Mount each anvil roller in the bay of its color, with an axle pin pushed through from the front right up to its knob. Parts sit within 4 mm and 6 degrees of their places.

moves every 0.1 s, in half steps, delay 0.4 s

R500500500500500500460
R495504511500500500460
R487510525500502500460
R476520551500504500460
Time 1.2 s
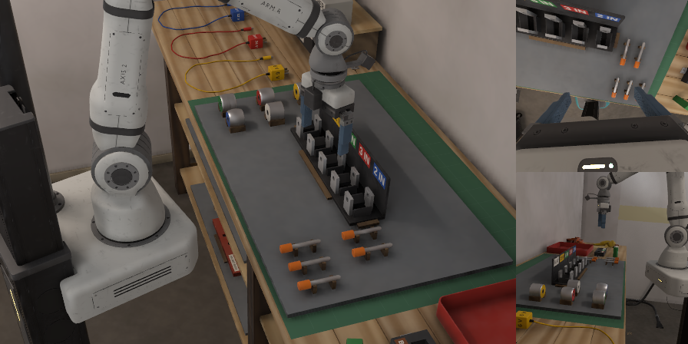C538 R533703540500600500554500416110e450605528

R464528574500506500466
R456536592500508500500
R453538600500508500500
R452540602502508501500
R452540602502508501500
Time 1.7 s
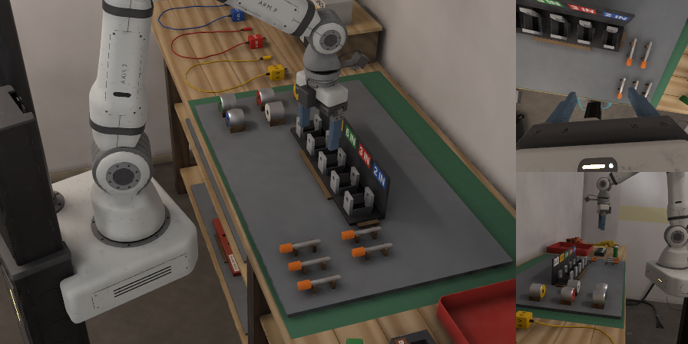C538 R530706547500600500553500415084e449605529

R453540602502508501500
R452540603502508501500
R452540603502508501500
R452540603502510501500
R452540603502510501500
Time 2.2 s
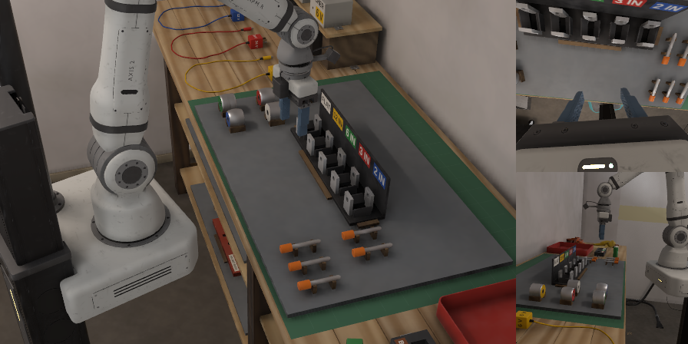C538 R518716572500600499547499412064e450605534

R452540603503508499500
R452540603502508501500
R452540603502508501500
R454540604502508501500
R452540603500508500500
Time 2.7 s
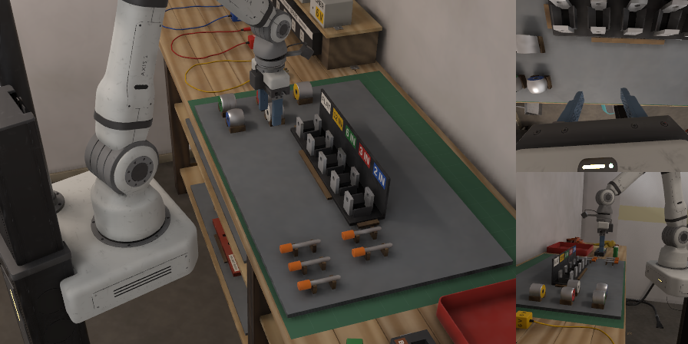C538 R505726598500600499540499408064e454608546

R453538600500508500500
R455538596502508501500
R465532578502506501500
R474522556502504501500
R486512533502504501500
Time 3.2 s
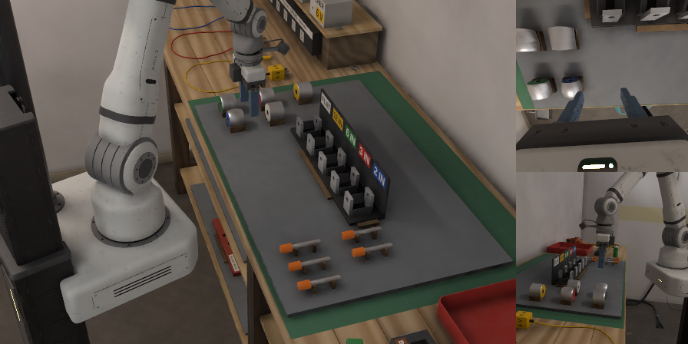C538 R493736624500600499533499406064e457614563

R494504515
hold
hold
R501502498
R497512497
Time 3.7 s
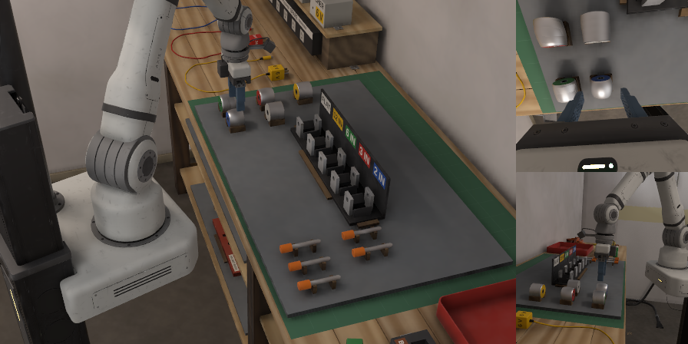C538 R486742639500600500529500404064e457620576

R493528495500498500500
R494542498
R496552498
R500548500
R500536500
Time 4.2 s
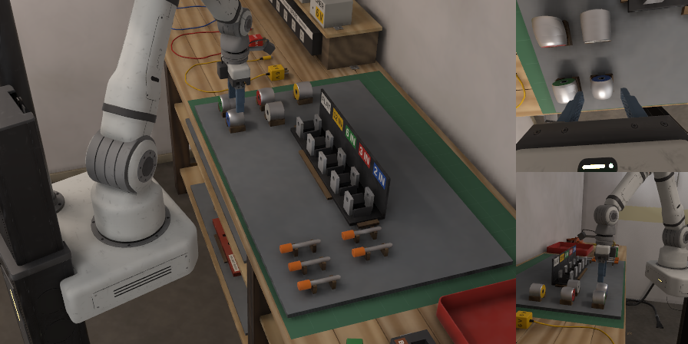C538 R485744639500600500529500404064e457621577

R500518500
R500506500
hold
R500500500500500500476
hold
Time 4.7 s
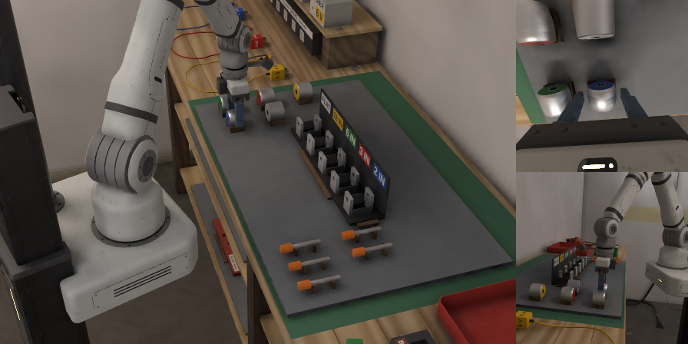C538 R485755639500600500529500404064e460625582

hold
hold
hold
hold
hold
hold
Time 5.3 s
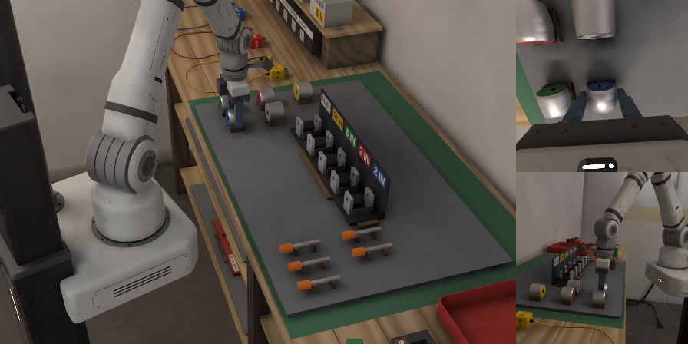C538 R485755639500600500529500404049e460626583

R500480500
R500458500
R500428500
R502410494
R516420478501500498500
R532442459
R551472437501500498500
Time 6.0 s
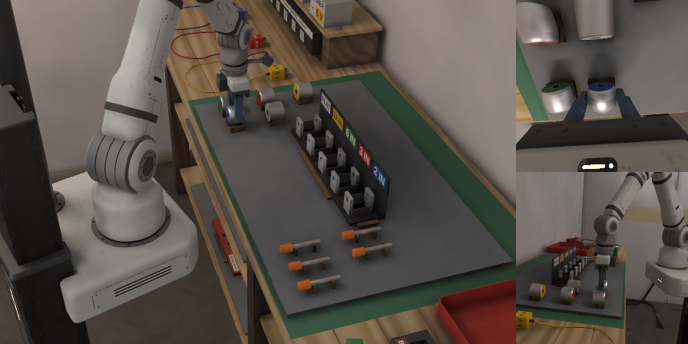C538 R485750639500600500529500404049e459624581

R564488421502500496500
R571496409500500496500
R575496406500500496500
R576498404500500496500
R576498404501500494500
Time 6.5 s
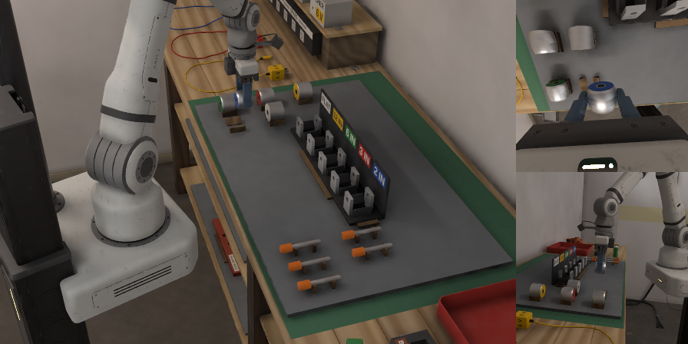C538 R493736629501600501529500404049e457616569

R576496404
R575496406502500496500
R577496405502500496500
R577498405501500494500
R577496405
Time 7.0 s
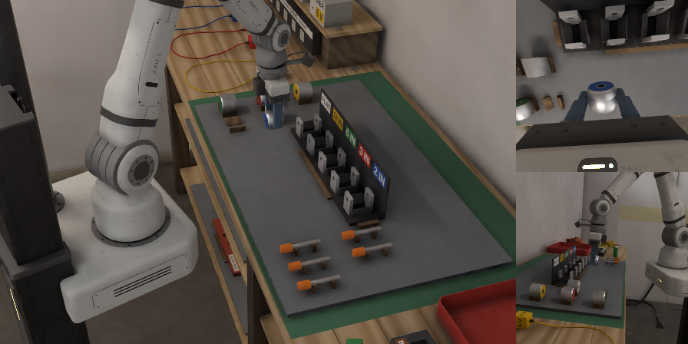C538 R511736606505600501530500404049e462613557

R576496404500500496500
R577496405500500496500
R576498404501500494500
R577498405
R576496408500500496500
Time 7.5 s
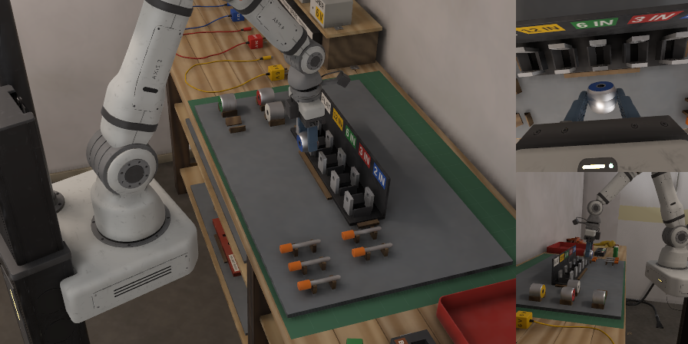C538 R529736584508600503530500404049e468612547

R567498420500500496500
R552502435
R535514458502500496500
R518524477
R508518492
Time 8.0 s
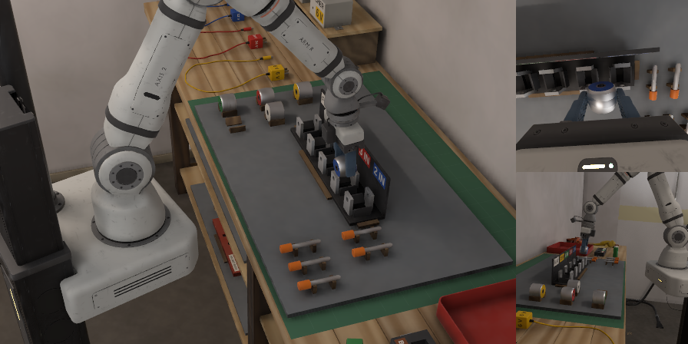C538 R550736558511599503530500404049e476614539

hold
R500496500
hold
R500498500
R499500502
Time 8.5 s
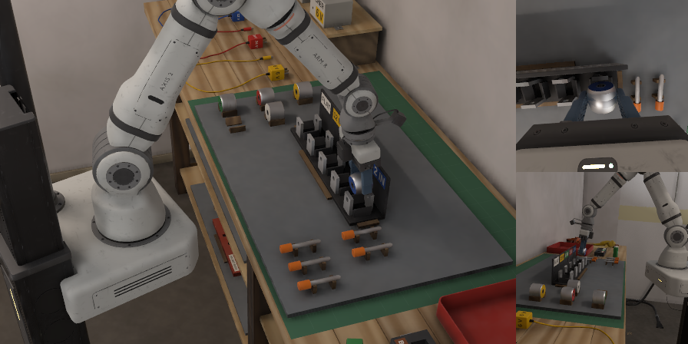C538 R556740551513599504530500404049e483617535

R498504504
R498508504
R497510501
R496508500
R494506498
R496510498496500509500
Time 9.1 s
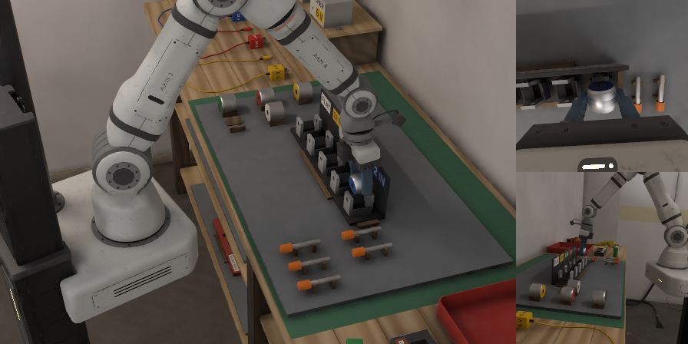C538 R556741551513599504530500404049e483617535

R500516500495500517500
R504524502494500519500
R502528501496500516500
R500524500
R500520500
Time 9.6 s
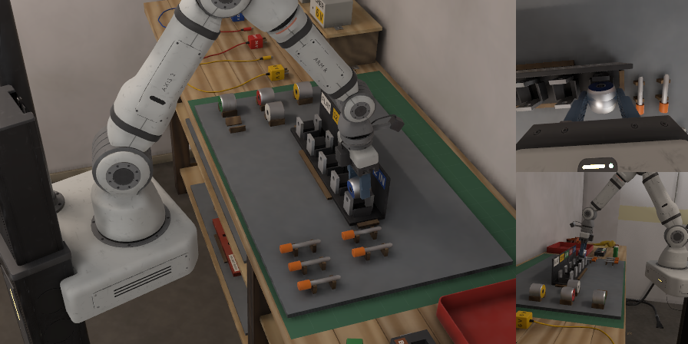C538 R556744551511599503530500404049e486619536

hold
hold
R500502500500500500515
hold
hold
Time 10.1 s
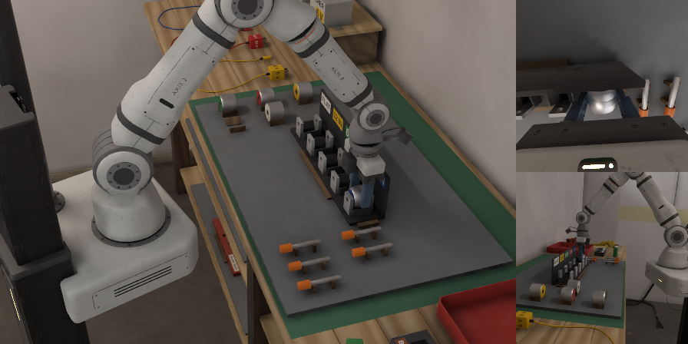C538 R556751551500600500529500404049e493624538

hold
R498500499
hold
hold
hold
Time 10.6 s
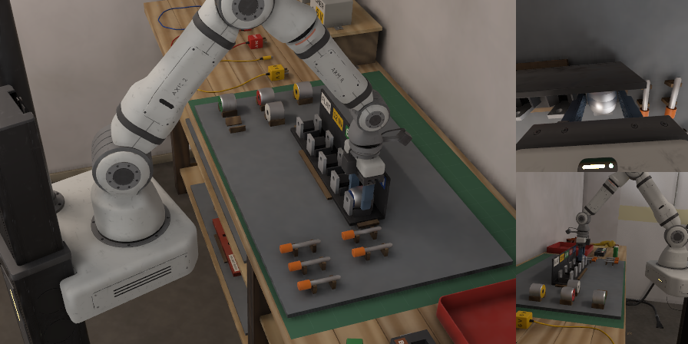C538 R556751551500600500529500404059e494624538

R500480500
R499460502
R495442511
R488442523
R480460548
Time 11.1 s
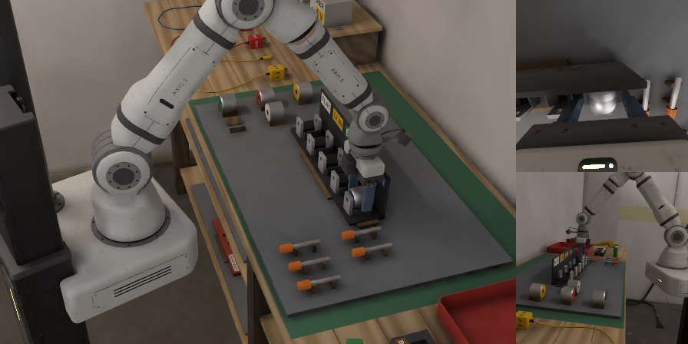C538 R556751551500600500529500404064e494624538

R469484572
R460502594
R454504604
R451504610
R451502610
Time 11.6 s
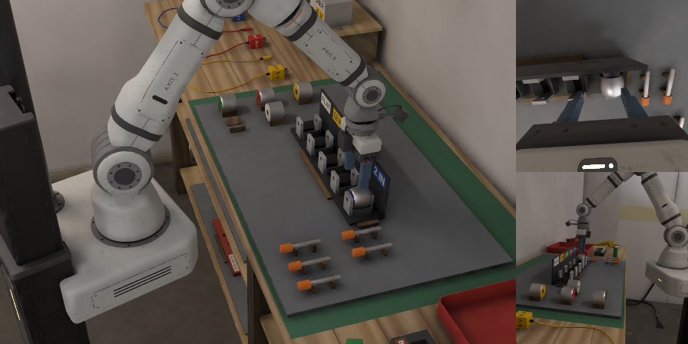C538 R553740558500600500529500404064e486619539

R453504610
R453504610
R450504611
R451504610
R451504610
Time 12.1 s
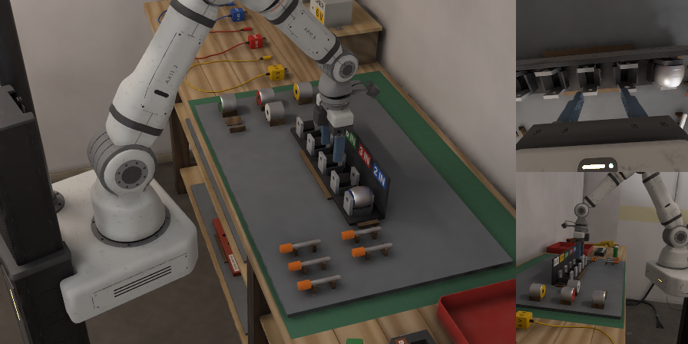C538 R541741584500600500529500404064e481619550

R451504610
R451504610
R453502610
R453502610
R453504610
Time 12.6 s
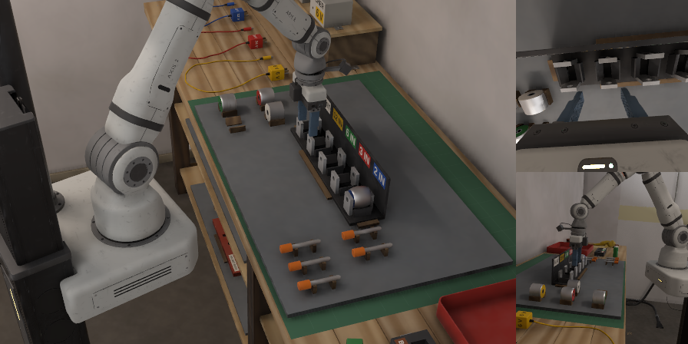C538 R529742612500600500529500404064e477622563

R452504608
R452504608
R454502604
R457504597
R468502575
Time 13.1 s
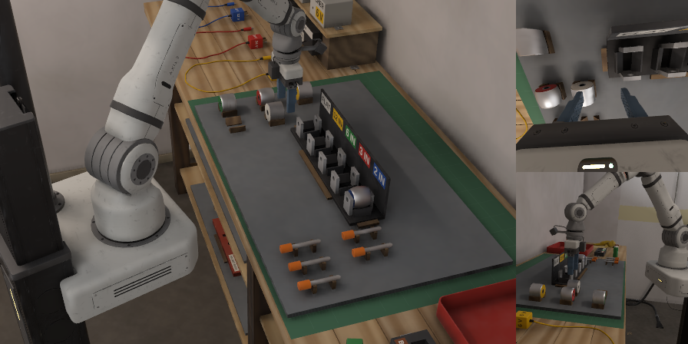C538 R517743640500600500529500404064e473628578

R476502551
R489500526
R496498509
hold
hold
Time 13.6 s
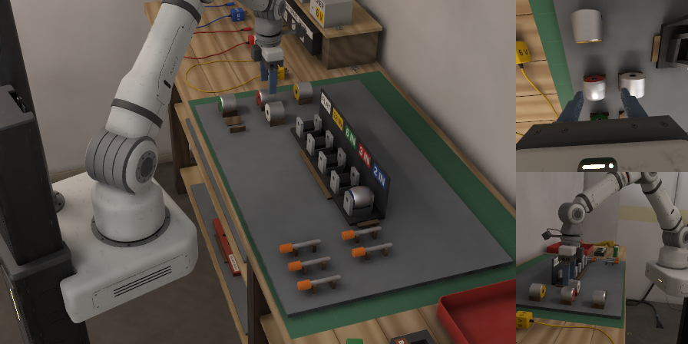C538 R506744664500600500529500404064e469637592

hold
R500512500
R497526501
R497542501
R500546500
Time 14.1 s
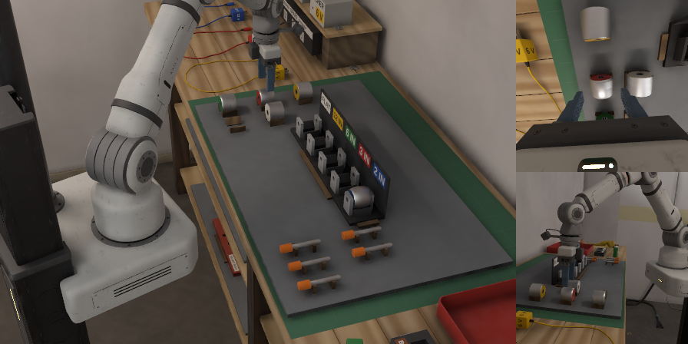C538 R505744666500600500529500404064e469638593

R500542500
R500532500
R500516500
hold
hold
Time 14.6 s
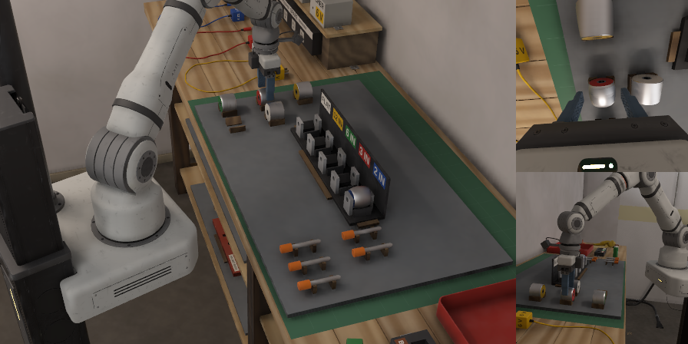C538 R505752666500600500529500404064e470641596

R500500500500500500476
hold
hold
hold
hold
hold
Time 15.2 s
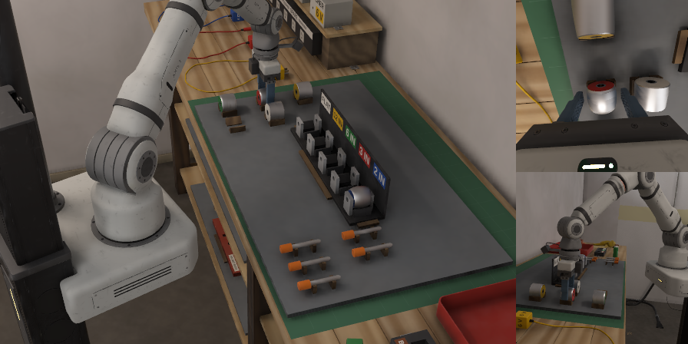C538 R505755666500600500529500404064e470643597

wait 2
R500480500
R498460499
R502432496
R503420488
R516434468
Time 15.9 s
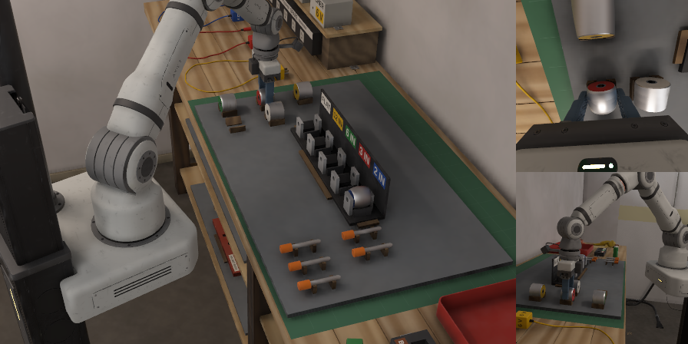C538 R505755666500600500529500404049e470643597

R526458444501500498500
R538482421
R543492405502500496500
R546496396500500496500
R550496393501500494500
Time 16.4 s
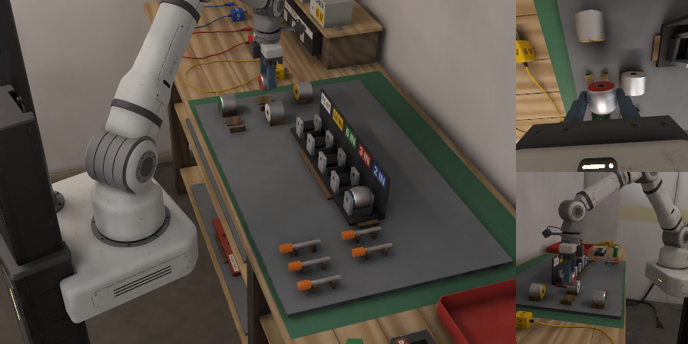C538 R506742663500600500529500404049e469636591

R550496393
R549498395500500496500
R549498395500500496500
R549498395501500494500
R548496392
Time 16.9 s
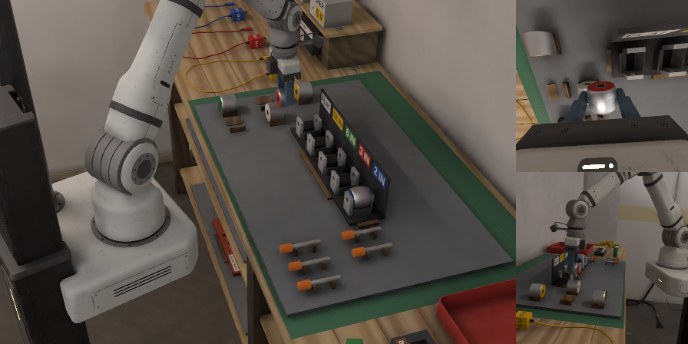C538 R519740637504600502530500404049e471626578

R547496394502500496500
R549496395502500496500
R549496395501500494500
R549496395
R549498395500500496500
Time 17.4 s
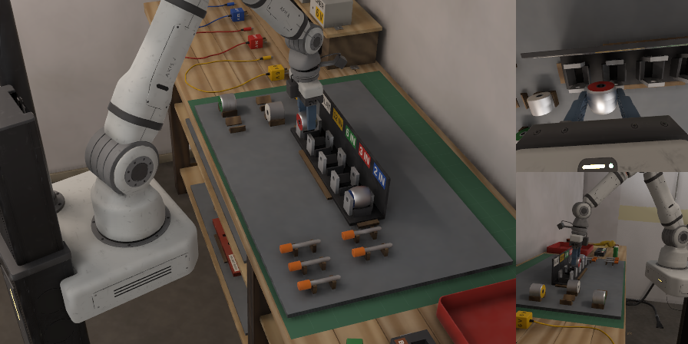C538 R532740610507600502530500404049e475620564

R547498398500500496500
R544496408501500494500
R532494429
R522496453
R512498477
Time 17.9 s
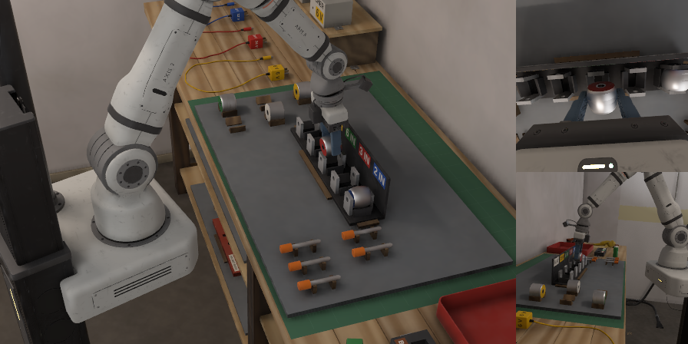C538 R544741584511599504530500405049e478617551

hold
hold
hold
hold
R498504499
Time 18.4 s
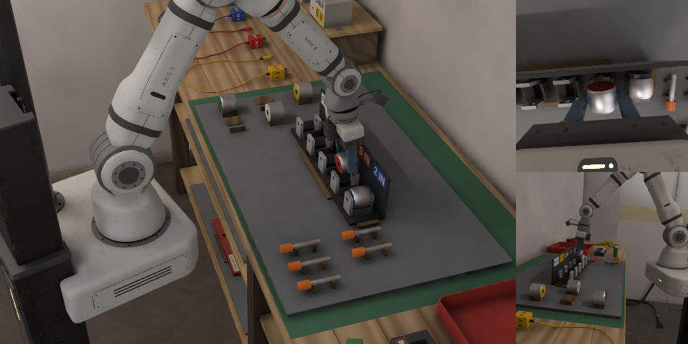C538 R551741570513599504530500405049e481617544

R496512498
R494514498
R494508498
R498510499499500508500
R500516500495500517500
R504524502494500519500
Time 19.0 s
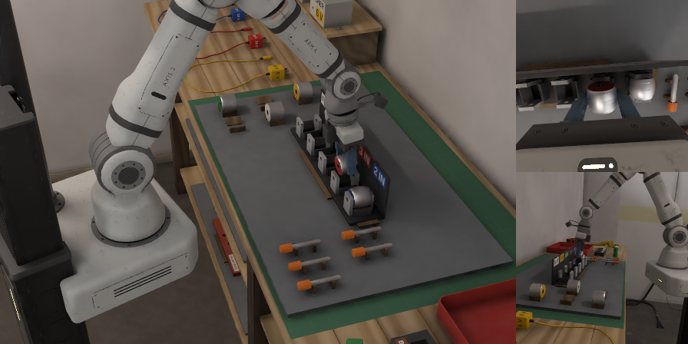C538 R550743570513599504530500405049e481618544

R502528501496500516500
R500526500499500508500
R500522500
R500510500
hold
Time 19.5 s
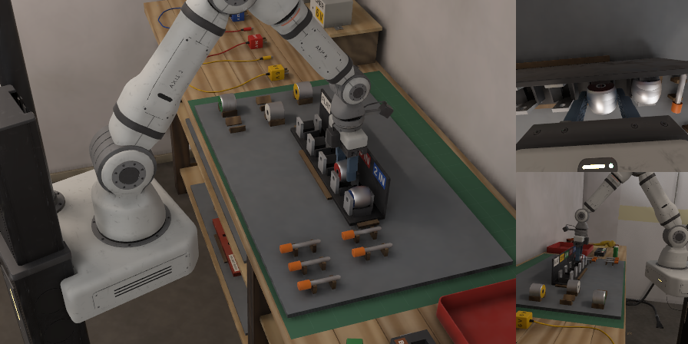C538 R550748570503600501530500405049e487621546

hold
R500496500
hold
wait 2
R500500500500500500515
hold
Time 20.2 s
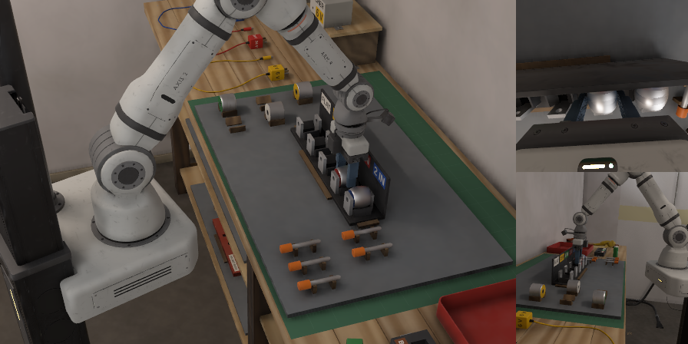C538 R550751570500600500530500404049e491624547

hold
hold
hold
hold
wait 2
R498482499
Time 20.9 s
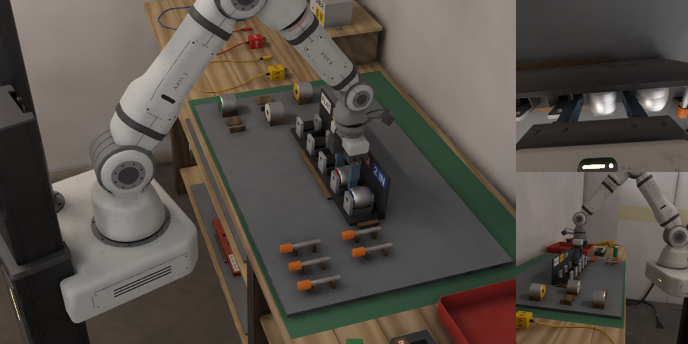C538 R550751570500600500530500404064e491624547

R497464501
R492446508
R483442519
R468458539
R451482559
R438500580
R431504590
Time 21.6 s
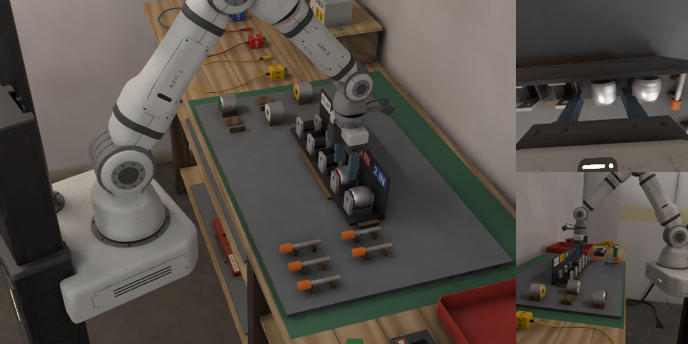C538 R549744571500600500530500404064e487621546

R425504594
R423504593
R423504593
R423504593
R425504594
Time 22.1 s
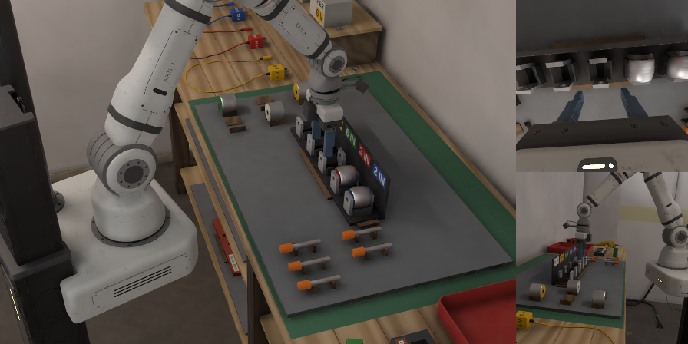C538 R535740589501600500530500404064e478618552

R425504594
R423506593
R423504595
R425504594
R425504594
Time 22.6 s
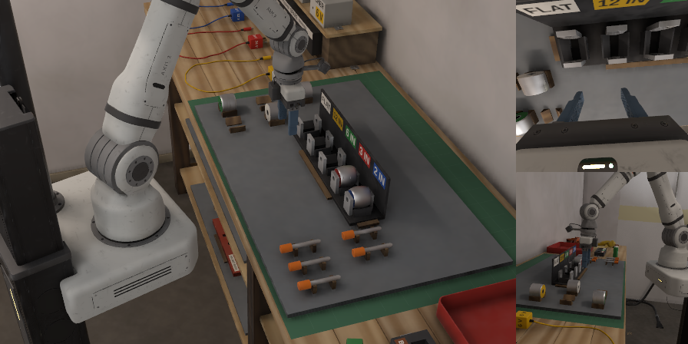C538 R518741610501600500530499404064e470618562

R423506593
R425504594
R428504589
R434502583
R447502564
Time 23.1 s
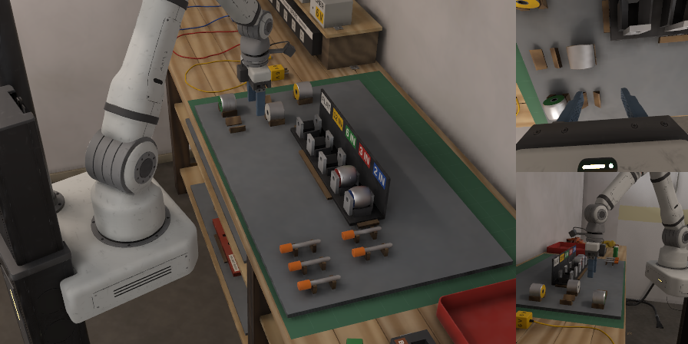C538 R497743636501600500530499404064e463621575

R464502543
R482500521
hold
hold
hold
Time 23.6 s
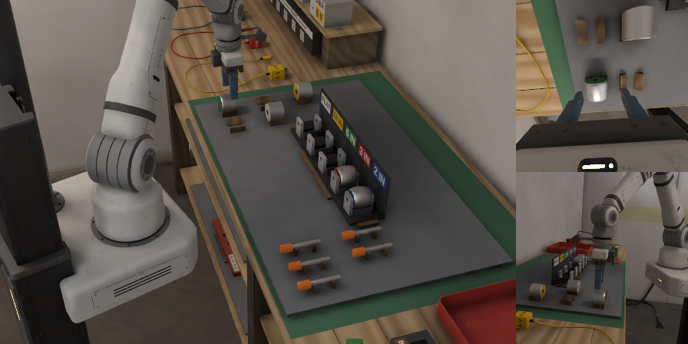C538 R480744656501600500530499404064e456627586

R500500500
R500502500
R500512500
R501526498
R501540498
R502546501
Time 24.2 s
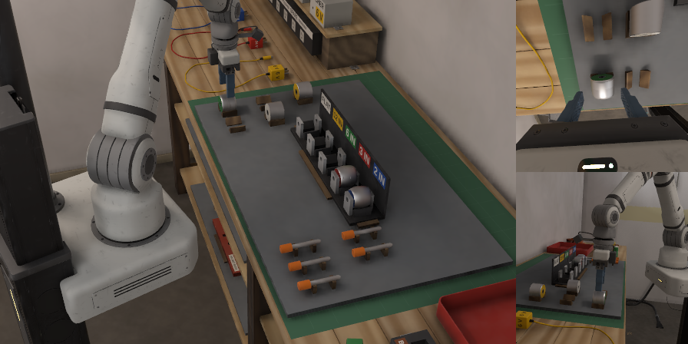C538 R479744658501600500530500404064e455628588

R500542500
R500532500
hold
R500506500
hold
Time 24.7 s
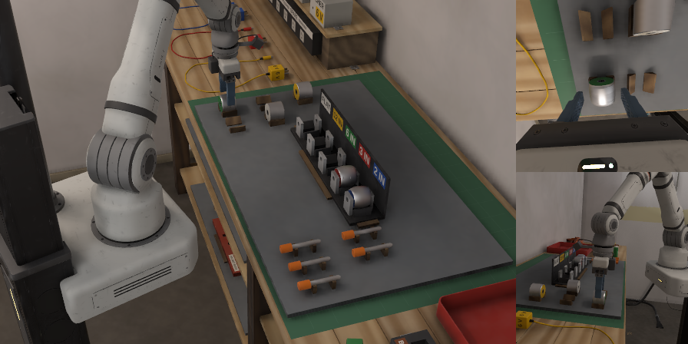C538 R479751658500600500530500404064e456631591

R500500500500502500476
hold
hold
hold
hold
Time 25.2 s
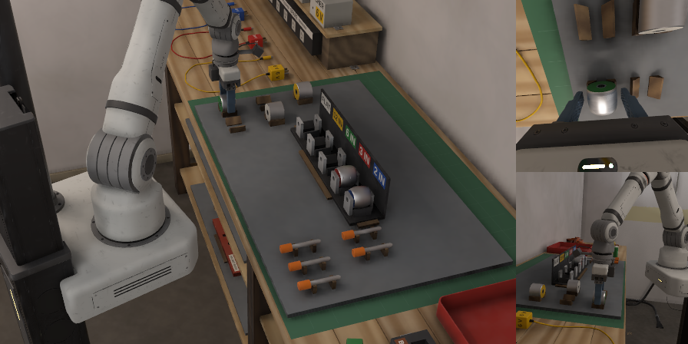C538 R479756658500600500530500404064e457633593

hold
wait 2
R500480500
R500460500
R503432499
R507420490
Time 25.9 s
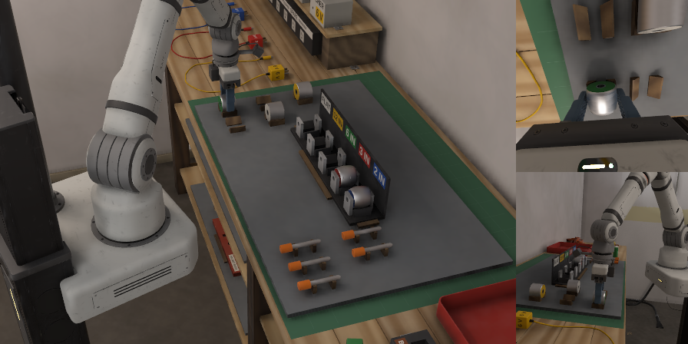C538 R479756658500600500529500404050e457633593

R524432475
R541458454501500498500
R562482435502500496500
R572492422
R578496414500500496500
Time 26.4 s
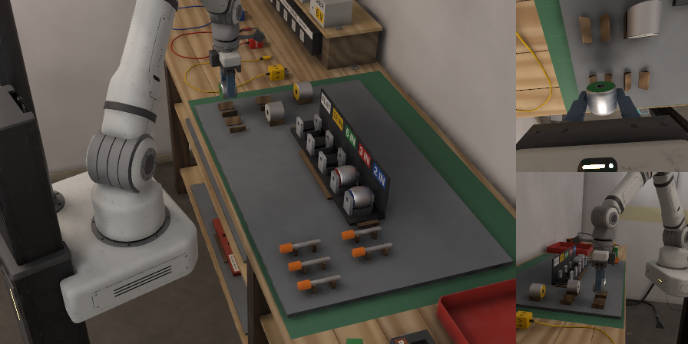C538 R480743657501600500529500404050e456628588

R580498414501500494500
R580498414501500494500
R581496413501500494500
R582496413501500494500
R582498415501500494500
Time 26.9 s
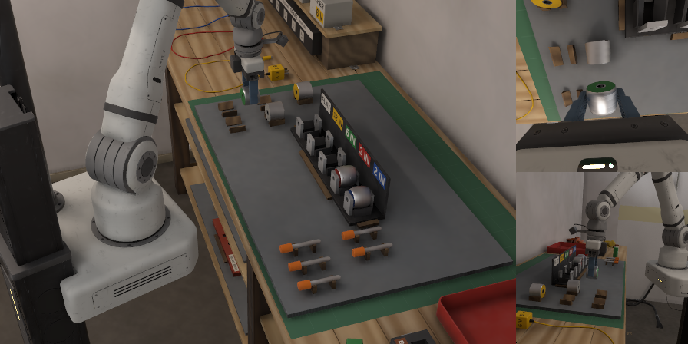C538 R497740639503600501529500404050e460621577

R580498414501500494500
R581498413
R581496413502500494500
R582496415502500494500
R578496418501502494500
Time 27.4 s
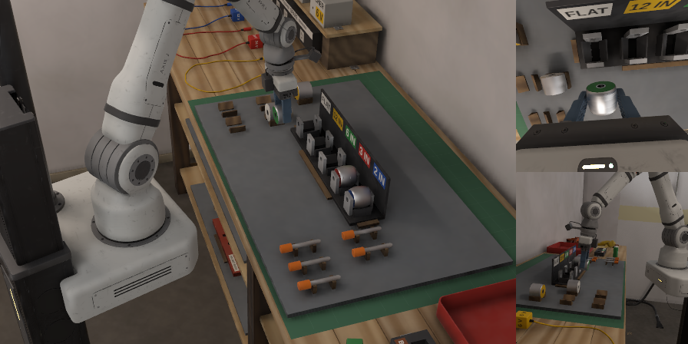C538 R518740618508600502529500404050e467618566

R571496424
R556498441500500496500
R536496461
R519496482
hold
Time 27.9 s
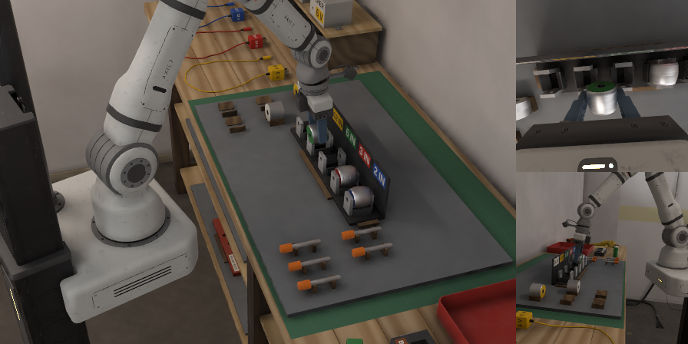C538 R538740596512599504529500404050e475617556

hold
hold
hold
hold
R498504499
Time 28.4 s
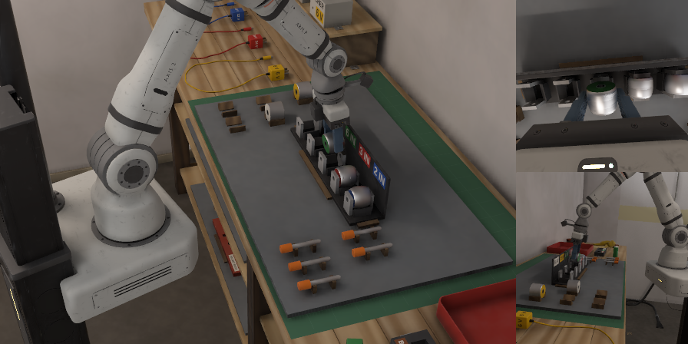C538 R545740589513599504529500404050e478618552

R496512498
R494514498
R494510498
R496508498499500508500
R500514500495500517500
R504524502494500519500
R502530501496500516500
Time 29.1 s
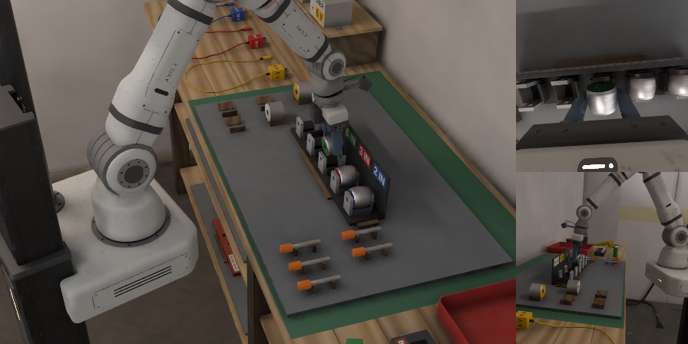C538 R544743589513599504529500404050e479619553

R500528500
R501522498
R498512499500500500500
hold
hold
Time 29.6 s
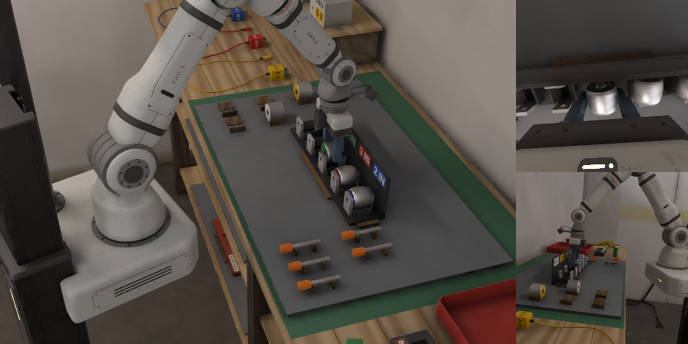C538 R544748589502600500529500404050e486624556

R500496500
hold
hold
hold
R500500500501500498514
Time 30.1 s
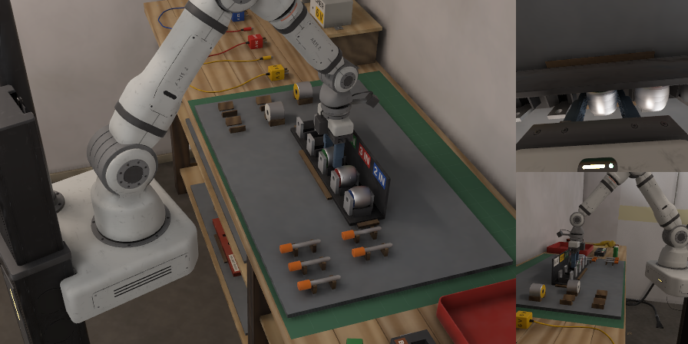C538 R545751589501600500529500404050e488625557

hold
R500500500500500500500
hold
hold
hold
R498482499
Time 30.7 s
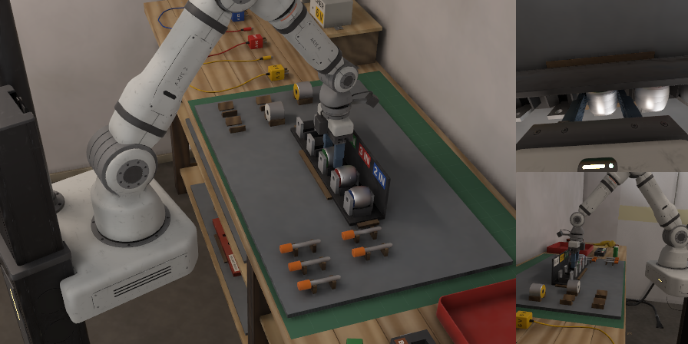C538 R545751589501600500529500404053e488625557

R497464501
R496444509
R492440523
R486458548
R478480571499500502500
R473496595
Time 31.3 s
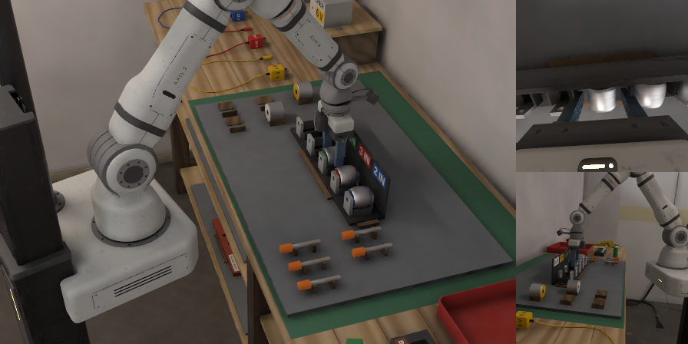C538 R544748589501600500529500404064e486624556

R469500609
R467500614
R467500614
R469500615
R467502614
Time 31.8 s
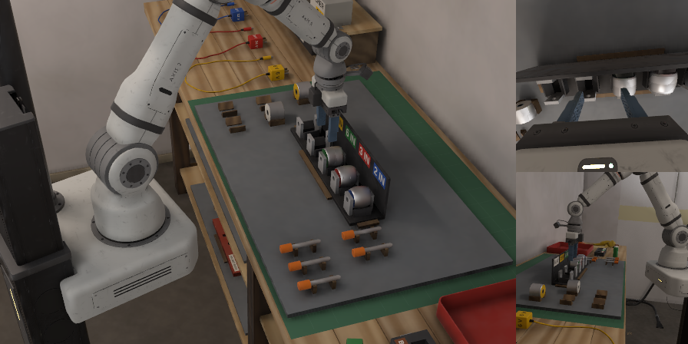C538 R540740603500600500529499404064e481622560

R469502615
R473502615
R484504615
R496508616
R510514611
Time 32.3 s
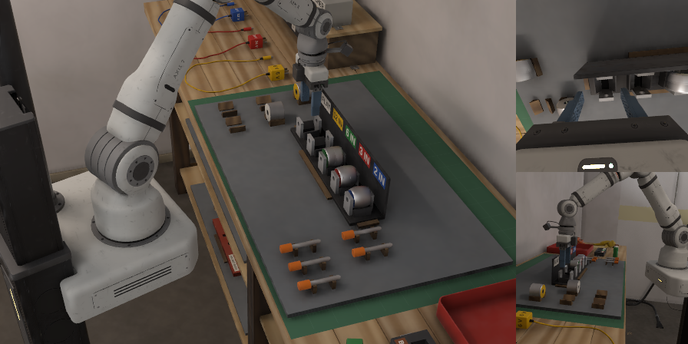C538 R533740629500600499529499404064e479629575

R516516600
R515512576
R512508553
R506504527
hold
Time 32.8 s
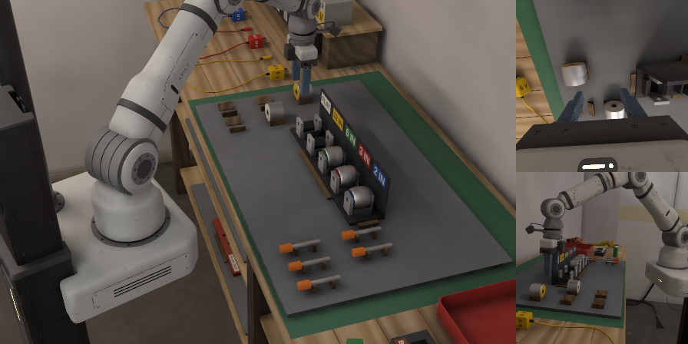C538 R529742661500600499529499404064e480644592

R500498500
hold
hold
hold
R501510503
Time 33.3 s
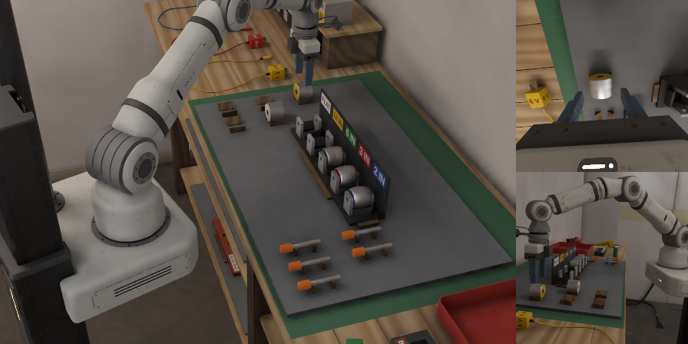C538 R531744674500600499529499404064e483656600

R500524504
R500542504
R499548502
R500542500
R500532500
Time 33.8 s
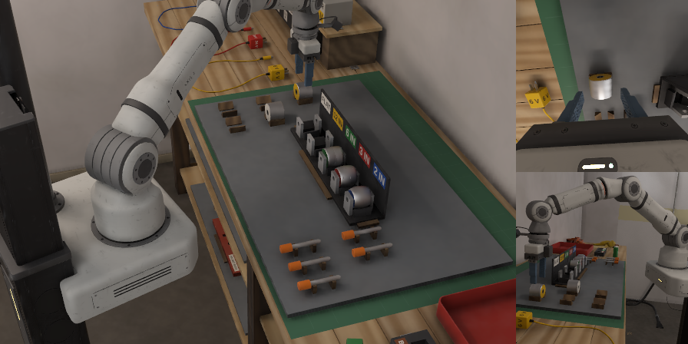C538 R531745674500600500529500404064e483657600

R500516500
hold
hold
R500498500500500500476
R500500500
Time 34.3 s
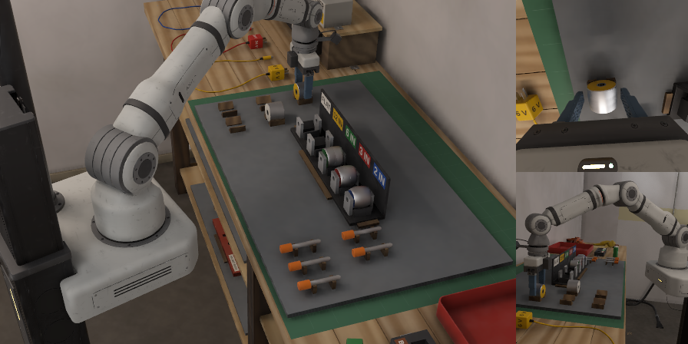C538 R531755674500600500529500404064e484661602

hold
hold
hold
hold
hold
hold
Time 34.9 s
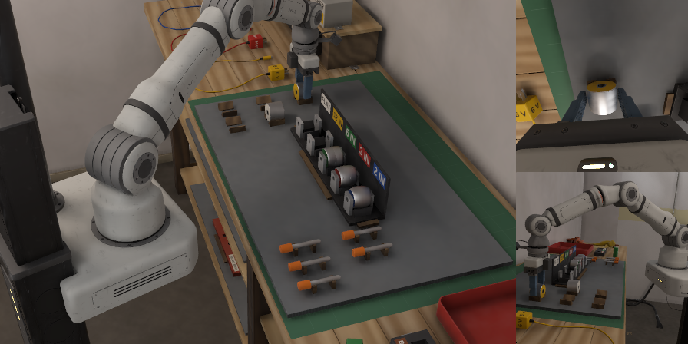C538 R532755674500600500529499404050e484662602

R500482500
R500460500
R499434497
R498418490
R494430469
R489452445501500498500
R485478418502500496500
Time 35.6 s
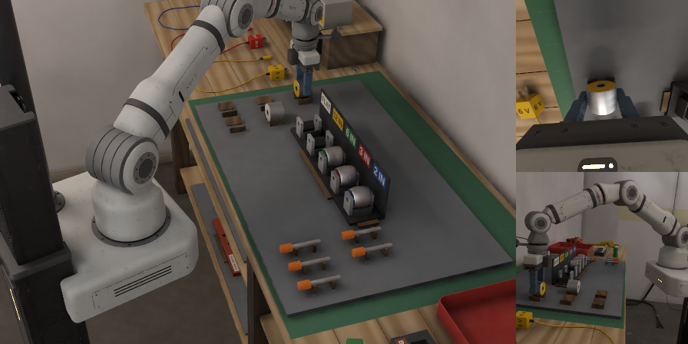C538 R532751674500600499529499404049e484660601

R485488402502500494500
R492496392501500492500
R500496387501500492500
R511498387501500494500
R522496388501500494500
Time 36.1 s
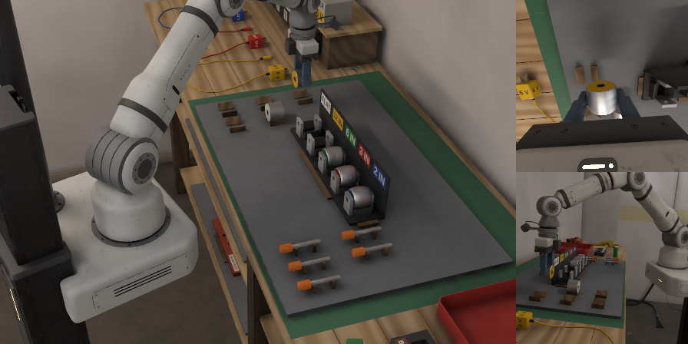C538 R529740662502600501529500404049e480645593

R530498389501500494500
R529496391501502494500
R528496394501502494500
R525496404501500494500
R521498426
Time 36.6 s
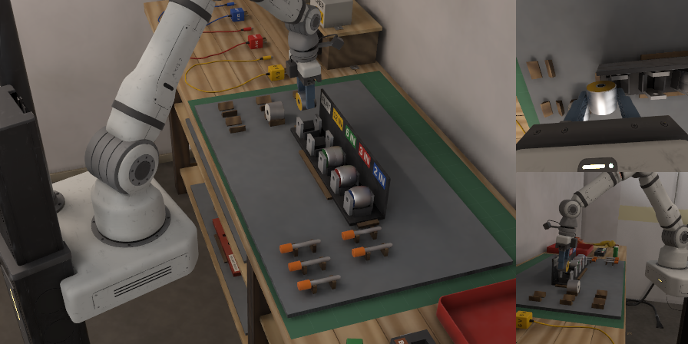C538 R532740634509600502529500404049e477628576

R513496449502500496500
R506496476
R501494492
hold
hold
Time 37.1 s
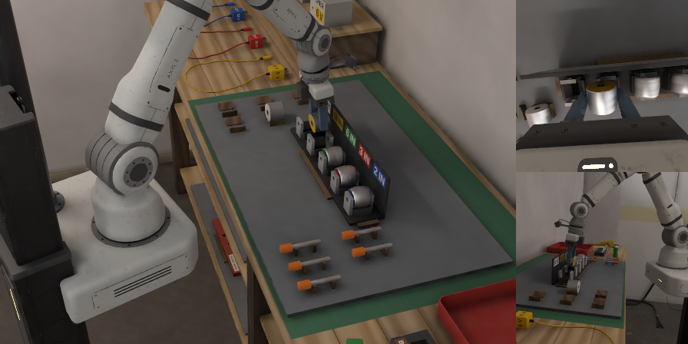C538 R538740612513599504529500404049e477621563

R498506499
R498514499
R496516498
R496510498499500502500
R496508500496500509500
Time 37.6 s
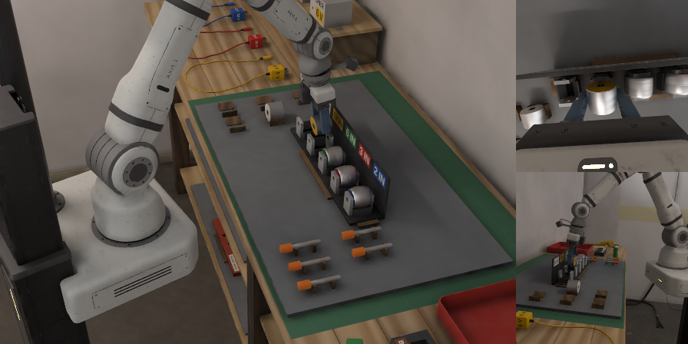C538 R539740608514599504529500404049e477620561

R499516502494500519500
R504526502494500519500
R504530500496500514500
R503528499499500506500
R502532501
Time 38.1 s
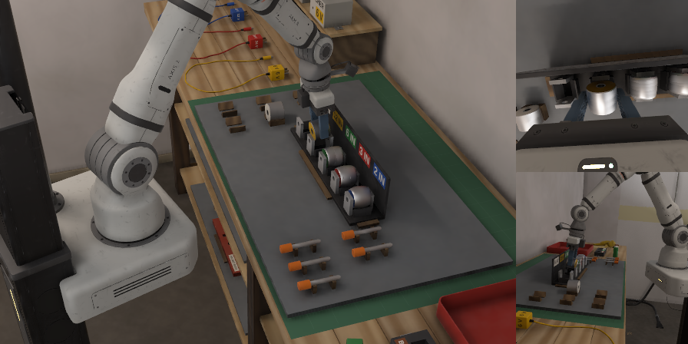C538 R538744608510600502529499404049e479622563

R502532501
hold
R497496501500500500500
hold
hold
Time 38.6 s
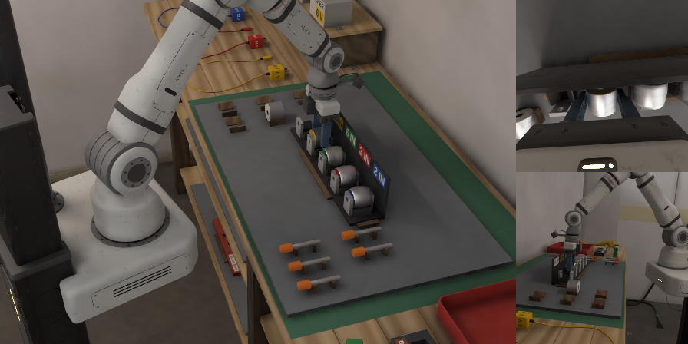C538 R539750608501600500529500404050e485627566

R500496500
hold
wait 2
R498500499500500500515
hold
hold
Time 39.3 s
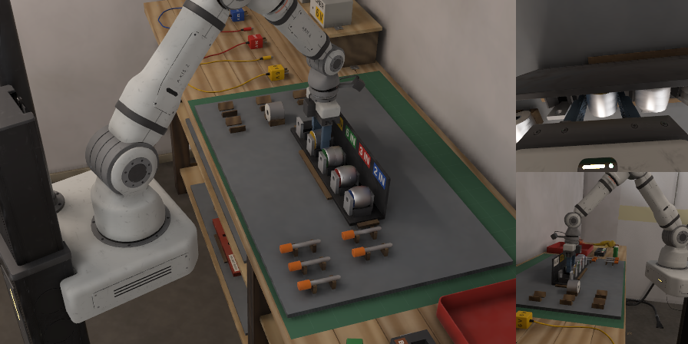C538 R539752608500600500529500404049e486628567

hold
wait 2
R500482500
R499462502
R495444507
R487442516
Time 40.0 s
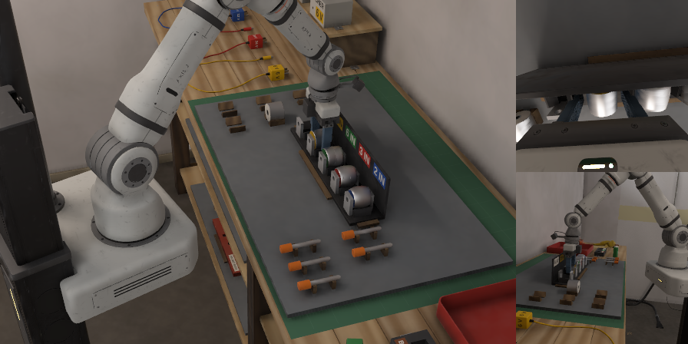C538 R538752608500600500529500404064e486628567

R475460537
R461484555
R447504573
R438508584
R433510591
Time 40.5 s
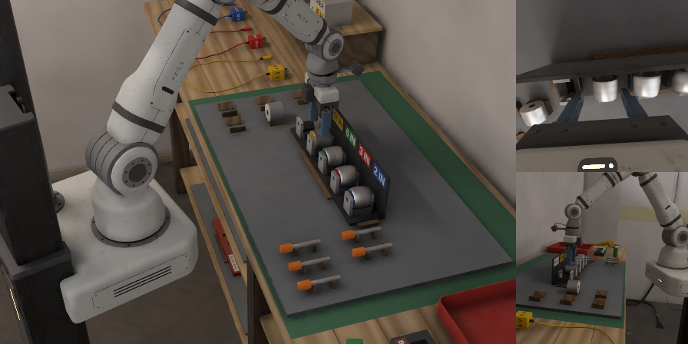C538 R537741611500600500529500404064e482624564

R434510594
R438510589
R444508581
R454506561502498501500
R469504541
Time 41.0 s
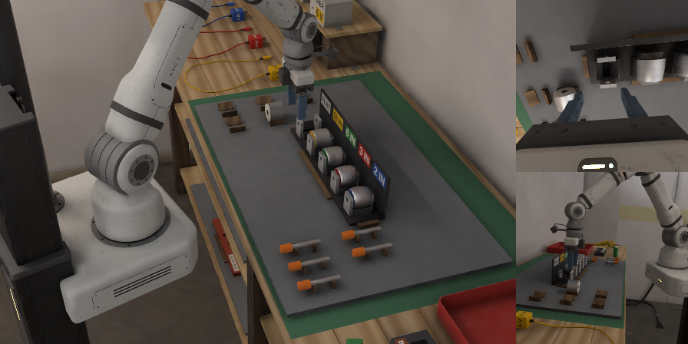C538 R523742631500600499529499404064e475626573

R485502520
R495500507
hold
hold
hold
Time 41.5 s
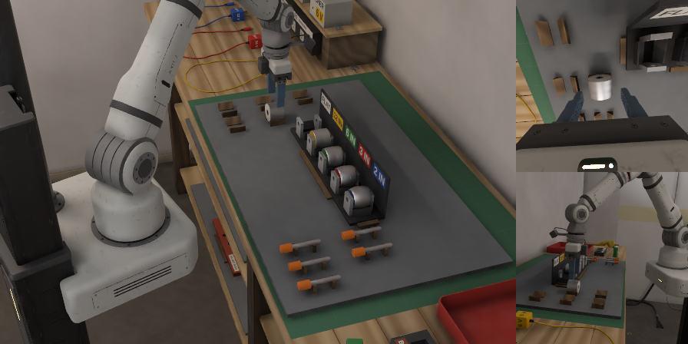C538 R511744647500600500529500404064e471630583

R500512500
R501526498
R501542498
R502546501
R500542500
R500532500
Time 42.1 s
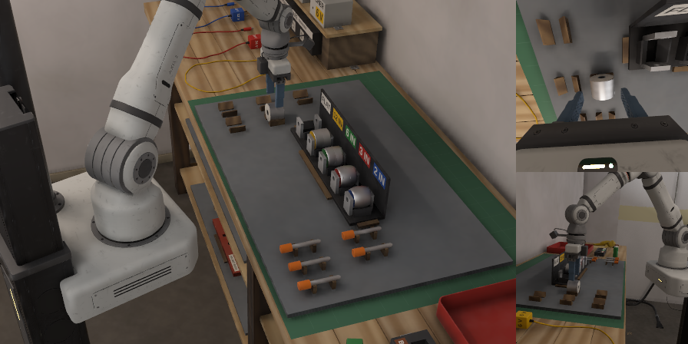C538 R511745647500600500529500404064e471630583

R500518500
hold
hold
R500498500500500500476
hold
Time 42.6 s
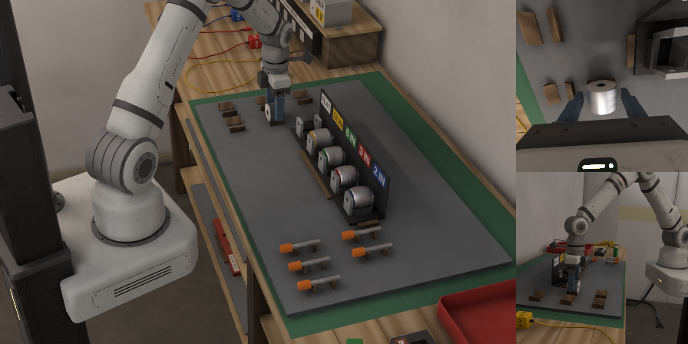C538 R511755647500600500529500404064e473635587

hold
hold
hold
hold
hold
hold
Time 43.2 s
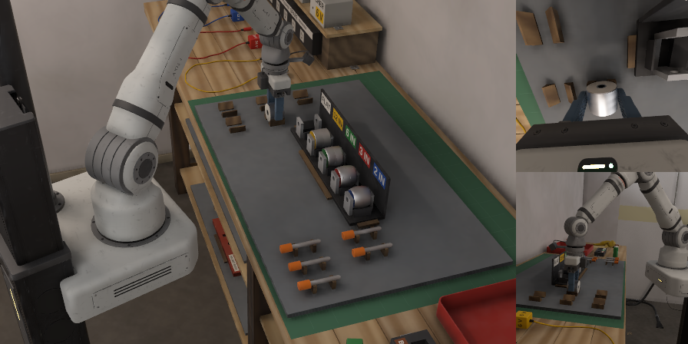C538 R511756647500600500529500404050e473635588

R499484502
R500464500
R500438500
R503422493
R516430483502500496500
R534450467502500494500
R553474451501500492500
R566488441503500488500
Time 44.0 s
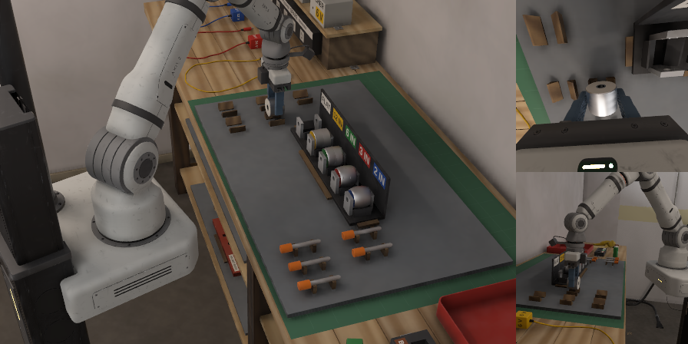C538 R511750647500600500529500404050e472633585

R570498437504500486500
R567498439504500486500
R551498452502500490500
R534498467501500494500
R518496484
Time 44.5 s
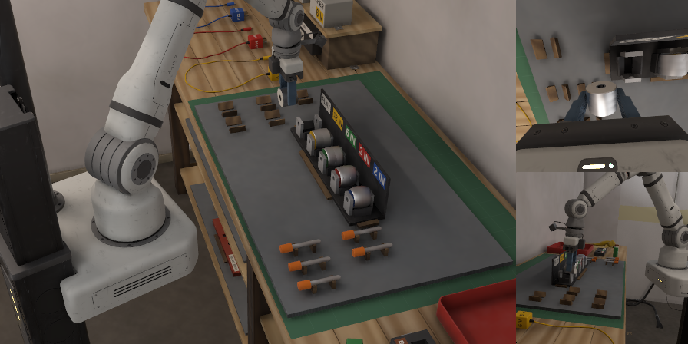C538 R521740638505600502530500404050e472626577

R507496494501500498500
R500496500
hold
hold
hold
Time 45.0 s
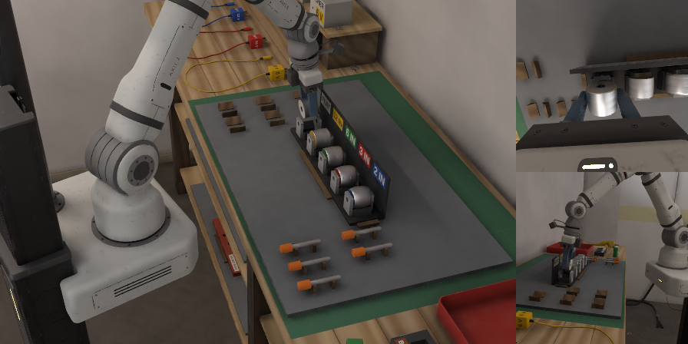C538 R533740628513599504529500404050e476625571

R498504499
R496512498
R494514498
R494508498499500502500
R496508498496500509500
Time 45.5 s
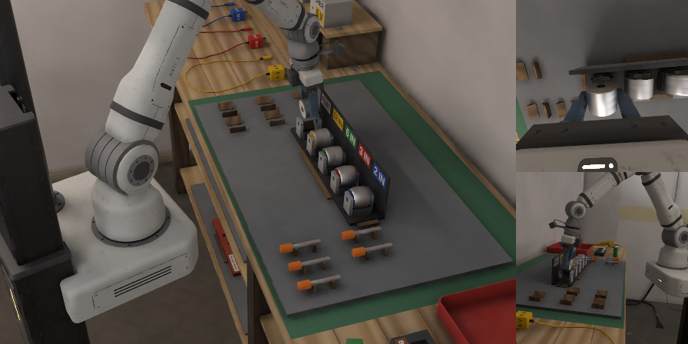C538 R533740628513599504529500404050e475624571

R502514501495500517500
R502526501494500519500
R502530501496500514500
R501528498499500508500
R501524498
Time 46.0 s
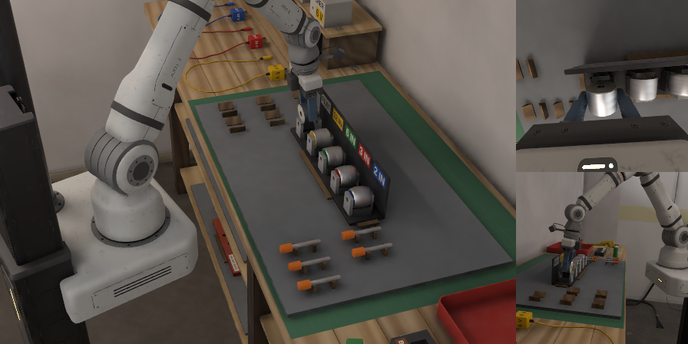C538 R532744627509600502530499404050e477626572

hold
R498502499
hold
hold
R500496500
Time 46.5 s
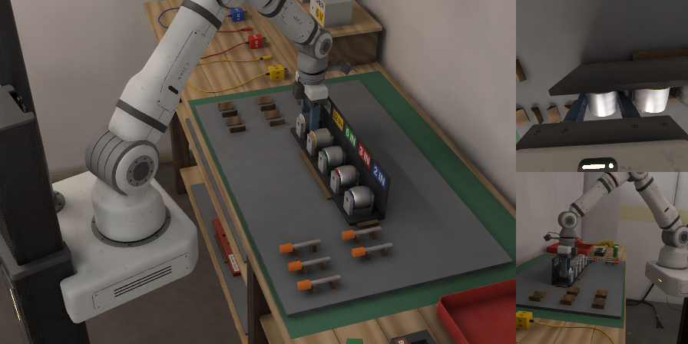C538 R533752627500600500530500404050e483632576

hold
hold
hold
R500500500500500500514
hold
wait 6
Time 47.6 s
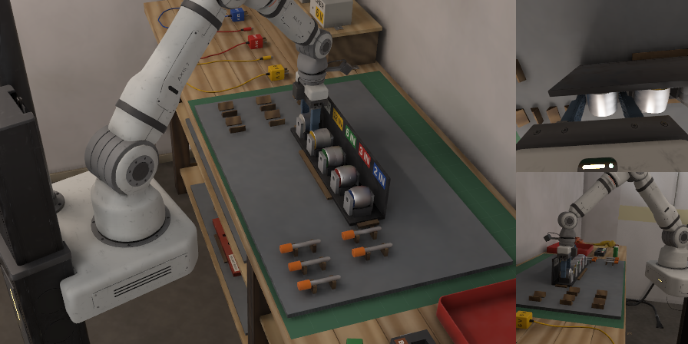C538 R533752627500600500530500404060e483633576

R498480499
R498460499
R499436497
R500428489
R505442467
R508466440500500500468
R512488411
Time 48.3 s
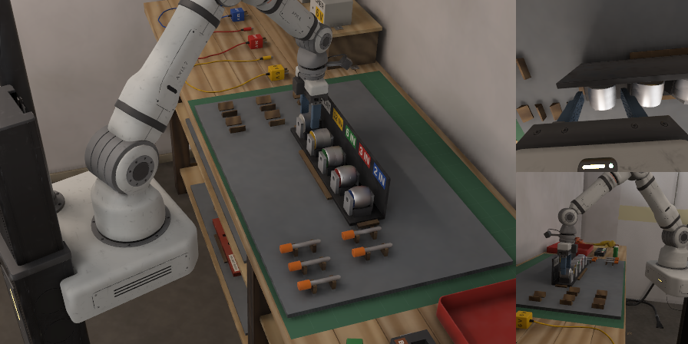C538 R533748627500600500530500404064e482631575

R515498393
R518504382
R519506380
R517506379
R517504379
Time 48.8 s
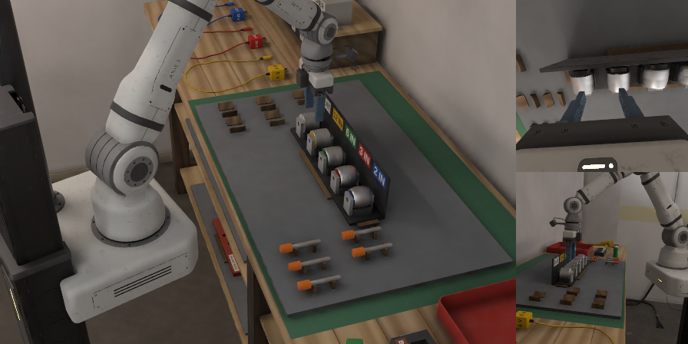C538 R535737614500600500530500404052e478623566

R517504379
R519504380
R517504379
R517504379
R517504379
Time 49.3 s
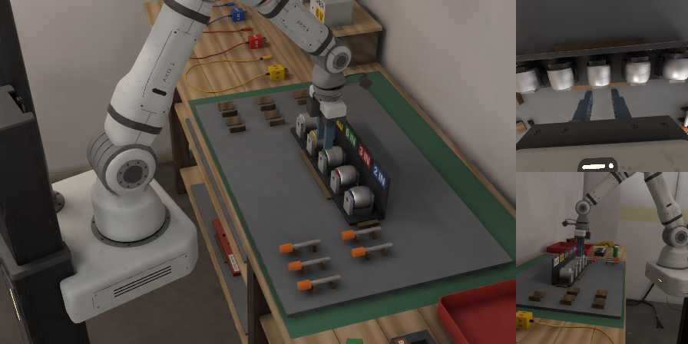C538 R539738583500600500530501404032e478617551

R517504379
R519504380
R517506383
R514516400
R512528420498502499500
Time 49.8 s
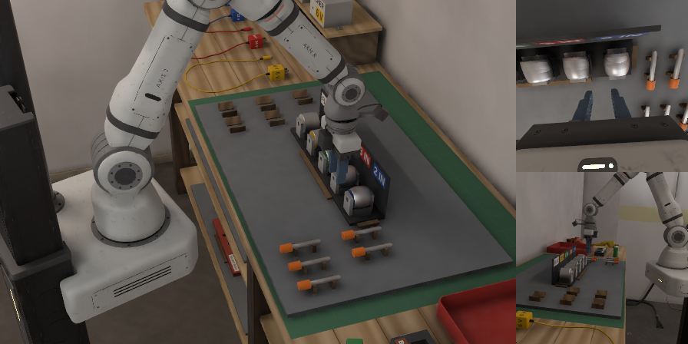C538 R544739553500600501530501404032e479615538

R508538451
R505538478
R501526494
hold
hold
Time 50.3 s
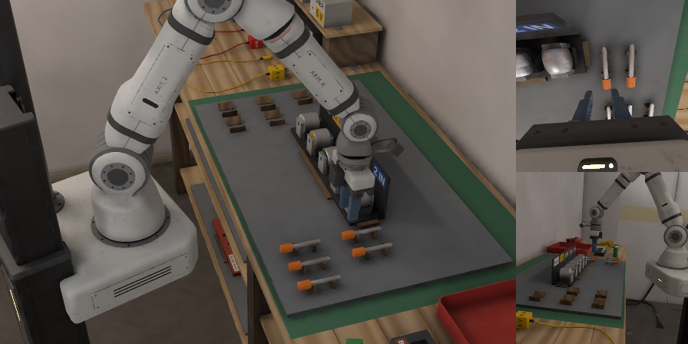C538 R547743527500600500529500404032e482616527

hold
R498512504
R498526506
R498540504
R500546500
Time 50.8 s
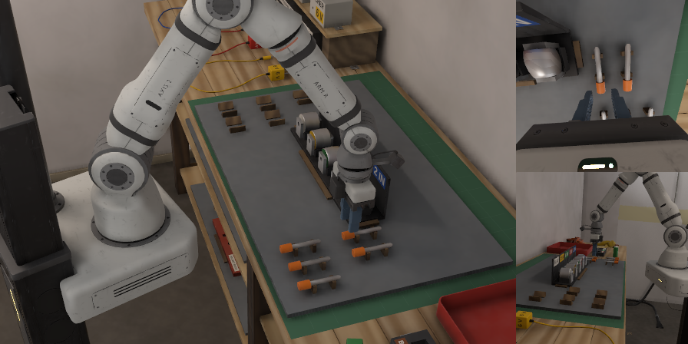C538 R548747526500600500529500404032e486618526

R500542500
R500532500
R500516500
R498506499
hold
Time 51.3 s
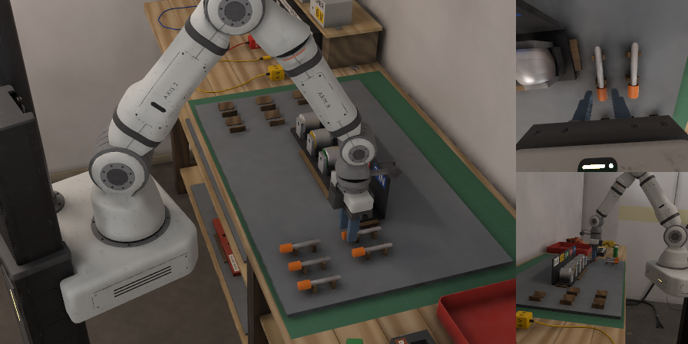C538 R547756526500600500529500404032e491621526

R500500500500500500477
hold
hold
hold
hold
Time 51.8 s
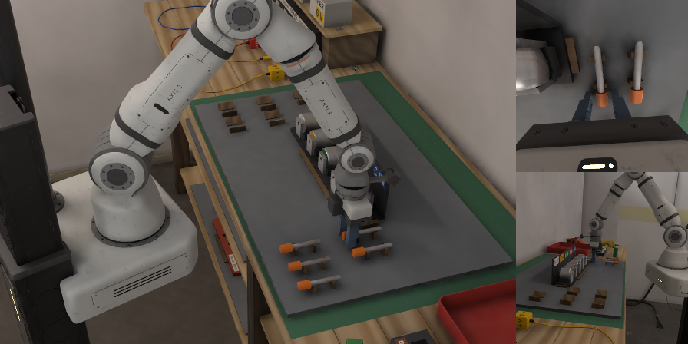C538 R547759526500600500529500404032e494624526

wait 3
R500480500
R496464500
R478458501
R456466501
R429478503
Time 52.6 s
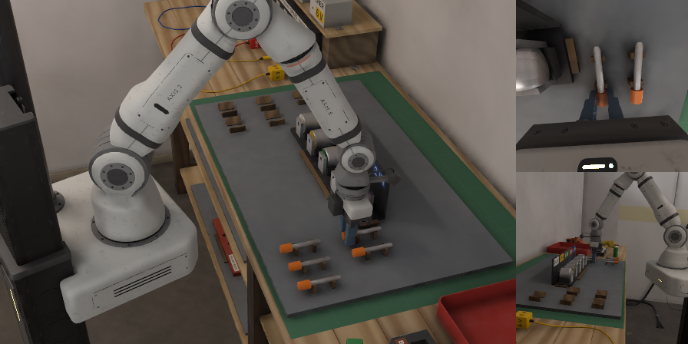C538 R547759526500600500529500404016e494624526

R411492510
R407500534
R419502563
R437502591
R453502606
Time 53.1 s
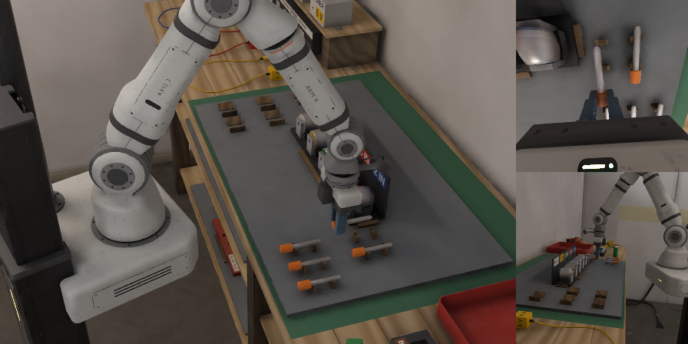C538 R539751527500600500529500404016e484617526

R463502613
R467502614
R466502616
R466502616
R466502616
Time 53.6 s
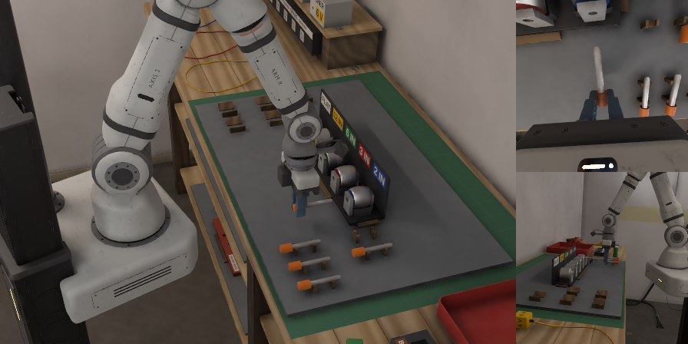C538 R521751543500600499529499404016e474612534

R466502616
R466502616
R466502616
R466502616
R466502616
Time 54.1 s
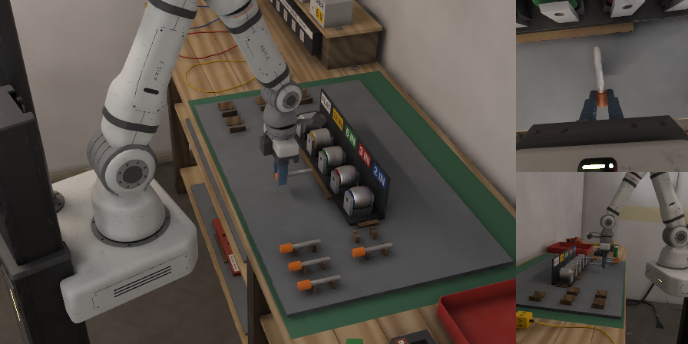C538 R511752572500600499529499404016e470613548

R467502608
R474500598
R491500577
R511500557
R526500535
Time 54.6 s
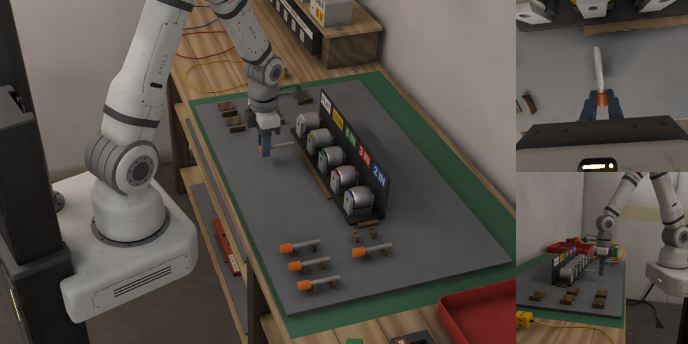C538 R502753600500600499529499404016e467616562

R533500519
R531498509
R526498505
R523500508
R521500507
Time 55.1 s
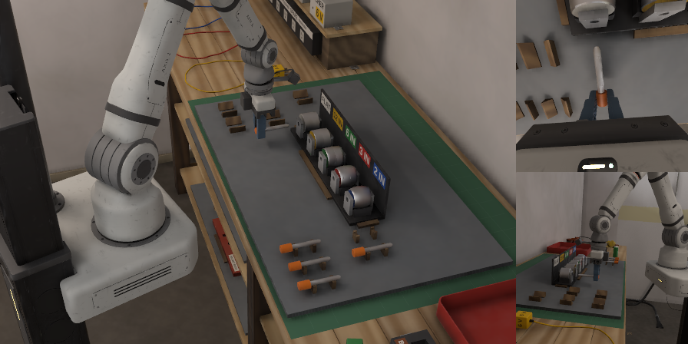C538 R501753618500600499529499404016e467621571

hold
R506498502
hold
hold
R517498507
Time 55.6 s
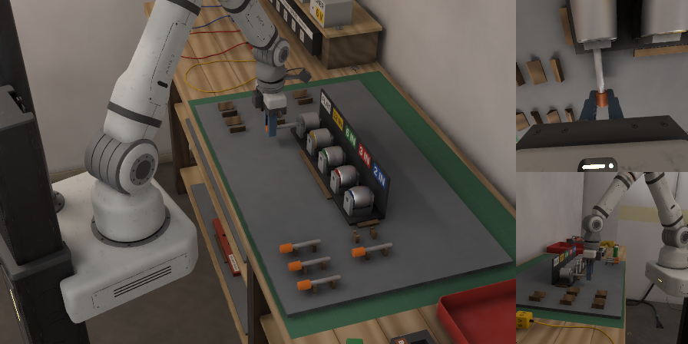C538 R508753620500600499528499404016e471623573

R530498511
R542500514
R544500514
R546498515
R546498515
R539498515
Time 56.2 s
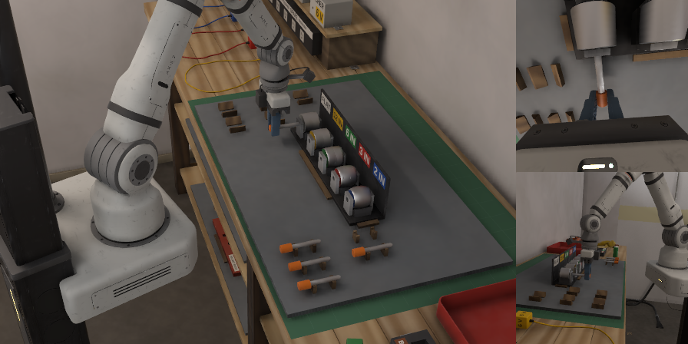C538 R511753621499600499528499404016e472624573

R532498511
R525498508
R521498507
R515498506
hold
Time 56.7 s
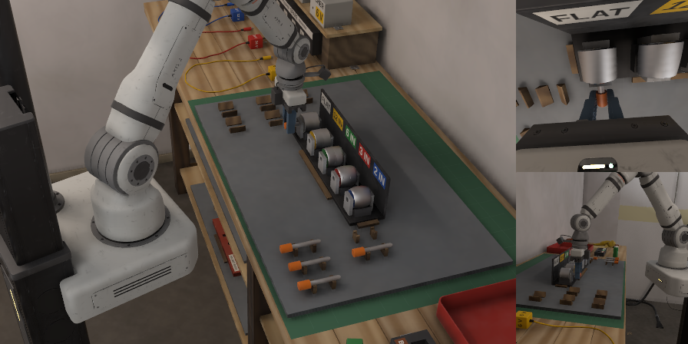C538 R520753624499600499529499404016e477628575

hold
R507498505503500499516
R503498503
hold
R500500500
hold
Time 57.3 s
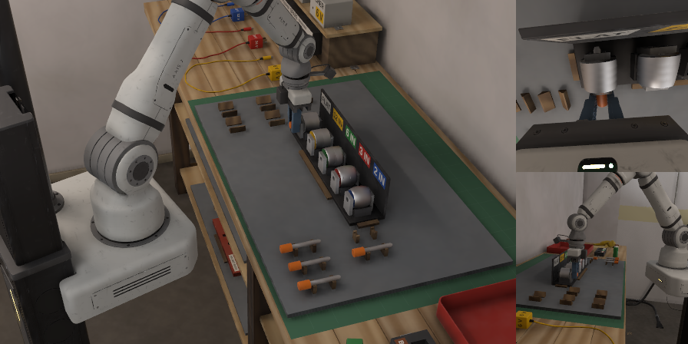C538 R523753624499600499529499404016e479629575

hold
hold
hold
R490482498
R483466493
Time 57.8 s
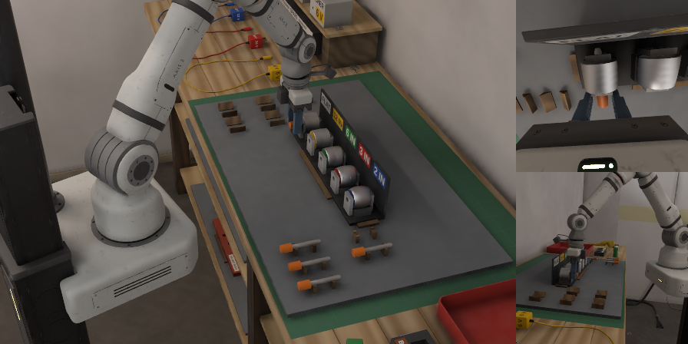C538 R523753625500600500529500404032e479629575

R483460480
R490468461
R507482438
R520494417
R530502398
R532504388
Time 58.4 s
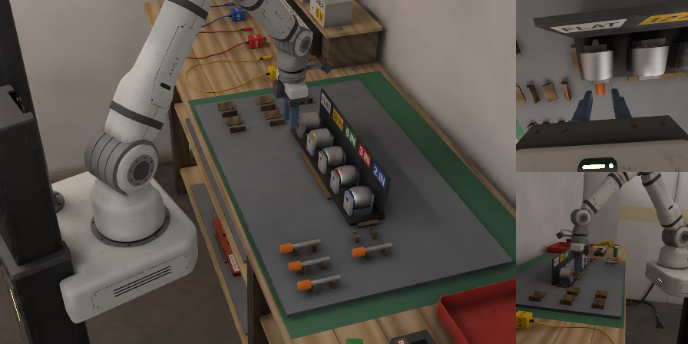C538 R520747622500600500529500404032e475625572

R534502384
R534502384
R534502384
R532502383
R534500384
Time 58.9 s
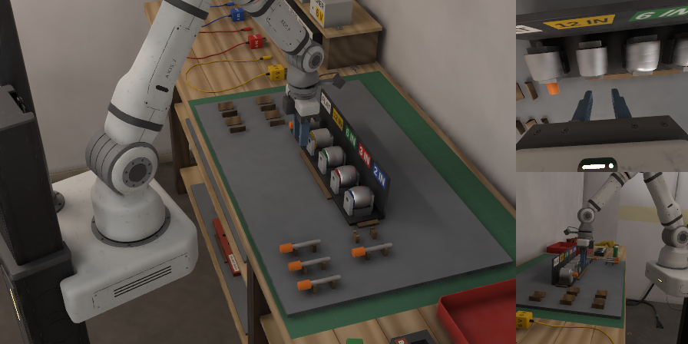C538 R526746599500600501529501404032e476620560

R534502384498500499500
R534502384
R532502383
R532502383
R534502384
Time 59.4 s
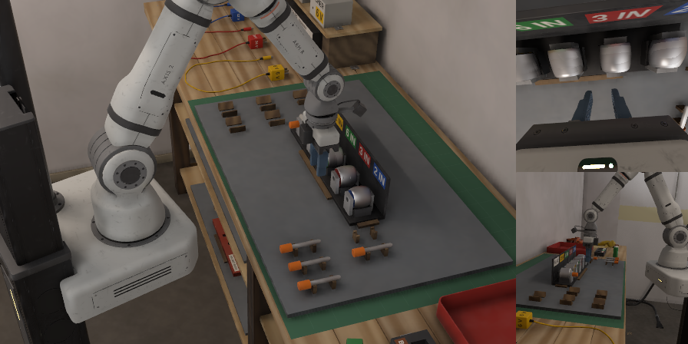C538 R535746569500600501529501404032e479617546

R536502385
R534502384
R532502388
R531502396
R525502420
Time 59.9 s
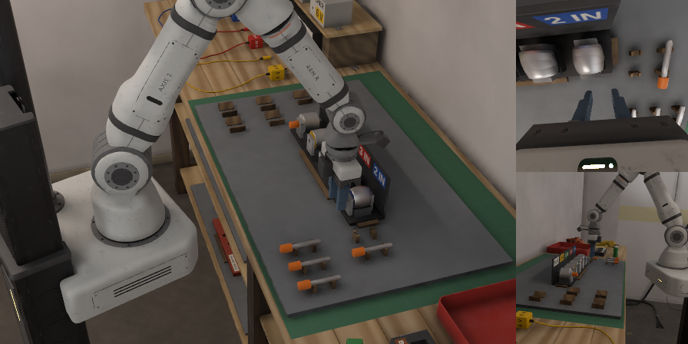C538 R544747540500600501529501404032e483617533

R516500446
R506500475
hold
hold
hold
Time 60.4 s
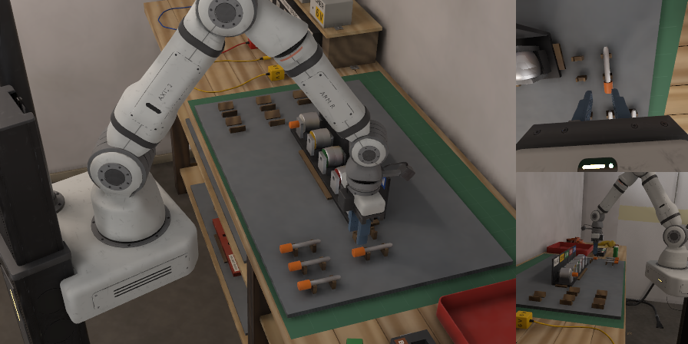C538 R551747515500600501529501404032e488620521

hold
hold
R498512499
R497526501
R497540501
R499544502
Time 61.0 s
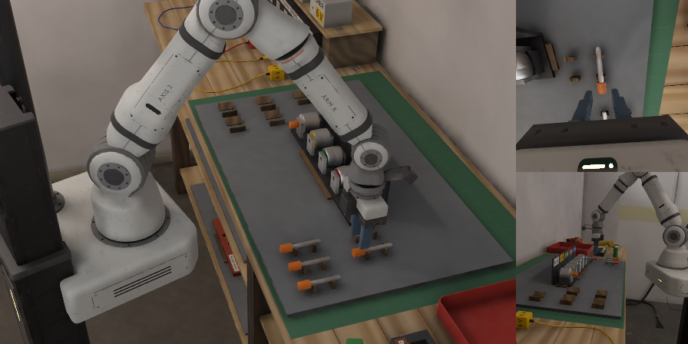C538 R552747513500600500529500404032e489620520

R500542500
R500532500
R500518500
hold
hold
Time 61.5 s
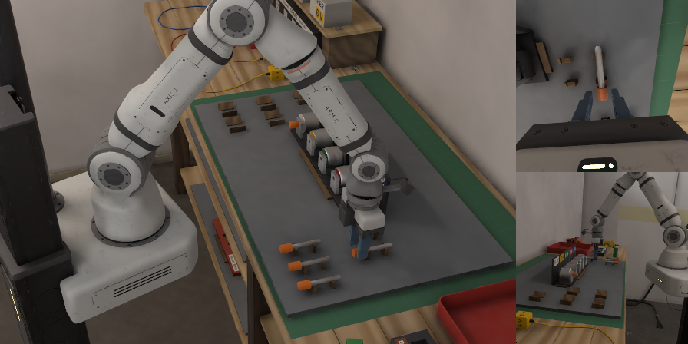C538 R551756513500600500529500404032e493623519

R500498500500500500477
hold
hold
hold
hold
hold
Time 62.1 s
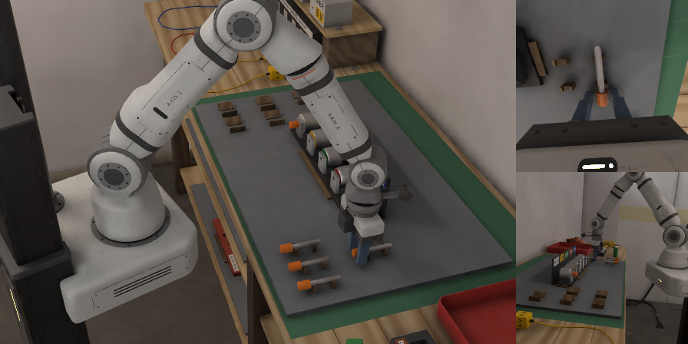C538 R551759513500600500529500404032e496625519

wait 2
R500482500
R496466498
R481458498
R461462499
R436476501
R418490509
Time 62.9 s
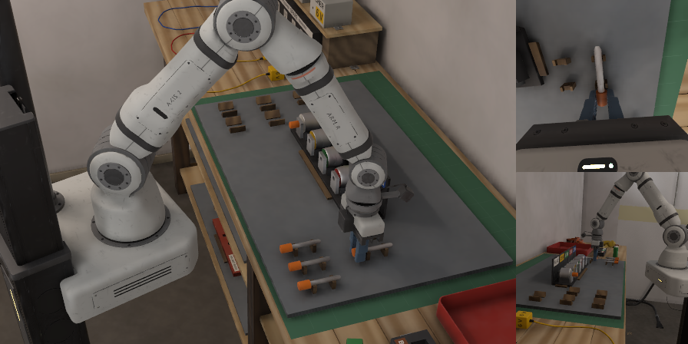C538 R551758514500600500529500404017e495625519

R409500529
R415502553
R432502578
R452502597
R463502608
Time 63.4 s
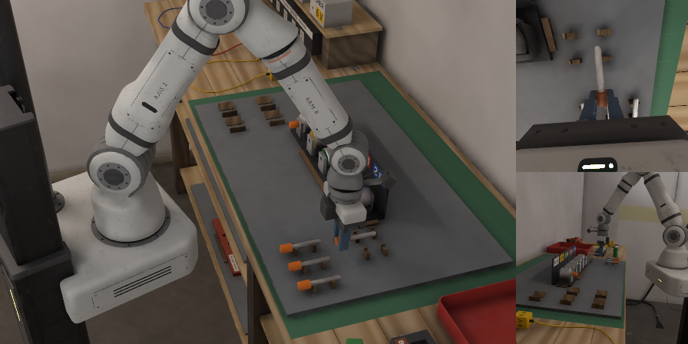C538 R540750514500600500529500404017e484617520

R466502611
R466502611
R466504610
R467502612
R468502612
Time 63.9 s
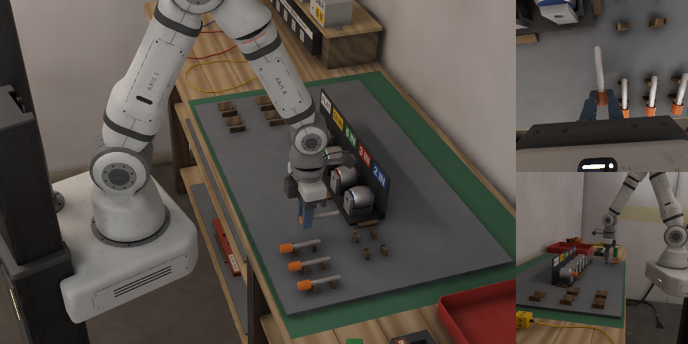C538 R523751533500600500529500404017e475612529

R467502612
R468502612
R467502612
R466502610
R470502602
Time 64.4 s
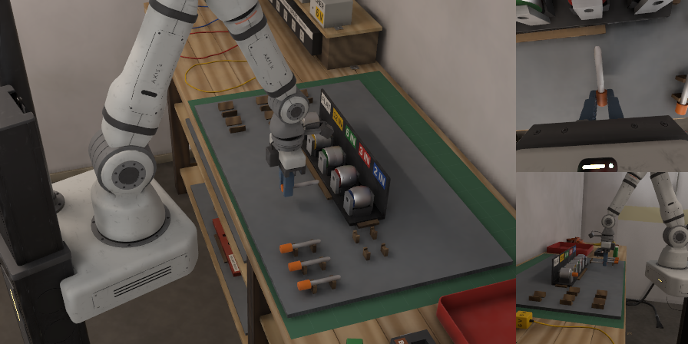C538 R515752561500600499529499404017e471612542

R477502590
R496500570
R516500548
R529500530
R532500516
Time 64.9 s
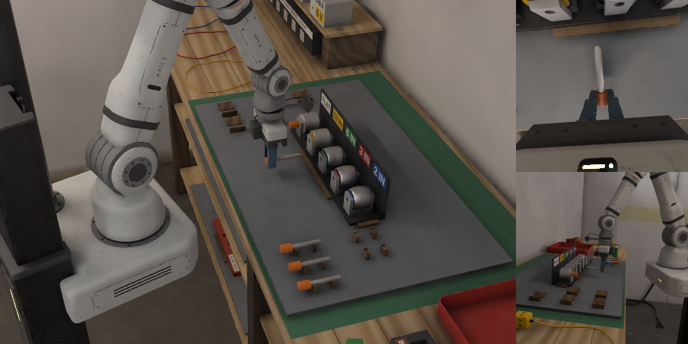C538 R506752588500600499529499404017e468614556

R531498509
R525498506
R521500507
R519500506
R514500504
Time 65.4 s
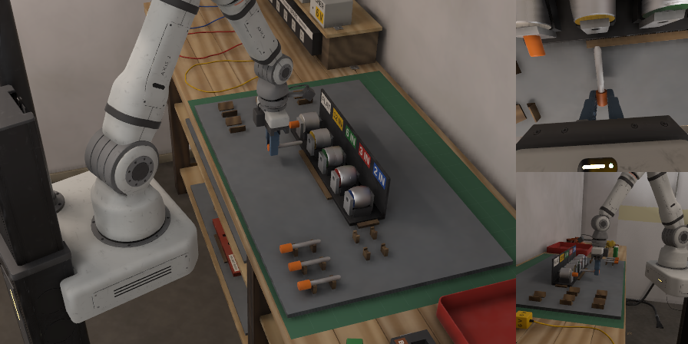C538 R509753600500600500529500404017e471618562

hold
hold
R517498505
R531498509
R542500514
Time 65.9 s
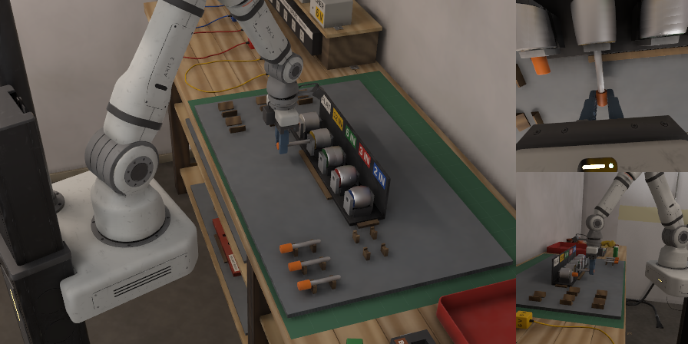C538 R514753601499600500529500404017e473619563

R546500515
R547498513
R547500513
R540500513
R533498510
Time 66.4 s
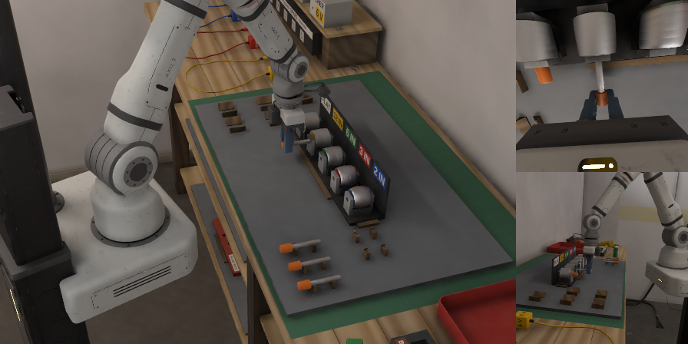C538 R517753602499600500529500404017e476621563

R527498509
R523500508
R517498505
hold
hold
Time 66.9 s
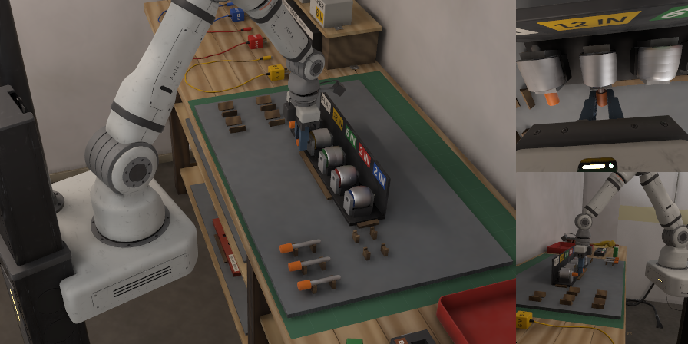C538 R527753605499600500529500404017e480624565

R507498503502500496515
R502498501
hold
hold
hold
hold
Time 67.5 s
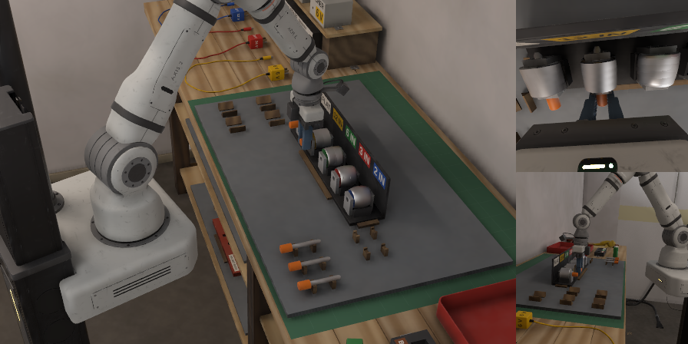C538 R528753605499600500529500404017e481625565

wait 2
R490484498
R482468492
R476462479
R478470460
R484484436
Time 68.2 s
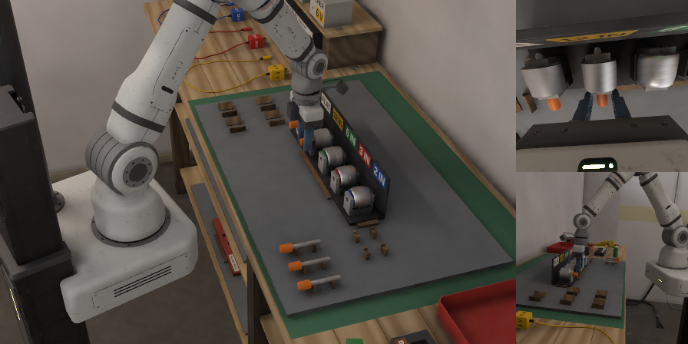C538 R529752605500600500529500404032e481624565

R487496414
R487502397
R488502386
R487502383
R485502381
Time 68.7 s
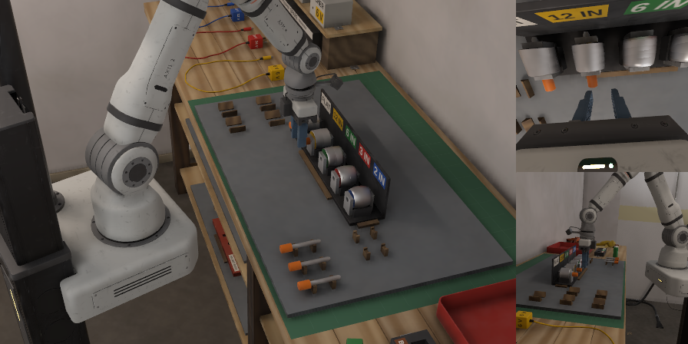C538 R524746600501600500529500404032e474618558

R485504381
R487504382
R487504383
R485502383
R485502381
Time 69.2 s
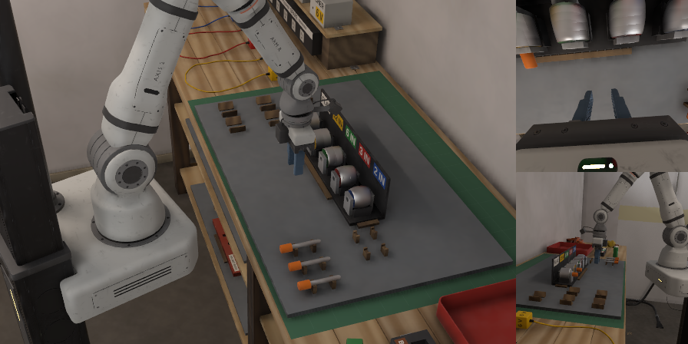C538 R521746570500600501529501404032e471612544

R487502382
R488504386
R488502395
R491502418
R495500446
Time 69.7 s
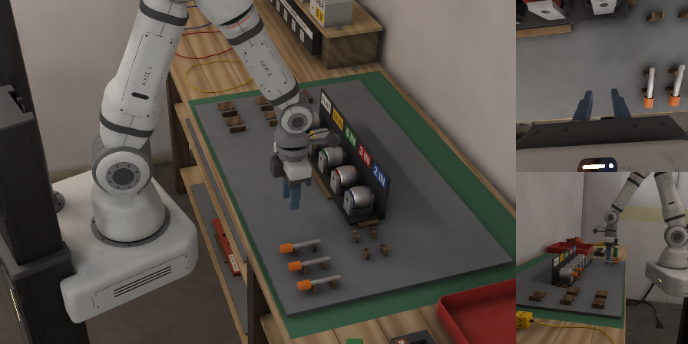C538 R517747540500600501529501404032e467609531

R498500473
R500500489
hold
hold
R499512502
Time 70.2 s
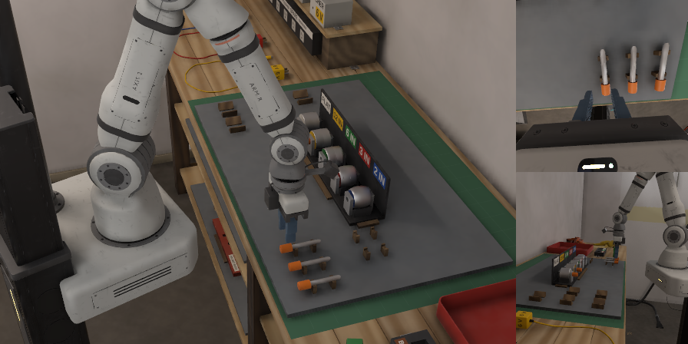C538 R514747517500600501529501404032e466609522

R497526503
R497540501
R500546500
R500542500
R500532500
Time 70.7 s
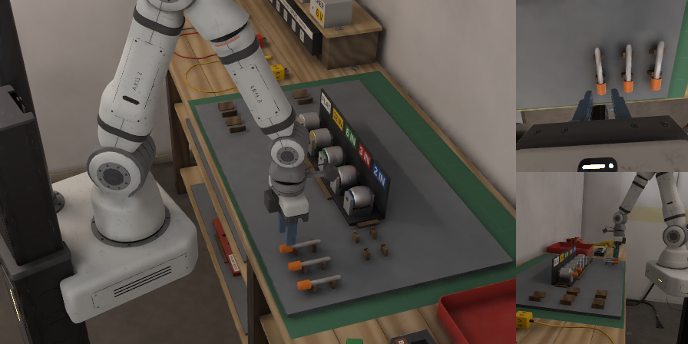C538 R514748516500600500529500404032e467609522

R500516500
R500506500
R500500500
R500500500500500500477
hold
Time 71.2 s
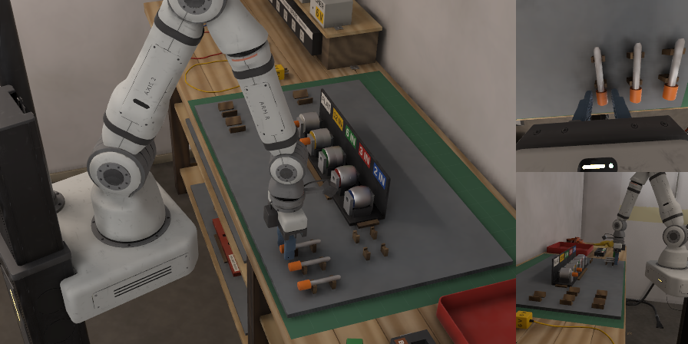C538 R514758516500600500529500404032e477614520

hold
hold
hold
hold
hold
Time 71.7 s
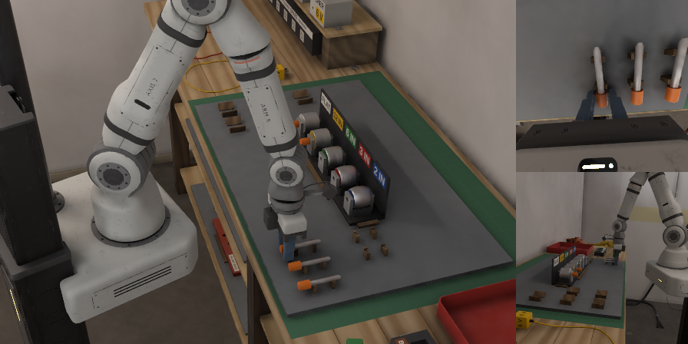C538 R514759516500600500529500404020e478614520

hold
R500482500
R498464504
R496458520
R495466542
R497480568
R495494589
R492502605
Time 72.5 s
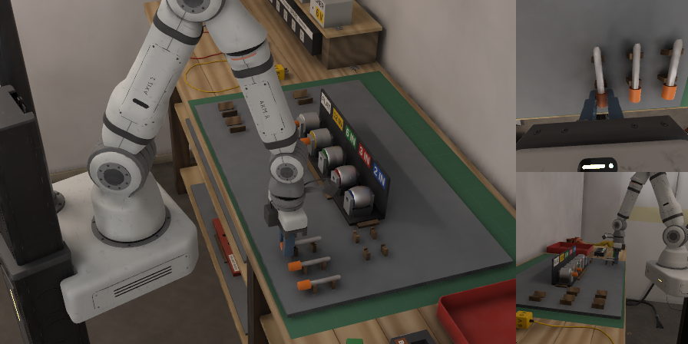C538 R514757516500600500529500404016e474612521

R491504613
R492504616
R492504616
R492504616
R492504616
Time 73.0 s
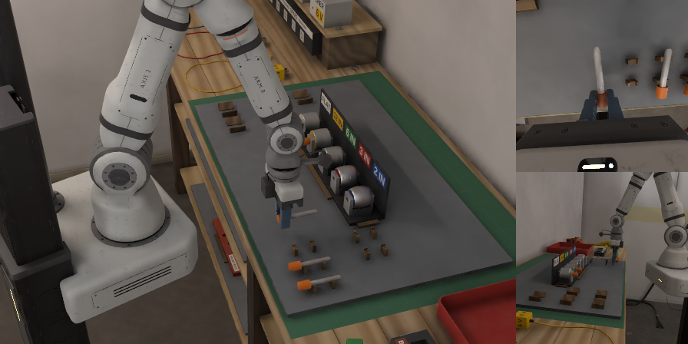C538 R513751534500600500529500404016e469610529

R492504610
R494502595
R508502573
R524500551
R533500529
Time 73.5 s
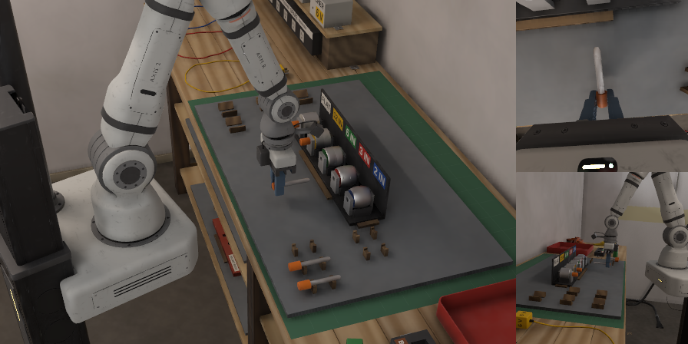C538 R510752563500600499529499404016e470612543

R534500517
R529500508
R525500506
R524498506
R519500506
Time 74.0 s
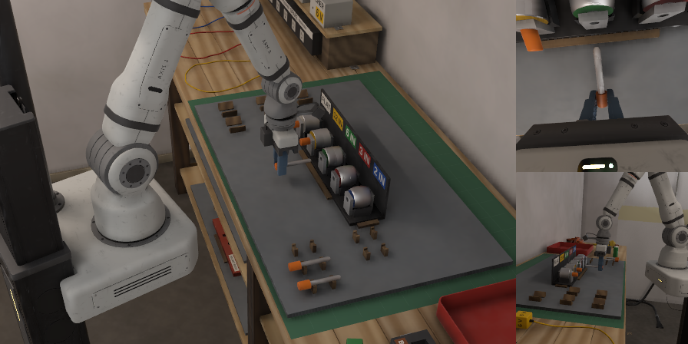C538 R514753580500600500529500404016e472615552

R512500503
hold
R504498502
hold
R506498502
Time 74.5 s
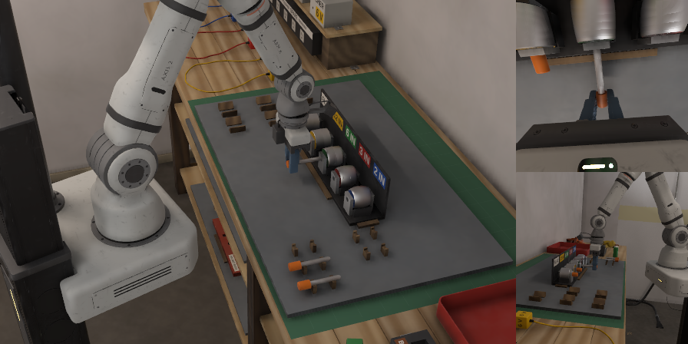C538 R520753582500600500529500404016e476617553

R517498507
R530498511
R542498514
R546498515
R548498516
R548498514
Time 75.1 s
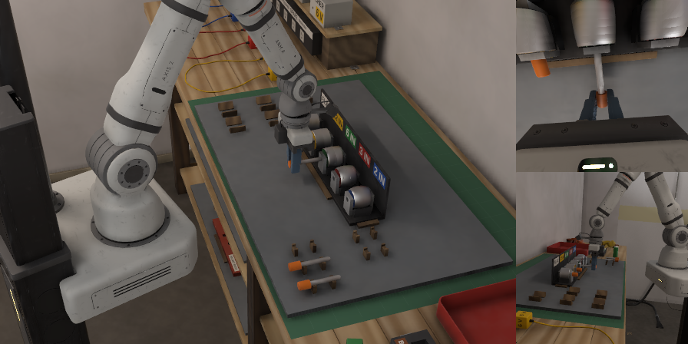C538 R521753582499600500529500404016e477617553

R542498514
R532496511
R527496509
R523498508
hold
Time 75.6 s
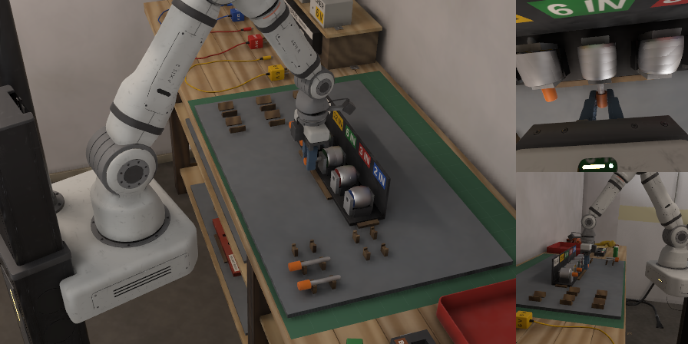C538 R531753585499600500529500404016e482621555

R511496505
hold
hold
R507496503502500496516
R504498502
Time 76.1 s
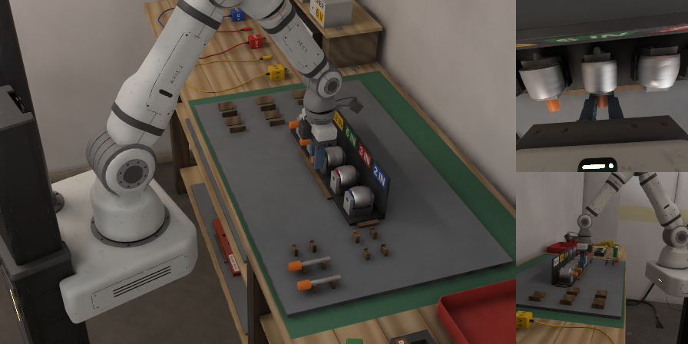C538 R534753586499600500529500404016e484623556

R502498501
hold
hold
hold
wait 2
R490484498
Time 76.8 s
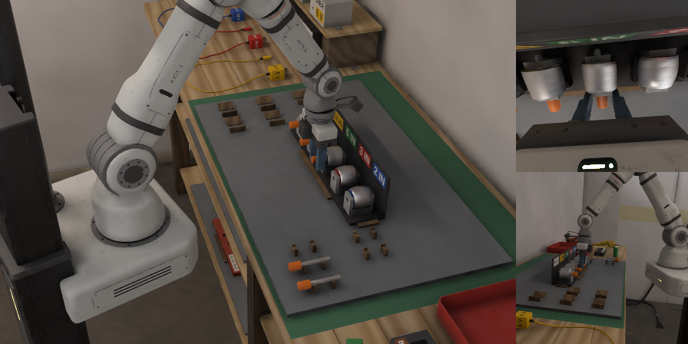C538 R535753586500600500529500404033e484622556

R483470495
R477462482
R479466467
R482480445
R484492426
R483502406
R484502393
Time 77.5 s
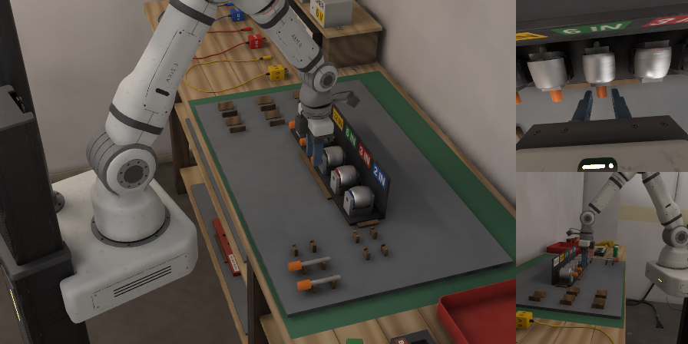C538 R532748585501600500529500404032e479619553

R482502388
R482502388
R482504388
R482504388
R483504386
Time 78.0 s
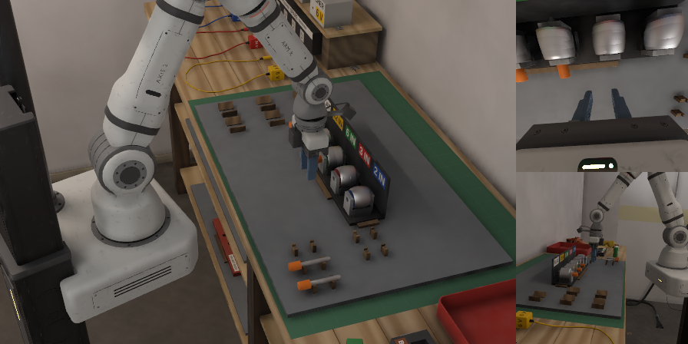C538 R528746568500600501529500404032e474614543

R483502386
R482502388
R484502389
R484504393497500501500
R487504403
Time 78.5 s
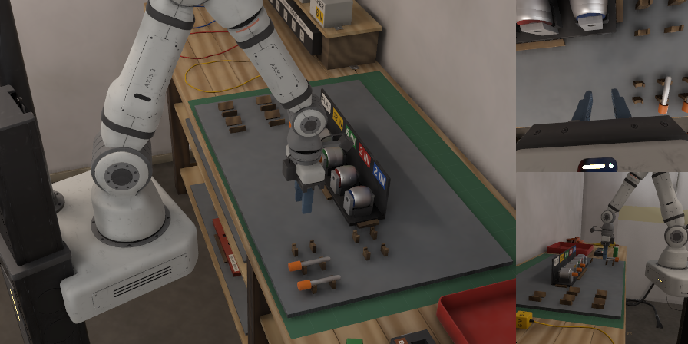C538 R524747537501600501529501404032e471611530

R488502425
R494500447
R498500473
hold
hold
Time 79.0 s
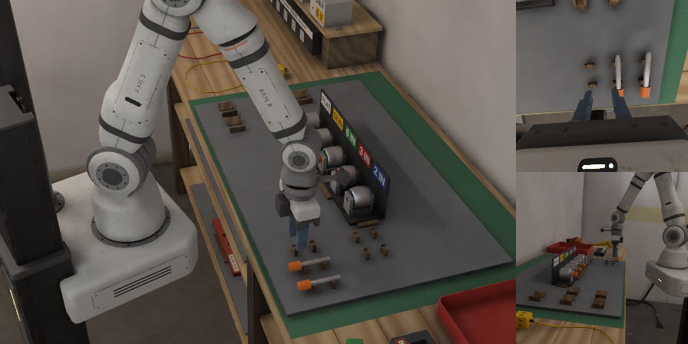C538 R519747510500600501529501404032e469610519

hold
R498512499
R496524498
R496540498
R498546499
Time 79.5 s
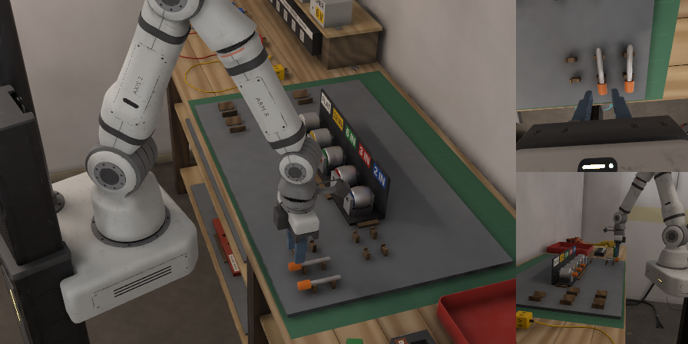C538 R519748503500600500529500404032e469611516

R500542500
R500530500
R500516500
hold
hold
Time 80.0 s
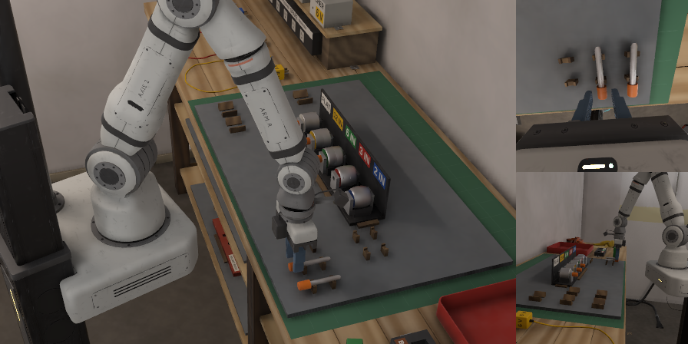C538 R518755503500600500529500404032e475613514

R500500500500500500477
hold
hold
hold
hold
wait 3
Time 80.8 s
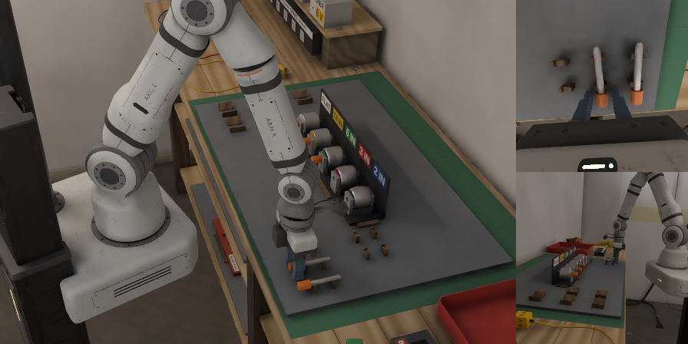C538 R518759503500600500529500404032e480616513

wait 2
R499480502
R498462504
R497458523
R496466544
R497482575
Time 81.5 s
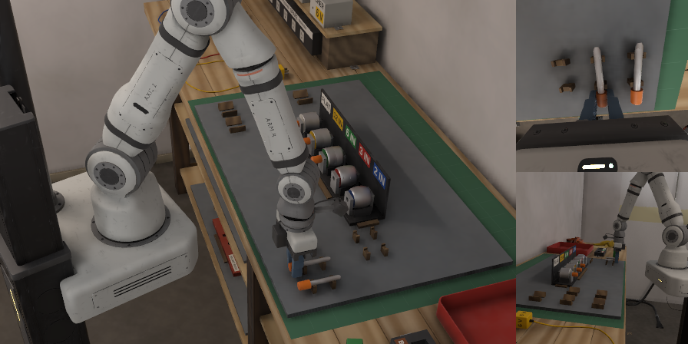C538 R518759503500600500529500404017e480616513

R496496596
R495504613
R497504620
R495504624
R494504621
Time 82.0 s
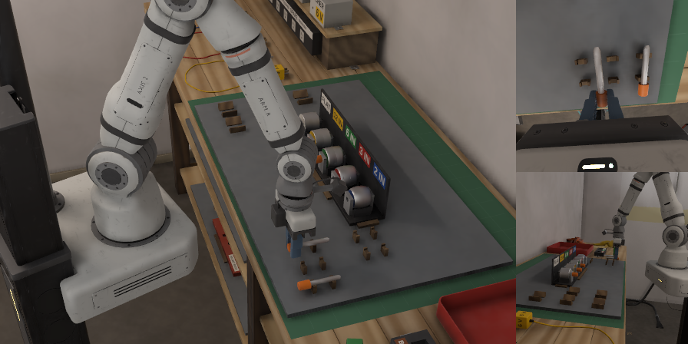C538 R517751511500600500529500404017e471611519

R494504617
R497504610
R506504587
R520502565
R532500537
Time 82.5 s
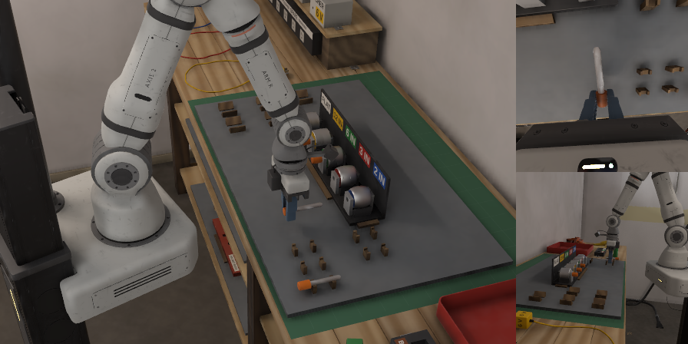C538 R516752541500600499529499404017e472611533

R534500521
R532500511
R527500507
R524498506
R522498505
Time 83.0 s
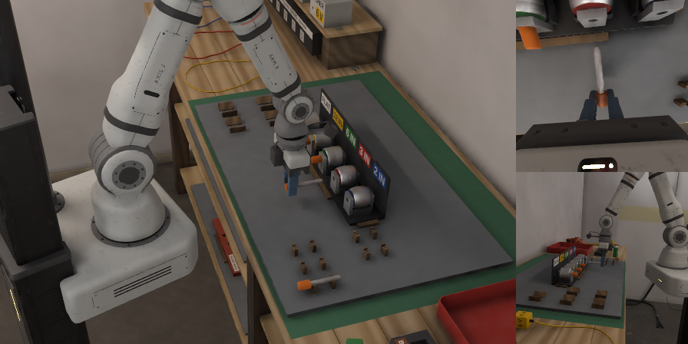C538 R519752561500600500529500404017e474614542

R514500504
hold
hold
R516498504
R528498510
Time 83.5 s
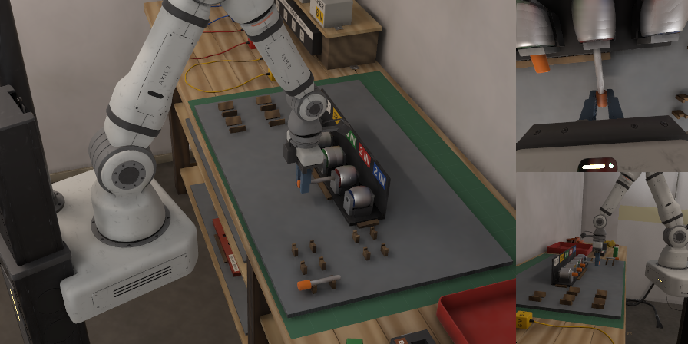C538 R525753563500600500529500404017e478616544

R540498513
R544498514
R544498514
R544498514
R538496512
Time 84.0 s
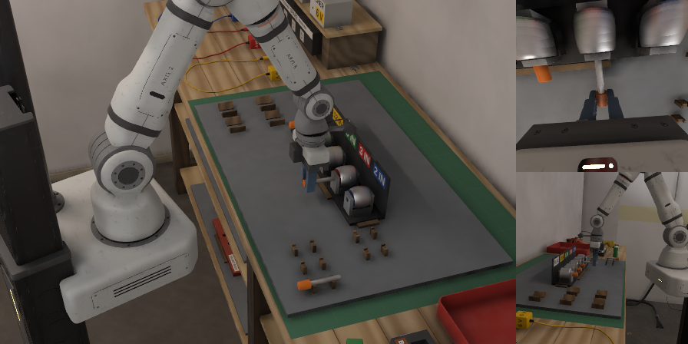C538 R528753564499600500529500404017e480617544

R531496509
R525498506
R519498506
R514496504
hold
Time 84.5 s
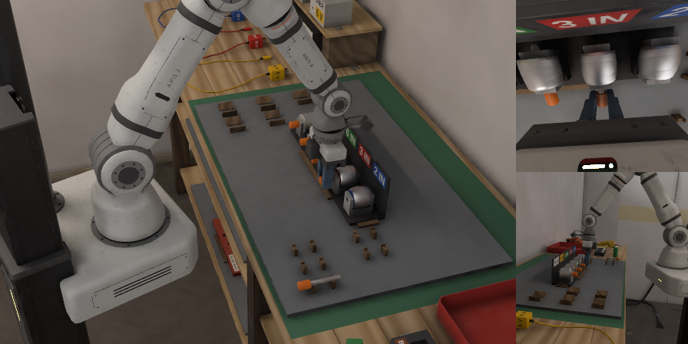C538 R538753566499600500529500404017e485620546

hold
R506498502502500496515
R504498502
R502498501
hold
hold
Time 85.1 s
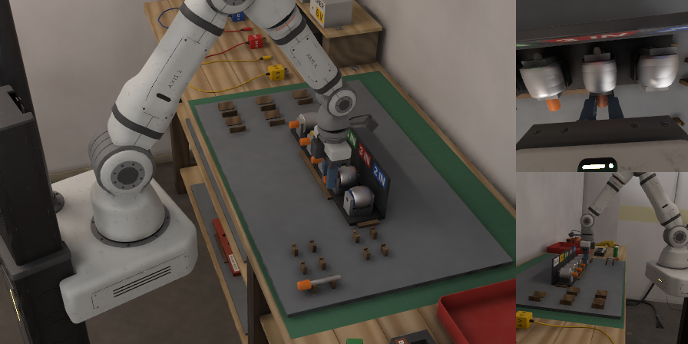C538 R540753567499600500529500404017e487621546

hold
hold
hold
R490482498
R482466492
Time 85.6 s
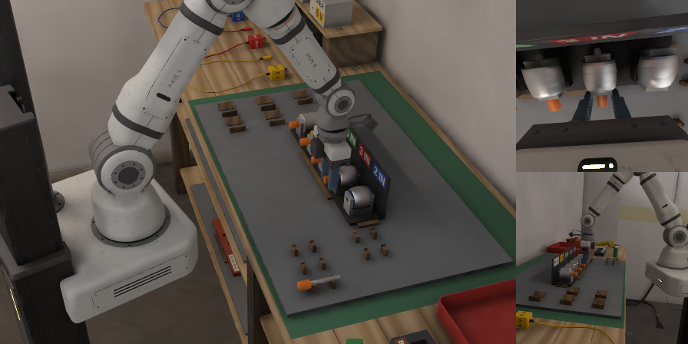C538 R541753567500600500529500404032e486621546

R476460479
R475470461
R479484437
R480496413
R481502396
R481504387
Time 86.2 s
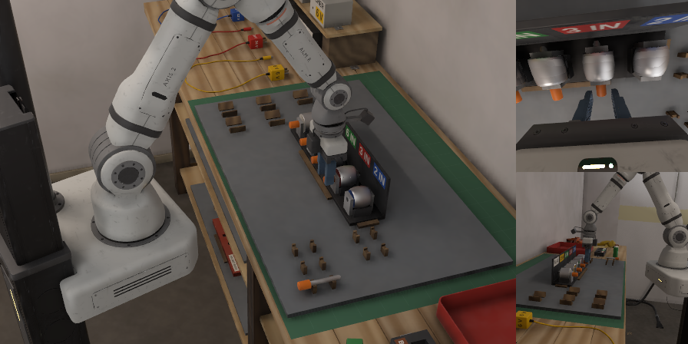C538 R538747566501600500529500404032e481617544

R478502384
R477502381
R477504381
R478504382
R478504382
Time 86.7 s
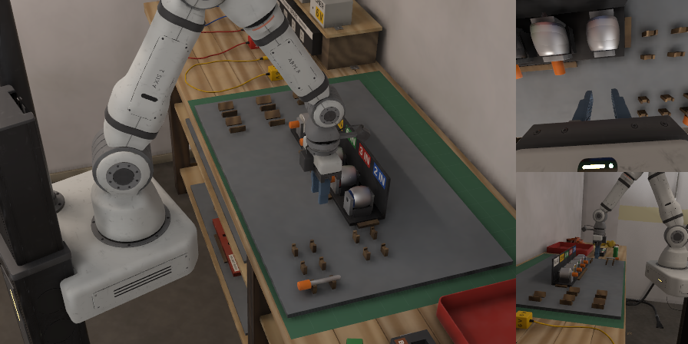C538 R533746544501600501529501404032e476613533

R478502382497500501500
R479504387
R481502396
R484502419
R489502443
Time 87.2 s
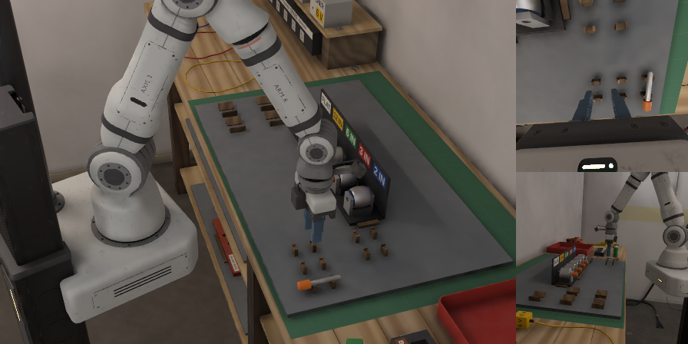C538 R527747514500600501529501404032e473612520

R497502472
R500500489
hold
hold
R497512501
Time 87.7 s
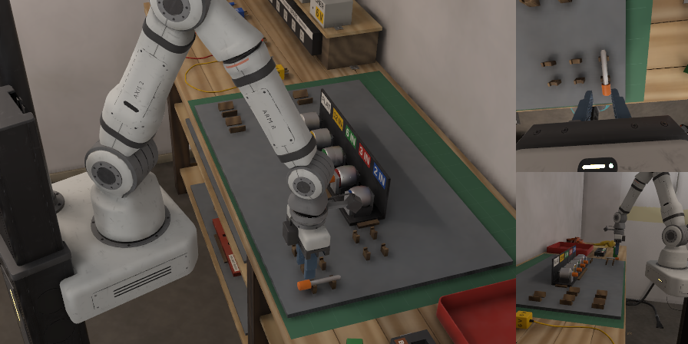C538 R523747491500600501529501404032e472612511

R496526500
R496540500
R500546500
R500544500
R500534500
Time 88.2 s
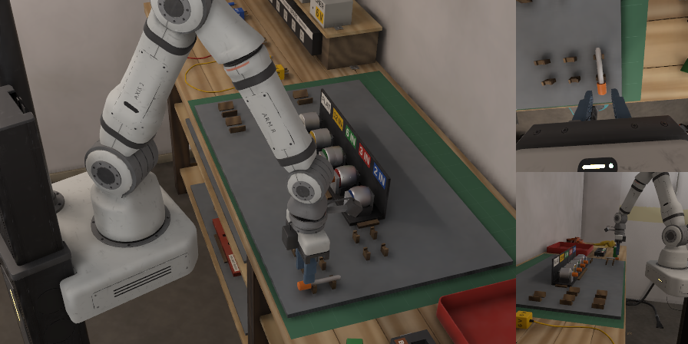C538 R522749490500600500529500404032e473613510

hold
R499504502
R500500500
R500500500500500500477
hold
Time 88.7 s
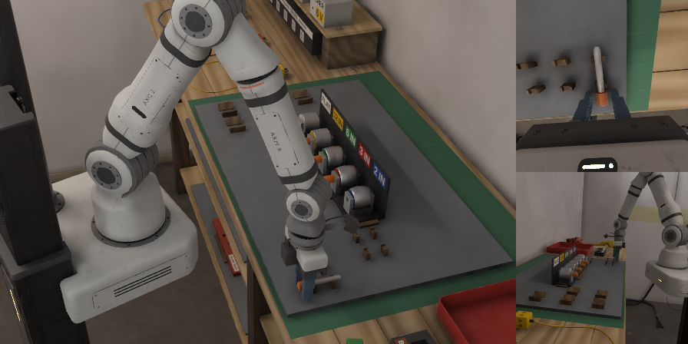C538 R522759490500600500529500404032e481617506

hold
hold
hold
hold
hold
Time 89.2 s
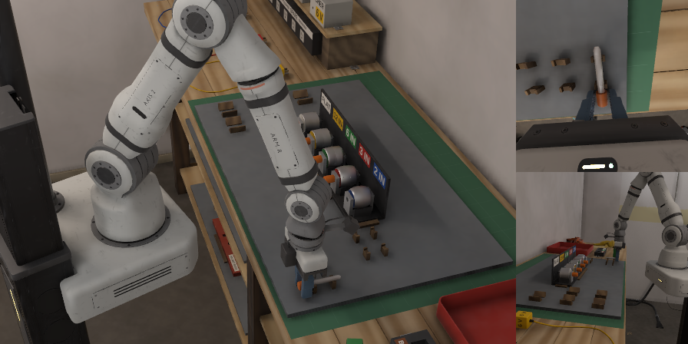C538 R522759490500600500529500404020e481618506

hold
R500482500
R500466504
R498458519
R499466539
R500480565
R499494589
R497504605
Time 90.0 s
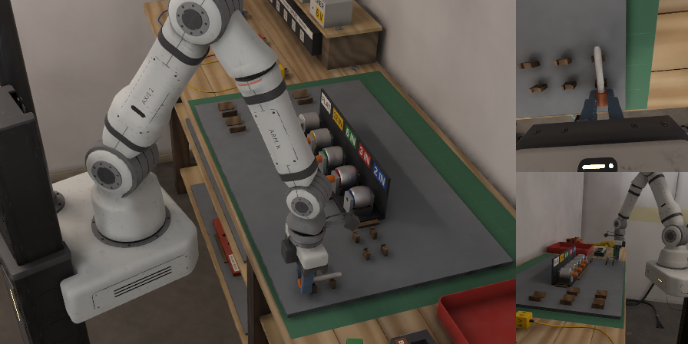C538 R522756490500600500529500404016e478616508

R498504612
R499504615
R499504615
R498504608
R501504596
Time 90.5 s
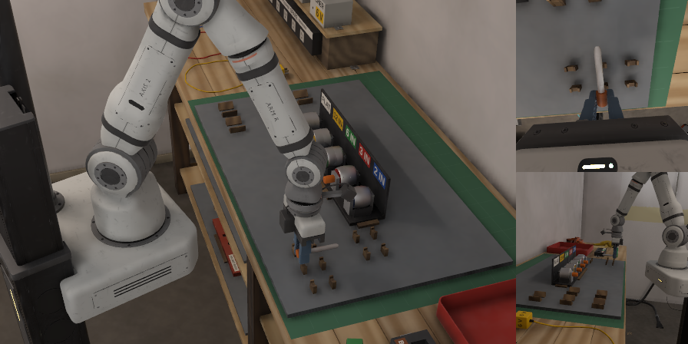C538 R522751508500600499529499404016e474613517

R513504573
R526502550
R533500529
R534500517
R528500510
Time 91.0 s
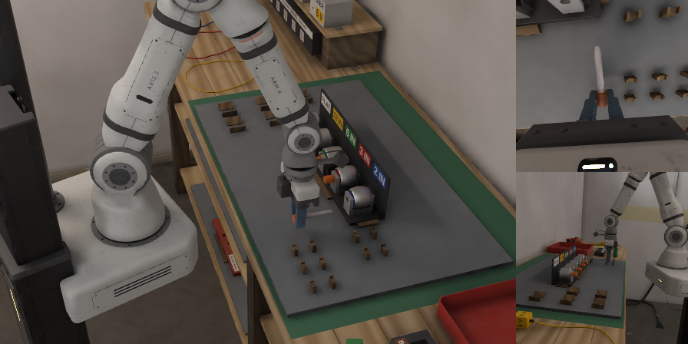C538 R521752535500600499529499404016e475613530

R525498506
R522498505
R520500504
R514500504
hold
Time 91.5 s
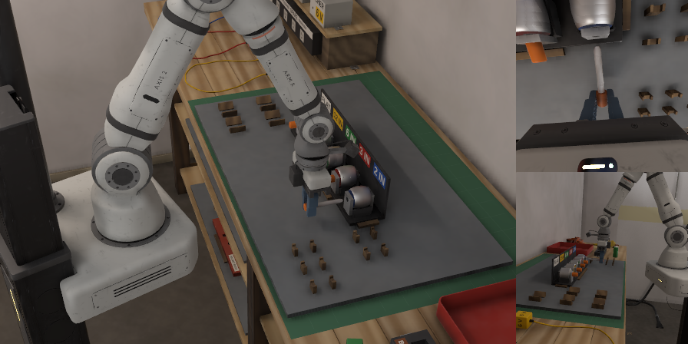C538 R528753543500600500529500404016e479615534

hold
hold
R516498504
R529498508
R538500512
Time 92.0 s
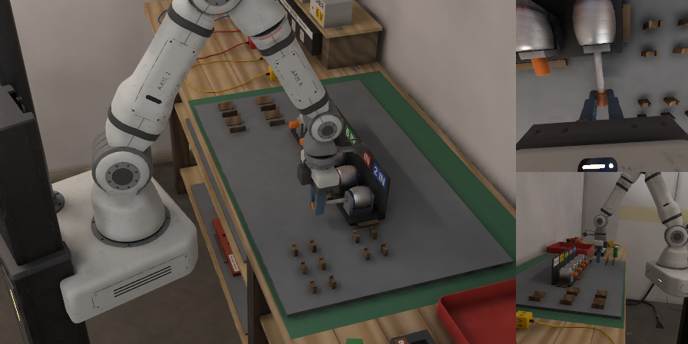C538 R532753544500600500529500404016e482616534

R543500512
R545498512
R545498512
R537498511
R528498510
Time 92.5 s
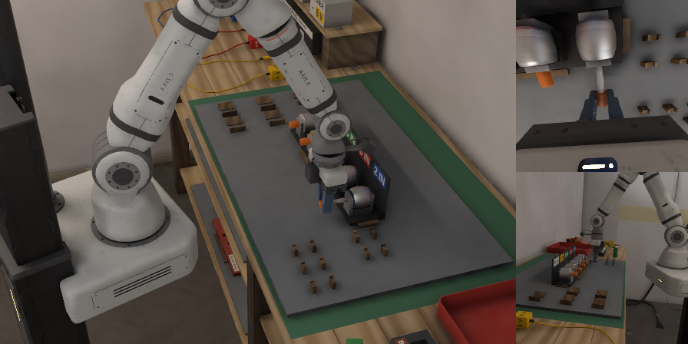C538 R537753545499600500529500404016e484618535

R523498508
R519498506
R514498504
hold
hold
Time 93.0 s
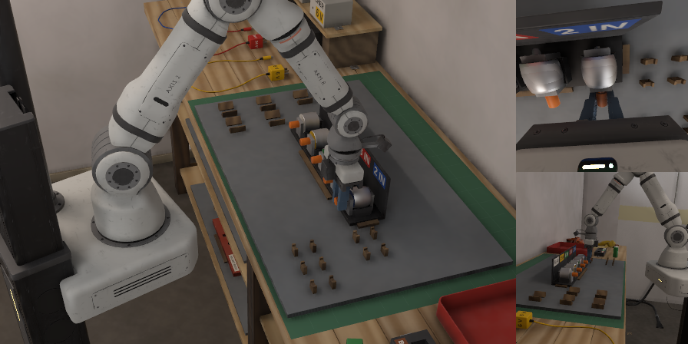C538 R545753548499600500529500404016e489621536

R508498501501500498516
R504498502
hold
hold
R498500499
hold
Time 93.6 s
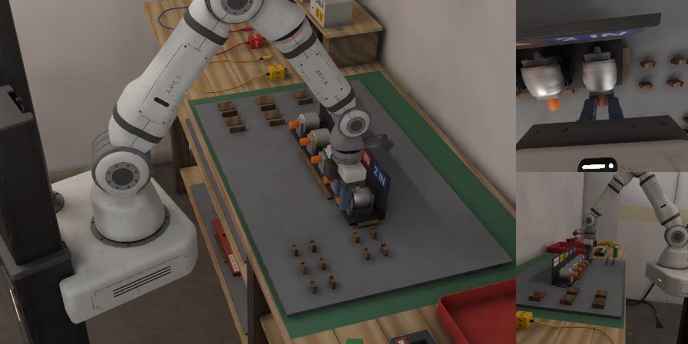C538 R546753548499600500529500404017e490621537

hold
hold
R490482498
R483462495
R477434492
R479412493500500500540
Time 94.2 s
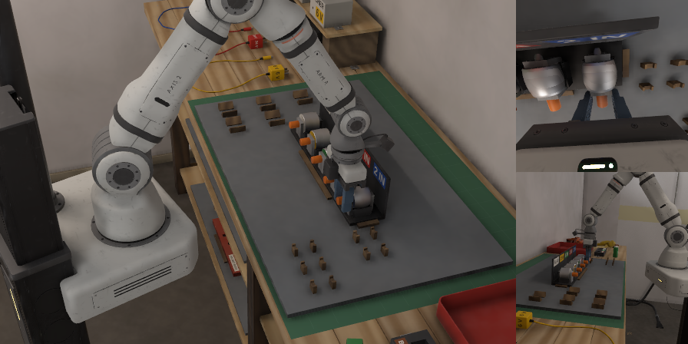C538 R546753548500600500529500404032e489621537

R483400495500500500540
R488402497500500500540
R493422497500500500540
R496446498500500500540
R500474500500500500540
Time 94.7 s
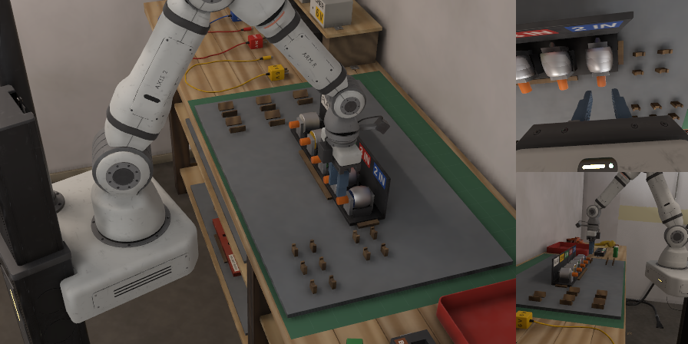C538 R542738547500600500529500404038e479615534

R500492500500500500540
R500500500499500502532
hold
R500500500500500500500
hold
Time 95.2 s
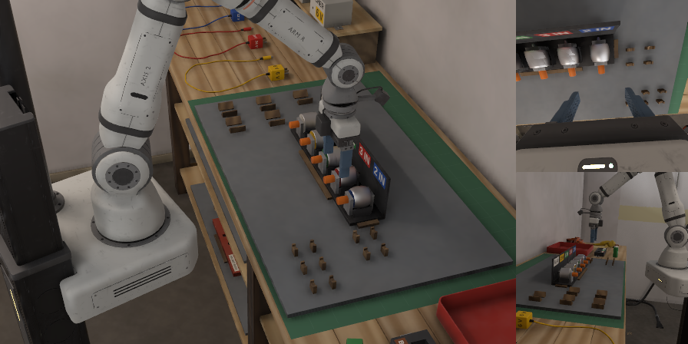C538 R541724547501600500529500404078e467609532

hold
hold
hold
hold
hold
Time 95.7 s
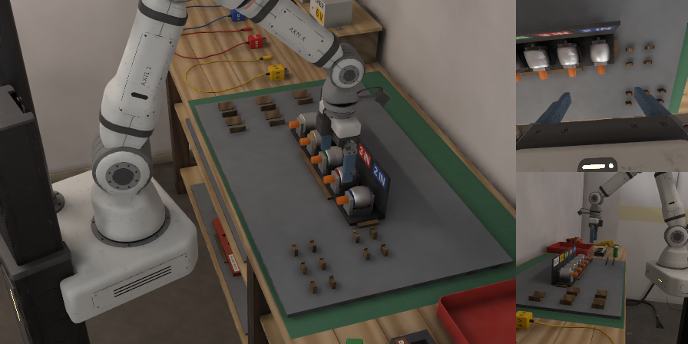C538 R541724547500600500529500404110e467609532

hold
hold
hold
hold
hold
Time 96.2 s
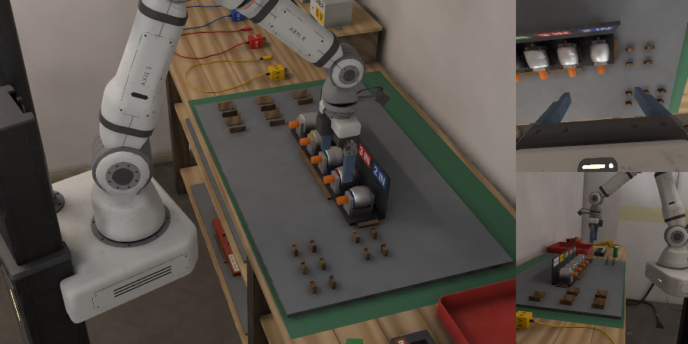C538 R541724547500600500529500404110e467609532

done
